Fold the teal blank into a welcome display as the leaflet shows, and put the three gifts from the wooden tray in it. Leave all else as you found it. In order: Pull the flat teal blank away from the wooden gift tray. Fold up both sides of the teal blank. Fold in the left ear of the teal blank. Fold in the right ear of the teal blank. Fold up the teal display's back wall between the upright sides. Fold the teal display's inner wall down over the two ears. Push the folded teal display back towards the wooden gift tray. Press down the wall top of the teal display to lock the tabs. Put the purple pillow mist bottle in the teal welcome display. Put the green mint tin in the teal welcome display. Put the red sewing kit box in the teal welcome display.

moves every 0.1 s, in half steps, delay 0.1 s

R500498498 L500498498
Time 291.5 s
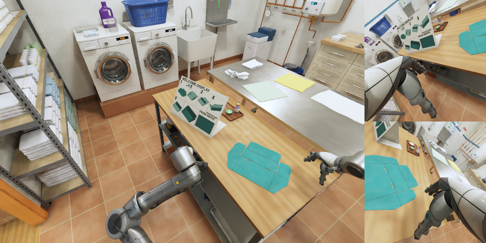C541 R649681366500600500506500600104t509490633i525612635m507613635r489613631e706667287 L501680374500600500494500400104t509510633i525388635m506387635r489387631e437681310

R500494498 L500494498
R500484498e498488504 L500484498e502488502
R500470498e498472502 L500470498e502474500
R498458496e496464504 L500458496e502464502
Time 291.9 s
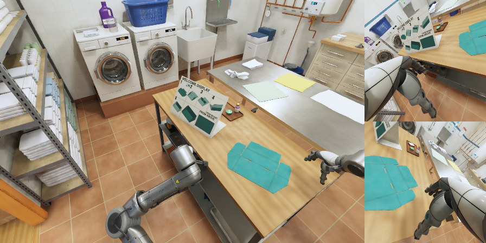C541 R649679366500600500506500600104t509490633i525612635m507613635r489613631e706666287 L501677374500600500494500400104t509510633i525388635m506387635r489387631e438679310

R500454496e497464506 L500454496e505462506
R500450498e497460506 L500450498e504458504
R500454498e498458504 L500454498e502458502
R500456498e498458504 L498456498e502458502
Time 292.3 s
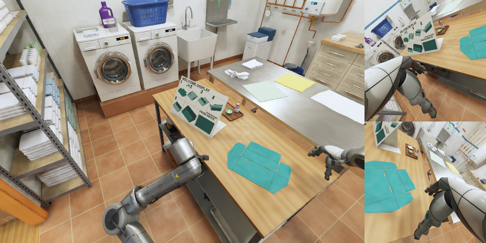C541 R649669366500600500506500600104t509490633i525612635m507613635r489613631e705657287 L501668374500600500494500400104t509510633i525388635m506387635r489387631e438670310

R500454498e498456504 L500454498e502456502
R500452498e498456504 L500452498e502456504
R500452498e498456504 L500452498e502456502
R500454498e498458504 L500454498e502458502
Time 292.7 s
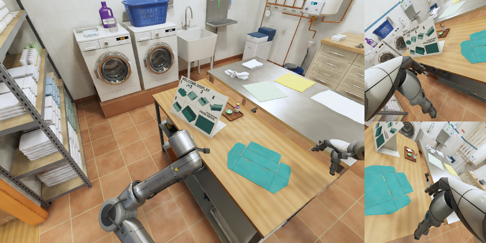C541 R649659366500600500506500600104t509490633i525612635m507613635r489613631e705647287 L501658374500600500494500400104t509510633i525388635m506387635r489387631e438660310

R500454498e498456504 L500454498e502456502
R500454498e498456502 L500454498e502458502
R500460498e498462504 L500460498e502464502
R500472498e500468502 L500472498e500470500
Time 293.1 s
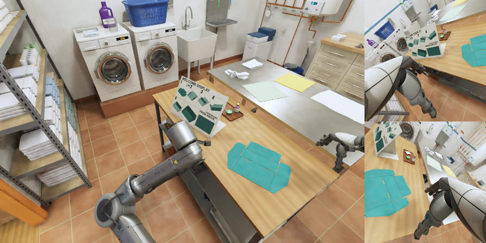C541 R649650366500600500506500600104t509490633i525612635m507613635r489613631e705637287 L501648374500600500494500400104t509510633i525388635m506387635r489387631e438651310

R498486498 L500484498
hold
hold
hold
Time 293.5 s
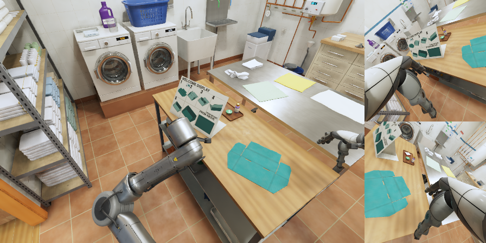C541 R649648366500600500506500600104t509490633i525612635m507613635r489613631e706633287 L501646374500600500494500400104t509510633i525388635m506387635r489387631e438646310

R500496496 L500498496
hold
B501505494
B502516482
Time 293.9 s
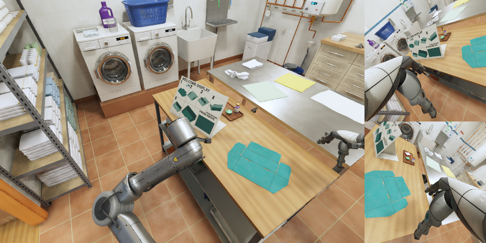C541 R649647366500600500506500600104t509490633i525612635m507613635r489613631e706633287 L501646374500600500494500400104t509510633i525388635m506387635r489387631e437646310

B504529468
B506541456
B509550445
B510557437
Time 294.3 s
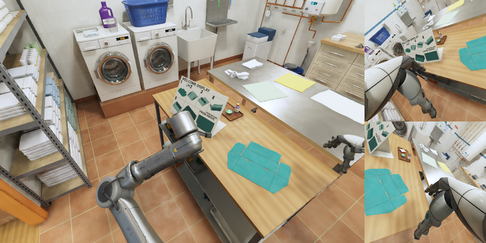C541 R651647359500600500517500599104t509490633i525612635m507613635r489613631e700632277 L505646383500600500483500401104t509510633i525388635m506387635r489387631e435647323

B511561432
B511561431
B511559433
R500498498 B510554440
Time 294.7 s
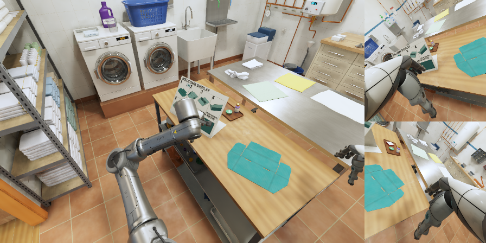C541 R652647346500600500537500593104t509490633i525612635m507613635r489613631e684633256 L514646399500600500464500407104t509510633i525388635m506387635r489387631e433646354

B508546449
B506536460
B503524473
B501511487
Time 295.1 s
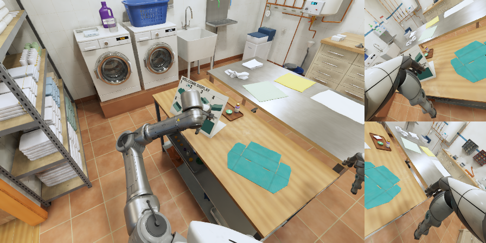C541 R651647338500600500549500587104t509490633i525612635m507613635r489613631e669633242 L522646410500600500451500413104t509510633i525388635m506387635r489387631e437646378

B500506494
B499513489
B498524480
B498535471
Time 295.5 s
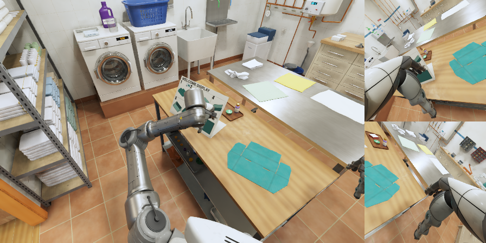C541 R652648334499600500553500585104t509490633i525612635m507613635r489613631e664632239 L525645411499600500448500415104t509510633i525388635m506387635r489387631e437646383

B498544464
B498552456
B498557451
B498563446
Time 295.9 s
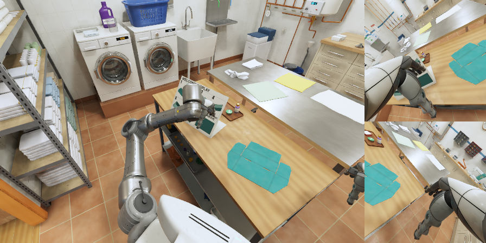C541 R642647327500600500562500578104t509490633i525612635m507613635r489613631e647632232 L526646418500600500438500421104t509510633i525388635m506387635r489387631e436646399

B498566444
B498567443
B497566444
B497565445
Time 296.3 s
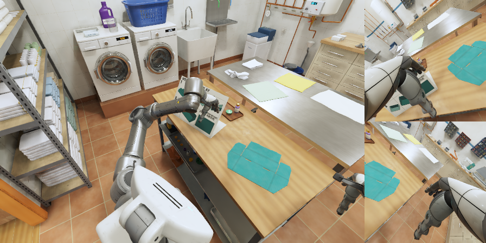C541 R630647318500600500574500567104t509490633i525612635m507613635r489613631e619633223 L530646428500600500426500433104t509510633i525388635m506387635r489387631e440646423

B498561448
B498554454
B498547460
B498539467
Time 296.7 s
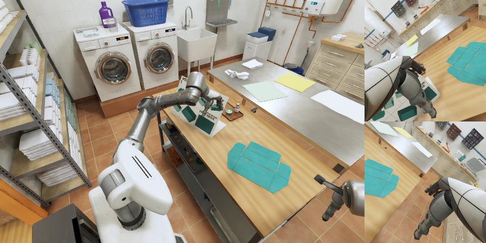C541 R618647312500600500584500555104t509490633i525612635m507613635r489613631e592633219 L536646435500600500417500445104t509510633i525388635m506387635r489387631e446646445

B498529475
B499519484
B500509493
hold
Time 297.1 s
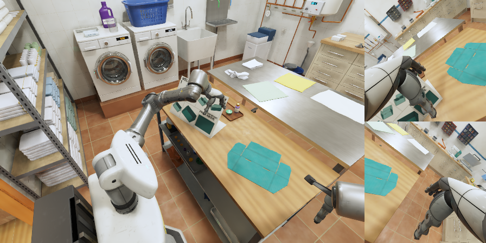C541 R613647310500600500587500549104t509490633i525612635m507613635r489613631e578633219 L538646438500600500413500450104t509510633i525388635m506387635r489387631e450646456

hold
hold
hold
hold
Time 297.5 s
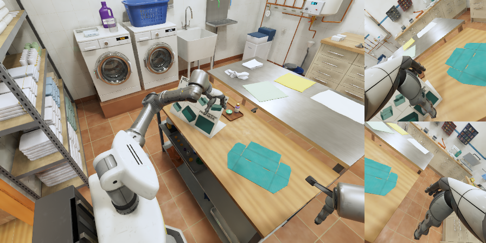C541 R613647310500600500587500549104t509490633i525612635m507613635r489613631e578632219 L539646438500600500413500451104t509510633i525388635m506387635r489387631e450646456

hold
hold
hold
R496500502502500502500
R495502512507500505500
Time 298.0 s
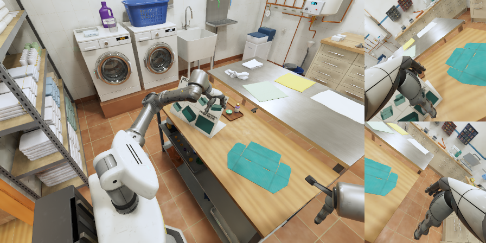C541 R613647310500600500587500549104t509490633i525612635m507613635r489613631e578632219 L539646438500600500413500450104t509510633i525388635m506387635r489387631e450646456

R492506527513498509500
R490508543519498514500e510516517
R485510560526500524500e512520523
R481510574535502531500e515528531
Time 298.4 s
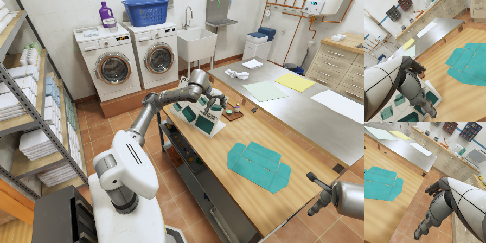C541 R611649318491599511586503550104t509490633i525612635m507613635r489613631e579635221 L539646438500600500413500450104t509510633i525388635m506387635r489387631e450646456

R480508586542504538500e515538531
R478502594548506546500e515544537
R481494602555510555500e516548541
R490484607560516565500e514560547
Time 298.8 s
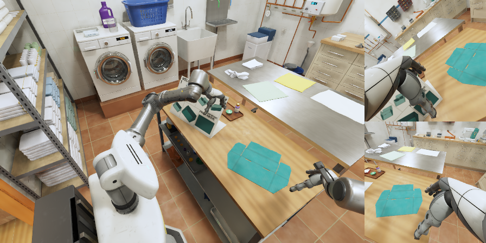C541 R606649339463583541586514550104t509490633i525612635m506613635r489613631e582641228 L539646438500600500413500450104t509510633i525388635m506387635r489387631e450646456

R504474606563524575500e513566553
R519468603564530587500e509570555
R541462599563536599500e505570560
R564466591562542609500e502570564
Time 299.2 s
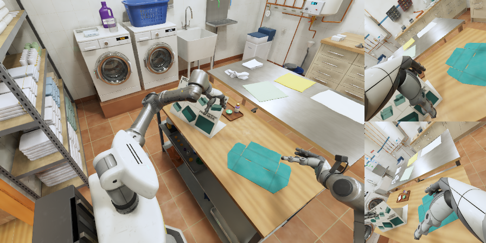C541 R607641363441525576578542547104t509490633i525612635m506613635r489613631e585654239 L539646438500600500413500450104t509510633i525388635m506387635r489387631e450646456

R582474583559544619500e498566568
R589488574555544624500e496556571
R583500569547540622500e494542571
R566508564541534619500e494528569
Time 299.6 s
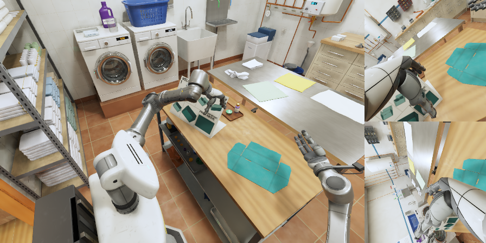C541 R627634382479451585539575553104t509490633i525612635m506613635r489613631e585666253 L539646438500600500413500450104t509510633i525388635m506387635r489387631e450646456

R548512564538528615500e496512567
R530516562536522609500e498498564
R516520563534518605500
R504524564535516603500
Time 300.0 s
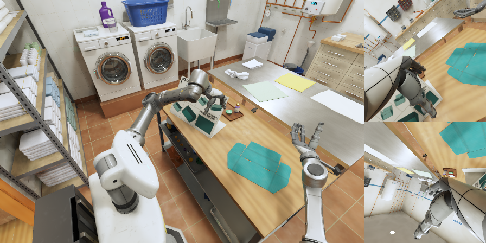C541 R640636395543439567486568572104t509490633i525612635m506613635r489613631e584669266 L539646438500600500413500450104t509510633i525388635m506387635r489387631e450646456

R493530561535516601500e494484565
R485536560535518599500e492480563
R479538556537518595500e492474565
R471544553540520593500e487478561
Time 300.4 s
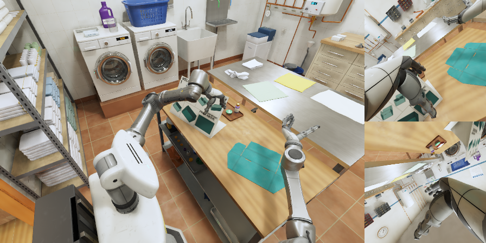C541 R640645408584473546459524588104t509490633i525612635m506613635r489613631e583666280 L539646438500600500413500450104t509510633i525388635m506387635r489387631e450646456

R470542545542522591500e487476561
R473544539544526590500e485474560
R482542528546536592500e481474560
R505542508547548594500e481470560
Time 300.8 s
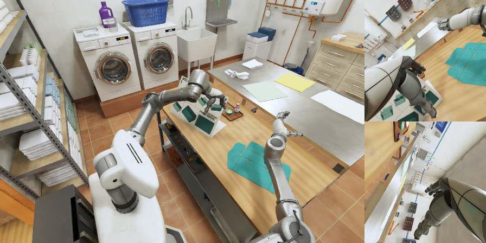C541 R636657417593523528479470593104t509490633i525612635m506613635r489613631e581661292 L539646438500600500413500450104t509510633i525388635m506387635r489387631e450646456

R530542481538556589500e482472550
R548542454523554578500e487480535
R553542437508544568500e492486521
R544542434497532560500e493490513
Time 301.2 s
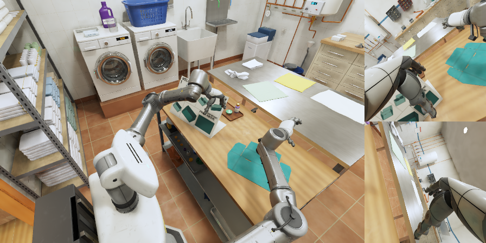C541 R642669411570571507539454580104t509490633i525612635m506613635r489613631e578656301 L539646438500600500413500450104t509510633i525388635m506387635r489387631e450646456

R528542437493520557500
R515540444495512553500
R504536451494506549500
R492532461496500547500
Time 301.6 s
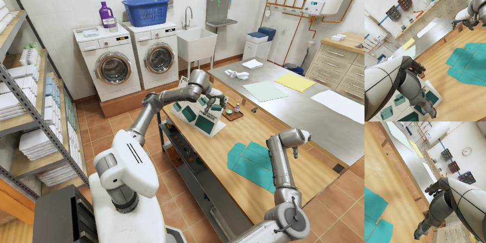C541 R647680399535593496564479574104t509490633i525612635m506613635r489613631e578654301 L539646438500600500413500450104t509510633i525388635m506387635r489387631e450646456

R483524469500496542500
R480520474501496538500
R478514480503494532500
R477508486503492528500
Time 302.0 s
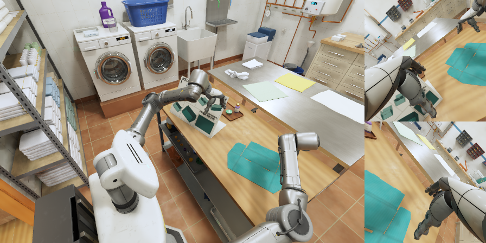C541 R642687393506600497565499576104t509490633i525612635m506613635r489613631e579653300 L539646438500600500413500450104t509510633i525388635m506387635r489387631e450646456

R479506488504492524500
R481502492504494518500
R487500493503496514500
R491498495501498508500
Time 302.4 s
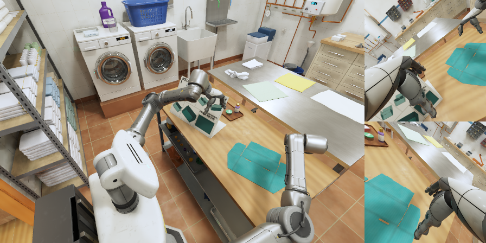C541 R637688392490600499560507580104t509490633i525612635m506613635r489613631e579653299 L539646438500600500413500450104t509510633i525388635m506387635r489387631e450646456

R493498495
hold
hold
R500498496
hold
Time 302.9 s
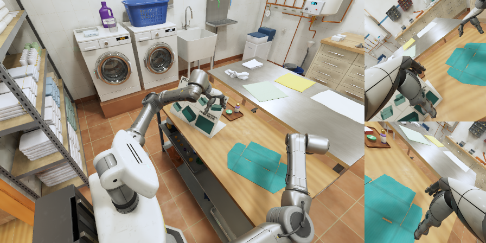C541 R637688391488599499559508580104t509490633i525612635m506613635r489613631e579653299 L539646438500600500413500450104t509510633i525388635m506387635r489387631e450646456

R498504498 L507506493500498500500e508498499
R498520498 L535534487498490500500e520498496
R500536498 L560560481496484500500e543518490
R502544498502500502500e491526511 L572572475494482499500e559536485
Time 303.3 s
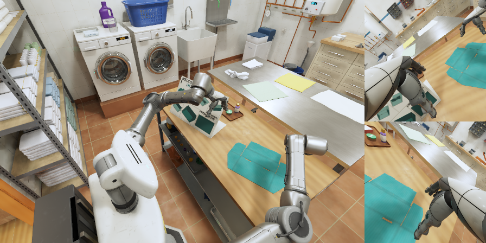C541 R637691392488599499559508580104t509490633i525612635m506613635r489613631e579654299 L544651437499600499416499446104t509510633i525388635m506387635r489387631e452646456

R500546498 L572576475494480499500
R498544500 L572574477494480499500
R500530498 L570568476496480498500
R498520496 L568572474496482498500
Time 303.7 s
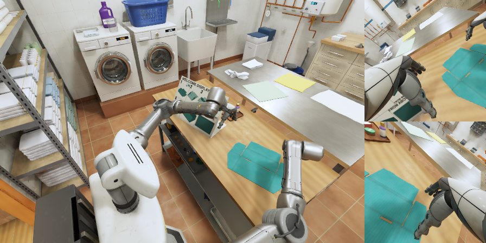C541 R637701392487599500559508580104t509490633i525612635m506613635r489613631e578659300 L560667432500600493424496435104t509510633i525388635m506387635r489387631e465654452

R498506496 L570572476496482498500
L572574475496480498500
L570576478496482498500
L561578488496484496500
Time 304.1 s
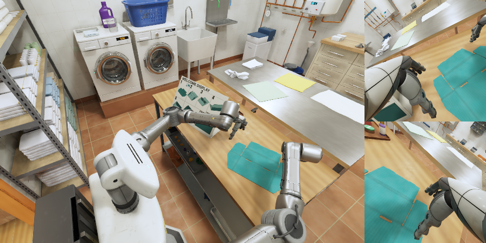C541 R637703392487599500559508580104t509490633i525612635m506613635r489613631e577661300 L575683427501599490434493425104t509510633i525388635m506387635r489387631e478662445

L550578500498488496500
L535574513500494498500e516530480
L522562520
L509538515
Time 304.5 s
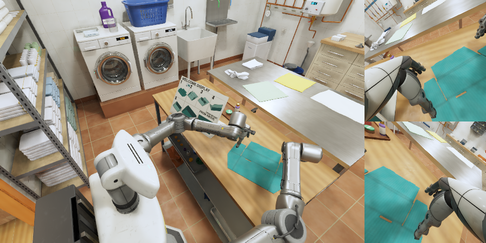C541 R637703392487599500559508580104t509490633i525612635m506613635r489613631e577661300 L585699429502599488439492421104t509510633i525388635m506387635r489387631e485670439

L503516506
hold
hold
hold
hold
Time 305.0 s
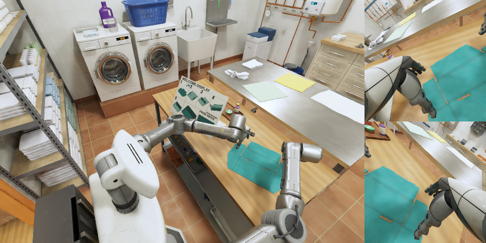C541 R637703392487599500559508580104t509490633i525612635m506613635r489613631e577661300 L586703430503599488439492421104t509510633i525388635m506387635r489387631e485672438

R496498496
R493496495 L496496496
hold
hold
hold
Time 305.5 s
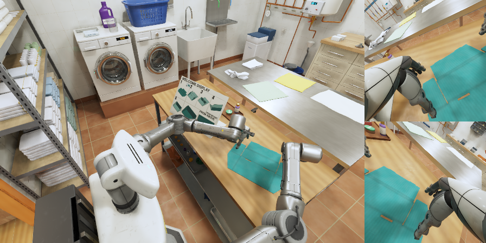C541 R637703392487599500559508580104t509490633i525612635m506613635r489613631e577661299 L586703430503599488439492421104t509510633i525388635m506387635r489387631e484672439

R496520496 L500520498
R495542494 L500542496
R495550494500500498500 L497550494
R498542496 L497544494
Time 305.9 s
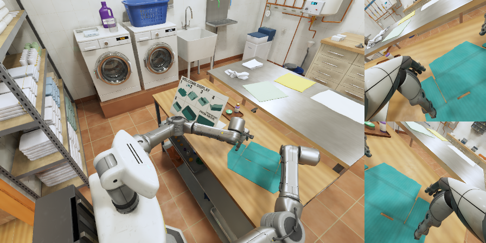C541 R637709391487599500559508580104t509490633i525612635m506613635r489613631e577664299 L586709430503599488439492421104t509510633i525388635m506387635r489387631e484675438

R496530496 L498528496
R496518496 L498516498
R496512496 L498512496
R495512494 L498514496
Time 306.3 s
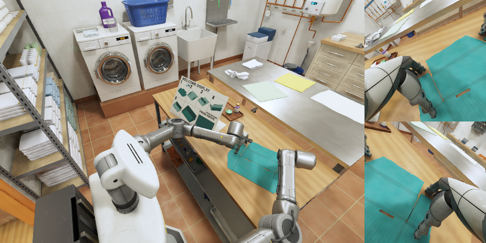C541 R637714391488599500559507580104t509490633i525612635m506613635r489613631e576668299 L586714429503599489439493421104t509510633i525388635m507387635r489387631e483678437

R498512496
hold
Rm500498501
R498510496 Lm500501501
L498510498m500501502
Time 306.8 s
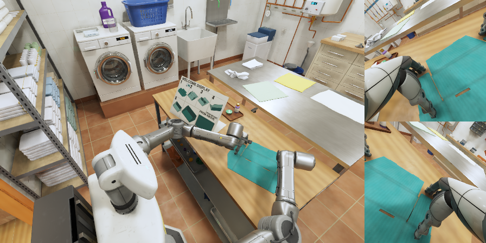C541 R637715391490599501560505580104t509490633i525612635m507613634r489613631e576669298 L586715429504599490439495421104t509510633i525388635m506387634r489387631e483679437

R495506492m500499502 L495506494
R489500487 L491502491m500502502
R482498480496502504500m499497502 L487500487494502503500
R473498472496506504500 L482500484496506502500m500505501
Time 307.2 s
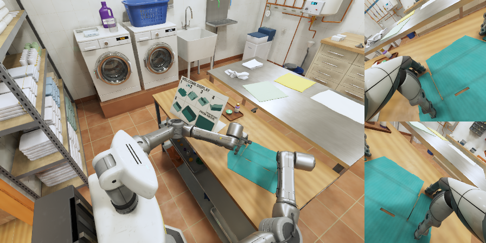C541 R636715390490599501560505580104t509490633i525612635m507616635r489613631e577670296 L585715428504599490439494421104t509510633i525388635m507384635r489387631e482679437

R469500465498508502500m499494501 L478500480496508502500m500506501e489500507
R467500463498508502500m500494501e510516455 L478500480496508502500m500507501e489498509
R467500465498508504500 L478500480498508502500
R467500467498508504500 L478502482498508502500
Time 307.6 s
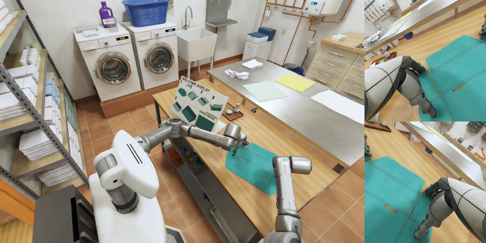C541 R630714384489599501564506577104t509490633i525612635m506613636r489613631e579674285 L582714425503599489436493424104t509510633i525388635m507386635r489387631e479680439

R467502467498508502500m500497500 L478502482498508502500
R467502467498508502500 L480502482498510502500
R467502469498508502500 L480502482498510502500m499503500
R467500469498508502500m500498500 L480502484498508502500
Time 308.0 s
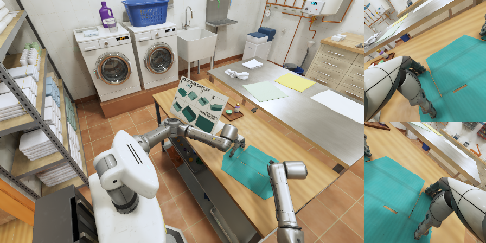C541 R623714378489599502568506573104t509490633i525612635m506611636r489613631e580679276 L578714422502599489431494428104t509510633i525388635m507388636r489387631e476680440

R467500469498508502500m500499500 L480502484498510502500
R467502469498510502500 L480502484498510500500
R465500469498510502500m499500500 L480502484498510500500
R465500469498510502500 L480500482498510502500m500502501
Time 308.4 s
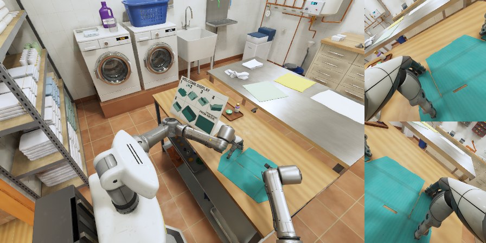C541 R616714371489599503573506568104t509490633i525612635m507611635r489613631e580682268 L574714418502599489426494433104t509510633i525388635m506389635r489387631e473681442

R467500469498510502500 L480500484498510502500
R467502471498508502500m501500500 L482502484498510502500m500502501
R465502471498508502500 L482502484498510502500m500502500
R465502471498510502500 L480502484498510502500
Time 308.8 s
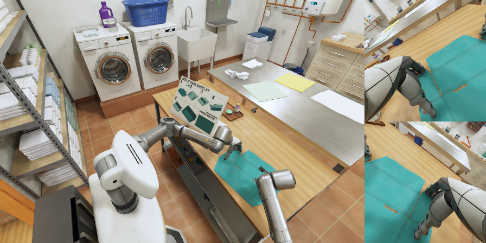C541 R609714365489599504578506563104t509490633i525612635m506612635r489613631e579686262 L570714415501599489421493439104t509510633i525388635m506387636r489387631e470681443

R465500471498510502500m500499500e498504480 L480502484498510502500m501502500
R465500471498508502500 L482502482498510502500
R465500471498508502500 L482502482498510502500
R465500471498508502500m499498501 L480500482498508502500
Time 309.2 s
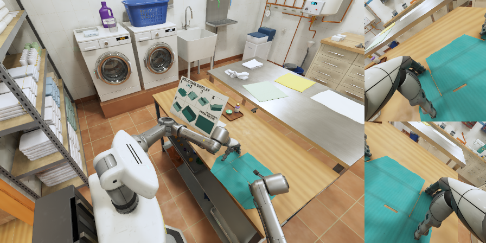C541 R602715359489599504582506557104t509490633i525612635m507613635r489613631e578688257 L567714412500599489417493445104t509510633i525388635m506387635r489387631e468682444

R465500473498508502500 L480500482498508500500
R465502473498508502500 L480502480498508500500m500503501e490496505
R472502478 L480502484e492496505
R481500486m500497501 L483498487498502502500
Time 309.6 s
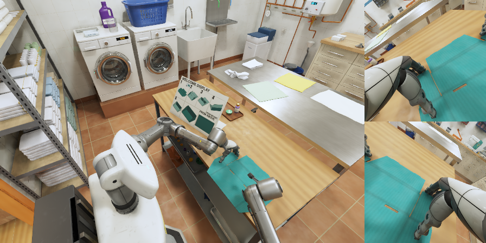C541 R595714353489599505586507551104t509490633i525612635m506614635r489613631e576691253 L563714408499599488414494450104t509510633i525388635m507387635r489387631e465682445

R493484495m500496501 L491484495
R502470500 L502470500
R502474502m500499500 L504474502m500499500
R500490500500500500500m500502499
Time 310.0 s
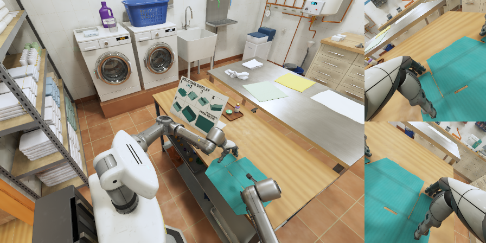C541 R593712352489599504586507551104t509490633i525612635m506611636r489613631e577690252 L561712407499599488413493451104t509510633i525388635m507390636r489387631e465680446

L498496498m500498499
hold
R498498498
hold
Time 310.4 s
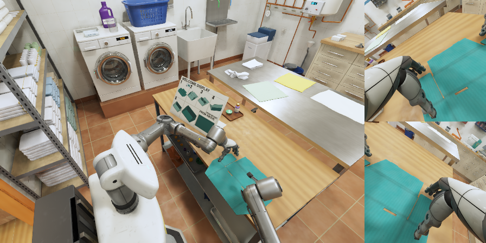C541 R593710352489599504586508551104t509490633i525612635m506613635r489613631e577689252 L562710407498599487413492451104t509510633i525388635m507388635r489387631e465679446

R487480487t501505501i500497501m500496501r500496500 L483480493500502500500t501495501i500503501m500504501r500503500
R465448467502496500500t501509501i500493501m500492501r500493500 L455448486502504498500t501491501i500507501m500508501r500507500
R450436456506488495500t502511500i500490500m500490500r500490500 L436438480501512494500t502489500i500510500m500511500r500510500
R450454458507476493500t502510500i500490500m500489500r500490500 L440454477501524490500t502490500i500510500m500511500r500511500
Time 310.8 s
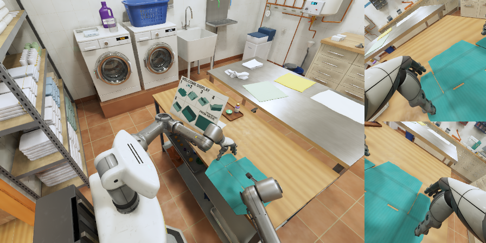C541 R589704348489599506585506553094t510497634i525606636m506607636r489608631e577688250 L556704405500599488412494453094t510503634i525393636m507393636r489392631e463677447

R459478468509468491500t502509500i500491500m500489500r500490500 L452478478503534488500t502491500i500509500m500510500r500511500
R468494475511464491500t502510500i500491500m500489500r500490500 L462494481503536486500t502490500i500509500m500510500r500510500
R470500479513464491500t502511500i500490500m500489500r500489500 L469498485501536484500t502489500i500510500m500511500r500510500
R470502481513464491500t502511500i500491499m500489499r500489500 L469500485501536484500t502489500i500509500m500511500r500511500
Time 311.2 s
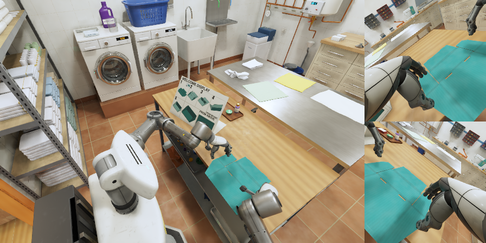C541 R581699341495599511570496571068t512509634i525594636m506593636r489595631e576687238 L546699401507599490403504475068t512491634i525406636m507407636r489406631e451675451

R472502480511464491500t502509500i500491500m500490500r500489500 L469502485503536484500t502491500i500510500m500510500r500511500
R472504480511464491500t500502500i500495500m500495500r500495500 L471504485503536484500t500498500i500505500m500505500r500505500
R472504480513464491500t500502500i500495500m500497500r500496500 L471504487501536484500t500498500i500505499m500504499r500504500
R474504480513464493500t500501500i500498500 L471502487501534484500
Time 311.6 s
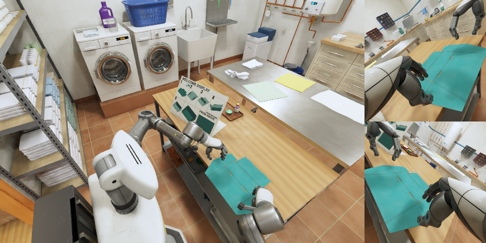C541 R575700338498598519548484586049t513518634i525584636m506582635r489584631e571689226 L540700398516598489401516502049t513482634i525416636m507417636r489416631e437676453

R474504480513464491500t501514498i500492499m500495499 L471502487501534484500t501487498i500508499m500505499
R474502482513466491500t500501500i500498500m500499500 L471504487501536486500t500499500i500501500m500500501
R472502482513466491500t500506499i500495499m500498499 L471504487503536486500t500494499i500503500m500502500
R474504482513464491500t499495501i500502500m500502500 L471504487503534484500t499505501i500497501m500498501
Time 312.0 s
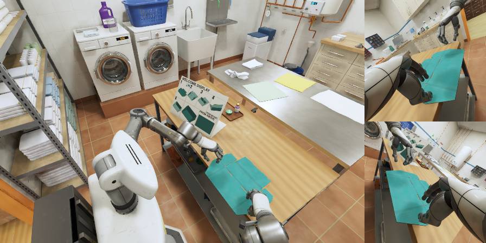C541 R569701334499596528522473594039t514524633i525579635m506580635r489582631e566687214 L534701395523596485408527528039t514476633i525421635m507420635r489418631e425672454

R474504480511466493500 L471504485501534484500m500499500
R476504482511468493500 L473504486501534486500i500498500
R483502485509474493500 L479502490501526490500
R491502493506486497500 L490500495499514494500
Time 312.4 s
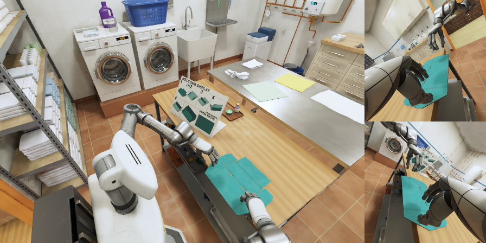C541 R564702331498593536496464593043t514521634i525580635m506581635r489582631e562682204 L529702392530593480422536550044t514479634i525419635m507419635r489418631e416664455

R496500496502494500500 L496498498
hold
hold
hold
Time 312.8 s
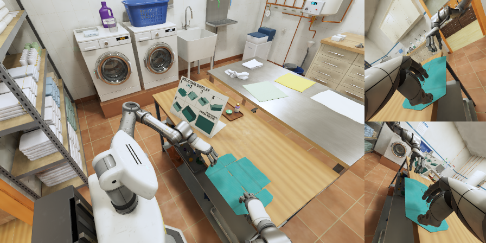C541 R563702331497593538492462592043t514521634i525580635m506581635r489582631e562679202 L528701392531593478424538553044t514479634i525419635m507419635r489418631e415661455

hold
hold
R500500500
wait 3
R500530500502500500500 L500530498500500498500
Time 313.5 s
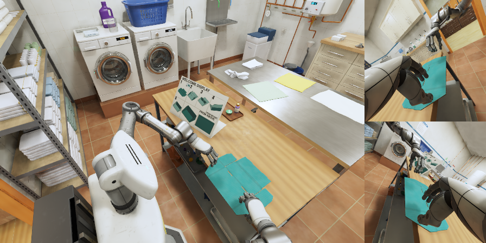C541 R563702331497593537492462592043t514521634i525580635m506581635r489582631e562679202 L528702392531593478424538553044t514479634i525419635m507419635r489418631e415661455

R502560502504500502500 L502562498498500496500
R502570504504500502500 L506572495
R499562508 L507564491498498496500
R491540517502500500500 L511542483
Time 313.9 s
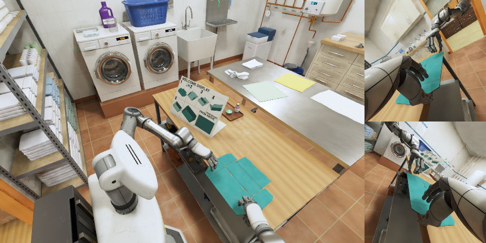C541 R564714332496592540492460591043t514521634i525580635m506581635r489582631e559685202 L529714391532592477425540552044t514479634i525419635m507419635r489418631e415670453

R488516525 L514518477
R486504527 L518504472
R484500528498500500500 L518498474502500502500
R490496521484500497500 L514496481509500513500
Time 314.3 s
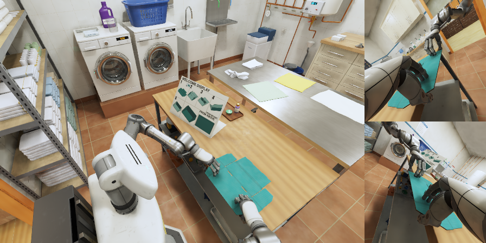C541 R562718337496592540492460591044t514521634i525580635m506581635r489582631e558693207 L533718386533591477425541552045t514480634i525419635m507419635r489418631e418681450

R495494512470500497500 L509494487518500524500
R497494510464500497500m500500501 L507494493523500530500t501496500
R499496508462500497500m500501501r500499500 L505496493521500532500r500501500
R499496508459500496500t501510499i500497500m500500501r500495500 L505496493521500534500t501490499i500503500m500500501r500505500
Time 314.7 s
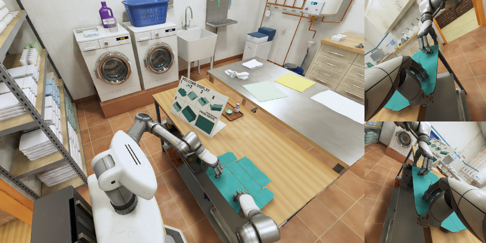C541 R561717339498598520491480598048t513516634i525580635m506580634r489582631e566691217 L535717385517598489419520556048t513484634i525419635m507420634r489418631e430679452

R497496508457500496500t501517497i500494499m500499500 L507496493523502536500t501484497i500507499m500502500
R497498510458500498500t502521496i499491499m500497500 L507496491523502536500t502481497i500509499m500503500r500504500
R495498512458498498500t501516497i500493500m500498500 L507498489523500536500t501486498i500507500
R493498513457498496500t500509499r500498500 L507498487523500534500t500492499r500502500
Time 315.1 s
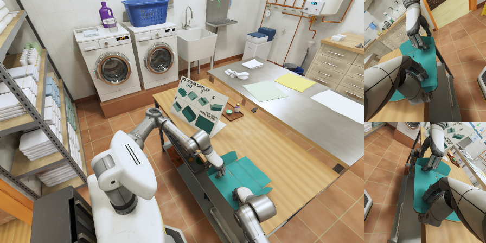C541 R561715341501600492491508599034t515528633i524578634m506578634r489577631e576682233 L536715384493600505418492556035t515473633i525422634m506423634r489424631e449672453

R489498513459500496500t499502500m501499500r500497500 L509498483523502534500t499497500m500501501r500504500
R485498517464500497500t499500501i500499501r500497500 L508498479521502532500t499500500
R484496520468498497500t499499500i501503501m500501501 L510496475518500526500t499501500i501498501
R482496522480498498500t499499500m500504502 L510496475512500517500i501495501
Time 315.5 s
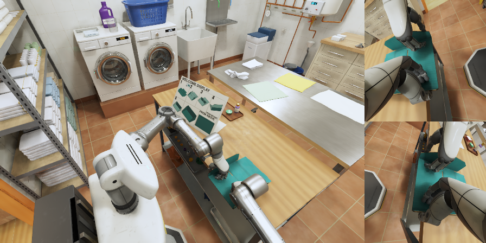C541 R559714343503594465492535593029t515527634i524570634m506574633r489574631e583675252 L537714381471594520423465553029t515474634i524430634m506427634r489427631e469665449

R484496520492500499500i501506501 L508496475t499500500m500496501
R484498518t500501500i500506501 L508498477i500495501
R487500515498500500500 L506500481t500498500i500496501
R498500498 L496500500502500502500
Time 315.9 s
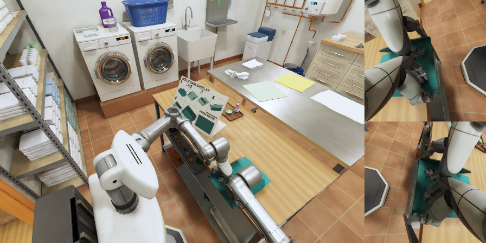C541 R557713347504591459492541591036t514522634i524573634m506575634r489574631e584672262 L539713377467591523425459552036t514478634i524428634m506426634r489428631e478664445

R507500483t500502499 L487500515i501495501
R515502471 L482500528t500497500
R517498466498500500500 L481498532
R514478473 L484476528500498500500t500499500
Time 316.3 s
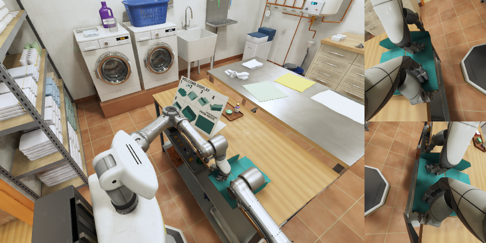C541 R559713343504591460492541591038t514522634i524576635m506577635r489574631e584672259 L537713381467591523425459552037t514477634i525425635m506424635r489428631e476663446

R509456483502502500500t500501500r500499500 L492454523500492498500t500498499i500500501m500501500r500501500
R504460498506504499500 L502454524502480496500t500502499i500498500m500497500r500498500
R503480506510506499500t500498500i501504500m500502500r500508500 L508468527501468492500t500502500i500497500r500492500
R501494510512508501500m500503500 L515480531501464490500t499503500i500496500m500496500r500491500
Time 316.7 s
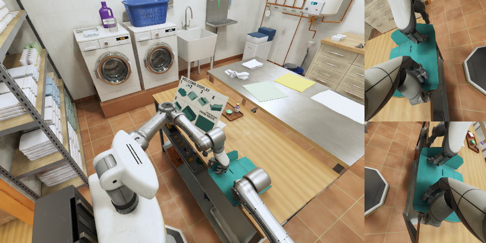C541 R561706341503593462494538592038t514523634i524577635m506578635r489573631e585668254 L537705386467592520419461543038t514477634i525423635m506422635r489427631e471658449

R501500510512508501500 L517486531501464490500
R501502510512508499500 L517488531501464490500e486494505
R501502512514508499500 L515488529501464490500
R499502512514506499500 L515486529501464490500
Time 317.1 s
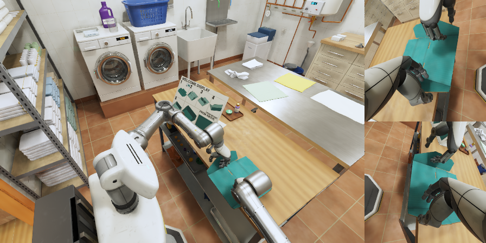C541 R561706344501596471499529596043t514521634i525581635m506581635r489581631e584670252 L541702393470595511407468519043t514479634i525419636m506420635r489419631e467657451

R499502510512506499500 L515486529501464490500
R499500510514508499500 L515488529503464490500
R499502510514508499500 L515488529503464490500
R501502510512508499500 L514486527501464490500
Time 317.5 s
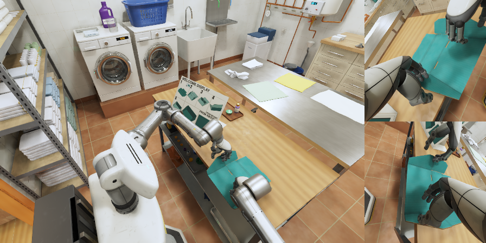C541 R562707347501598481505519598043t514521634i525581635m506581635r489581631e583674250 L544700399475597504404475492043t514479634i525419636m506420635r489419631e464656452

R501500512512508501500 L514486527501464490500
R499502512514506501500 L515488529501464490500
R499502510514506499500 L516488527501464490500
R499502510514508499500 L514486527503464490500
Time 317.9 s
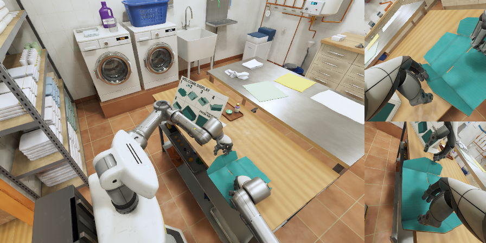C541 R562708351500600490510510599043t514521634i525581635m506581635r489581631e581678248 L548697406482598498408482466043t514479634i525419636m506420635r489419631e463657452

R499502510514508499500 L514486527503466490500
R501502510512506499500 L514488527501466490500
R501502510510506499500 L512490523501468492500
R499502506508504499500 L507492515502480496500
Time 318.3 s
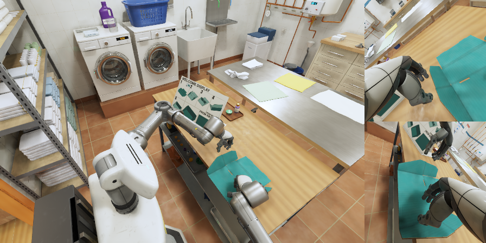C541 R562708354500600499515500599043t514521634i525581635m506581635r489581631e579683247 L552695411490599495419489443043t514479634i525419636m506420635r489419631e464658452

R498500500504502500500 L503496506502492498500
hold
L498498498
hold
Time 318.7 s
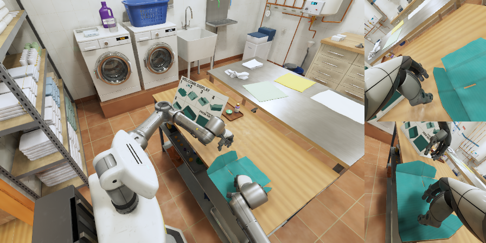C541 R562709354500600502517498599043t514521634i525581635m506581635r489581631e578685246 L553694413492600495422490438043t514479634i525419636m506420635r489419631e465658451

hold
R498512504500502500500 L500522502t499503500i500497500m500496500r500497500
R499524506 L505544506500502500500t499507500i500493500m500493500r500493500e496520498
R499528506500502500500 L505550508500504500500t498510500i500490500m500490500r500490500
R498522504 L503542506t498511500i500489500m500490500r500489500
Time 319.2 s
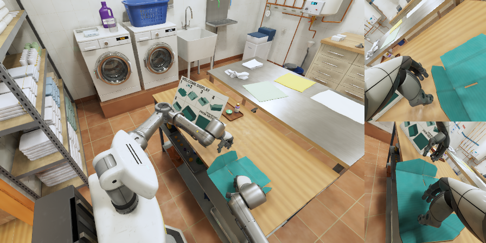C541 R562712355500600502518498598043t514521634i525581635m506581635r489581631e577687247 L554701414491600495422490438053t513483634i525415636m506414635r489414631e465660451

R496518502500502500500 L500538500t498511500i500489500m500489501r500489500
R498514500 L500532496t499508500i500492500r500492500
R500512498 L500528496m500495500
R500516498t500499501 L502526496498500498500
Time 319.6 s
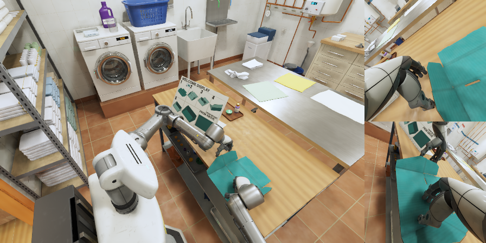C541 R562715356500600502519498598043t514521633i525581635m506581635r489581631e576690247 L554709414491600495421490439077t511496634i525402636m506402636r489402631e464665451

L511512483487498491500
L519498466475498486500
R498516498502500500500 L520494460473502486500
L521492462477510486500
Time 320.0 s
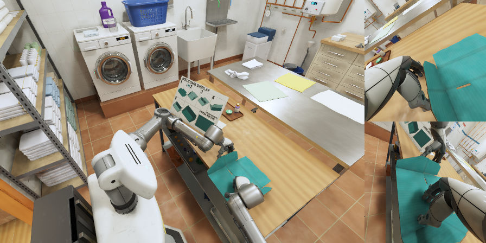C541 R562715356500600501519499598044t514521634i525581635m506581635r489581631e576689248 L557711409498599483421488440079t511497634i525401636m506401635r489401631e463669450

L517494468485520491500
L512498477494530497500t500501500
Rt500499501 L508498481498536498500e500486504
L505498484500536500500
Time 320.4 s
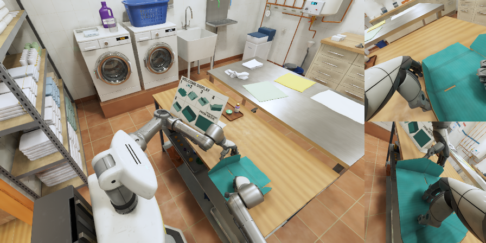C541 R562715356500600501519499598044t514521634i525581635m506581635r489581631e576689248 L560710403499597474411487456080t511497634i525401636m506401635r489401631e462671450

L503498484500536500500
L501498484500536500500t500499500i500501500
L499498484500536500500
Rt500498501 L499498484498536500500i500502500
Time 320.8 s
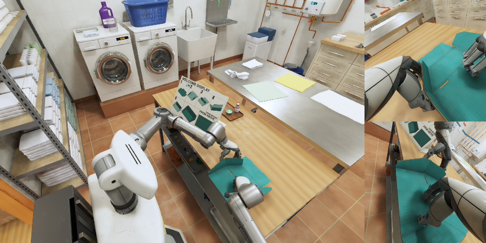C541 R562715356500600500519500598044t514521634i525581635m506581635r489581631e576689248 L561710399491597477402487485081t511497634i524400635m506401635r489401631e462668450

L499498484498536500500
L499498484500536500500
L498500482500536500500i501503500
L500500482500536500500
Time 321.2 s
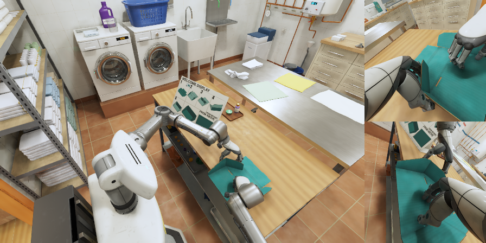C541 R562715356500600500519500598044t514521634i525581635m506581635r489581631e576689248 L560710396485597479401487509080t511497634i524400635m506401635r489401631e463666451

L499498484500536500500
L499498484500536500500
L500498482500536500500
L501494484498534500500i501499500
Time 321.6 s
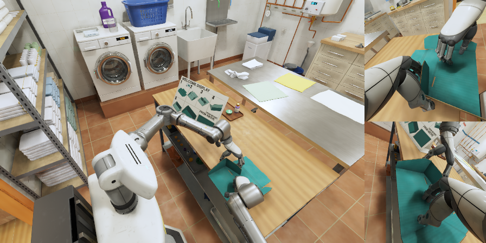C541 R562715356500600500519500598044t514521634i525581635m506581635r489581631e576689248 L560710393480597484407487535079t511497634i525403635m506401635r489401631e467664450

L504474498498522500500i501498500
L509448511
L509428513e510454503
R500512496 L505420512
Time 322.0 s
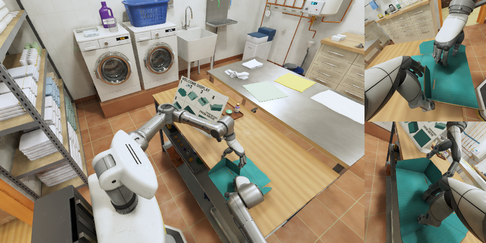C541 R562715356500600500519500598044t514521634i525581635m506581635r489581631e576689248 L561703393479597486413488547080t511497634i525401635m506401635r489401631e470660449

R500486496 L497424506502498500500
R500456496 L488438497504496496500
R499434494t500499500 L466474483511492485500i499500500
R503432490502502500500t500501499 L443512467516488476500
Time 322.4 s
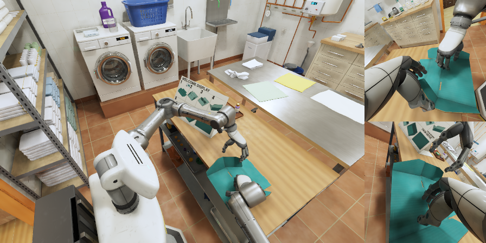C541 R563709356500600501519499598045t513519635i525581635m506581635r489581631e577687248 L560688394482598488411489545080t511497634i526401635m506401635r489401631e470651450

R511440487500510500500 L434534460516488474500
R523450484498518500500 L442540461512490479500
R533464483498526502500 L463536469509494485500
R537480485496532502500 L480528478505496491500
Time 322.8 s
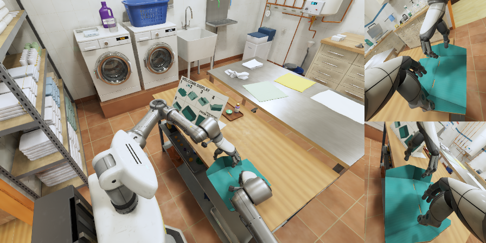C541 R566697353500600501529499596044t514520634i525581635m506581635r489581631e581679248 L548695387500600498407500537080t511497634i525401635m506401635r489401631e458656454

R537490485496536502500 L493522485
R537494485496536500500 L497520488
R537496485496534500500 L499516490
R535496487496534502500 L501514492
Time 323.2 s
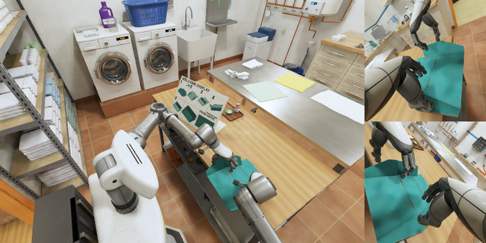C541 R575695350498600499552502585044t514520634i525581635m506581635r489581631e581677247 L547700384502600499407502535080t511497634i525401635m506401635r489401631e457662453

R535496487496536502500 L501514492
R537498487494536501500 L501516492
R537498485494534501500 L501516492
R535496485496534500500 L501514492
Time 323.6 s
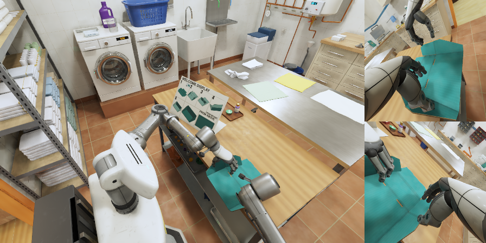C541 R583695347495600497573506568044t514520634i525581635m506581635r489581631e582676249 L548704383502600499407502536080t511497634i525401635m506401635r489401631e458665452

R535496485496536500500 L501514490
R535496487496534500500e509476507 L499514490
R535496487496534500500e512460503 L499514492
R531496487496530500500e512456501 L501514492
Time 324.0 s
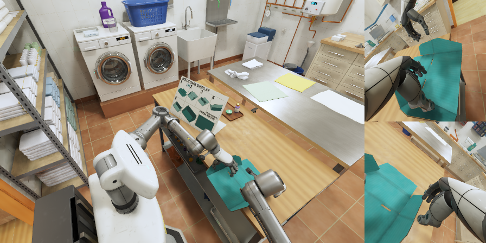C541 R591694344493600496588508547044t514520634i525581635m506581635r489581631e583673250 L548707381502600499407502536080t511497634i525401635m506401635r489401631e460668451

R519496490498520502500e508466499
R508498495e506474495
R500498498500502500500
hold
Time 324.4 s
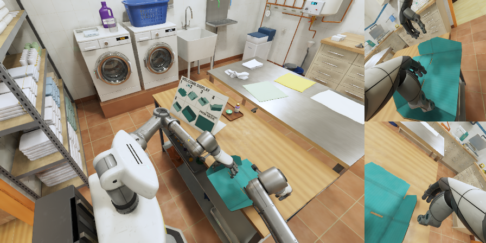C541 R594694342491599495593510535044t514520634i525581635m506581635r489581631e585666250 L549709380502600499407502536080t511497634i525401635m506401635r489401631e460669451

hold
hold
R491520489500504500500t499496500i500504500m500504500r500504500 L495512494500504500500t500497500i500504500m500504500r500503500
R482542480500506500500t499493500i500508500m500507500r500508500 L491524489500506500500t501494500i500508500m500507500r500507500
R480550478500506500500t498490500i500510500m500510500r500510500 L491526487500506500500t502491500i500511500m500510500r500510500
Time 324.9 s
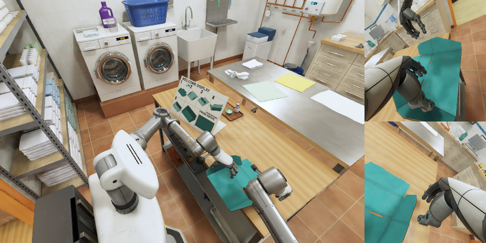C541 R594696341491599495594510534046t514520634i525581635m506582635r489582631e585666249 L548709380502600499407502537078t511496634i525402635m506402635r489401631e460670451

R482544484500506500500t498489500i500511500m500511500r500511500 L493522489500506498500t502489500i500511500m500510500r500511500
R489538491t498489500i500511500m500511500r500511500 L495518494t502489500i500506500m500511500r500511500
R494534499 L498514498500502500500t501491500i500505500m500505500r500505500
R496532500 L498514498t500497500i500504500m500505500r500504500
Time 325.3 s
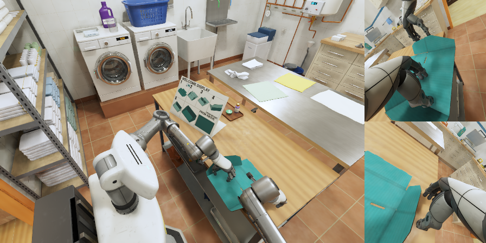C541 R591706338491599496595510530072t511507634i525595635m506595635r489596631e583673246 L547715378503600499409503540054t513484634i525415635m506414635r489414631e459674450

R496528502502502500500 L498516498t500497500
R491514517513502507500 L498518498t501496500
R485498533525502512500 Lt500493500i500503500
R481492538529498513500 Lt502478496i499511498m500506498
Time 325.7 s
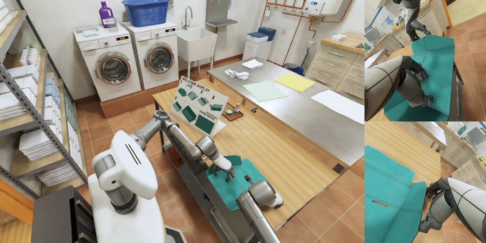C541 R589711340489599499595511530079t511503634i525599635m506599635r489599631e581677246 L547715378502600500409502541049t513484634i525418635m506418635r489418631e460674450

R479492538525490512500e493516493 Lt503465491i499518496m500510497
R485494529515478509500 Lt503467492m500509498
R490498521506470503500 Lt502478495i500504499m500503500
R491498515502466500500 Lt496520506i501486504m500494503r500503500
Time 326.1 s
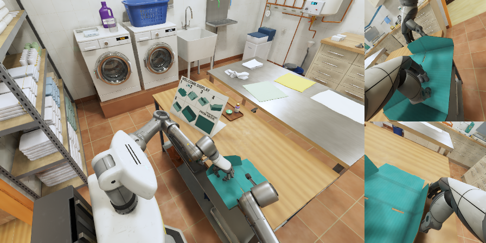C541 R585710348480597514591513539079t511503634i525599635m506599635r489599631e580680244 L547716378502600500409502541010t518457628i524435632m506428632r489418631e460674450

R487498513502464500500 Lt495527507i502479505m501487504r499500500
R485498511502462500500 Lt496523505i502475505m501485505r500499500
R487498509500464500500i500499501 Lt496521503i501480502m501489502
R489498507500464502500i500498501 Lt497519503i501485501m500492502
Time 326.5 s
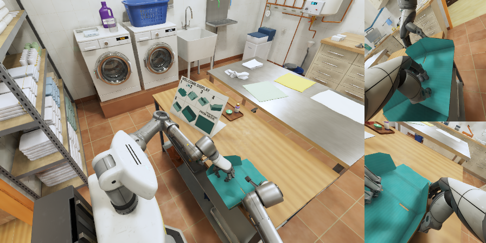C541 R583710351476597509577513562080t511503634i525600635m506599635r489599631e580678243 L547715377503600499409503541030t516468632i525423635m507420635r488419631e459675450

R487500507500464502500 Lt497520502
R485498507500464500500i500497500 Lt496521502i500501500m500496501
R485498509500464500500 L494516505t496522502i499509500
R485498509500464500500i500497500 Lt496521501i499510499m500497501
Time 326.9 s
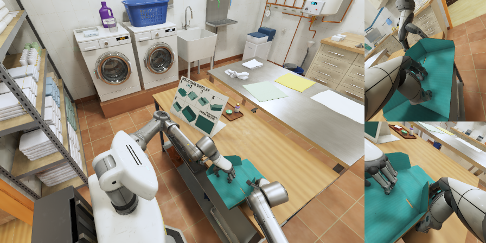C541 R580710352475597502558513581080t511503634i524600636m506599635r489600631e581676243 L548715377503600499409503541044t515473633i526409636m507416636r489418631e459674449

R485500509500464500500 Lt497520501m500499501
R485498509500464502500i501498500 Lt497518501m500501501
R485498507500464502500 Li500501500m500502500
R485498509502464500500 Lm500502500
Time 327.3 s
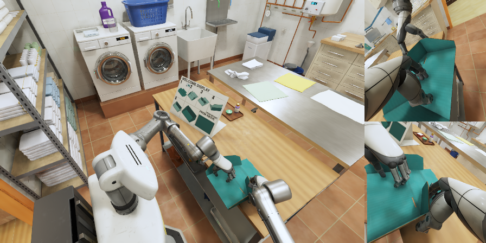C541 R577710354475597495534514593079t511503634i524598635m506599635r489600631e582673245 L548715377502600499409502541048t513481634i525419635m507415636r489418631e460674449

R487494509500466500500i501501500 Lt498514501m500502500
R501474506500478500500 Lm500502500
R514450503i501502500 Lt499509500m500501500
R516430499e512450503 Lt499505500
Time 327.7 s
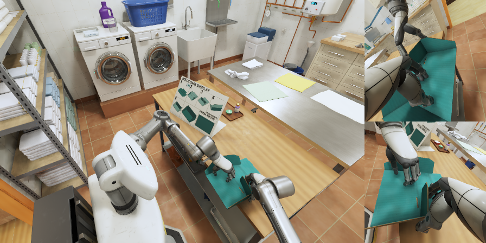C541 R576708355476597490511513598079t511503634i525597635m506599635r489600631e584670248 L547715377502600500409502541053t512488635i525419635m507418636r489418631e460674450

R512422497i501501500e512444503 L496514502t500501500
R508420499e509454507 L494492503t500498500
R506430499i500501500 L496470502t501496500
R500456498 L498464500t501493500
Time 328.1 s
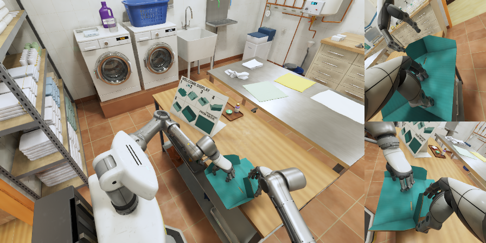C541 R579692355476597490511513599080t511503634i526599635m506599635r489600631e586660249 L547715378501600500409501541055t512490635i525419635m507419636r489418631e460673450

R498478496i499500500 L498478498t501492499
Lt501493499
hold
L498498498
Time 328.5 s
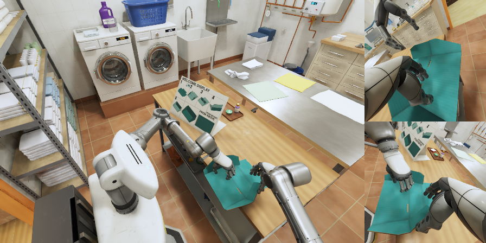C541 R579686355476597490511513599080t511503634i525599635m506599635r489600631e586656249 L547710378502600499409502541046t513481634i525419635m507419636r489418631e460670451

L498498498
R500498500498502500500t500501500i500498500m500498500r500498500 L498498496t500502500i500498500m500498499r500498500
R511494509490512499500t501504500i500495500m500495500r500495500 L500496482498504496500t499505500i500494500m500495499r500494500
R522492518484522499500i500495500m500495500 L503496466495508492500t499509500i500491500m500491500r500491500
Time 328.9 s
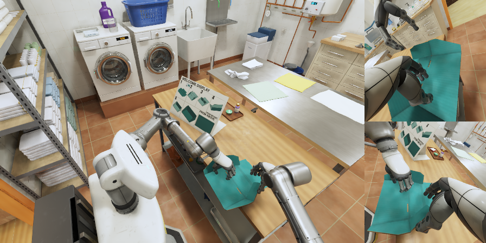C541 R580686355476596489513515598078t511503634i525598635m506598635r489599631e586656250 L547710377502600499409503541047t513481634i525418635m507418635r489417631e460670450

R526490522480528498500t501504500i500495500m500495500r500495500 L504496459495508490500t498510500i500489500m500489500r500490500
R528490524478530498500t501504500 L504494457495508488500t498511500i500489500m500489500r500489500
R528488524478528498500t500505500i500497500 L504494457493510489500t498511500i500489500m500489500r500489500
R526490524480528498500t501515500i500491500m500496500r500499500 L504494457493510491500t498511500i500489500m500489500r500489500
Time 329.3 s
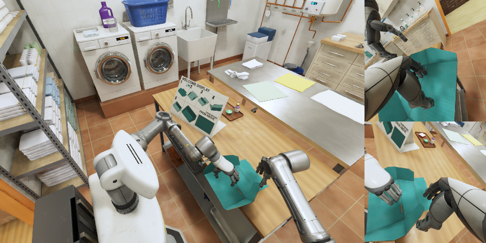C541 R586684360473594479533529590067t512509634i525592635m506592635r489593631e588650259 L549709368510599495412511547072t511493634i525405635m507405635r489404632e463675448

R526490524480528496500t500501500i500499500m500499500 L504494457495510490500t498511500i500489500m500489500r500489500
R528492524480528496500i500502500 L504494457495510490500t498511500i500490500m500489500r500490500
R533498529480528498500m500502500 L504494457493508489500t499508499i500496500m500492500r500492500
R533506535480526498500m500501500 L502494460493508489500i500496499
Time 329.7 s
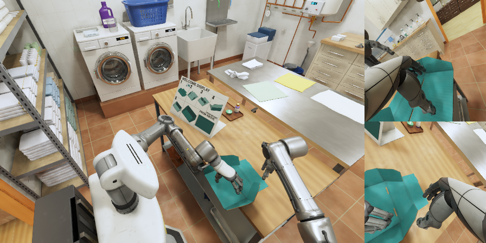C541 R592682365468590471551542575062t512512634i525590635m506591635r489592631e587644271 L550707359516598490417519552101t509507634i525390635m507390635r489390632e466680445

R536522547482524498500 L503494462495508490500
R537538559486518497500 L505494463495508492500
R534552561492510497500 L504498476495506494500
R527556556 L499498488
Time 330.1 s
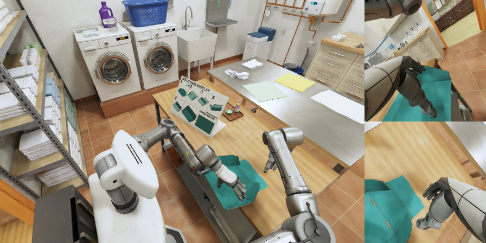C541 R600688376463586465561551560065t512511634i525591635m506591635r489592631e583643289 L552706351521596484422526556104t509510633i525387635m507388635r489387632e469685442

R515540535 L497498494
R505516514
R502504502
hold
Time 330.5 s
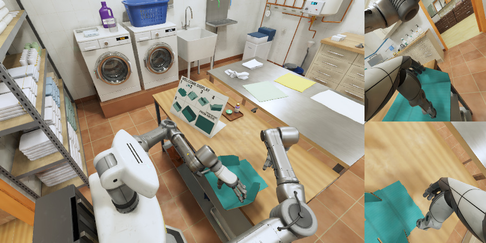C541 R604695383463586465562551559065t512511634i525591635m506591635r489592631e579646300 L552706350522596484422528556104t509510633i525387635m507388635r489387632e469686441

R498500498
hold
R496500496 L496502500
R487512491502504500500 L486514505500504498500e481496510
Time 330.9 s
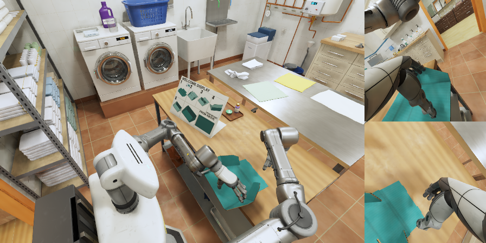C541 R603696383464586465562551560065t512511634i525591635m506591635r489592631e579646300 L551707351522596484422527556104t509510633i525387635m507388635r489387632e469686441

R477526488502508500500 L479526510500508498500e467498515
R479532490 L483526508498508498500e471506509
R486530495500504500500 L490520505498504498500
R491530495 L494516503498502498500
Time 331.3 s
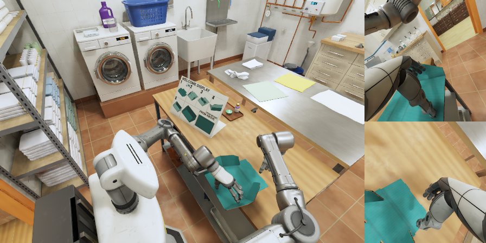C541 R600701381463587467565550558065t512511634i525591635m506591635r489592631e580649296 L548711352523596482425529560104t509510633i525387635m507388635r489387632e464686443

R491526495 L498514500498500496500
R483516491e501508492
R473504486e505504486
R469498485e506500481 L498498496
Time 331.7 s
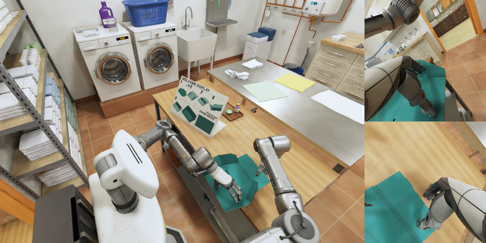C541 R597706380462587467565550557065t512511634i525591635m506591635r489592631e581653295 L548714353524595481426531559104t509510633i525387635m507388635r489387632e460689443

R471498485e505504486 L496498496t500501500
R483498491 L487488493
R494496497 L475480486
L464486483
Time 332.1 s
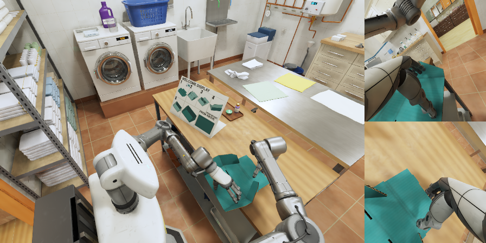C541 R593706378463587467565550557065t512511634i525591635m506591635r489592631e582653291 L546712352524595481426531559104t509511633i525387635m507388635r489387632e460689443

L462494483
L469510485
L481522490
L500520498
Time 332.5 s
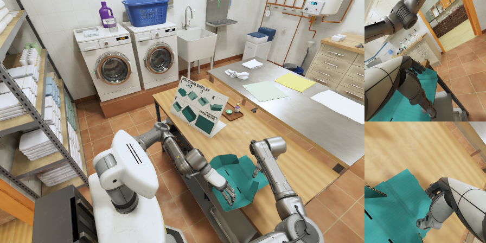C541 R592706378462587467565550557065t512511634i525591635m506591635r489592631e582653291 L539713349525595481426531559104t509511633i525387635m507388635r489387632e457692442

R502500498 L514510505
R510498501 L525502508
R519498506 L529498509500500502500
R523498510 L529496511502500502500t500499500
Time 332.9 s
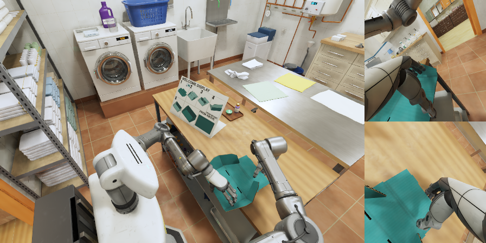C541 R594706379462587467565550557065t512511634i525591635m506591635r489592631e582653292 L543715350524595481426531559104t509511633i525387635m507388635r489387632e457693442

R525498510 L527494512
R525498510 L527494510
R523498508502500498500 L529496509502500502500
R523498508 L529496511
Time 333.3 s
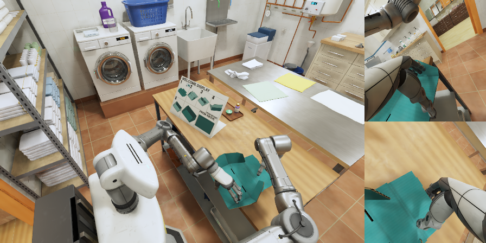C541 R600706381462586467565550557065t512511634i525591635m506591635r489592631e580652296 L549714353523596481425530560104t509511632i525387635m507388635r489387632e461689443

R525498508 L529496511
R525498510 L529496511500500500500t500498501
R523498510 L527496510
R512498505 L517496507
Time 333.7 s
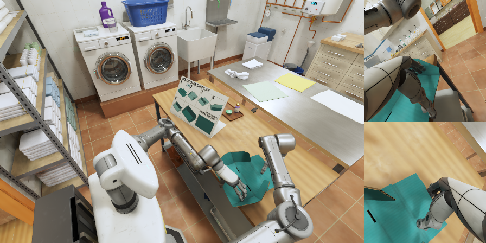C541 R605706384462587467565550557065t512511634i525592635m506591635r489592631e579652300 L556713356522596482425528560104t509511633i525387635m507388635r489387632e466685443

L502494502502502500500t500498500
L481480510508504501500
L464464523514508501500
L454470546520512504500t500501500
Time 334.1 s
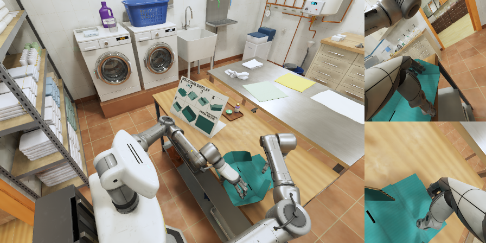C541 R607706384463587467565550557065t512511634i525592635m506591635r489592631e578651302 L555711358521597486426525562104t509508633i525387635m507388635r489387632e467681444

L454488566527516506500
L453498577531518507500t500501500
L455500578533518507500
L471502575531518507500
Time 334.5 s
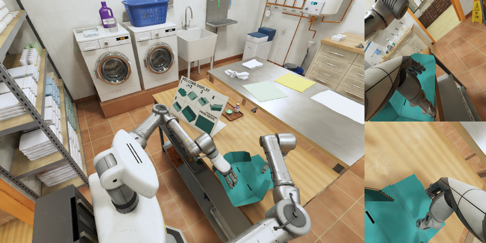C541 R606706384463587467565550557065t512511634i525592635m506591635r489592631e578651302 L545708374517598503433509574104t509510633i525387635m507388635r489387632e459664452

L494506569525514506500
L529512550514508505500
L551516530506502503500
R502496498 L543520512508500503500
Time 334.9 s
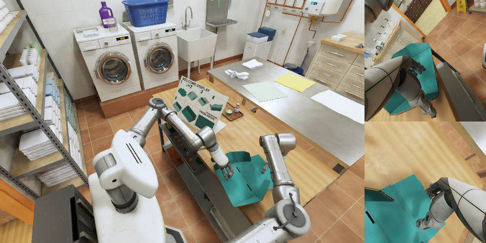C541 R606706384463587467565549557065t512511634i525592635m506591635r489592631e578651302 L547711388515598516440496580104t509510633i525387635m507388635r489387632e456654455

R502494498 L520522500510500505500
L504516496508500503500
L500508498504500502500
L500506498
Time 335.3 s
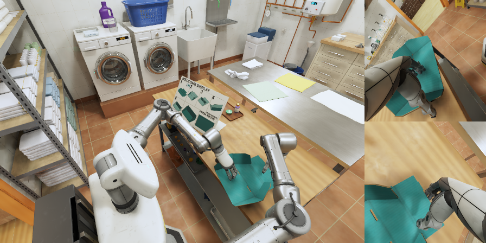C541 R607706384463587467565549557065t512511634i525592635m506591635r489592631e578651302 L551714389512597521440491580104t509510633i524387634m507388635r489387632e462655453

R500498498 Li501501501
Ri500498500
hold
hold
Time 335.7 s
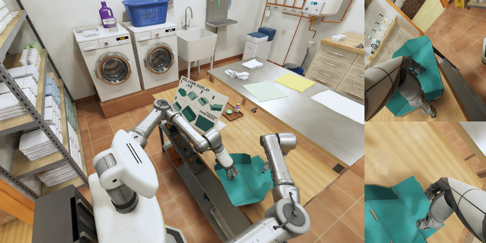C541 R607706384463587467565550557065t512510634i525592635m506591635r489592631e578651302 L551714389513597520440491580104t509510633i525388635m507388635r489387632e462655453

hold
Lm500499500
R500496496i501498500
Lm499499500
Ri500497500
Li501499500
hold
R497496488502502498500 L502506498503502506500m501500500
R493492470505506493500 L506510495501506512500
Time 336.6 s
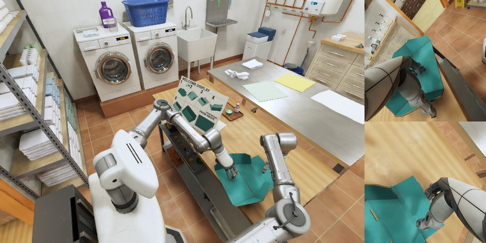C541 R607705384463587467566549557065t512510634i525591635m506591635r489592631e578651302 L551714389512597520440491580104t509510633i525387635m506387635r489387632e462655453

R490484457509508489500 L510512495499510516500
R484474455513506487500 L510514495501510516500
R476466462515502485500e524492428 L504516498503506514500e531490489
R471456470515498485500
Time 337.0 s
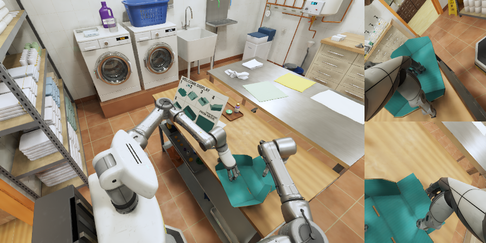C541 R604701377470592476572538558065t512510634i525593635m506591635r489592631e583652288 L553714388506598517447489584104t509510633i526388635m507388635r489387632e466653452

R467452473515496485500i500496500
R467454469515494485500i500495500
R467460465515488485500 Li499500500m500500502
R468464461513480487500 L498516498
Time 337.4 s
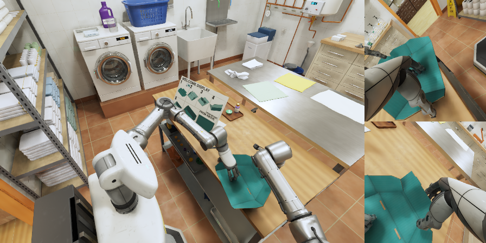C541 R598692371484598486574521564065t512510634i525592635m506591635r489592631e587649274 L553714388506599516447489584104t509510633i526387635m506387634r489387632e467651451

R472472458511474489500i499496500
R480478462509468491500
R487486471508474495500
R495494484504488500500i499495501
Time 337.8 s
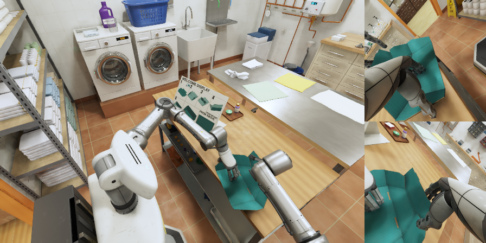C541 R593686363495600493561509579065t512510634i525592635m506591635r489592631e588648260 L553714388506599516448489584104t509511633i525388635m506388635r489387632e467652451

Lm501499502
hold
Ri500495500 Lm501498502
R497498488504492498500t499496500i501500500m500504500r500504500
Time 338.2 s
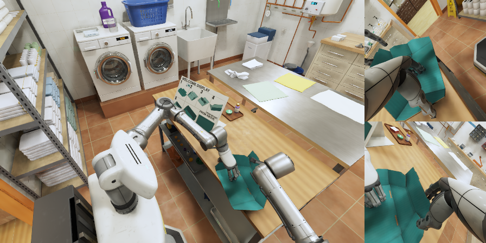C541 R593686362495600494559508580065t512510634i524591636m506591635r489592631e588649257 L553714388506599516448490584104t509511633i525388635m507388635r489387632e467652451

R495496470509480493500t499493500i501505500m500508500r500507500 Lm500498502
R496498456513470493500t498490500i501510500m500510500r500510500 Lt500498500
R496498452515468493500t498489500i501512500m500511500r500511500
R494500452517468492500t498489500i500509500m500511500r500511500e484510415 Lm500498502
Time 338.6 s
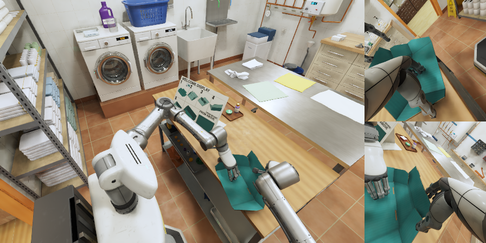C541 R592686356501600501545499589083t511502634i525603636m506600635r489601632e587650248 L553714388506599516447490584104t509510633i525387635m507388635r489387632e467652451

R494504456520470494500t498490499i500511498m500511500r500509500e480512413 Lt500498500m500497502
R494506460522472494500m500507500r500507500e477516420
R493508465524476494500i500501499e475516428 Lt500500501
R487512471524482498500i501496501e474524434
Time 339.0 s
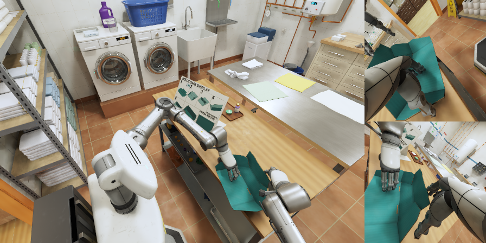C541 R591686348505598517524483595104t509491633i524619632m507612635r489613632e583653230 L553714388506599516447490584104t509509633i525387635m507387636r489387632e467651451

R480520478522494504500i501495502
R481518486518500504500i502496501 Lt500499500
R487514491510500503500i502496501
Ri502494502 Lm499498501
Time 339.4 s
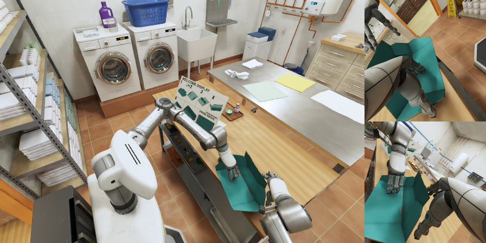C541 R587688345504595532520468593104t509490633i524618633m507613635r489614632e577659218 L553714388506599516447490584104t509510633i525387635m507387636r489387632e467651451

Ri501493503
R500508498i501494502
Lt500498500m499498501
Ri502496501 Lt501497500m499498500
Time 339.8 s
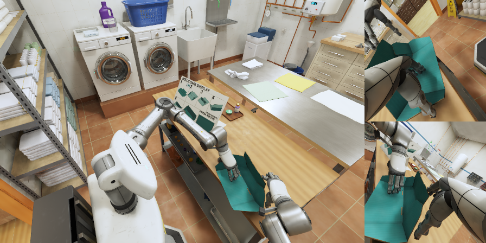C541 R587689345504594533520467592104t509490633i524613635m507613635r489614632e577660217 L553714388506599516448490585104t509510633i525387635m507387636r489387632e467651451

R497512494504508500500 Lt501496500
R496528478510522499500
R495542470516528499500 Lt500497501
R495550470520526496500i501496501 Li500501500
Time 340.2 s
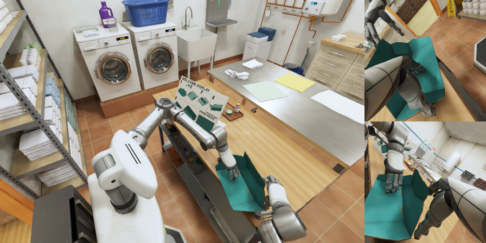C541 R587692342508593537530463588104t509490633i526613635m507613635r489614632e574666214 L553714388506599516448490585104t509507632i525387635m506386634r489387632e467651451

R496554478522522494500i500494502 Lm500499502
R497554488522518494500i500494502
R496540500516512495500i500494502 L498516500506502503500i501501501
R493516513508506495500i500494501 L502516498510508501500
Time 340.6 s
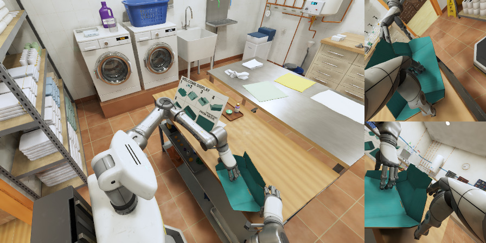C541 R587702338517585549541449576104t509490633i524609636m507613635r489614632e562688209 L553714388506598516448489585104t509508633i525387634m507387635r489387632e467651451

R492494523504502498500i501495501 L503516494512512497500
R490486525504500500500 L503514488513514491500
R488484527504498498500i504501500 L499514484515512487500m500494501
R486482527504498498500i504503499 L494514482518508482500t501496501m500496500
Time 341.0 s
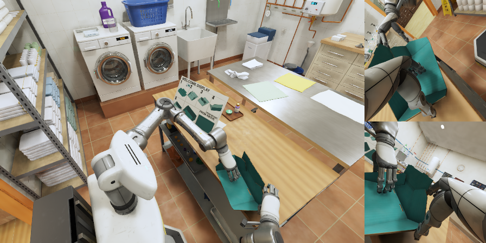C541 R586700342519583552541445572102t509489633i522601637m507613635r489614632e559696212 L554713386516597520454489588104t509510632i524392636m506387637r489387632e467652451

R486482525506498497500i504504499 L492514481520506478500i503494498m500501499
R486484525506498497500i503503500 L492514477518506476500i504493498
R486488525506496497500i502503500 L490512475518506474500i505491497m500502499
R486492525506494495500t500502501i501500500 L488510475518506474500i505491497
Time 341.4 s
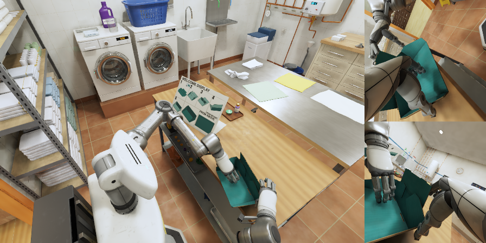C541 R583696347520580556539441570104t509489633i526605637m507613635r489614632e560699217 L554713383534590529455488589104t509509632i522392636m506387636r489387632e465657452

R486494523508492495500i500500499e504512520 L490508475516506478500i506494498
R484496524508492497500e501512516 L492506477513506485500i506497499
R492498523506490497500i499500500e505504514 L496506480509500491500i506500500
R504500520504488500500i499498501e513486509 L501506488506492497500i506502501
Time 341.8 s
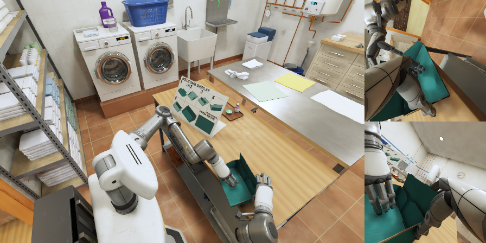C541 R581695352518577561534437570103t509490633i526605636m507613635r489614632e560701220 L553713379548581535457487589104t509509633i523388634m506387636r489387632e463666451

R514502517502486500500i499496502 L503506494504488502500i505503502
R518500516500486500500i500497501 L506508497504486502500i504504502
R520502516500486500500i500498500 L508508499504484502500i504504501
R518504516500486500500t501506502i500499500 L508508499504484504500i504504501
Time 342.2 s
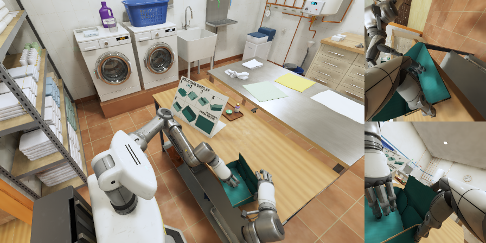C541 R583695356512577563526436572104t508486632i525603638m507613635r489614632e565696221 L554712378546580539449488585104t509509633i525390636m506387636r489387632e465669449

R518502516502486500500t501507502i500505498 L506508499504484504500
R518500516502486500500t501508503i501509498 L506510501504484502500i503504501
R518502516502486500500t501509503i501510497 L506510501504484502500
R518500518502486500500t501509503i501510497 L506508499504484504500i502505501
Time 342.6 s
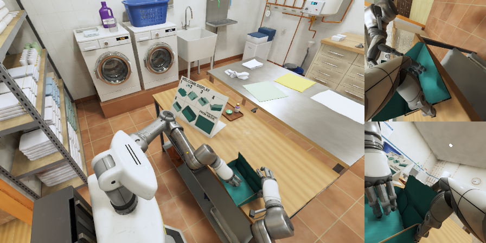C541 R587695359505577564519436575104t508487632i525605637m507613635r489614632e570687222 L556712378541580543440488579104t509509632i526390636m506387636r489387632e468672447

R516498517502486498500t501509503i500508497 L506508499504484504500
R516498517502486500500i500508497 L506508499504486504500i502505501
R513498513502490500500 L504508500504488504500i502506502
Rt501508502i501506498 L502508500i502507502
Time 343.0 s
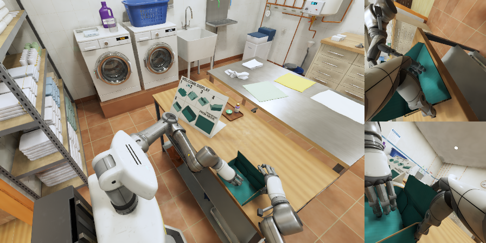C541 R590695363498577564511436576104t509489633i524611635m507613635r489614632e576676224 L557712379536580547433488573104t509510632i524391635m506387636r489387632e472674445

R500498502i501506498 Li503508502
hold
hold
Ri500499500
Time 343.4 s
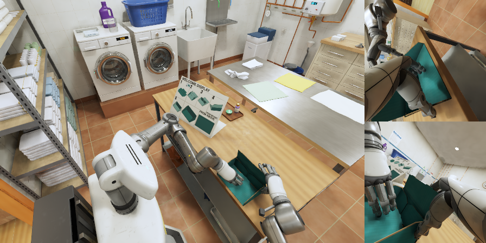C541 R591695363498576565510436576104t509491633i525617633m507613635r489614632e577673225 L557712378536580548431488572104t509510632i524391636m506387636r489387632e473675444

Ri500498501
Ri500498501
Ri501497501 Li503508502
Rt501505501
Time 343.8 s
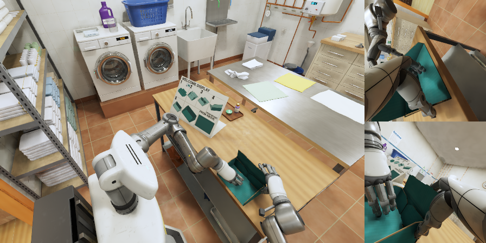C541 R591695363498576565510436576104t509491633i525616633m507613635r489614632e577673225 L557712378536580548431488572104t509510632i524391636m506387636r489387632e473675444

Ri500496501
R498500500500500500500 Li503509502
Rt501507502
Ri500503499
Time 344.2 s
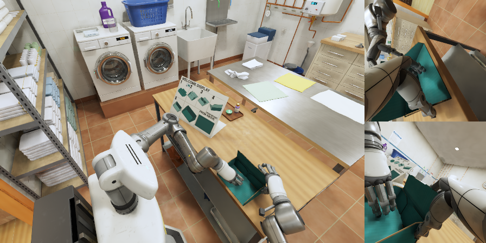C541 R591695363498576564510436576104t509490633i525609636m507613635r489614632e577673225 L557712378536580548431488572104t509510632i524391636m506387636r489387632e473675444

hold
Rt501506501i501505498
Rt501504501
R498500502502498500500t501503500i501504498
R494498497506488501500
R493498489512474501500i500505498
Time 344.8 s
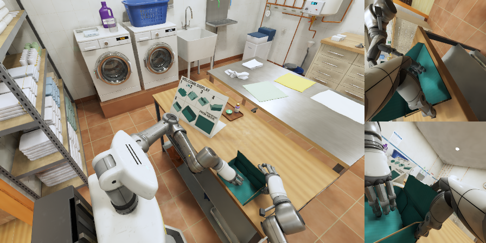C541 R591695363496576565508435576104t509490633i525611635m507613635r489614632e577672225 L557712378536580548431488572104t509511632i524392636m506387636r489387632e473675444

R493496489512466501500
R495496488508464501500 Li503509502
R493498491502464502500
R490500495496462500500t500501501i501505499
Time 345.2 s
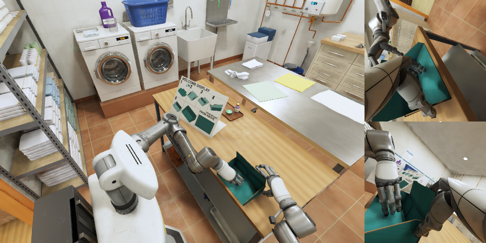C541 R589695361480571567491430571103t509493633i524612635m506613635r489614632e582652229 L557712378536580548431488572104t509510632i524391636m506387636r489387632e473675444

R488502499490462497500t500497500
R486502501487464493500t499496500
R482502504485466489500i502501500 Li503510502
R482506504481466488500
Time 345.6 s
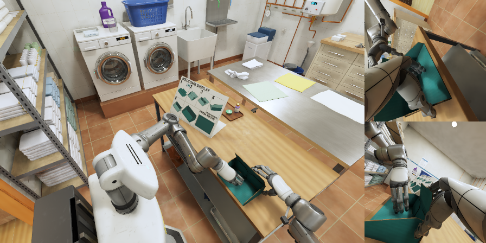C541 R586695360466576555470435570104t509490633i523616633m506613635r489614632e586638241 L557712378536580548431488572104t509511632i524392636m506387636r489387632e473675444

R480508506478470484500i504498501
R479510508476474480500i504497501
R479514508476480476500i504496502
R481514508476484476500i503497501 Li503510502
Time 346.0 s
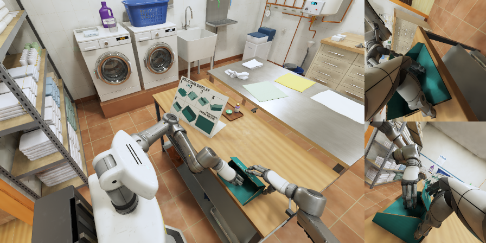C541 R583697360466587535449451571104t509490633i525615634m506613635r489614632e586629254 L557712378536580548431488572104t509511632i524392636m506387636r489387632e473675444

R486510505482488482500i502497501 Li503511502
hold
R494504503498498496500
Ri501499500
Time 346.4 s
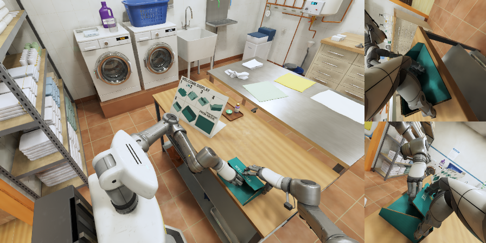C541 R582699360473593525440464571104t509490633i526612635m506613635r489614632e585622261 L557712378536580548431488572104t509511632i524392636m506387636r489387632e473675444

hold
hold
Ri500497501
Ri500495501
Ri500494502
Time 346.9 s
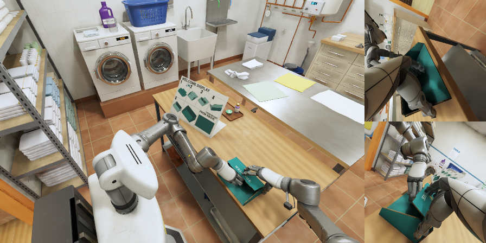C541 R582699360473593524440464571104t509490633i526612635m506613635r489614632e585622261 L557712378536580548431488572104t509510632i524393636m506387636r489387632e473675444

Ri500493502 L496506502
Ri499491503 L493502507
L486496505
R496502502500500498500i499491502 L476490502
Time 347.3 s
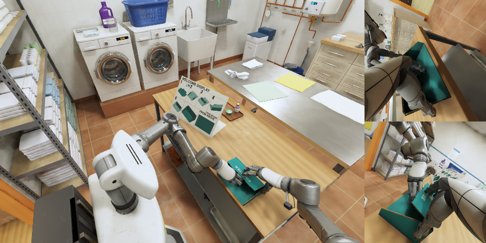C541 R582699360473593524440464571104t509490633i525610636m506613635r489614632e585622261 L556712379535580548431488572100t509508633i525396637m506387636r489387632e472675444

L468476499t500501500i502505501
L461454495t499503500i500495500
L465448495i498488498
L476456498t500502500i497487497
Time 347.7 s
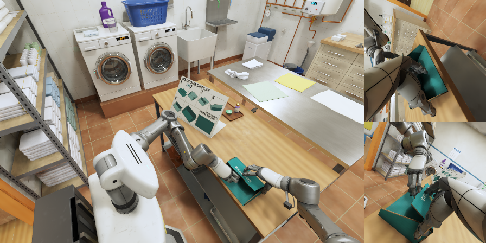C541 R581699360473593524439465571104t509489633i525607636m506613635r489614632e585622261 L550705379535580549431486571100t509509633i527398638m506387636r489387632e471671446

R498504500 L488462495502500500500e502558482
L495462494502502498500e510668429
L492466503502500500500e517714380
Rt500501501i499493502 L487456517502496502500e532670367
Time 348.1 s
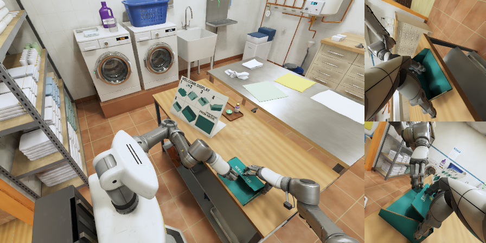C541 R582699360474593524439465571104t509489633i525607636m506613635r489614632e585622261 L547697378536580548432487572104t509510633i525388635m506387635r489387632e471684441

L490442523e544578410
Ri499492502 L497450516e537512465
Rt500502501i500493501 L501472508502498500500
Ri500495501 L498490504
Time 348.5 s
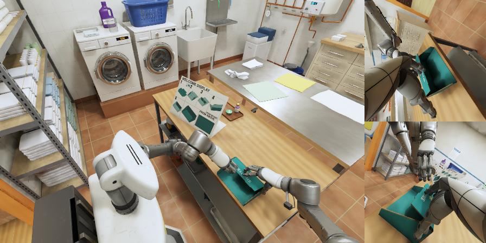C541 R582699360474593524439465571104t509489632i524607637m506613635r489614632e585622261 L546687382535580549432486571104t509510633i525388635m506387635r489387632e478705423

Rt500502501i500496500 L498496500
Ri500497501
hold
Lt500498501i500501500m500501500r500501500
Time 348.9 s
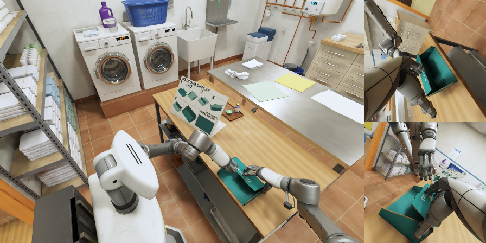C541 R582699360474593524439465571104t509490633i525608636m506613635r489614632e585622261 L546687382534580549431486571104t509510633i525388635m506387635r489387632e479704423

L506494503492490503500t501495501i500504501m500505500r500504500e505482512
Ri500497500 L516488505485478507500t501492501i500507500m500508500r500508500e514460525
Ri500498500 L523486506481472508500t502490500i500509500m500510500r500510500e517446531
Ri500500499 L525486508481470508500i500510500m500511500r500510500e513444535
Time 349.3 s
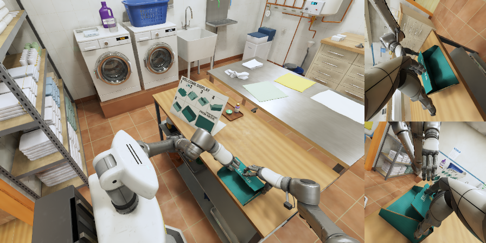C541 R582699360474593524439465571103t509490633i524606637m506613635r489614632e585622261 L549685383526584547424488564094t510505634i524395636m506393635r489393632e481700425

Ri500502499 L523484508479470508500i500510500m500511500r500510500e511442533
Ri500503499 L523484508479470508500t501498499i500510500m500511500r500511500e507442532
Ri500504499 L523484508478470506500t501494500i500510500m500511500r500511500e505442530
Ri500505498 L523484508478472506500t501491500i500510500m500510500r500510500e503442528
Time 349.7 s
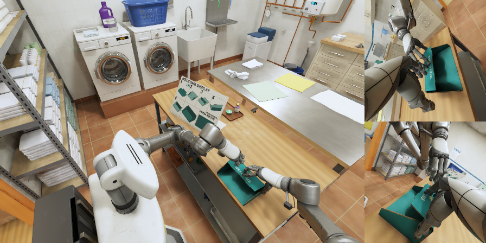C541 R582699360474593524439465571103t509490633i524607637m506613635r489614632e585622261 L553683384511592538412491547074t511497634i524407636m506407635r489407632e484687432

Ri500505498 L523486508478472506500t502489500i500504500m500505500r500504500e500444526
Rt500499500i501504498 L521486508478470506500t501495500m501500500r500503500e500442524
Ri501505498 L521486510481470508500t500492500i500505499m500504499e502446520
Ri501506498 L521486510481472508500t500501500i500501500m500501500e505456512
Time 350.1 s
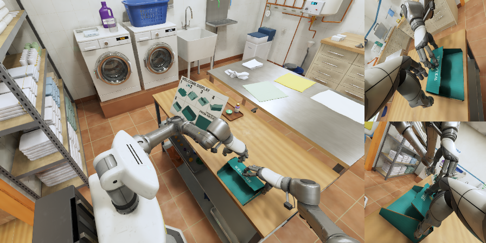C541 R582699360474593524439465571104t509490633i525609636m506613635r489614632e585622261 L558680386498597524404492527057t512487634i524413636m507414635r489414632e485674438

L523488508481470508500t500498500i500502500m500502500e507460507
Ri500505498 L523492508483468508500t500493500i500503500m500501500e510474501
L523494508485468507500t501480497i500511498m500505499
L523500506485470509500t500499500i500499500m500499500e515488493
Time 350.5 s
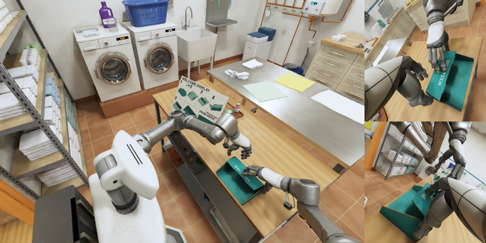C541 R582699360474593524439464571104t509490633i525613635m506613635r489614632e585622261 L563679387488599509401487506048t513481634i524418635m506417635r489415632e486665439

L523504506487468509500m500498500e512476497
L521508506491466511500e517476492
Ri500502499 L523512506493468513500e521472490
L522518504493468513500t500501500e521470490
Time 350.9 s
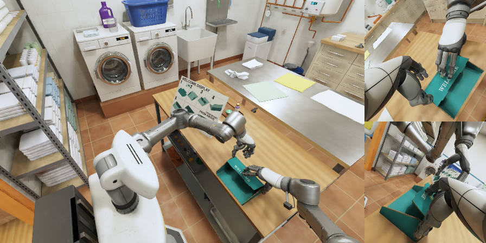C541 R582699360474593524439464571104t509490633i525613635m506613635r489614632e585622261 L568680388478598495404478483050t513482634i524416635m506416635r489415632e490661438

L522520504495466512500e523478486
L522522504495466512500e523474486
L520532504497470512500e521480486
L516540505497474512500e520504482
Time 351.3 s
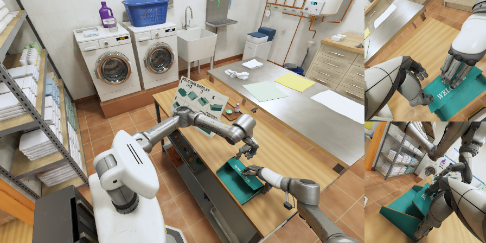C541 R582699360474593524439464571104t509490633i525613635m506613635r489614632e585622261 L573685388471594485414467461051t513482634i524416635m506416635r489415632e494654435

L508546501499482506500
L500550498500492502500
Ri500502500 L490542495
L483528493502500496500
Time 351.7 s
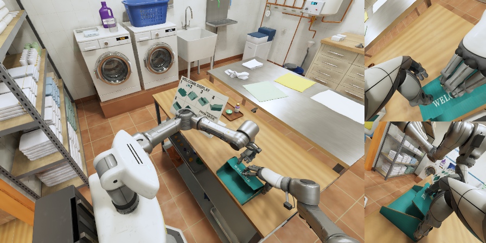C541 R582699360474593524439464571104t509490633i525613635m506613635r489614632e585622261 L575696388468593481421462452051t513482634i524416635m506416635r489415632e497657433

L485514493
Ri500499500
hold
Ri500499501
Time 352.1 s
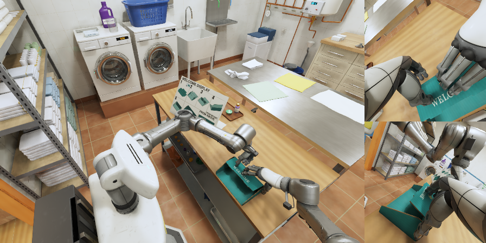C541 R582700360474593524439465571104t509490633i525613634m506613635r489614632e585622261 L573698387469593481420464452051t513483634i524416635m506416635r489415632e495660434

hold
R501488494
R507476485 Lt500499500
R514458475500504500500
R519444464498510502500 L498500498502500498500
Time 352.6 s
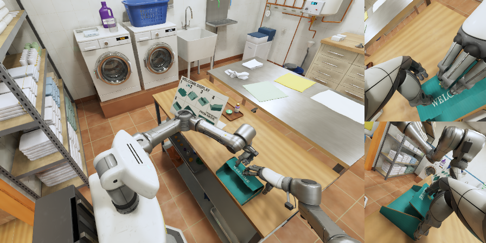C541 R582698359474593524439465571104t509490633i525613635m506613635r489614632e585620260 L573698387469593481420464452051t513483634i524416635m506416635r489415632e495660434

R519442464498522504500 L494504497507500489500
R517450470499532506500 L487510493514500477500
R514462481499536506500 L485514493519500468500
R509474491499536506500 L485516493521500466500
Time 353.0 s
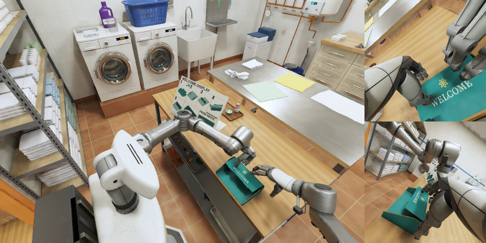C541 R587686352475593527452464580104t509490633i525613635m506613635r489614632e582613248 L573699387477596486418473450051t513483634i524416635m506416635r489415632e493662435

R504484498499538506500 L487516493519500468500t500500501
R502492502499538506500 L490516495519502468500
R499496506499538506500 L490516495519502468500
R497500510499536506500 L490516497519500468500e482530504
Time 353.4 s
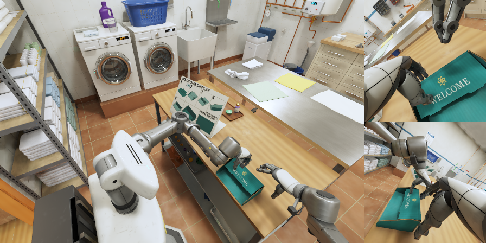C541 R589683351479592532478463591104t509490633i525613635m506613635r489614632e580611239 L572702386501600500414501449050t513482634i524416635m506416635r489415632e488667437

R497502512499536506500 L492516499519500466500t500501500e484528501
R495502512499538506500 L494518499521500466500e486532499
R493502513499538506500 L496518498521500468500
R493504515501536506500 L496518498519500468500t500502500
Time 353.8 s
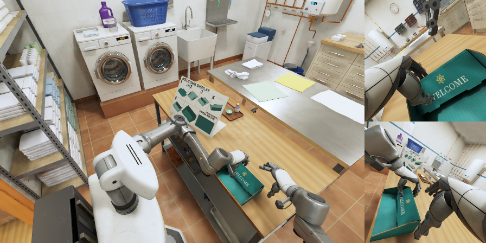C541 R589683354484592536507465593104t509490633i525613635m506613635r489614632e579614234 L571704386525596514418529451050t513481634i524416635m506416635r489415632e485673438

R497504510500526504500 L496514500512500479500
R498500504500510500500 L498508500505500491500
Lr500502499
hold
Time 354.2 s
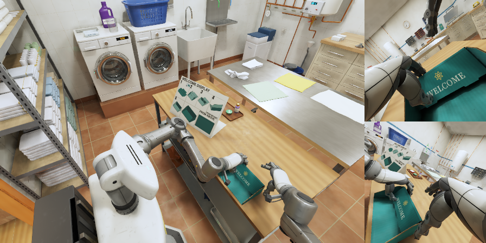C541 R589684356488592538525466591104t509490633i525613635m506613635r489614632e580619231 L571706386539589523423545454051t513482634i524416635m506415635r489414632e483678437

hold
Lr500503500
R496500500
R496500504
R496500504
Lr500503500
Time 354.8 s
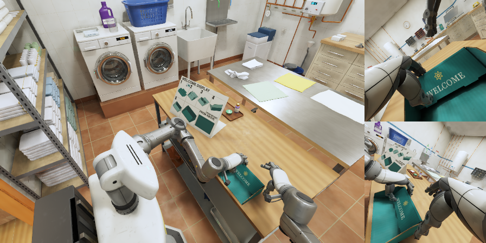C541 R588684356488592538524465591104t509490633i525613635m506613635r489614632e580619231 L571706386539589523423545454051t513483634i524416635m506415635r489414631e483678437

hold
Lr500504499
R498500502500504500500t501505501i500496501m500498500r500497500 L500504502t500498500i500502500m500502500r500501500
R497502506498520502500t501508501i500492501m500494500r500494500 L504510504496500504500t501495500i500505500m500505500
R493504513499532506500t502510501i500490501m500491500r500491500 L507514505495500510500
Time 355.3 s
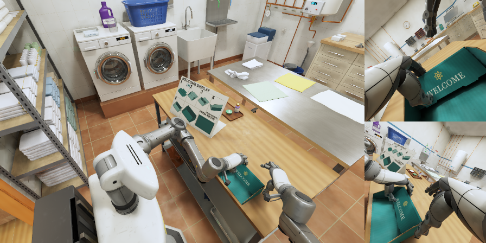C541 R588684357489592539527466590102t509493634i525610635m506612635r489612632e580620231 L572706386538590522423544454049t513482634i524417635m506416635r489415631e483678437

R493504515499536506500t502510500i500490500m500489500r500490500 L509516507493500513500t501496500i500501500m500501500
R493506515499538506500t502510500i500490500m500489500r500489500 L509518507491500513500t500499500i500501500
R493506517499538506500t502509500i500490500m500489500r500489500 L505520506491500513500t500495499i500504499m500501499r500501500e502494500
R493508517499538506500t502509500i500490500m500489500r500489500 L500518502493500513500t500495499m500503499
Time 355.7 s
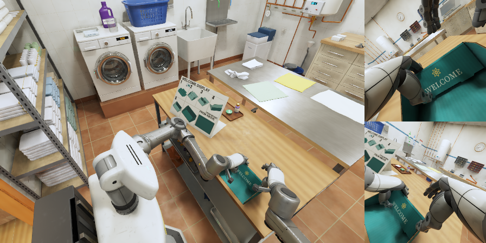C541 R588685360495592540553469579075t511506634i525596636m506598635r489599632e582626233 L573710387529594517419534452043t514477634i524419635m506418635r489415632e484678437

R491510517499538506500t502510500i500490500m500489500r500489500 L498514500495500510500t500495500m500503500
R491512517499538506500t502510500i500490500m500489500r500489500 L498512500495500509500t499498500i500504500r500501500
R493516517498538504500t502509500i500490500m500489500r500489500 L498510500t499498500i500506500m500504500r500502500
R493524515496536504500t501508500i500495500m500495500r500495500 L498508500498500504500t499497499i500508499m500505499
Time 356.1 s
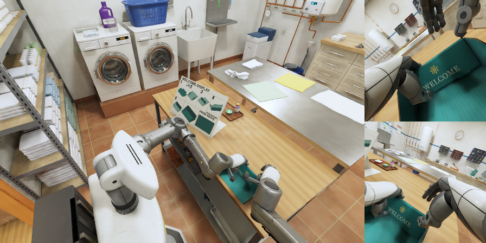C541 R587688363501592539574473561050t513518634i525584636m506584635r489585632e585630241 L573712387522597513417526450037t515472633i525420635m506419635r489416632e484676437

R493542515497532506500t500502500i500496499m500496500r500495500 Lt499495499i499508499m500505499r500502500
R495558510498526504500t500502500m500498500r500498500e509542551 Lt499494499i499509498m500505499r500502499
R494570505t500503499i500495499m500497499e505552534 Lt499493499m500504499r500502499
R496572500t500499500i500501500m500499500e504554518 Lt499492498i499509498m500505499r500502500e500502500
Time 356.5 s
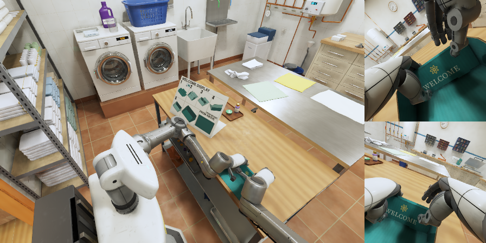C541 R586698366506593537587477544040t514522634i525578635m506578635r489579632e587637252 L573713387521597512417524450032t515471633i525423635m507422635r489419631e484676437

R496558498500502500500t500501500i500500501 L498504498500500500500t499491498i499509499m500505499
R496540498 Lt499490498i499509499m500505499r500501500
R496528498 Lt499489497i500509498m500505499r500502500
R496522498 Lt499488497i500509498r500502500
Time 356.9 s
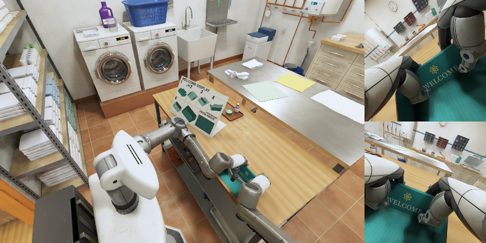C541 R586710366506593537587477543038t514524634i525578636m506578635r489579632e588646254 L573713387521597512417524450027t516469633i524426635m507425634r489421631e484676437

R496512498 Lt498493499i500506499m500503500
Lt498497500i499504500m500502500
Lt497500500i500503500r500501500
Lt497502500i500502500m500501500
Lt498502500
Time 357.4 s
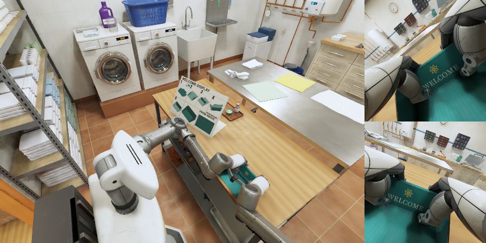C541 R586712365505593537587478544038t514524634i525577636m506578635r489579632e587648254 L573713387522597513417526451028t515469633i525426635m507425635r489423631e484677437

Lt498502501i500501500
Lt498502501m500500501
Lt499501500
Rt500501500i500496499m500498500r500498500 Lt499498500i500503500m500501500
Rt501504500i500493499m500495500r500494500 Lt500487497i499509498m500505499r500502500
Rm500495500 Lt501473491i498516495m499509497r500504499
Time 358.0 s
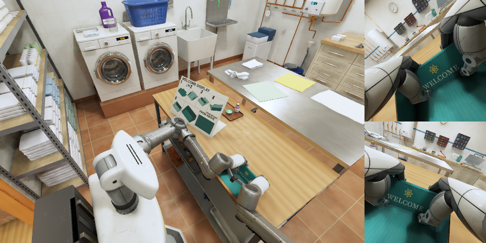C541 R586712365505593537587478543037t514524634i525577636m506577635r489578632e587648254 L573713387522597513417525451031t515471634i525425636m507424636r489423631e484677437

Rt501504500i500501500m500495500r500494500 Lt502471490i498517495m499509497r500504499
Rt501504500i500502500m500495500r500494500 Lt502470489i498518495m500510497r500504499
Rm500495500r500494500 Lt501471489i498519495m500510497r500504499
Rt501504500m500500499r500500499 Lt502469488i498519494m500511497
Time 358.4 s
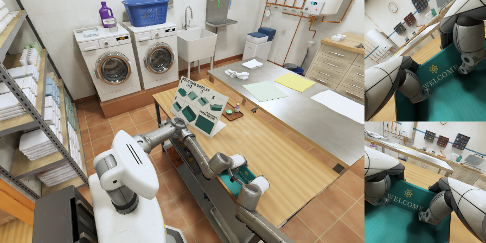C541 R586712365505593537587478543028t515529634i525574635m506572636r489572632e587648254 L573714387521597513417525451024t516468633i525428635m506427635r489425631e484677437

Rt500506499i500496500m500498499r500497499 L498498500t502468487i498519494r500504499
Rt502521493i499488497m500494497r500496499 Lt502467486i498520493
Rt503533487i498481494m500489496r500495498 Lt502466486m499510496r500504499
Rt504534485i498482494m499488496r500493498 Lt502465485i498521493m499512496
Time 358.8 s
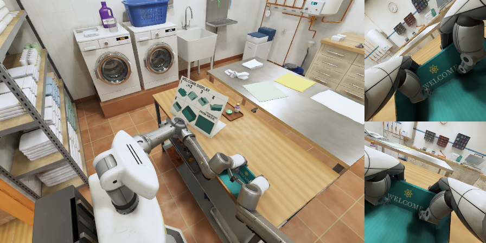C541 R586712365505593537587478543022t516532634i525571635m507570635r489570632e587648254 L573714387521597513417525451021t516466633i525430635m507429635r489426631e484677437

R498498500t503530486i498483494m499488496r500493498 Lt501469486i498520493r500503500
R500498500t500521490i499484494m499489496r500497500 L500496500t498479490i498519493m500508497
R502496502t500521491m500488496r500497499 L504494502t498479490i497520492m500510496r500502500
R507496505t500523490i498483494m500488496r500497499 L506494503t498478490r500502500
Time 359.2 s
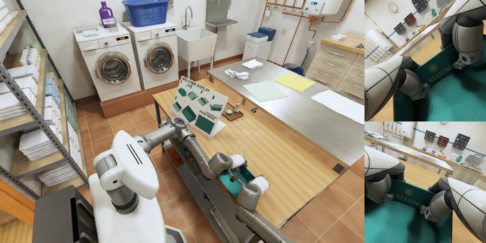C541 R586712365505593537587478544003t518545630i524564633m506564634r489565630e587648254 L573714387522597513417525451004t518455630i525436634m506434634r489431630e484677437

R515498511t500525489m500488496r500497499 L515496509t498476489r500502500
R524498516t500526488i497483494m500487495e501496514 L523498514t498475488i499519492m500509497r500502500
R528498518t500527487i498483493r500497499 L528498518t498475488i499520492r500502500e508488499
R528498518t500527487 L528496518t497475488m499510496r500503500
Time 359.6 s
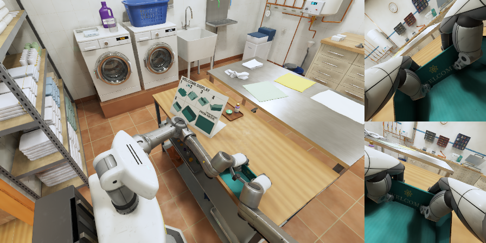C541 R589712368505593537587478544003t518543632i523563634m507563635r489564630e588648255 L577713389521597513417525451004t518456631i524437634m506435634r489433630e485676437

R528496518t500527487r500497499 L528494516t497475488
R528500516t500527487 L528498516t497474488i496519492r500503499
R528498518t499527487r500497499 L528498516t497474487r500503499
R528498518t499527487 L528498518t496474487m500510495
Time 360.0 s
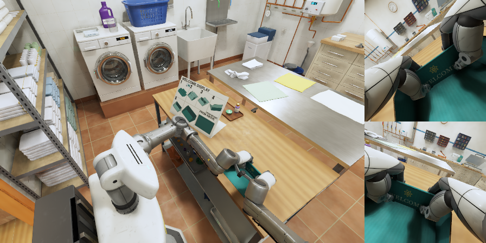C541 R596712371505593537587478544003t518543632i523563634m507562635r489564630e588647257 L583713393521597513417525451004t518456631i525437634m506436634r489434630e487674436

R528498518t499527487 L528496518t496474488
R528498518t499527487 L528496518t496474488
R528498518t498527487r500496499e500502520 L528496516t495474488
R528498518t498527487e500502522 L528498516t495474487
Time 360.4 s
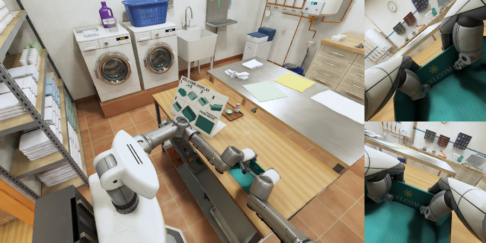C541 R602712375505593537587478544003t518543632i523563634m507562635r489564630e588647260 L590713397521597513417525451004t518457632i524437634m506436634r489434630e488673435

R528498518t498527487e500506522 L528498516t494474487r500503499
R526498518t498527487r500496498e500506520 L528498518t494474487e515490493
R526498518t497527487r500495498e498504518 L528496518t494475488
R526498518t497527487 L526496516t493475488m500511495
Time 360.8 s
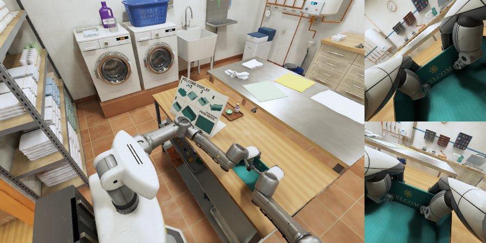C541 R609712379505593537587478544003t518543632i523563634m507562635r489564630e588646263 L596713401521597513417525451004t518456632i524437634m506436634r489434630e491672434

R526498516t497527487i499484493r500496498 L525498514t493475488
R523500514t496527487 L523498514t493475488
R515496511t496527487 L515496509t492475488
R505498506t496527487 L504496504t492475488i498518492
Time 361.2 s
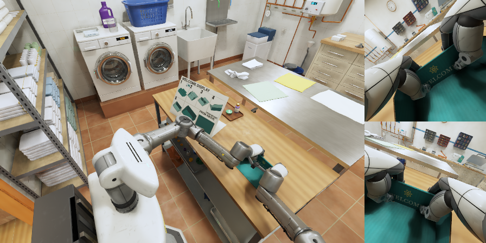C541 R615712383505593537587478544003t517543632i524562634m507562635r489563630e587646267 L602713405521597513417525451004t518457632i524437634m506437634r489435630e493670432

Rt496526487 Lt492475488r500503499
Rt495526487 Lt492475488
Rt495526487 Lt492475488
Rt495526488 Lt492475488
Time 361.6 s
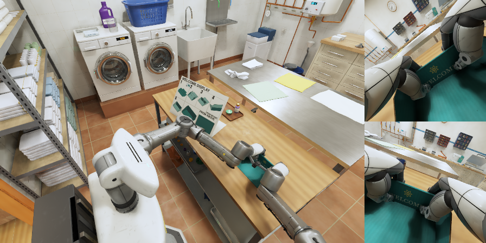C541 R616712383505593537587478544003t517543632i524562634m507562635r489563630e587646267 L603713405522597513417525451004t518457632i525438634m506437634r489435630e493670432

R498498500t496520492i499489496m499491496r500497499 Lt496481492i497513495m500508496
Rt498507498i500496499m499497499r500499500 L498498498t497493498i499505499m500503499r500501500
Rt500500499i500501500m500501500r500501500 Lt500501500i501500500m500499500r500499500
Rt500500499 Li501500500
R498500500500500496500t500500499i500501500m501501500r500501500 Lt500500499i500499499r500499500
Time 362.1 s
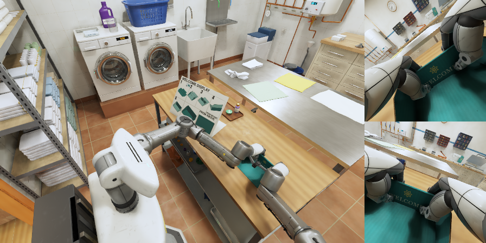C541 R616712383505593537587478544006t517541632i524563634m507563635r489564630e587646267 L603713405522597513417525451006t517458632i525437635m507436634r489434631e493670432

Rt500500499i500501500m500501500r500501500 Lt500500499m500499500r500499500
Rt500498500i500503500m500503500r500503500 Lt500502500i500497500m500497500r500497500
Rt499492501i500508500m500509499r500507500 Lt498509501i500492500m500492500r500493500
Rt498489502i500510501m499509500r500508501 Lt498513502i500491501m500492501r500493501
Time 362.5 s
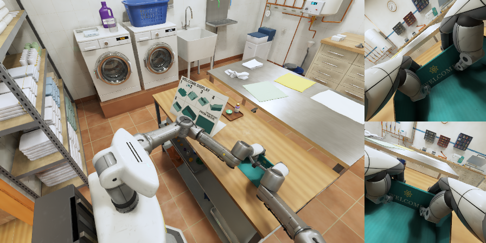C541 R616712383505593537587478544010t517539632i524565634m508565635r489566630e587647267 L603713405522597513417525451010t517460632i526434635m507434634r489432630e493670432

Ri500507501 Lt498510502i499494501m500495501
Rm499502501 Lr500499501
Rt500498501i501499500
R498496500 L498494500
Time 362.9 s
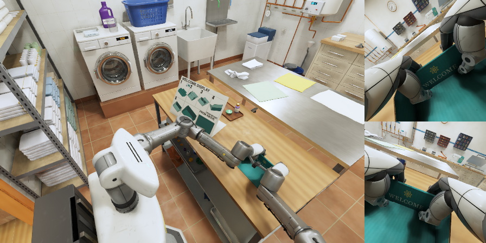C541 R616712383505593537587478544029t515529633i524574635m507574635r489574631e587647267 L603713405522597513417525451030t515472634i525426636m507426635r489426631e493670432

R498480500498500500500 L500474500495498509500
R498460498496498504500 L500450500491498515500
R496438498496498504500 L498420500489498517500
R498422498496498502500e496434504 L494400503488498519500e520424502
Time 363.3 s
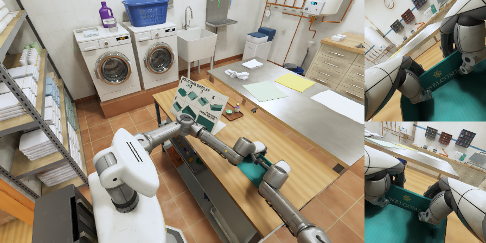C541 R616706383500594535587483545029t515528634i525573635m506574636r489574631e587642267 L603707405517598511415520450030t515472634i525426636m507426635r489426632e494667432

R498422498494494499500e494432505 L477396512487498517500
R496434496490492495500e491436511 L458404524487498515500
R494456497483486493500e489446517 L435428538491498513500
R491480495477480492500e488452525 L420446545
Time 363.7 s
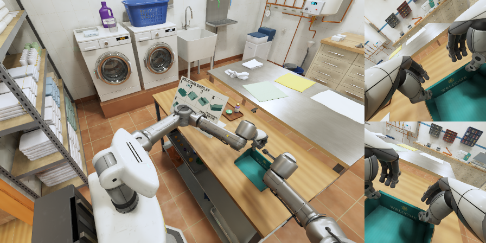C541 R615691383497596529585488551029t515528634i525573635m506574636r489574631e586626268 L597687409509600505414510449029t515472634i525426636m507426635r489426632e493653436

R490496495475478492500 L412454546498502504500
R489502493475478492500 L407456540498504504500
R489504491475478492500 L404458531498506504500
R489502491477480494500 L402462523498508504500
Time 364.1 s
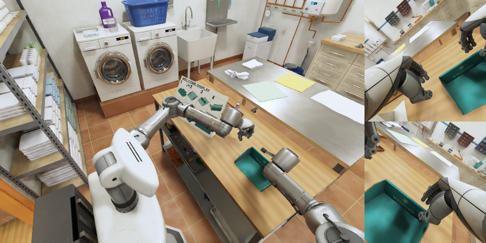C541 R614691381498599510575494566029t515528634i525573635m506574636r489574631e584617272 L578678418507600503413508451029t515472634i525426636m507426635r489426632e478647447

R493500495484488497500 L397462521498510504500
R498500496492496499500 L397462519498510504500
L399464517498510504500e400458523
L399464517498512504500e397458515
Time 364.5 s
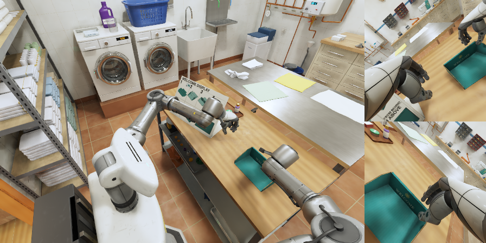C541 R613692379500600500570500572029t515528634i525573635m506574636r489574631e582613276 L556670423506600502410507457029t515472634i525426636m507426635r489426632e457641455

L399462517498512504500e390460510
L399462517498510504500e394456500
L399462517498510504500e387448490
L399464517498510504500e382448481
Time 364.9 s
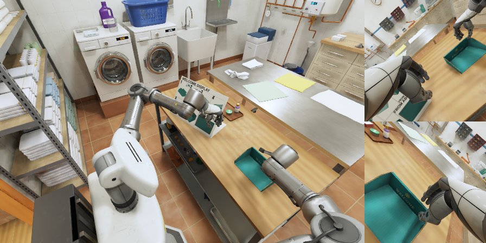C541 R613692380500600500570500572029t515528634i525573635m506574636r489574631e582613276 L535662427505600502407505464029t515472634i525426636m507426635r489426632e433631457

L399462517498510504500e379444469
L399462517498510504500
L399462517498510504500
L397462517498512504500
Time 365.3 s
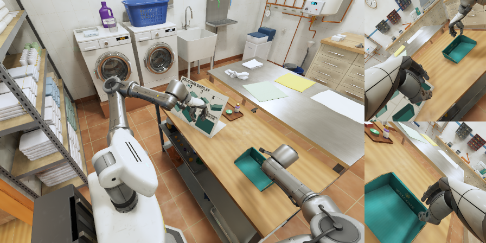C541 R613692380500600500570500572029t515528634i525573635m506574636r489574631e582613276 L513654431503600501404503472029t515472634i525426636m507426635r489426632e405618450

L399462517498512502500
L399462517498510502500
L403462517500510504500
L413466516500508504500
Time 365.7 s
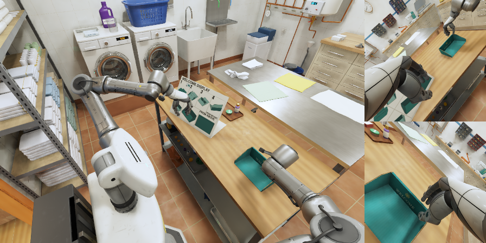C541 R613692379500600500570500572029t515528634i525573635m506574636r489574631e582613276 L492647435502600500402502480029t515472634i525426636m507426635r489426632e380604431

L443478509498506502500
L474490502
L492496501
hold
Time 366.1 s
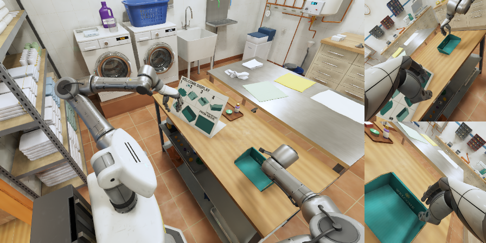C541 R613692379500600500570500572029t515528634i525573635m506574636r489574631e582613276 L482643437501600500401501483029t515472634i525426636m507426635r489426632e370601419

hold
hold
hold
hold
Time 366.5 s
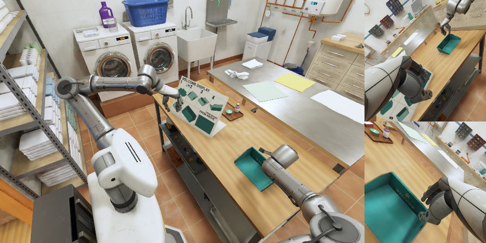C541 R613692380500600500570500572029t515528634i525573635m506574636r489574631e582613276 L481643437500600500401500483029t515472634i525426636m507426635r489426632e370601419

R500498496
R499498494
hold
hold
hold
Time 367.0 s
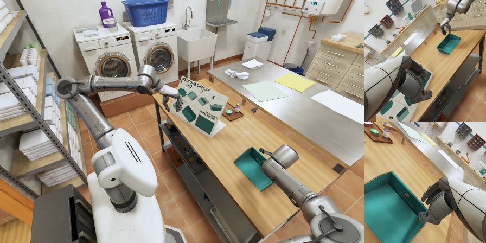C541 R613692379500600500570500572029t515528634i525573635m506574636r489574631e582613276 L481643437500600500401500483029t515472634i525426636m507426635r489426632e370601419

R500504498
R498510500
R498514500
R498514500500502500500
R498514500
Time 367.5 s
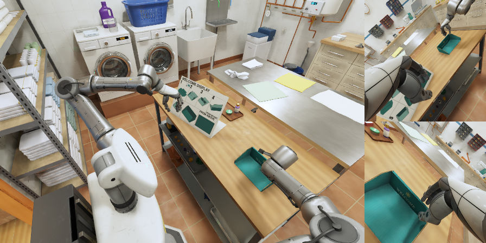C541 R613694380500600500570500572029t515528634i525573635m506574636r489574631e582615276 L482643437500600500401500483029t515472634i525426636m507426635r489426632e370601419

R498514498
R500512498
R498510496
R498514496500502500500
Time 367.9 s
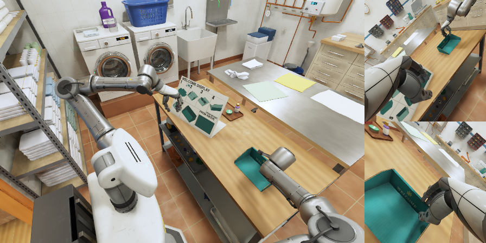C541 R612697380500600500570500571029t515528634i525573635m506573635r489574631e583617277 L481643437500600500401500483029t515472634i525426636m507426635r489426632e370601419

R497518494
R497522494i500501501
R495526494
Ri500502501m500502501
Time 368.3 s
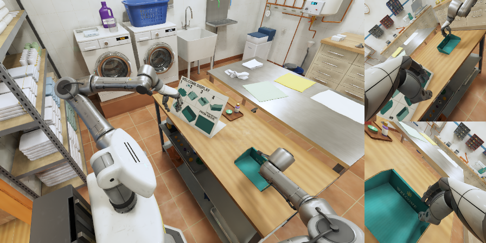C541 R612697380501600501571498570028t515528634i525572635m506572635r489574631e583618277 L481643437500600500401500483029t515472634i525426636m507426635r489426632e370601420

Ri500503502
R497524494
Ri500504502m501503501
Rm501503501
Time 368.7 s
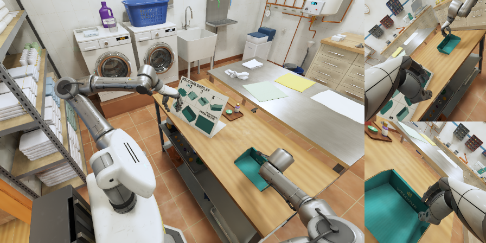C541 R612697380502600502571497570028t515528634i524572635m506573635r489574631e583618277 L481643437500600500401500483029t515472634i525426636m507426635r489426632e370601420

hold
Ri501505501
R497520492e499498510 L502494498
R497512494e499490510 L502486498e501492506
R499500494i501505501e501484508 L502476498e501482506
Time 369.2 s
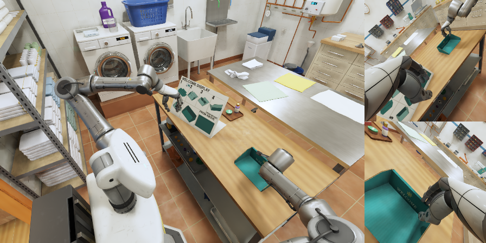C541 R612697380502600502571497570029t515528634i524573635m507574635r489574631e583618277 L481643437500600500401500483029t515472634i525426636m507426635r489426632e370601420

R497486494m500501501e501476506 L500468498e502470502
R498468496m499500501e499464506 L498460496e502462502
R498450496i500498500m499498500e498456504 L495450494e502458504
R498442496i500497499e498450502 L496444496e505456506
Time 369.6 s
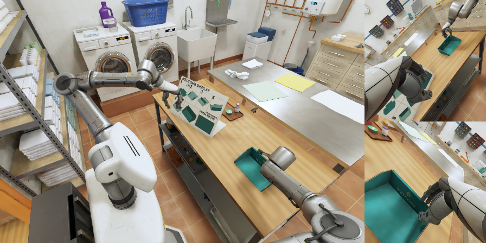C541 R612694380500600500571500570032t515528634i525577636m507576636r489574631e583612277 L482636437500600500401500483029t515472634i525426636m507426635r489426632e370595420

R498446496i499497499e498452502 L498446496e507458507
R500454498e498458504 L500454498e507458507
R500458498i500499500e500460504 L502458498e505456506
R500454498e500458504 L500454498e505456506
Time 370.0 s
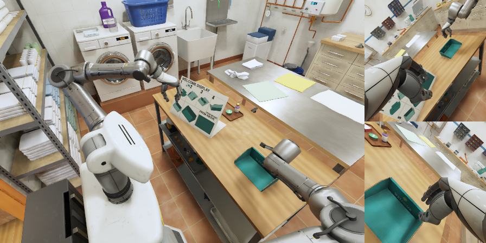C541 R612683380500600500571500571030t515528634i525574635m506574636r489574631e583601277 L481625437500600500401500483029t515472634i525426636m507426635r489426632e370586420

R498452496e500458502 L498452496e504456504
R498456496e500460504 L498456496e504458504
R498458498e500462504 L498458496e505460506
R500454498e500460504 L500456496e505458506
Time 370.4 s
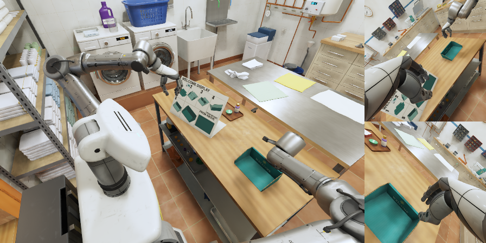C541 R612673379500600500571500571029t515528634i525573635m506574636r489574631e583592277 L481616437500600500401500483029t515472634i525426636m507426635r489426632e370576420

R500456498e500460504 L500456498e504456504
R500456496e500460504 L500456496e505458506
R500456496e500458504 L498454496e505458506
R498454496e500458504 L498454496e505456506
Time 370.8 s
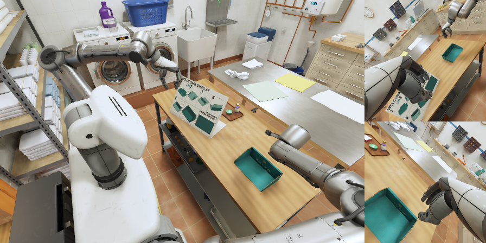C541 R612664380500600500571500571029t515528634i525573635m506574636r489574631e583583277 L482606437500600500401500483029t515472634i525426636m507426635r489426632e370567420

R498454498e500458504 L500454496e504454504
R500454498e500458504 L500454496e505456506
R500456496e500460504 L498456496e505458506
R498454496e500458502 L498454498e505456506
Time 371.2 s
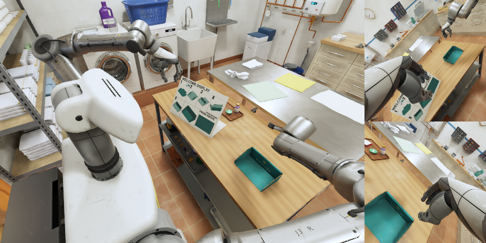C541 R612654380500600500571500571029t515528634i525573635m506574636r489574631e583573277 L482597437500600500401500483029t515472634i525426636m507426635r489426632e370557420

R498454496e500458504 L500452496e505454506
R500454496e500458504 L500452496e507454505
R500454496e500458504 L498454496e505456506
R500452498e498456504 L498454496e505456506
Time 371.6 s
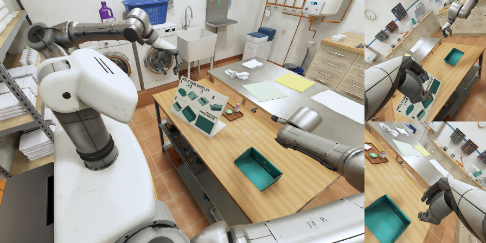C541 R612644380500600500571500571029t515528634i525573635m506574636r489574631e583563277 L482587437500600500401500483029t515472634i525426636m507426635r489426632e370547420

R498454498e500458504 L500454496e505456506
R498462496e500464504 L500460496e504456504
R500470496e501470506 L500470496e504458504
R500480496e501480506 L498478496e504472504
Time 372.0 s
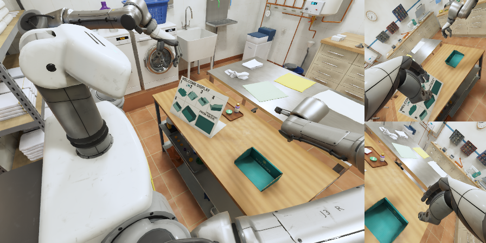C541 R612635380500600500571500570029t515528634i525573635m506574636r489574631e583554277 L482578437500600500401500483029t515472634i525426636m507426635r489426632e370538420

R500488496e500490504 L498488496e505488506
hold
L500496496
hold
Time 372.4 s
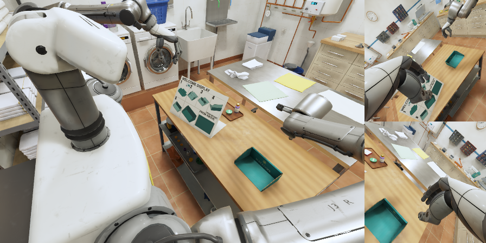C541 R612633380500600500571500571029t515528634i525573635m506574636r489574631e583551277 L481575437500600500401500483029t515472634i525426636m507426635r489426632e369534420

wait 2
R499498494
B500500501
R501498492 B500500503
R503498488500502500500 B500500504
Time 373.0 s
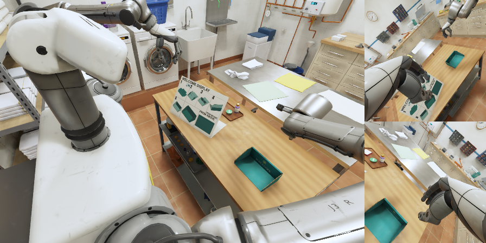C541 R612633380500600500571500571029t515528634i525573635m506574636r489574631e583551277 L481575437500600500401500483029t515472634i525426636m507426635r489426632e369534420

R505498486 B500500504
R507498483500502500500 B499500505
R506498481500502500500 B499500507
R506496479500504500500 B500501508
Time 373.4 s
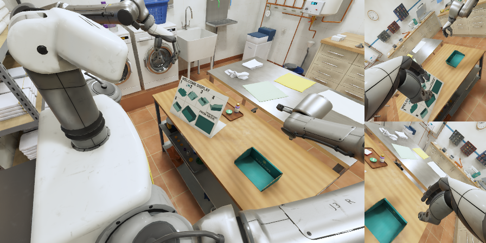C541 R612633379500600500571500571029t515528634i525573635m506574636r489574631e584551277 L479575438500600500402500482029t515472634i525426636m507426635r489426632e368534419

R508496477 B500501508
R512498477500504500500 B499500509
R514498473500504500500 B499500510
R511498469502504500500 B500500511
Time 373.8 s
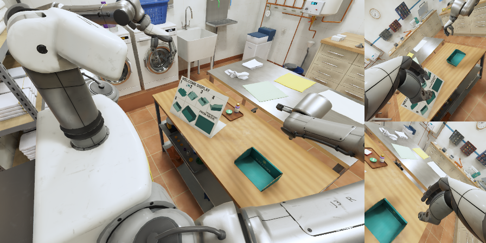C541 R612633380500600500571500571029t515528634i525573635m506574636r489574631e585551277 L475575439500600500402500479029t515472634i525426636m507426635r489426632e364534417

R513498467502504500500 B499500512
R515498467500506500500e500494482 B499501513
R515498465500506500500 B499501514
R515496465500506500500 B499500515
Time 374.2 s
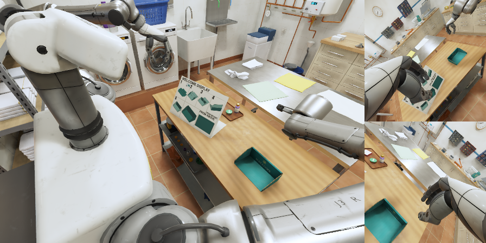C541 R612633379500600501571499570029t515528634i525573635m506574636r489574631e586550277 L470575440500600500403500475029t515472634i525426636m507426635r489426632e360534414

R519498462500506500500 B499500515
R520498458500506500500 B499501516
R520500456500506500500 B499501517
R520498456500508500500 B499500518
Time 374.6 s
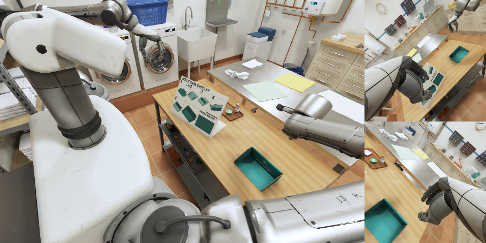C541 R612633380500600501571499571029t515528634i525573635m506574636r489574631e587550277 L462575441500600500404500471029t515472634i525426636m507426635r489426632e354534410

R522498454498508500500e501494472 B499500518
R522498452498508500500e501494470 B499501519
R524498450500508500500e501496468 B499501520
R524500450500508500500e501496466 B499500521
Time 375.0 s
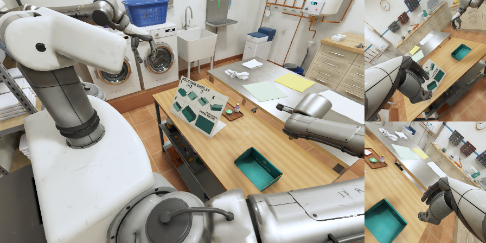C541 R612632380500600500571500570029t515528634i525573635m506574636r489574631e589549277 L454575442500600500406500466029t515472634i525426636m507426635r489426632e348534405

R523498448500508500500 B499500521
R525498446500508500500 B499501521
R527500445500508500500 B498501522
R525498446500508500500 B498501523
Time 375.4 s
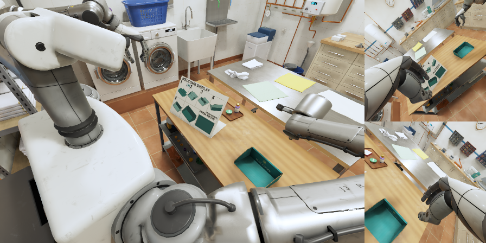C541 R612633380500600501571499571029t515528634i525573635m506574636r489574631e590549277 L444575442500600500409500460029t515472634i525426636m507426635r489426632e341534399

R525498444500510500500 B499501523
R525498444500510500500 B499501523
R529500443498510500500e499494462 B499500524
R529498441498510500500e497490462 B498500524
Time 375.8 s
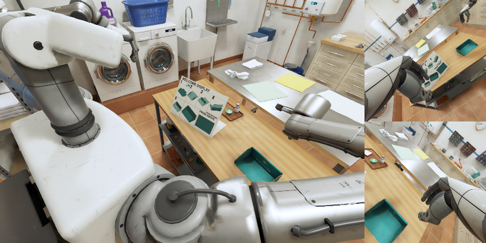C541 R612633380501600501571499571029t515528634i525573635m506574636r489574631e591549277 L433575442500600500412500453029t515472634i525426636m507426635r489426632e333534391

R529498441500510500500 B498501524
R529498439500508500500 B499501524
R527498439500508500500 B499501525
R529500441500510502500 B498501525
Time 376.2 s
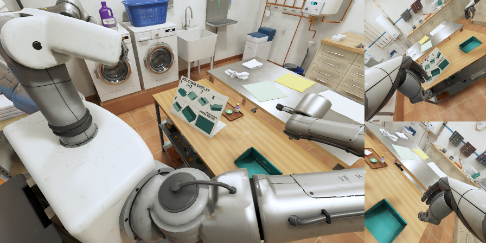C541 R612632380501600500570499571029t515528634i525573635m506574636r489574631e592548278 L422575440500600500415500447029t515472634i525426636m507426635r489426632e326534383

R531500441500510500500 B498500525
R529498439500510500500 B499500525
R528498437500510500500e494492458 B499501525
R531498439498510500500e494492458 B498501525
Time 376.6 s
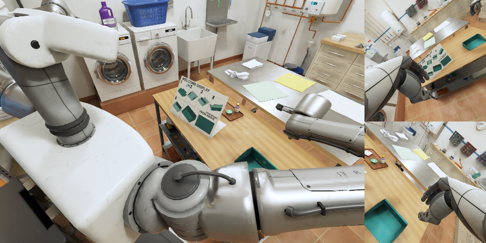C541 R612633380500600501570499571029t515528634i525573635m506574636r489574631e592549278 L411575438500600500420500441029t515472634i525426636m507426635r489426632e319534374

R529498439498510500500e494496458 B498501526
R527498439500510500500e494500454 B499501526
R527498439500510500500 B499501525
R531500441500510500500 B498500525
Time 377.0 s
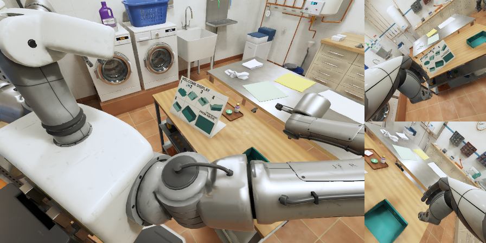C541 R611632381500600501570499571029t515528634i525573635m506574636r489574631e592548279 L399575435500600500424500434029t515472634i525426636m507426635r489426632e313534364

R531500441500510500500 B498500525
R529498439500510500500 B499501524
R527498441500510500500 B499501524
R527498443498510500500 B498501524
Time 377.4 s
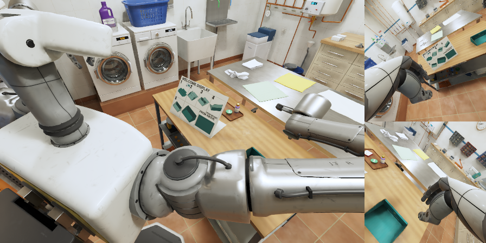C541 R612633380500600501570499571029t515528634i525573635m506574636r489574631e591548279 L389575432500600500429500429029t515472634i525426636m507426635r489426632e308534354

R525498446498510500500 B498501524
R525498444500508500500 B499501523
R527498445500508500500 B499500523
R527500445500510500500 B499500522
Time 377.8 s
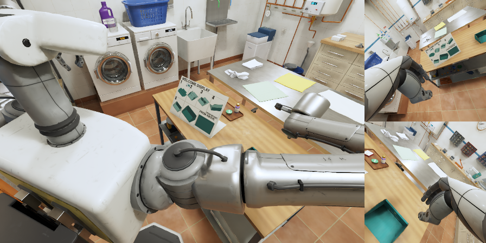C541 R611632381500600501570499571029t515528634i525573635m506574636r489574631e590549279 L379575427501600500435500424029t515472634i525426636m507426635r489426632e304534344

R527498447500510500500 B499501522
R525498448500508500500 B498501522
R522498450500508500500 B498500521
R522498452500508500500 B499500520
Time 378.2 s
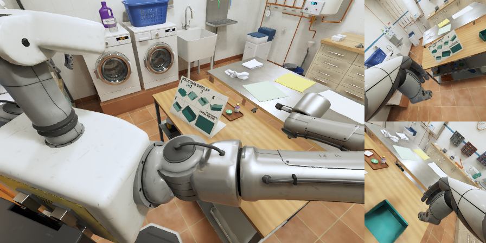C541 R611633381500600501570499571029t515528634i525573635m506574636r489574631e589549279 L370575423500600500440500420029t515472634i525426636m507426635r489426632e300534335

R524498454500508500500 B499501519
R522500456498508500500 B499501519
R520498456498506500500 B499500518
R520498458500506500500 B499500518
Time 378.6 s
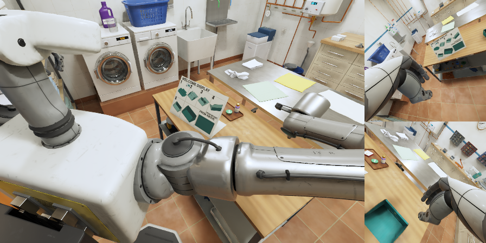C541 R611633381500600500570500571029t515528634i525573635m506574636r489574631e588549280 L362575418500600500445500417029t515472634i525426636m507426635r489426632e298534326

R520498458500506500500 B499501517
R519498460500506498500 B499501516
R517498464500506498500 B499500515
R515498467500506500500 B499500515
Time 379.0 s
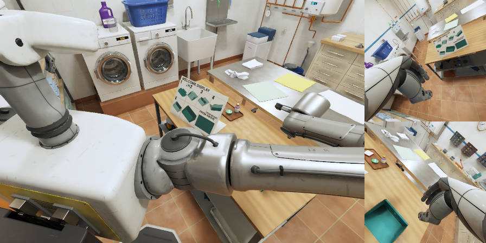C541 R611633381501600500570499572029t515528634i525573635m506574636r489574631e586549280 L356575414500600500449500414029t515472634i525426636m507426635r489426632e296534319

R515498467500506500500e494506472 B499501514
R515498469500506500500 B499501512
R513498471500506500500 B499500512
R511500471 B500500511
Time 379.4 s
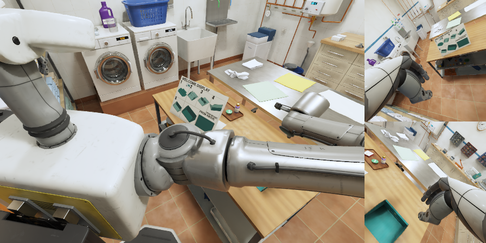C541 R611632381500600500570499571029t515528634i525573635m506574636r489574631e585549280 L351575410500600500452500412029t515472634i525426636m507426635r489426632e295534313

R512498475500504500500 B500500510
R510498479500504500500 B499500509
R508498481 B499500508
R508498479500502500500 B500501507
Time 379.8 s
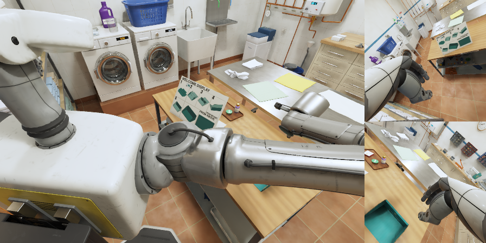C541 R611633382500600500570500572029t515528634i525573635m506574636r489574631e584550280 L348575408500600500455500411029t515472634i525426636m507426635r489426632e295534308

R506498481500504500500 B500501506
R503498488 B500500505
R503498490 B500500504
R505498491 B500500504
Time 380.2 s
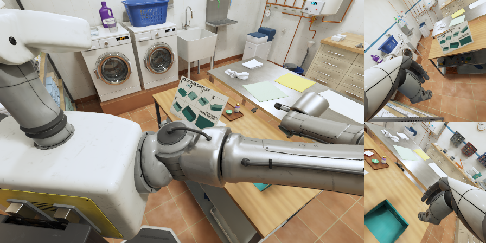C541 R611632382500600500570500572029t515528634i525573635m506574636r489574631e583550280 L345575406500600500457500410029t515472634i525426636m507426635r489426632e294534305

R503498494500502500500
R499498494
hold
hold
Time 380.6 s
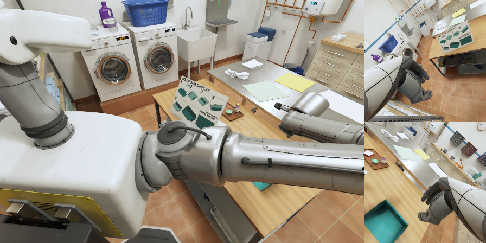C541 R611633382500600500570500571029t515528634i525573635m506574636r489574631e583549281 L345575405500600500457500410029t515472634i525426636m507426635r489426632e294534304

hold
B501500501
B506501502
B514501505
B523502508
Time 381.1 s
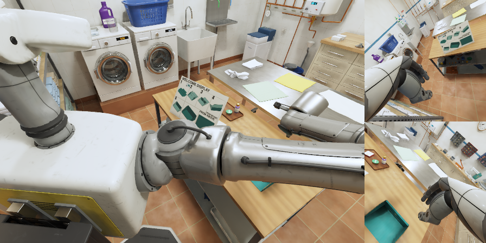C541 R611632384500600501570499572029t515528634i525573635m506574636r489574631e583549282 L344575406500600500458500409029t515472634i525426636m507426635r489426632e294534305

B530503510
B537504512
B543504515
B549505517
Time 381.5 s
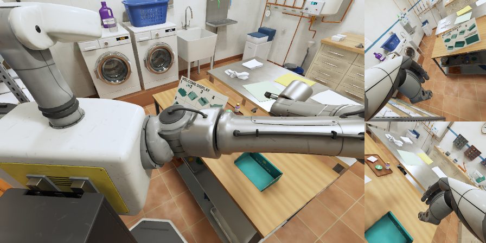C541 R607633404500600500567500574029t515528634i525573635m506574636r489574631e583549299 L341575417500600500461500408029t515472634i525426636m507426635r489426632e294534313

B554505518
B558506520
B560506521
B562506521
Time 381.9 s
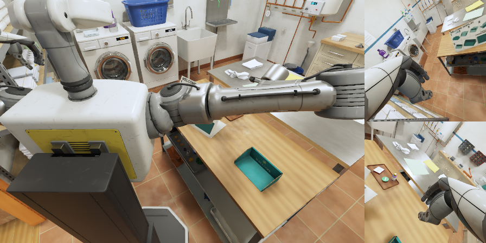C541 R600633438500600500563500578029t515528634i525573635m506574636r489574631e582549330 L333575436500600500466500406029t515472634i525426636m507426635r489426632e293534329

B563506521
B563507522
B561507521
B558506520
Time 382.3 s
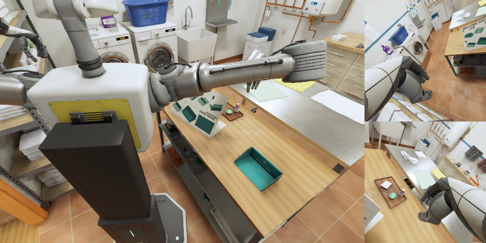C541 R590633476500600500558500582029t515528634i525573635m506574636r489574631e579549367 L324575457500600500472500404029t515472634i525426636m507426635r489426632e290534347

B555505519
B551505518
B545505515
B539504513
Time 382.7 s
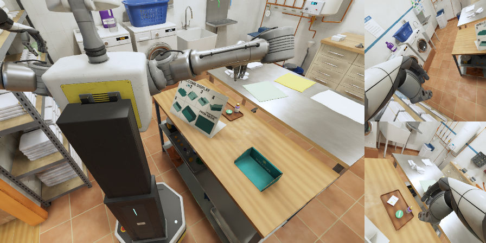C541 R579633508500600500553500585029t515528634i525573635m506574636r489574631e574549399 L314575474500600500478500403029t515472634i525426636m507426635r489426632e287534362

B532503511
B525502509
B517502506
B509501503
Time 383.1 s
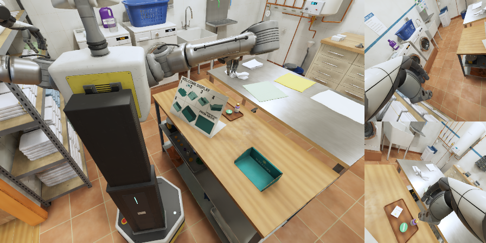C541 R572633525500600500550500586029t515528634i525573635m506574636r489574631e570549418 L309575483500600500481500402029t515472634i525426636m507426635r489426632e285534371

hold
hold
hold
hold
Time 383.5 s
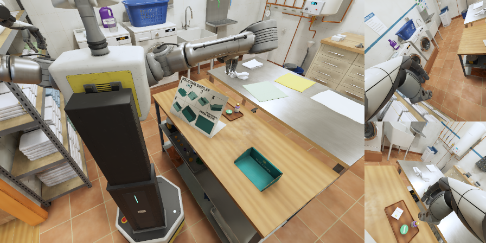C541 R572632526500600500550500587029t515528634i525573635m506574636r489574631e570549421 L308575483500600500481500402029t515472634i525426636m507426635r489426632e284534372

hold
hold
hold
hold
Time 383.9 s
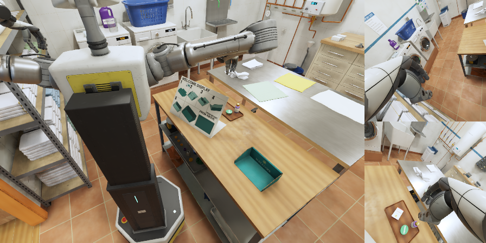C541 R572633527500600500550500587029t515528634i525573635m506574636r489574631e570549422 L308575484500600500481500402029t515472634i525426636m507426635r489426632e284534373

hold
hold
R511522487500484500500t499497500i500503500m500503499r500504500
R524546474500468500500t499493500i500507500m500506499r500507500
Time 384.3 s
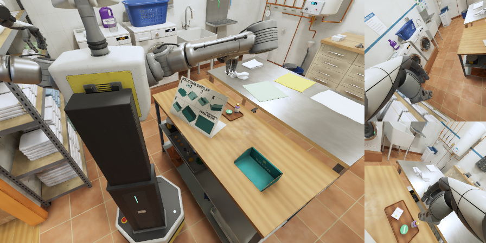C541 R572633526500600500549500587029t515528634i525573635m506574636r489574631e570549421 L308575483500600500481500402029t515472634i525426636m507426635r489426632e284534373

R531556467500462500500t498490500i500510500m500510500r500510500
R533556465500462500500t498489500i500511500m500511500r500511500
R533556467502462500500t498489500i500511500m500511500r500511500
R531554469502462500500t499492500i500508500m500508500r500508500
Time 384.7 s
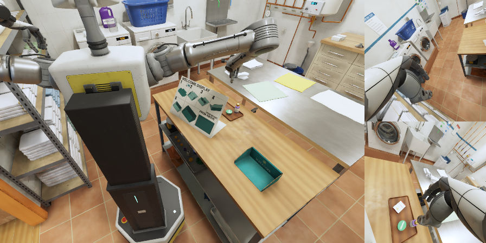C541 R579645520500600500523500597052t513517634i525585635m506585635r489586631e569548420 L308575483500600500481500402029t515472634i525426636m507426635r489426632e284534373

R532554473500464500500
R532554481500464500500
R535554489500464500500
R537556493500464500500
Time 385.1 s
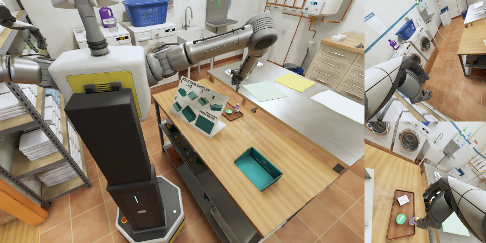C541 R586658515501600500495500600064t512511634i525591635m506591635r489592631e569547428 L308575483500600500481500402029t515472634i525426636m507426635r489426632e284534373

R538556499500462500500
R538554503500462500500
R539554505500464500500e502560572
R539554507500464500500e502576568
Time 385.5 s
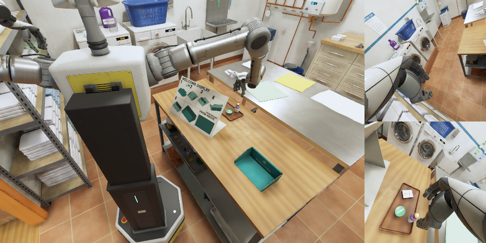C541 R594670516500600500466500594064t512511634i525591635m506591635r489592631e570554445 L308575483500600500481500402029t515472634i525426636m507426635r489426632e284534373

R537552507500466500500
R533546507500468500500
R520530504500480498500
R508512499500492498500e500528502
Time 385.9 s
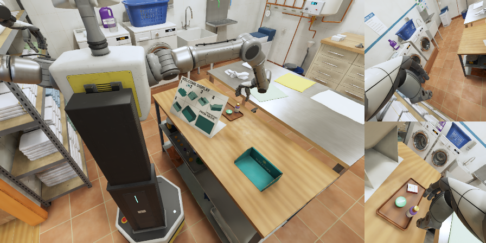C541 R602681517499600500444500583064t512511634i525591635m506591635r488592631e570571458 L308575484500600500481500402029t515472634i525426636m507426635r489426632e284534373

Re502508496
hold
hold
hold
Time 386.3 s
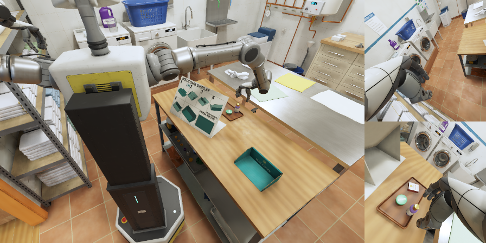C541 R603682517500600500443500582064t512511634i525591635m506591635r489592631e570574459 L308575483500600500481500402029t515472634i525426636m507426635r489426632e284534373

hold
hold
R498496498
R496496498
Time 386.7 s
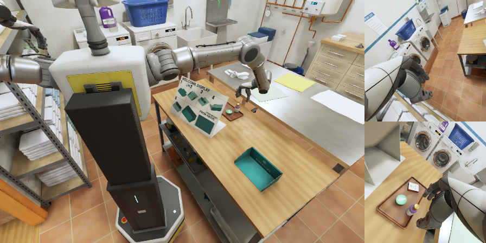C541 R603682518500600500443500582064t512511634i525591635m506591635r489592631e570574459 L308575484500600500481500402029t515472634i525426636m507426635r489426632e284534373

hold
hold
hold
R489526511
R480554522
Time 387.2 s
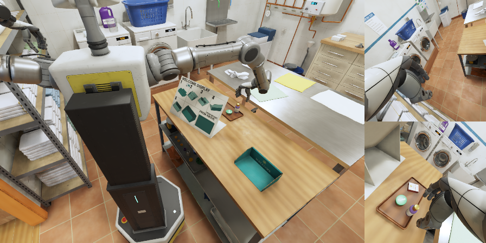C541 R602682518500600500443500582064t512511634i525591635m506591635r489592631e570574459 L308575483500600500481500402029t515472634i525426636m507426635r489426632e284534373

R480564520
R485562513
R490560505
R496554500
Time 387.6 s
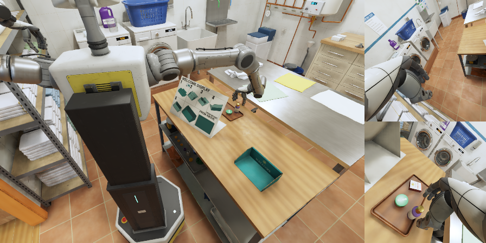C541 R599695522500600500443500582064t512511634i525591635m506591635r489592631e568585464 L308575484500600500481500402029t515472634i525426636m507426635r489426632e284534373

R498544498
R498534498
R500524498
R500518498
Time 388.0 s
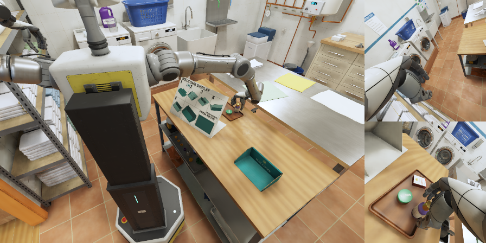C541 R598706522500600500443500582064t512511634i525591635m506591635r489592631e565597466 L308575483500600500481500402029t515472634i525426636m507426635r489426632e284534373

hold
R498500498
hold
hold
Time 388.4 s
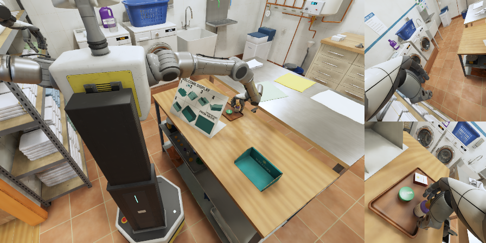C541 R599708522500600500443500582064t512511634i525591635m506591635r489592631e564600466 L308575483500600500481500402029t515472634i525426636m507426635r489426632e284534373

Rt501503500i500498500m500498500r500498500
Rt501506500i500495500m500495500r500495500
hold
Rt501504500i500495500m500495500r500495500
Rt501504500i500495500m500495500r500495500
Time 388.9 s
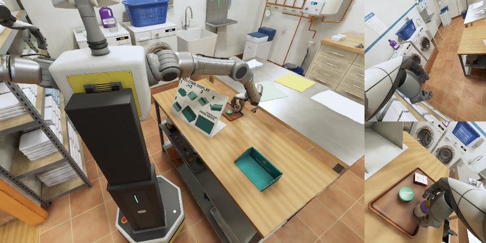C541 R599708523500600500443500582055t513516634i525587635m506587635r489587631e564600466 L308575483500600500481500402029t515472634i525426636m507426635r489426632e284534373

Ri500495500m500495500r500495500
Rt501504500i500495500m500495500r500495500
Rt501504500i500495500m500495500r500495500
Rt501504500i500495500m500495500r500495500
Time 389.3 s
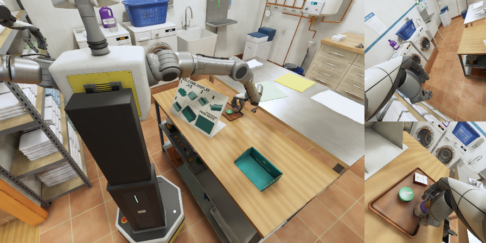C541 R599708522500600500443500582044t514520634i525581635m506581635r489581631e564600466 L308575483500600500481500402029t515472634i525426636m507426635r489426632e284534373

Rt501504500i500495500m500495500r500495500
Rt501504500i500495500m500495500r500495500
Rt501504500i500495500m500495500r500495500
Rt501505500i500495500m500495500r500495500
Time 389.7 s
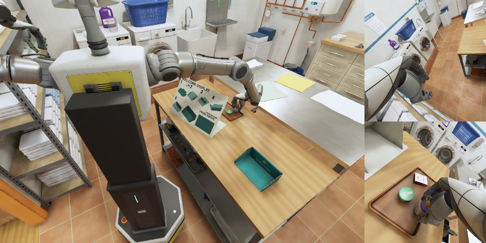C541 R599708522500600500443500582033t514525634i525574635m506574635r489575631e564600466 L308575483500600500481500402029t515472634i525426636m507426635r489426632e284534373

Rt501505500i500495500m500495500r500495500
Rt500500499i500499500m500495500r500495500
Rt500505499i499497499m500499499r500495500
Rt501512497i499494498m500498498
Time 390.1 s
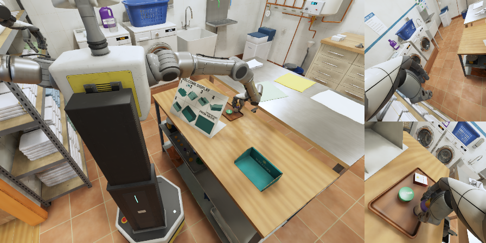C541 R599708523500600500443500582029t514525634i525571636m506570636r489569631e564600466 L308575483500600500481500402029t515472634i525426636m507426635r489426632e284534373

Rt501515497i499494498
Rt501513497m500497499
Rt501512497i499493498m500496499
Rt501512497i499492498
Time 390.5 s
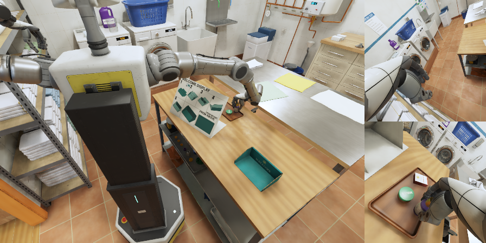C541 R599708522500600500443500582027t515528634i525571635m506571635r489566631e564600466 L308575483500600500481500402029t515472634i525426636m507426635r489426632e284534373

Rt501512498
Rt501512498i499491498
Rt501513497
Rt501513497
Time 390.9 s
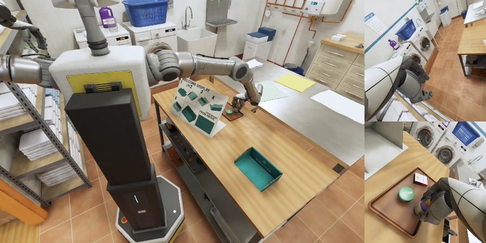C541 R599708522500600500443500582027t515528634i525571635m506571635r489566631e564600466 L308575483500600500481500402029t515472634i525426636m507426635r489426632e284534373

Rt501514497
Rt501514496m500495498
Rt501514496
R498496498t500514496i499490497
R498484498t500515496
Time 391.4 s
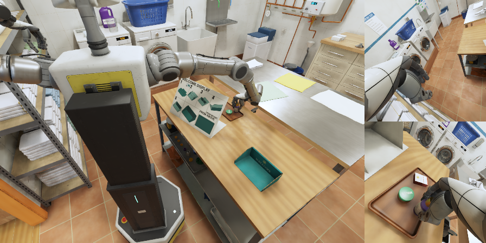C541 R599708522500600500443500582026t515528634i525571636m506571635r489566631e564600466 L308575483500600500481500402029t515472634i525426636m507426635r489426632e284534373

R500468498t500515496
R500438498t500516496
R498412496t500516496
R503400488500502500500t500516496
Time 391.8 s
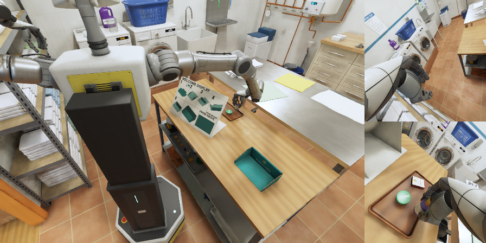C541 R599699523501600500443500582026t515528634i525571635m506571635r489566631e566592465 L309575484500600500481500402029t515472634i525426636m507426635r489426632e284534373

R508404475500504502500t500516496e514410473 Le498502502
R519426448500512502500t500516496
R529452421500518502500t500516496
R538474404500522502500t500516496
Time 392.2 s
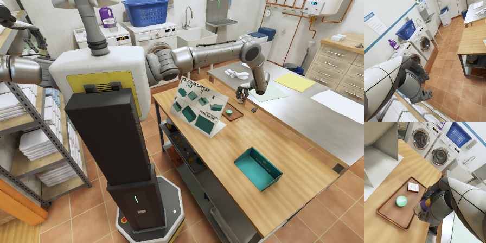C541 R602682515501600500448500586026t515528634i525571635m506571635r489566631e570572458 L308575484500600500481500402029t515472634i525426636m507426635r489426632e284534373

R539486400500524500500t500516496
R539492400500524500500t500516496
R537492400498524500500t500516496
R537492400498524500500t500516496
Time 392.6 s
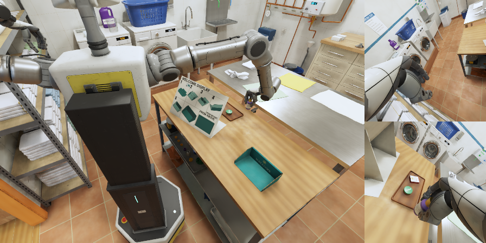C541 R610679494500600501464499593026t515528634i525571635m506571635r489566631e572564448 L308575483500600500481500402029t515472634i525426636m507426635r489426632e284534373

R535492400500524500500t500516496
R525494397500528500500t500516496i498490497
R507496395498532500500t500516496
R487498399498534498500t500516496
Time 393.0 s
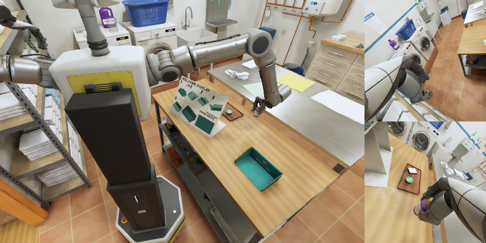C541 R617679472500600501484499599026t515528634i525571635m506571635r489566631e572560443 L308575484500600500481500402029t515472634i525426636m507426635r489426632e284534373

R469500404500536498500t500516496
R460502409500536500500t500516496
R456504412498536500500t500516496
R454504414498536500500t500516496
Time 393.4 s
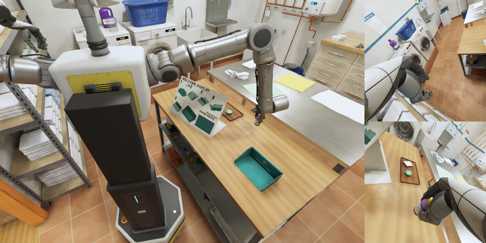C541 R611679452500600501512499599026t515528634i525571635m506571635r489566631e571554439 L308575483500600500481500402029t515472634i525426636m507426635r489426632e284534373

R454504414498536500500t500516496
R456504412498536500500t500516496
R458504411500536502500t500516496
R456504414500536502500t500516496
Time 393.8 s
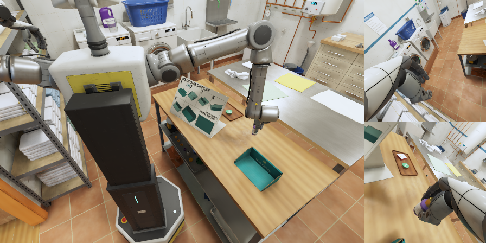C541 R601680433501600501538499592026t515528634i525571635m506571635r489566631e571552437 L308575483500600500481500402029t515472634i525426636m507426635r489426632e284534373

R456506414498538500500t500516496
R456506414498538500500t499516496
R456506414498536502500t499516496
R458506415500534502500t499516496e510542495
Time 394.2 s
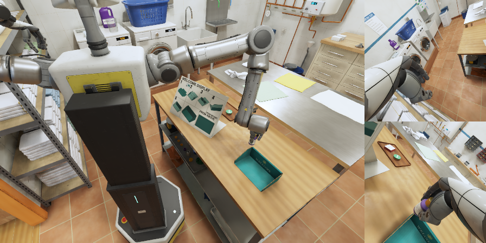C541 R592681415500600500563499578026t515528634i525571635m506571635r489566631e572557437 L308575483500600500481500402029t515472634i525426636m507426635r489426632e284534373

R463504423500532500500t499516496e509542489
R475502450498520500500t499516496
R488502479498508500500t499516496
R495500494t499516496
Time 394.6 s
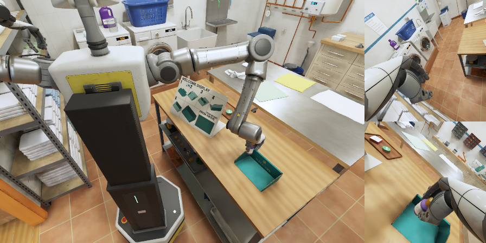C541 R585682401500600500576500564026t515528634i525571635m506571635r489566631e574566436 L308575483500600500481500402029t515472634i525426636m507426635r489426632e284534373

Rt499516496
Rt499516496
Rt499516496
R500504498t499516496
R500530498t499516496
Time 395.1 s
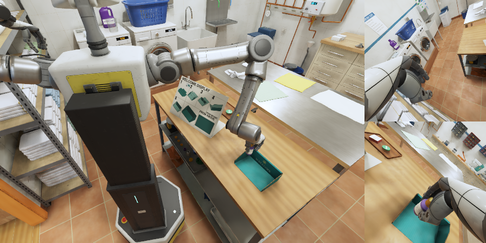C541 R585682401500600500577500564026t515528634i525571635m506571635r489566631e574566436 L308575483500600500481500402029t515472634i525426636m507426635r489426632e284534373

R500558498t499516496
R500570498t499516496
R500568500500502500500t499516496
R498564500t498516496
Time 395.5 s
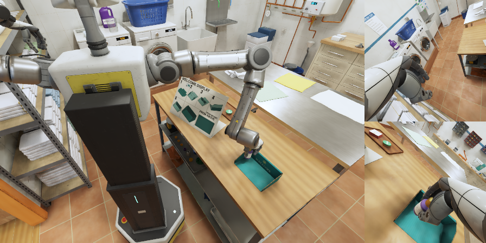C541 R585693401500600500577500564026t515528634i525571635m506571635r489566631e575577436 L308575483500600500481500402029t515472634i525426636m507426635r489426632e284534373

R498560500500500500500t498516496
R498546500t498516496
R498528500t498516496i499490497
R498518498t498516496e496524504
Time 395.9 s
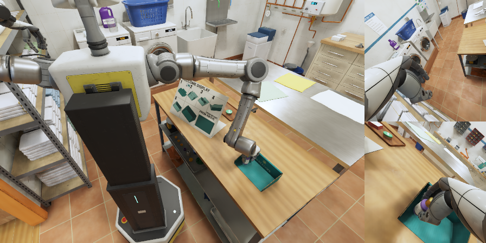C541 R585706401499600500577500564026t515528634i525571635m506571635r489566631e574589435 L308575483500600500481500402029t515472634i525426636m507426635r489426632e284534373

R498512498t498516496
R498506500t498516496
Rt498516496
Rt498516496
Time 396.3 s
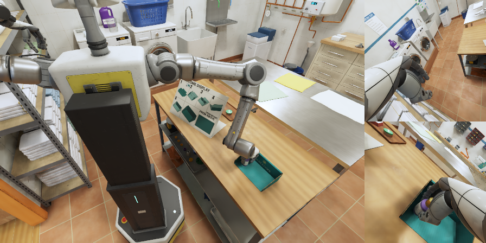C541 R585709401500600500577500564026t515528634i525571635m506571635r489566631e574593436 L308575483500600500481500402029t515472634i525426636m507426635r489426632e284534373

Rt498516496
Rt498512497i499493498m500496499
Rt499504499i500497499m500499499
Rt500499500i500501500m500501500
Rr500501500
Ri500501500m500501500r500502500
Rt500499500i500501500m500501500
Rt500497500i500503500m500503500r500504500
Rt499493500i500507500m500507500r500508500
Rt499491500i500510500m500510500r500511500
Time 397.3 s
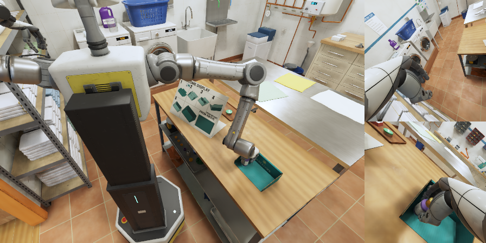C541 R585709401500600500577500564032t514525634i525573635m506573635r489568631e574593436 L308575483500600500481500402029t515472634i525426636m507426635r489426632e284534373

Rt499494500m500509500r500512500
Ri499505500r500510500
hold
hold
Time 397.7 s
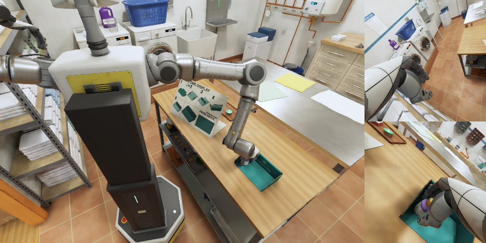C541 R585709401500600500577500564050t513518634i525583635m506584635r489582631e574593436 L308575483500600500481500402029t515472634i525426636m507426635r489426632e284534373

hold
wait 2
R500496500
R500482500
R498460498
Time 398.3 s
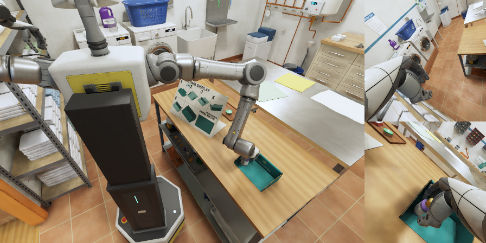C541 R585708401500600500577500564051t513517634i525584635m506584635r489585631e574593436 L308575483500600500481500402029t515472634i525426636m507426635r489426632e284534373

R498432496
R498410500500498500500
R508412521502488500500
R520428544502478500500
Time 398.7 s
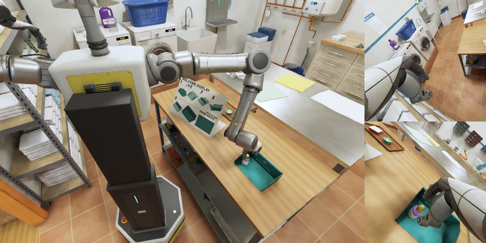C541 R585693401500600499576500565051t513517634i524584635m506584635r489585631e575579436 L308575483500600500481500402029t515472634i525426636m507426635r489426632e284534373

R530456562500468502500
R537482573500462502500
R541494577502462502500
R541494579502462500500
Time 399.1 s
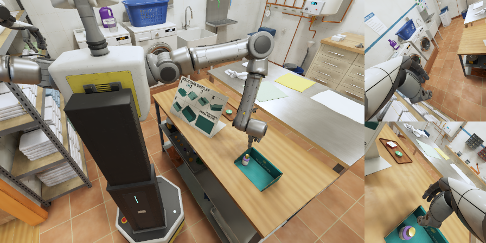C541 R592685415500600500558500582051t513517634i524584635m506584635r489585631e573563437 L308575483500600500481500402029t515472634i525426636m507426635r489426632e284534373

R539494577500462500500
R539492577502462500500
R537492575502462500500
R539494577502462500500
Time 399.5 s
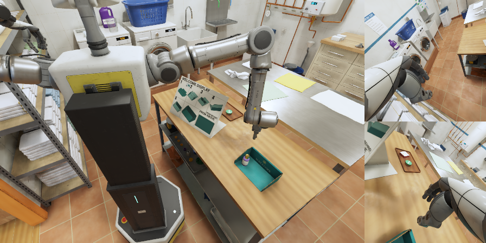C541 R601684432499600500532500595051t513517634i524584635m506584635r489585631e572557438 L308575483500600500481500402029t515472634i525426636m507426635r489426632e284534373

R539494577502462500500
R539494577502464500500
R539494575500464498500
R537494575502462498500
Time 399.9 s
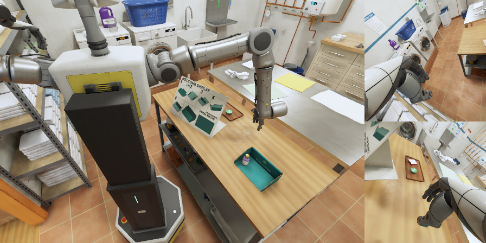C541 R609683449499600500504500600051t513517634i524584635m506584635r489585631e572557438 L308575483500600500481500402029t515472634i525426636m507426635r489426632e284534373

R535494577502462500500
R529496580502462500500
R513500581502462500500
R491504583502464500500e500532524
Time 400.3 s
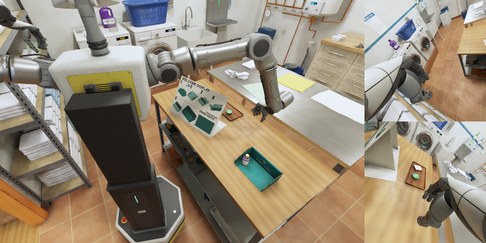C541 R616683467500600499475500597051t513517634i524584635m506584635r489585631e573564441 L308575483500600500481500402029t515472634i525426636m507426635r489426632e284534373

R466508585502466500500e497520530
R446510589502466500500e496512522
R437512586502466500500e494510523
R435512582502468500500
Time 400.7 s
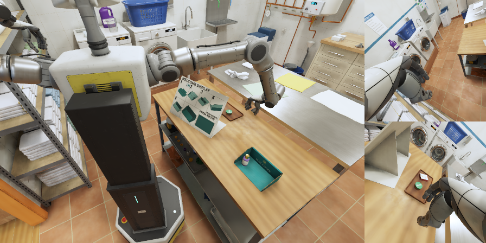C541 R608686486500600500450500587051t513517634i524584635m506584635r489585631e573569446 L308575484500600500481500402029t515472634i525426636m507426635r489426632e284534373

R435512584500468500500
R435514584500468500500
R439512582502470500500
R444512573502472502500
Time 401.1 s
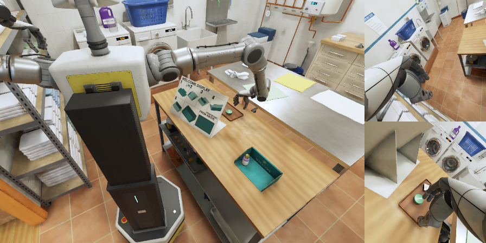C541 R595689505500600500430501572051t513517634i524584635m506584635r489585631e572573452 L308575483500600500481500402029t515472634i525426636m507426635r489426632e284534373

R462506546500482502500
R482500520500492500500
hold
hold
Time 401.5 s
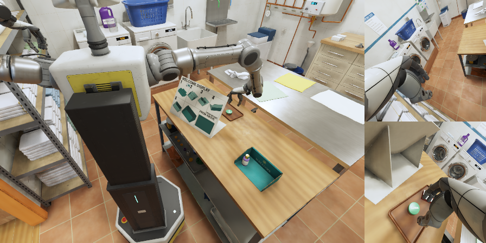C541 R588691514500600500423500563051t513517634i524584635m506584635r489585631e570577458 L308575484500600500481500402029t515472634i525426636m507426635r489426632e284534373

hold
R498498498
hold
hold
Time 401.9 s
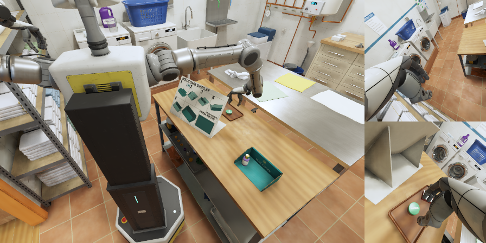C541 R588691514500600500423500563051t513517634i524584635m506584635r489585631e570577458 L308575483500600500481500402029t515472634i525426636m507426635r489426632e284534373

R479526510t499497500i500503500m500503500r500503500
R464556519t499493500i500507500m500507500r500507500
R467568515500498500500
R484564505
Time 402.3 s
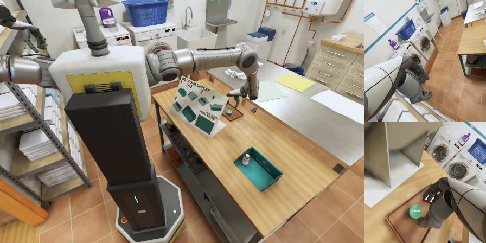C541 R583699517500600500423500563060t512513634i525589635m506589635r489589631e569582460 L308575483500600500481500402029t515472634i525426636m507426635r489426632e284534373

R494558501502500500500
R498548498
R500534496e489536513
R498522496
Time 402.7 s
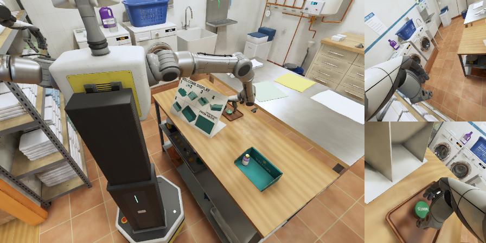C541 R583711517499600500422499563064t512511634i525591635m506591635r489592631e567594463 L308575483500600500481500402029t515472634i525426636m507426635r489426632e284534373

R498510498
hold
R500498498
hold
Rt501503500i500498500m500499500r500498500
Rt501507500i500495500m500495500r500495500
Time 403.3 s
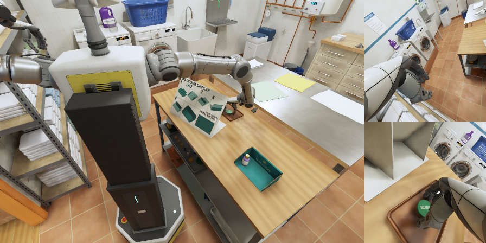C541 R583713517500600500422500563064t512511634i525591635m506591635r489592631e566597464 L308575483500600500481500402029t515472634i525426636m507426635r489426632e284534373

Rt501506500
Rt501505500i500495500m500495500r500495500
Rt501504500i500495500m500496500r500495500
Ri500495500m500496500r500495500
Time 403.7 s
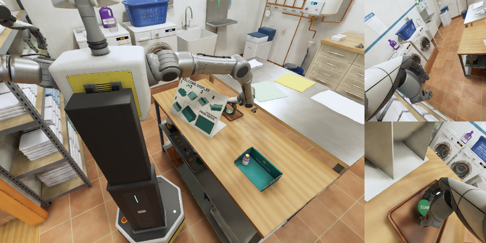C541 R583713517500600500422500563053t513517634i524586635m506586635r489587631e566597464 L308575483500600500481500402029t515472634i525426636m507426635r489426632e284534373

Rt501503500i500495500m500496500r500495500
Rt501503500i500495500m501496500r500495500
Rt501504500i500495500m501496500r500495500
Rt500499500i501500500m500501500r500496500
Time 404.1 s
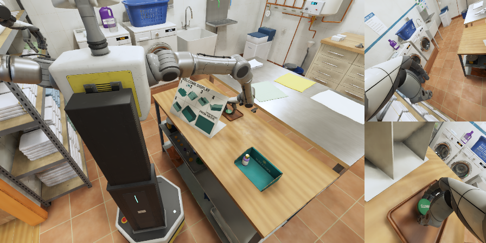C541 R583713517500600500422500563045t513520634i525580635m506582635r489580631e566597464 L308575483500600500481500402029t515472634i525426636m507426635r489426632e284534373

Rt500507499i500498499m500499500
Rt501514498i499494499m500498500
Rt501518496i499491498m500495499
Rt501516497
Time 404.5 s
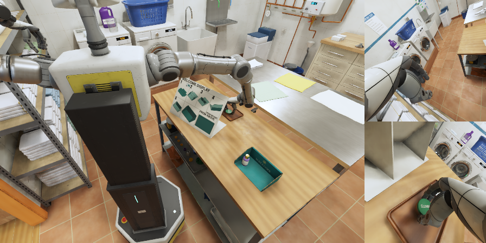C541 R583713517500600500422500563043t514521634i525579635m507581635r489576631e566597464 L308575483500600500481500402029t515472634i525426636m507426635r489426632e284534373

Rt501516497i499488498m500493498r500498500
Rt501515497
Rt501515497
Rt501516497
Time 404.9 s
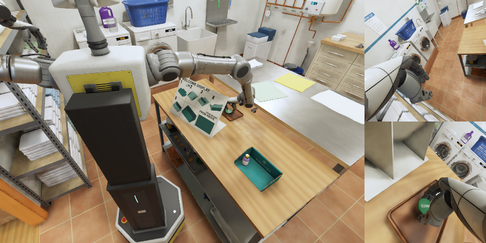C541 R583713517500600500422500563041t514523634i525579635m507581635r489575631e566597464 L308575483500600500481500402029t515472634i525426636m507426635r489426632e284534373

Rt501516497
Rt501516497
R498494498t501516497
R498484498t501516497
R500468498t501516497
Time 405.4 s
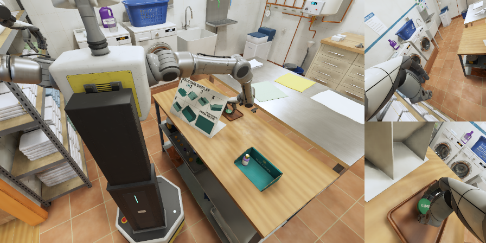C541 R582713517500600500422500563041t514522634i525579635m507581635r489574631e566597464 L308575483500600500481500402029t515472634i525426636m507426635r489426632e284534373

R500438498t501516497
R500412498t501516497
R505400490500502500500t501516497
R512404477500506502500t501516497
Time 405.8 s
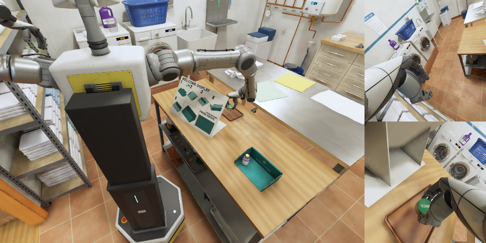C541 R583699517500600501422500563041t514522634i525579635m507581635r489574631e569585462 L308575484500600500481500402029t515472634i525426636m507426635r489426632e284534373

R534428453500516502500t501516497
R552456431498524502500t501516497
R563478418498528502500t501516497
R567488414500528502500t501516497
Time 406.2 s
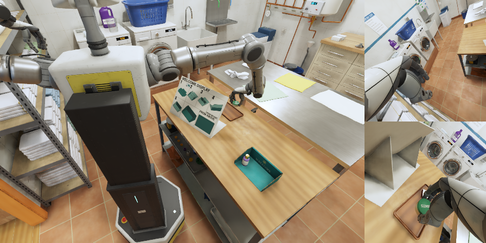C541 R591686506500600500432500573041t514522634i525579635m507581635r489574631e571570453 L308575483500600500481500402029t515472634i525426636m507426635r489426632e284534373

R567492414500528500500t501516497
R565492414500530498500t501516497
R565492414500530498500t501516497
R562494412500530500500t501516497
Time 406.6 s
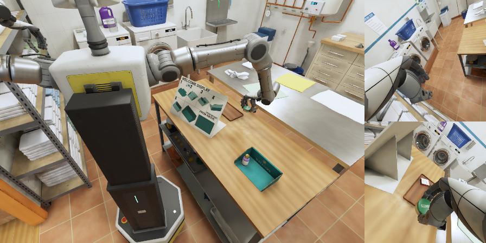C541 R606684487499600500450499586041t514522634i525579635m507581635r489574631e573567446 L308575483500600500481500402029t515472634i525426636m507426635r489426632e284534373

R552496411500532500500t501516497
R538496408498534498500t501516497e501490488
R516498408498536498500t501516497e499480490
R494498412500538498500t501516497
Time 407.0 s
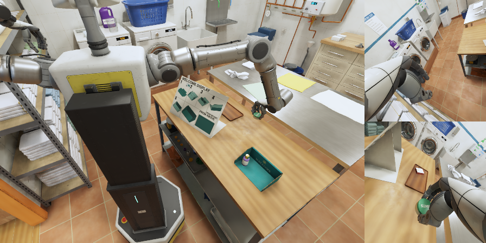C541 R617684468499600500472499596041t514522634i525579635m507581635r489574631e573567442 L309575483500600500481500402029t515472634i525426636m507426635r489426632e284534373

R480500415500538498500t501516497
R472502416498538500500t501516497
R470502416498536500500t501516497
R469504418498536500500t501516497
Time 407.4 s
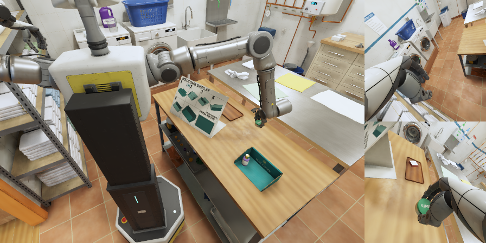C541 R612684450499600501501499600041t514522634i525579635m507581635r489574631e573561440 L308575483500600500481500402029t515472634i525426636m507426635r489426632e284534373

R471504418498538500500t501516497
R471502420500538500500t501516497
R471502420500536500500t501516497m500494499
R471504418498536500500t501516497
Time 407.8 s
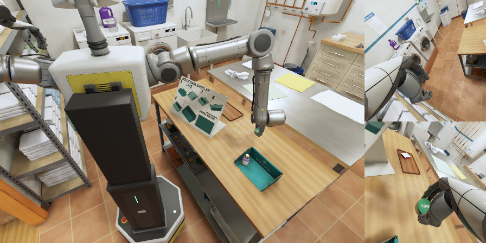C541 R606685433500600501529499596041t514522634i525579635m507581635r489574631e573560438 L308575483500600500481500402029t515472634i525426636m507426635r489426632e284534373

R471504418498536500500t501516497
R471504418498536500500t501516497
R471504420500538502500t501516497
R471504418500538500500t501516497
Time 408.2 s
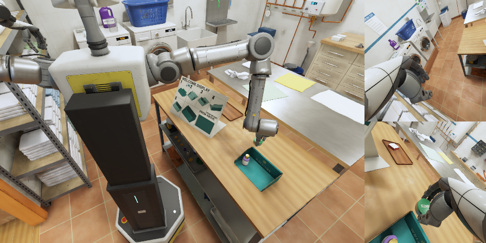C541 R600686415500600500555500584041t514522634i525578635m507580635r489574631e574564437 L308575483500600500481500402029t515472634i525426636m507426635r489426632e284534373

R471504418498536500500t501516497e505540493
R473504420498536500500t501516497e504544498
R473504424500536500500t501516497e503544492
R474504430500532500500t501516497e503536486 Le500500500
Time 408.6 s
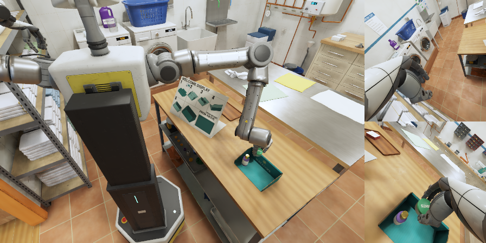C541 R594687398500600501576500565041t514522634i525578635m507580635r489574631e575572435 L308575483500600500481500402029t515472634i525426636m507426635r489426632e284534373

R484500453498522500500t501516497e503516488
R492502479t501516497e501504492 Le500494500
R497502494t501516497
Rt501516497
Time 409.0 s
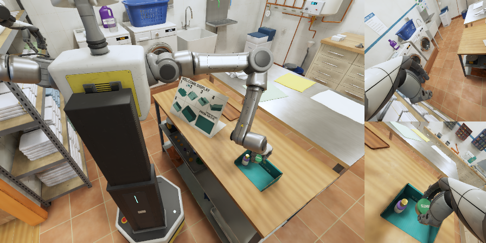C541 R591688389500600500584500555041t514522634i525578635m507580635r489574631e575577433 L308575483500600500481500402029t515472634i525426636m507426635r489426632e284534373

Rt501516497
Rt501516497
Rt501516497
Rt501516497
R498516500t501516497
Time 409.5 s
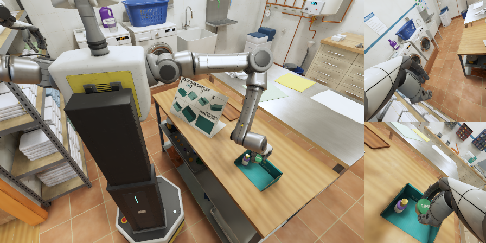C541 R591687389500600500584500555041t514522634i525578635m507580635r489574631e575577433 L308575483500600500481500402029t515472634i525426636m507426635r489426632e284534373

R498546502500502500500t501516497
R498566502t501516497
R500568502t501516497
R500566500t501516497
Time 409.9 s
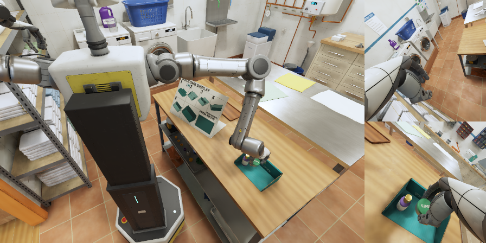C541 R591698390499600500584500554041t514522634i525578635m507580635r489574631e575584432 L308575483500600500481500402029t515472634i525426636m507426635r489426632e284534373

R498564500t501516497
R498554498t501516497
R498536498t501516497
R498522500t501516497
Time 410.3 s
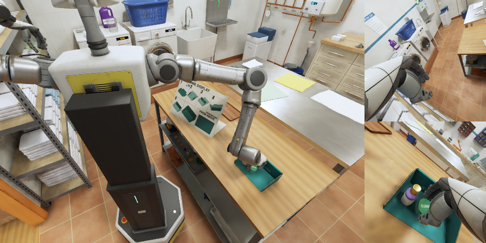C541 R591711390499600500584500554041t514522634i525578635m507580635r489574631e574596430 L308575483500600500481500402029t515472634i525426636m507426635r489426632e284534373

R498514500t501516497e496518504
R500508500t501516497
Rt501516497
Rt501517497
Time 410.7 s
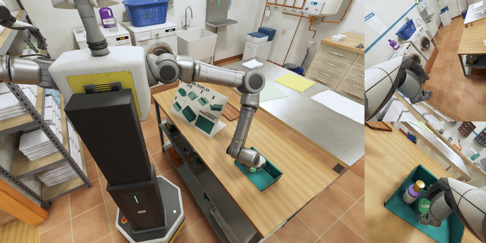C541 R591714390500600500584500554041t514522634i525578635m507580635r489574631e573600430 L308575483500600500481500402029t515472634i525426636m507426635r489426632e284534373

Rt501516497
Rt501517497
Rt501517497
Rt501517497
R498502500t501517497
Rt501517497
Rt501517497
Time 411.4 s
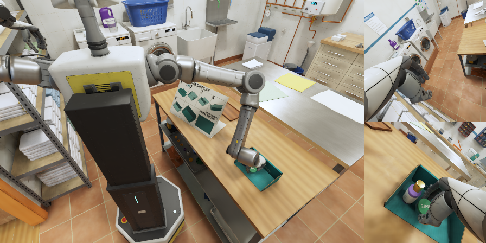C541 R591714390500600500584500554041t514522634i525578635m507580635r489574631e573600430 L308575483500600500481500402029t515472634i525426636m507426635r489426632e284534373

Rt501517497
Rt501517497
Rt501513498i499492499m500496499
Rt500504500i500497500m500498500
Rt500499500i500501500m500501500
Rr500501500
Ri500501500m500501500r500502500
R500500500t500499500i500501500m500501500
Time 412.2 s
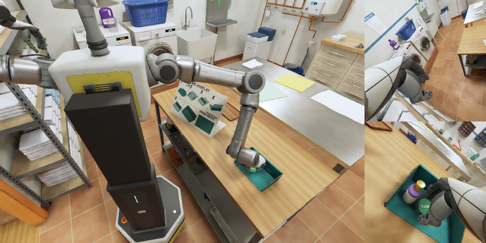C541 R591714390500600500584500554044t514520634i525580636m507582635r489575631e573601430 L308575483500600500481500402029t515472634i525426636m507426635r489426632e284534373

Rt500497500i500503500m500503500r500504500
Rt499493500i500507500m500507500r500508500
Rm500505500r500511500
Rt500497500m500502500
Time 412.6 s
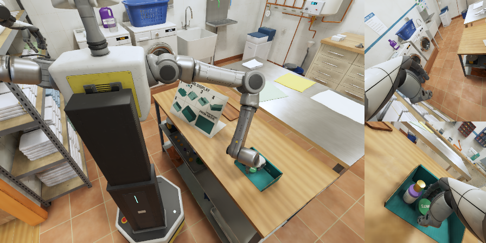C541 R591714390500600500584500554054t513516634i525585636m507587635r489581631e573601430 L308575483500600500481500402029t515472634i525426636m507426635r489426632e284534373

hold
hold
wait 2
R500496500
R500482500
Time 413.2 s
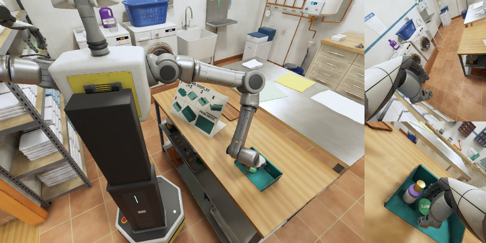C541 R591714390500600500584500554057t513514634i525587636m507587635r489588631e573601430 L308575483500600500481500402029t515472634i525426636m507426635r489426632e284534373

R498462498
R498432496
R498408498500498500500
R501402508500494502500
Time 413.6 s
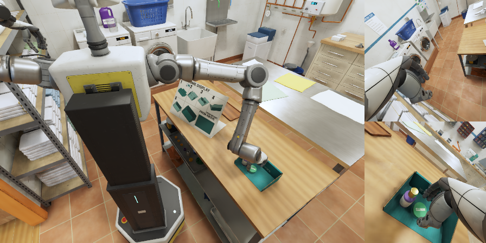C541 R591703390500600500584500554057t513514634i525587636m507587635r489588631e574593431 L308575483500600500481500402029t515472634i525426636m507426635r489426632e284534373

R506408524502486502500
R514434547502476502500
R522460564500466500500
R525480574500462500500
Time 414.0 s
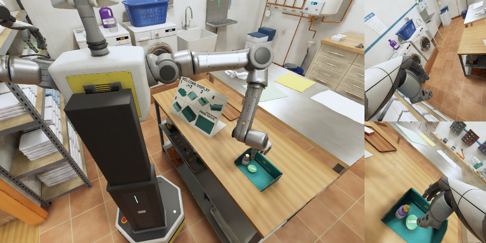C541 R593687397500600500576500565057t513514634i525587636m507587635r489588631e575574433 L308575483500600500481500402029t515472634i525426636m507426635r489426632e284534373

R527490576502462502500
R527496576502462502500
R527494574502462500500
R527494574502462500500
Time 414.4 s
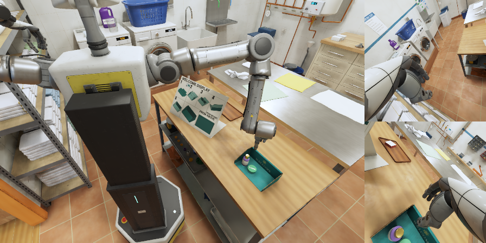C541 R599685414499600500554500584057t513514634i525587636m507587635r489588631e574564436 L308575483500600500481500402029t515472634i525426636m507426635r489426632e284534373

R527494574500462500500
R525496574500462500500
R525494574502462500500
R525494574502464500500
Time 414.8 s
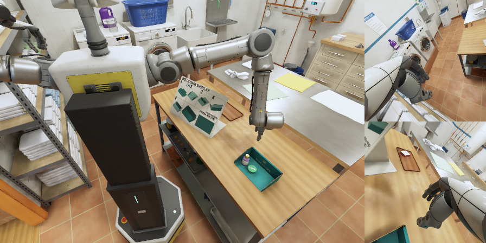C541 R605684430499600499527501596057t513514634i525587636m507587635r489588631e573560437 L308575483500600500481500402029t515472634i525426636m507426635r489426632e284534373

R525494574502464500500
R527494574502462500500
R525494574502462500500
R525494574502464500500
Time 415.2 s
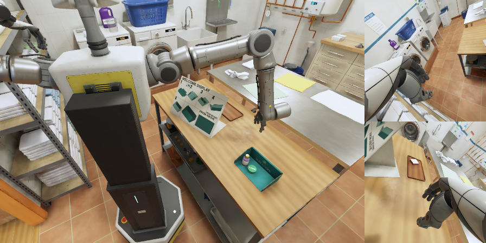C541 R611684447499600500499500600057t513514634i525587636m507587635r489588631e573559438 L308575483500600500481500402029t515472634i525426636m507426635r489426632e284534373

R525494574502464500500
R521496576502462500500e502530518
R513498579502462500500
R496498589502464500500
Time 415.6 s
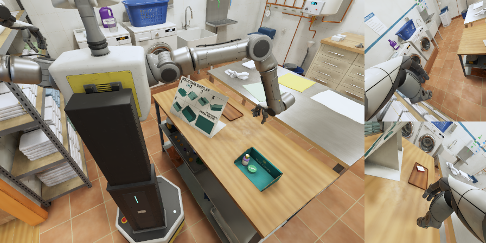C541 R616683464499600500471500596057t513514634i525587636m507587635r489588631e573565440 L308575483500600500481500402029t515472634i525426636m507426635r489426632e284534373

R478502592502466500500
R460504592502470498500
R446506589502474500500
R440506588500476500500
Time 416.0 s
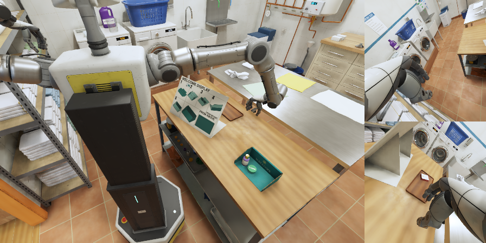C541 R610685484500600500448500586057t513514634i525587636m507587635r489588631e573569445 L308575484500600500481500402029t515472634i525426636m507426635r489426632e284534373

R440508588500478500500
R440508588502478500500
R440506588502476500500
R440506588502476502500e488526545
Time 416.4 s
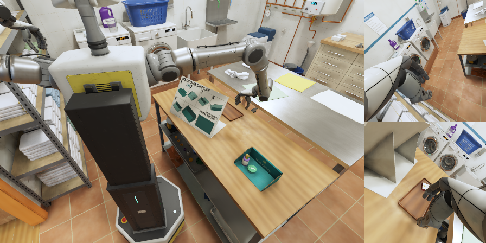C541 R597687504500600500434500575057t513514634i525587636m507587635r489588631e572572450 L308575484500600500481500402029t515472634i525426636m507426635r489426632e284534373

R440508588502476502500
R440508588500476500500
R440508588500476500500
R441506584502476500500
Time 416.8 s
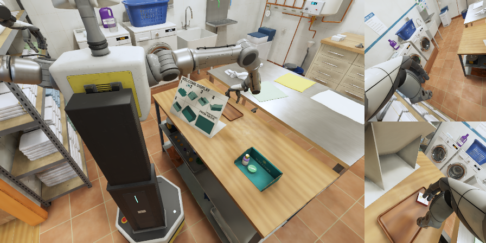C541 R585689523500600500421500562057t513514634i525587636m507587635r489588631e569578460 L308575484500600500481500402029t515472634i525426636m507426635r489426632e284534373

R449506575502480500500
R466504547500488500500
R484500520500494500500
R494496503
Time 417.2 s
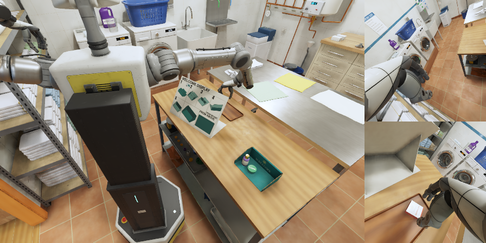C541 R576691537500600500414500551057t513514634i525587636m507587635r489588631e564586471 L308575484500600500481500402029t515472634i525426636m507426635r489426632e284534373

hold
hold
hold
hold
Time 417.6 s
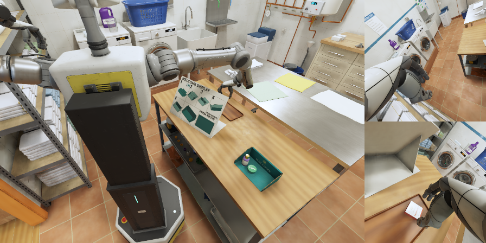C541 R575691537500600500414500551057t513514634i525587636m507587635r489588631e564586471 L308575483500600500481500402029t515472634i525426636m507426635r489426632e284534373

hold
hold
R499496494
hold
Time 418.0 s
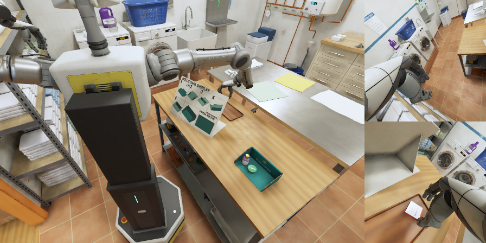C541 R575691537500600500414500551057t513514634i525587636m507587635r489588631e564586471 L308575483500600500481500402029t515472634i525426636m507426635r489426632e284534373

hold
hold
R481528508500498500500t500499500i500501500m500501500r500501500
R467558517500496500500t499496500i500505500m500505500r500505500
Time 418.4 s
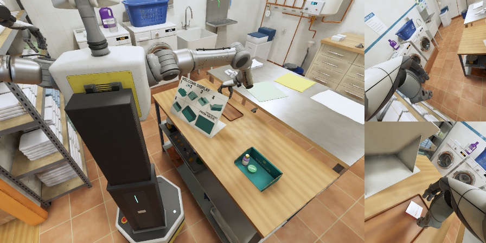C541 R575691537500600500414500551057t513514634i525587636m507587635r489588631e564586471 L308575483500600500481500402029t515472634i525426636m507426635r489426632e284534373

R473570514t499495500
R488564505m500504500r500504500
R496554498
R498546496
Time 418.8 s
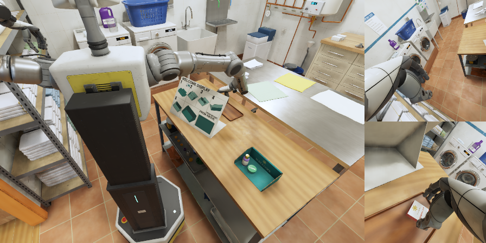C541 R571706540499600500413500549066t512510634i525592636m507592635r489593631e560598476 L308575484500600500481500402029t515472634i525426636m507426635r489426632e284534373

R498534496
R498522498
R500510500
hold
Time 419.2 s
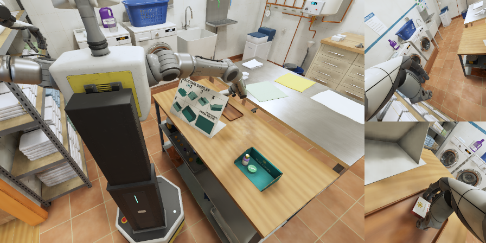C541 R571713540500600500413500549067t512509634i525592636m507592635r489593631e556608476 L308575483500600500481500402029t515472634i525426636m507426635r489426632e284534373

hold
hold
hold
hold
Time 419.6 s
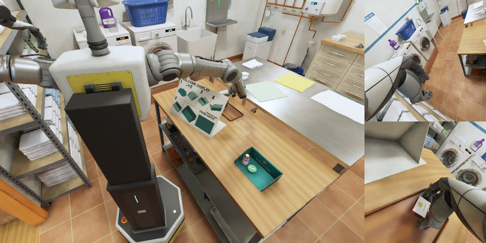C541 R571713540500600500413500549067t512509634i525592636m507592635r489593631e556609476 L308575483500600500481500402029t515472634i525426636m507426635r489426632e284534373

Rt500503500i500497500m500496500r500497500
Rt501504500i500495500m500495500r500495500
Rm500495500r500495500
Rt501504500i500495500m500495500r500495500
Rt501504500i500495500m500495500r500495500
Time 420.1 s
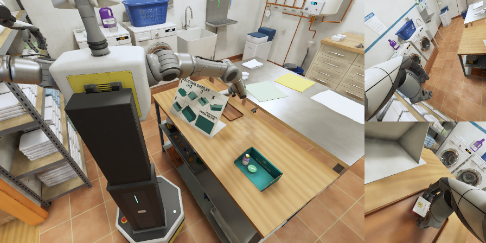C541 R571713540500600500413500549058t512513634i525587636m507587635r489588631e556609476 L308575483500600500481500402029t515472634i525426636m507426635r489426632e284534373

Ri500495500m500495500r500495500
Rt501504500i500494500m500495500r500495500
Rt501504500i500494500m500495500r500495500
Rt500500499i500494500m500495500r500495500
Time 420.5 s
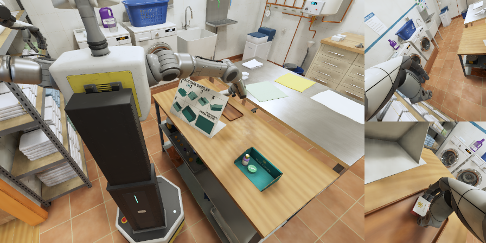C541 R571713540500600500413500549048t513517634i525581636m507581635r489582631e556609476 L308575483500600500481500402029t515472634i525426636m507426635r489426632e284534373

Rt500503500i499498500m500499500r500494500
Rt501511499i499496499m500499499
Rt502519498i499494499m500498499r500498499
Rt502520497i499492498m500496499r500497499
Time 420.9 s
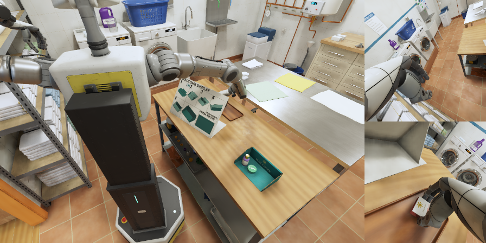C541 R571713540500600500413500549046t513517634i525579636m507579635r489578632e556609476 L308575483500600500481500402029t515472634i525426636m507426635r489426632e284534373

Rt502520497i499490498m500494499
Rt501519497i499489498r500497499
Rt501519497
Rt501519497
Rt501519497
R498490496t501519497e503490506
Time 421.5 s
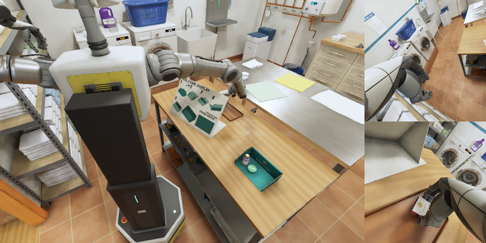C541 R571713540500600500413500549044t513518634i525579636m507579635r489578631e556609476 L308575483500600500481500402029t515472634i525426636m507426635r489426632e284534373

R500478496t501519497e506472503
R500452498t501519497r500498500
R498422498t501519497
R501402492t501519497
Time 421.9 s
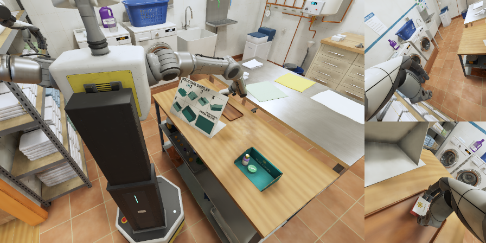C541 R571708540500600500413500549044t513518634i525579636m507579635r489578631e558602476 L308575484500600500481500402029t515472634i525426636m507426635r489426632e284534373

R509398483500504502500t501519497r500497499
R523416462500510502500t501519497
R542446436500516502500t501519497
R557472417500520502500t501519497r500498500
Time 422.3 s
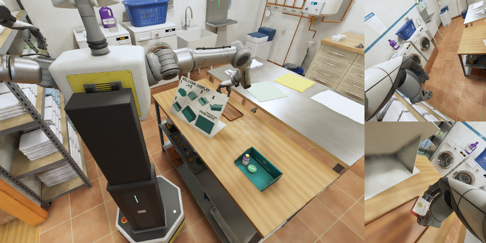C541 R573689536501600501415500552044t513518634i525579636m507579635r489578631e566582469 L308575483500600500481500402029t515472634i525426636m507426635r489426632e284534373

R562486408500522502500t501519497i500490498
R560492410498522502500t500519497
R560494410498524500500t500519497r500497499e511472461
R560494410500524500500t500519497
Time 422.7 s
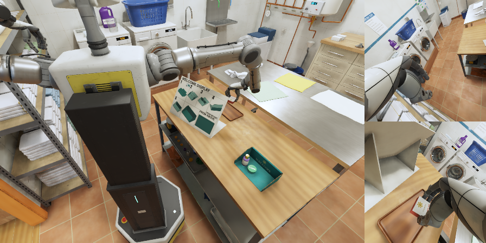C541 R586685518499600500424499565044t513518634i525578636m507579635r489579631e570573457 L308575483500600500481500402029t515472634i525426636m507426635r489426632e284534373

R560494408500522500500t500519496
R560494408500522498500t500519496
R560496408500524498500t500519496r500498500
R560496408498524500500t500519497
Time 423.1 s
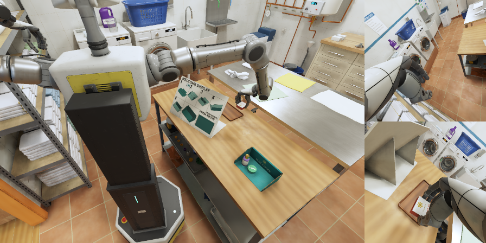C541 R599684498499600501437499578044t513518634i526578636m507579635r489579631e572569449 L308575483500600500481500402029t515472634i525426636m507426635r489426632e284534373

R560494408498522500500t500519497
R556496409500524498500t500519497r500497499
R548496403500528498500t500519497
R531498401500532500500t500519497
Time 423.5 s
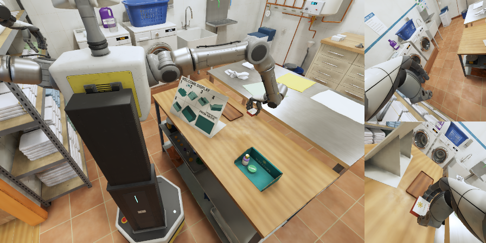C541 R613684479499600501452499588044t513518634i526578636m507579635r489579631e573569444 L308575483500600500481500402029t515472634i525426636m507426635r489426632e284534373

R511500403500534500500t500519497r500498500
R496502406498538498500t500519497
R486500411498538498500t500519497
R480500413498538500500t500519497r500497499
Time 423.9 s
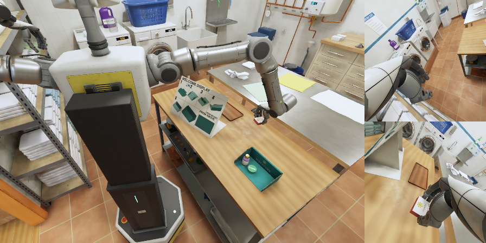C541 R617684458499600501477499597044t513518634i526578636m507579635r489579631e574566440 L308575483500600500481500402029t515472634i525426636m507426635r489426632e284534373

R480502413498538500500t500519497
R482504413498536498500t500519497
R482504413500536500500t500519497
R480504413500538500500t500519497r500498500e502510498
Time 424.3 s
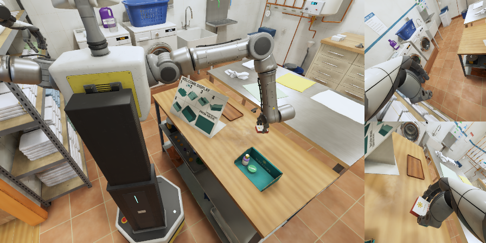C541 R613684440500600500505500600044t513518634i526578636m507579635r489579631e573563437 L308575483500600500481500402029t515472634i525426636m507426635r489426632e284534373

R482504413498538500500t500519497e502514500
R480504415498536500500t500519497
R480504413498536500500t500519497
R482502413498538500500t500519497
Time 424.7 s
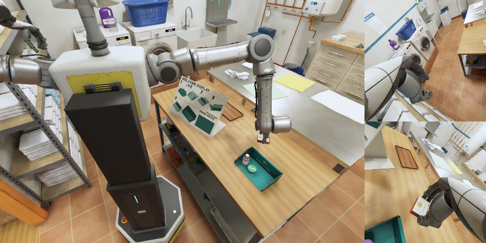C541 R609685421500600501533499594044t513518634i526578636m507579635r489579631e574566436 L308575483500600500481500402029t515472634i525426636m507426635r489426632e284534373

R482504413500538500500t500519497
R482504415500538500500t500519497
R480504415498538500500t500519497
R480502415498538500500t500519497r500497499
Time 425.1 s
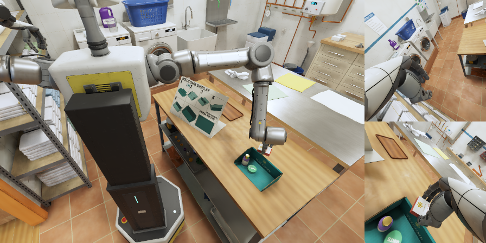C541 R605686402500600501559500581044t513518634i526578636m507579635r489579631e575572433 L308575483500600500481500402029t515472634i525426636m507426635r489426632e284534373

R480504413500538500500t500519497
R482504415500536500500t500519497
R485504419498534500500t500519497e500538478
R488502437498528500500t500519497e499532488
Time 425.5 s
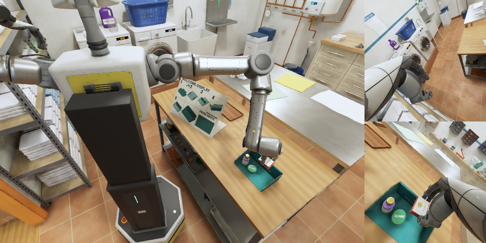C541 R601687384499600501579500561044t513518634i526578636m507579635r489579631e576580428 L308575483500600500481500402029t515472634i525426636m507426635r489426632e284534373

R491500469498516498500t500519497r500498500e499518494
R495500490t500519497
Rt500519497
Rt500519497
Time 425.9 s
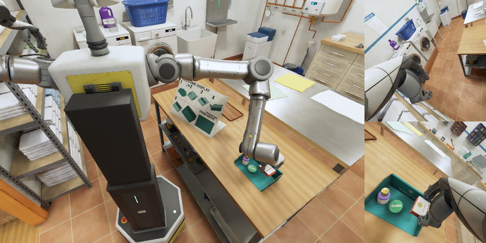C541 R600688375500600500587500550044t513518634i526578636m507579635r489579631e575585426 L308575483500600500481500402029t515472634i525426636m507426635r489426632e284534373

Rt500519497
Rt500519497
Rt500519497m499494498
Rt500519497
Rt500519497
R500500502t500519497
Rt500519497
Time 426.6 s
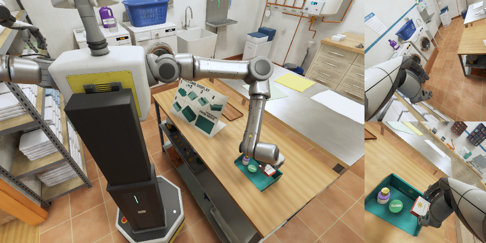C541 R600688375500600500587500550044t513518634i526578636m506579635r488579631e575585426 L308575483500600500481500402029t515472634i525426636m507426635r489426632e284534373

Rt500519497
Rt500519497
R498504498t499519497
R500536500t499519497
R500570500t499519497
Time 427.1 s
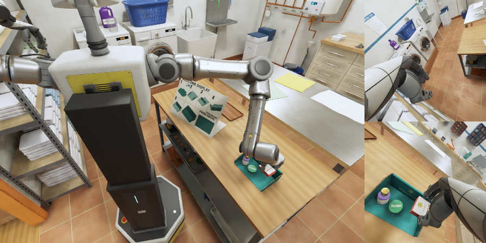C541 R600688375500600500587500550044t513518634i526578636m506579635r488579631e575585426 L308575483500600500481500402029t515472634i525426636m507426635r489426632e284534373

R498584500t499519497
R498580500500500500500t499519497r501497500
R498568500t499519497
R498552498t499519497e489548493
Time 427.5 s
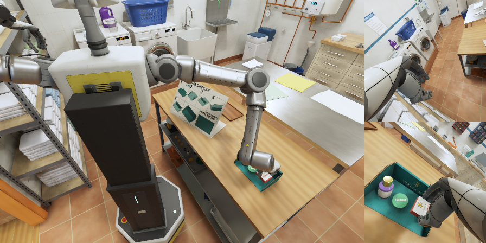C541 R600704376499600500587500550044t513518634i526578636m506579635r489579631e574598423 L308575483500600500481500402029t515472634i525426636m507426635r489426632e284534373

R498534500t499519497r500497499
R498520502t499519497
R498508500t499519497
Rt499519497m500495499
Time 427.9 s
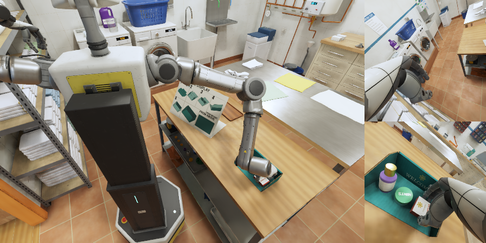C541 R600713375499600500587500550044t513518634i526578636m506578635r489578631e572605422 L308575483500600500481500402029t515472634i525426636m507426635r489426632e284534373

R500500500t499519497
R500500500t499519497
Rt499515498i499493499m500496499r500498500
Rt500505500i500498500m500499500r500499500
Rt500499500i500501500m500501500r500501500
hold
Ri500501500m500501500r500501500
Rt500500499i500501500m500501500r500501500
Rt500498500i500503500m500503500r500503500
Rt499494500i500508500m500508500r500508500
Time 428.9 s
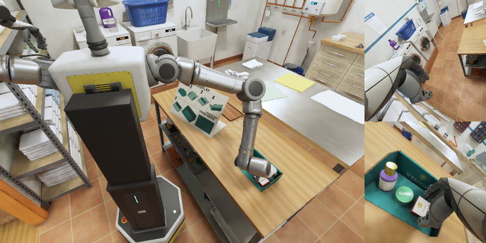C541 R600713375500600500587500550049t513515634i526580636m507580635r489580631e572605422 L308575483500600500481500402029t515472634i525426636m507426635r489426632e284534373

Rt499495500r500508500
Rt500499500i499505500
Rt500502500
hold
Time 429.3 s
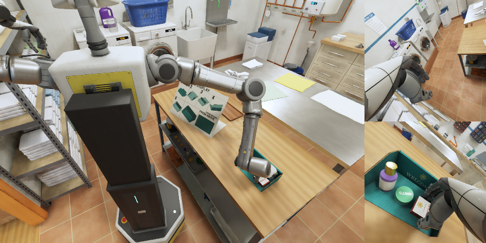C541 R600713375500600500587500550061t512511634i525588636m507588635r489588631e572605422 L308575483500600500481500402029t515472634i525426636m507426635r489426632e284534373

R500496500t500502500
R500482500
R498464498
R496436498
R498414498
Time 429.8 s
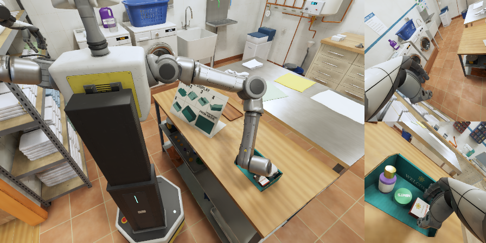C541 R600710375500600500587500550059t512513634i525588636m507588635r489588631e573602423 L308575483500600500481500402029t515472634i525426636m507426635r489426632e284534373

R498402498e512428519
R498400498
R502400500
R506398503
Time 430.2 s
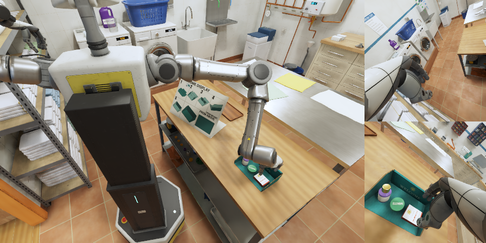C541 R599690375500600500587500550059t512513634i525588636m507588635r489588631e575587426 L308575483500600500481500402029t515472634i525426636m507426635r489426632e284534373

R510400505
R512410505
R508440503
R504472502
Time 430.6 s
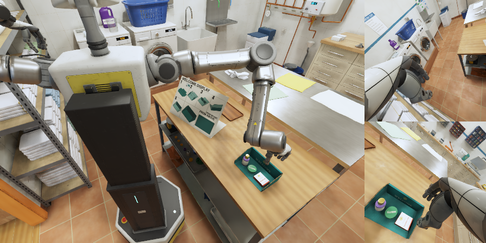C541 R602669376500600500587500550059t512513634i525588636m507588635r489588631e575569429 L308575483500600500481500402029t515472634i525426636m507426635r489426632e284534373

R502492500
hold
hold
hold
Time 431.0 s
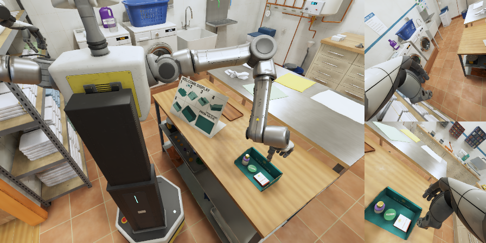C541 R602666377500600500587500550059t512513634i525588636m507588635r489588631e575566430 L308575483500600500481500402029t515472634i525426636m507426635r489426632e284534373

hold
hold
hold
hold
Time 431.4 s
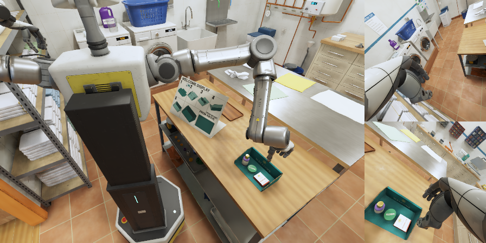C541 R602666377500600500587500550059t512513634i525588636m507588635r489588631e575566430 L308575483500600500481500402029t515472634i525426636m507426635r489426632e284534373

hold
hold
hold
hold
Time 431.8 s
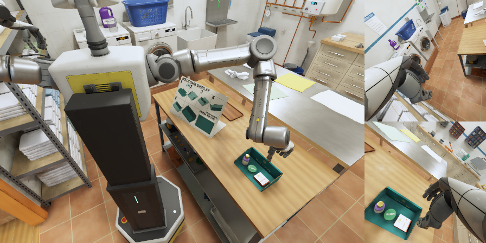C541 R602666377500600500587500550059t512513634i525588636m507588635r489588631e575566430 L308575483500600500481500402029t515472634i525426636m507426635r489426632e284534373

done
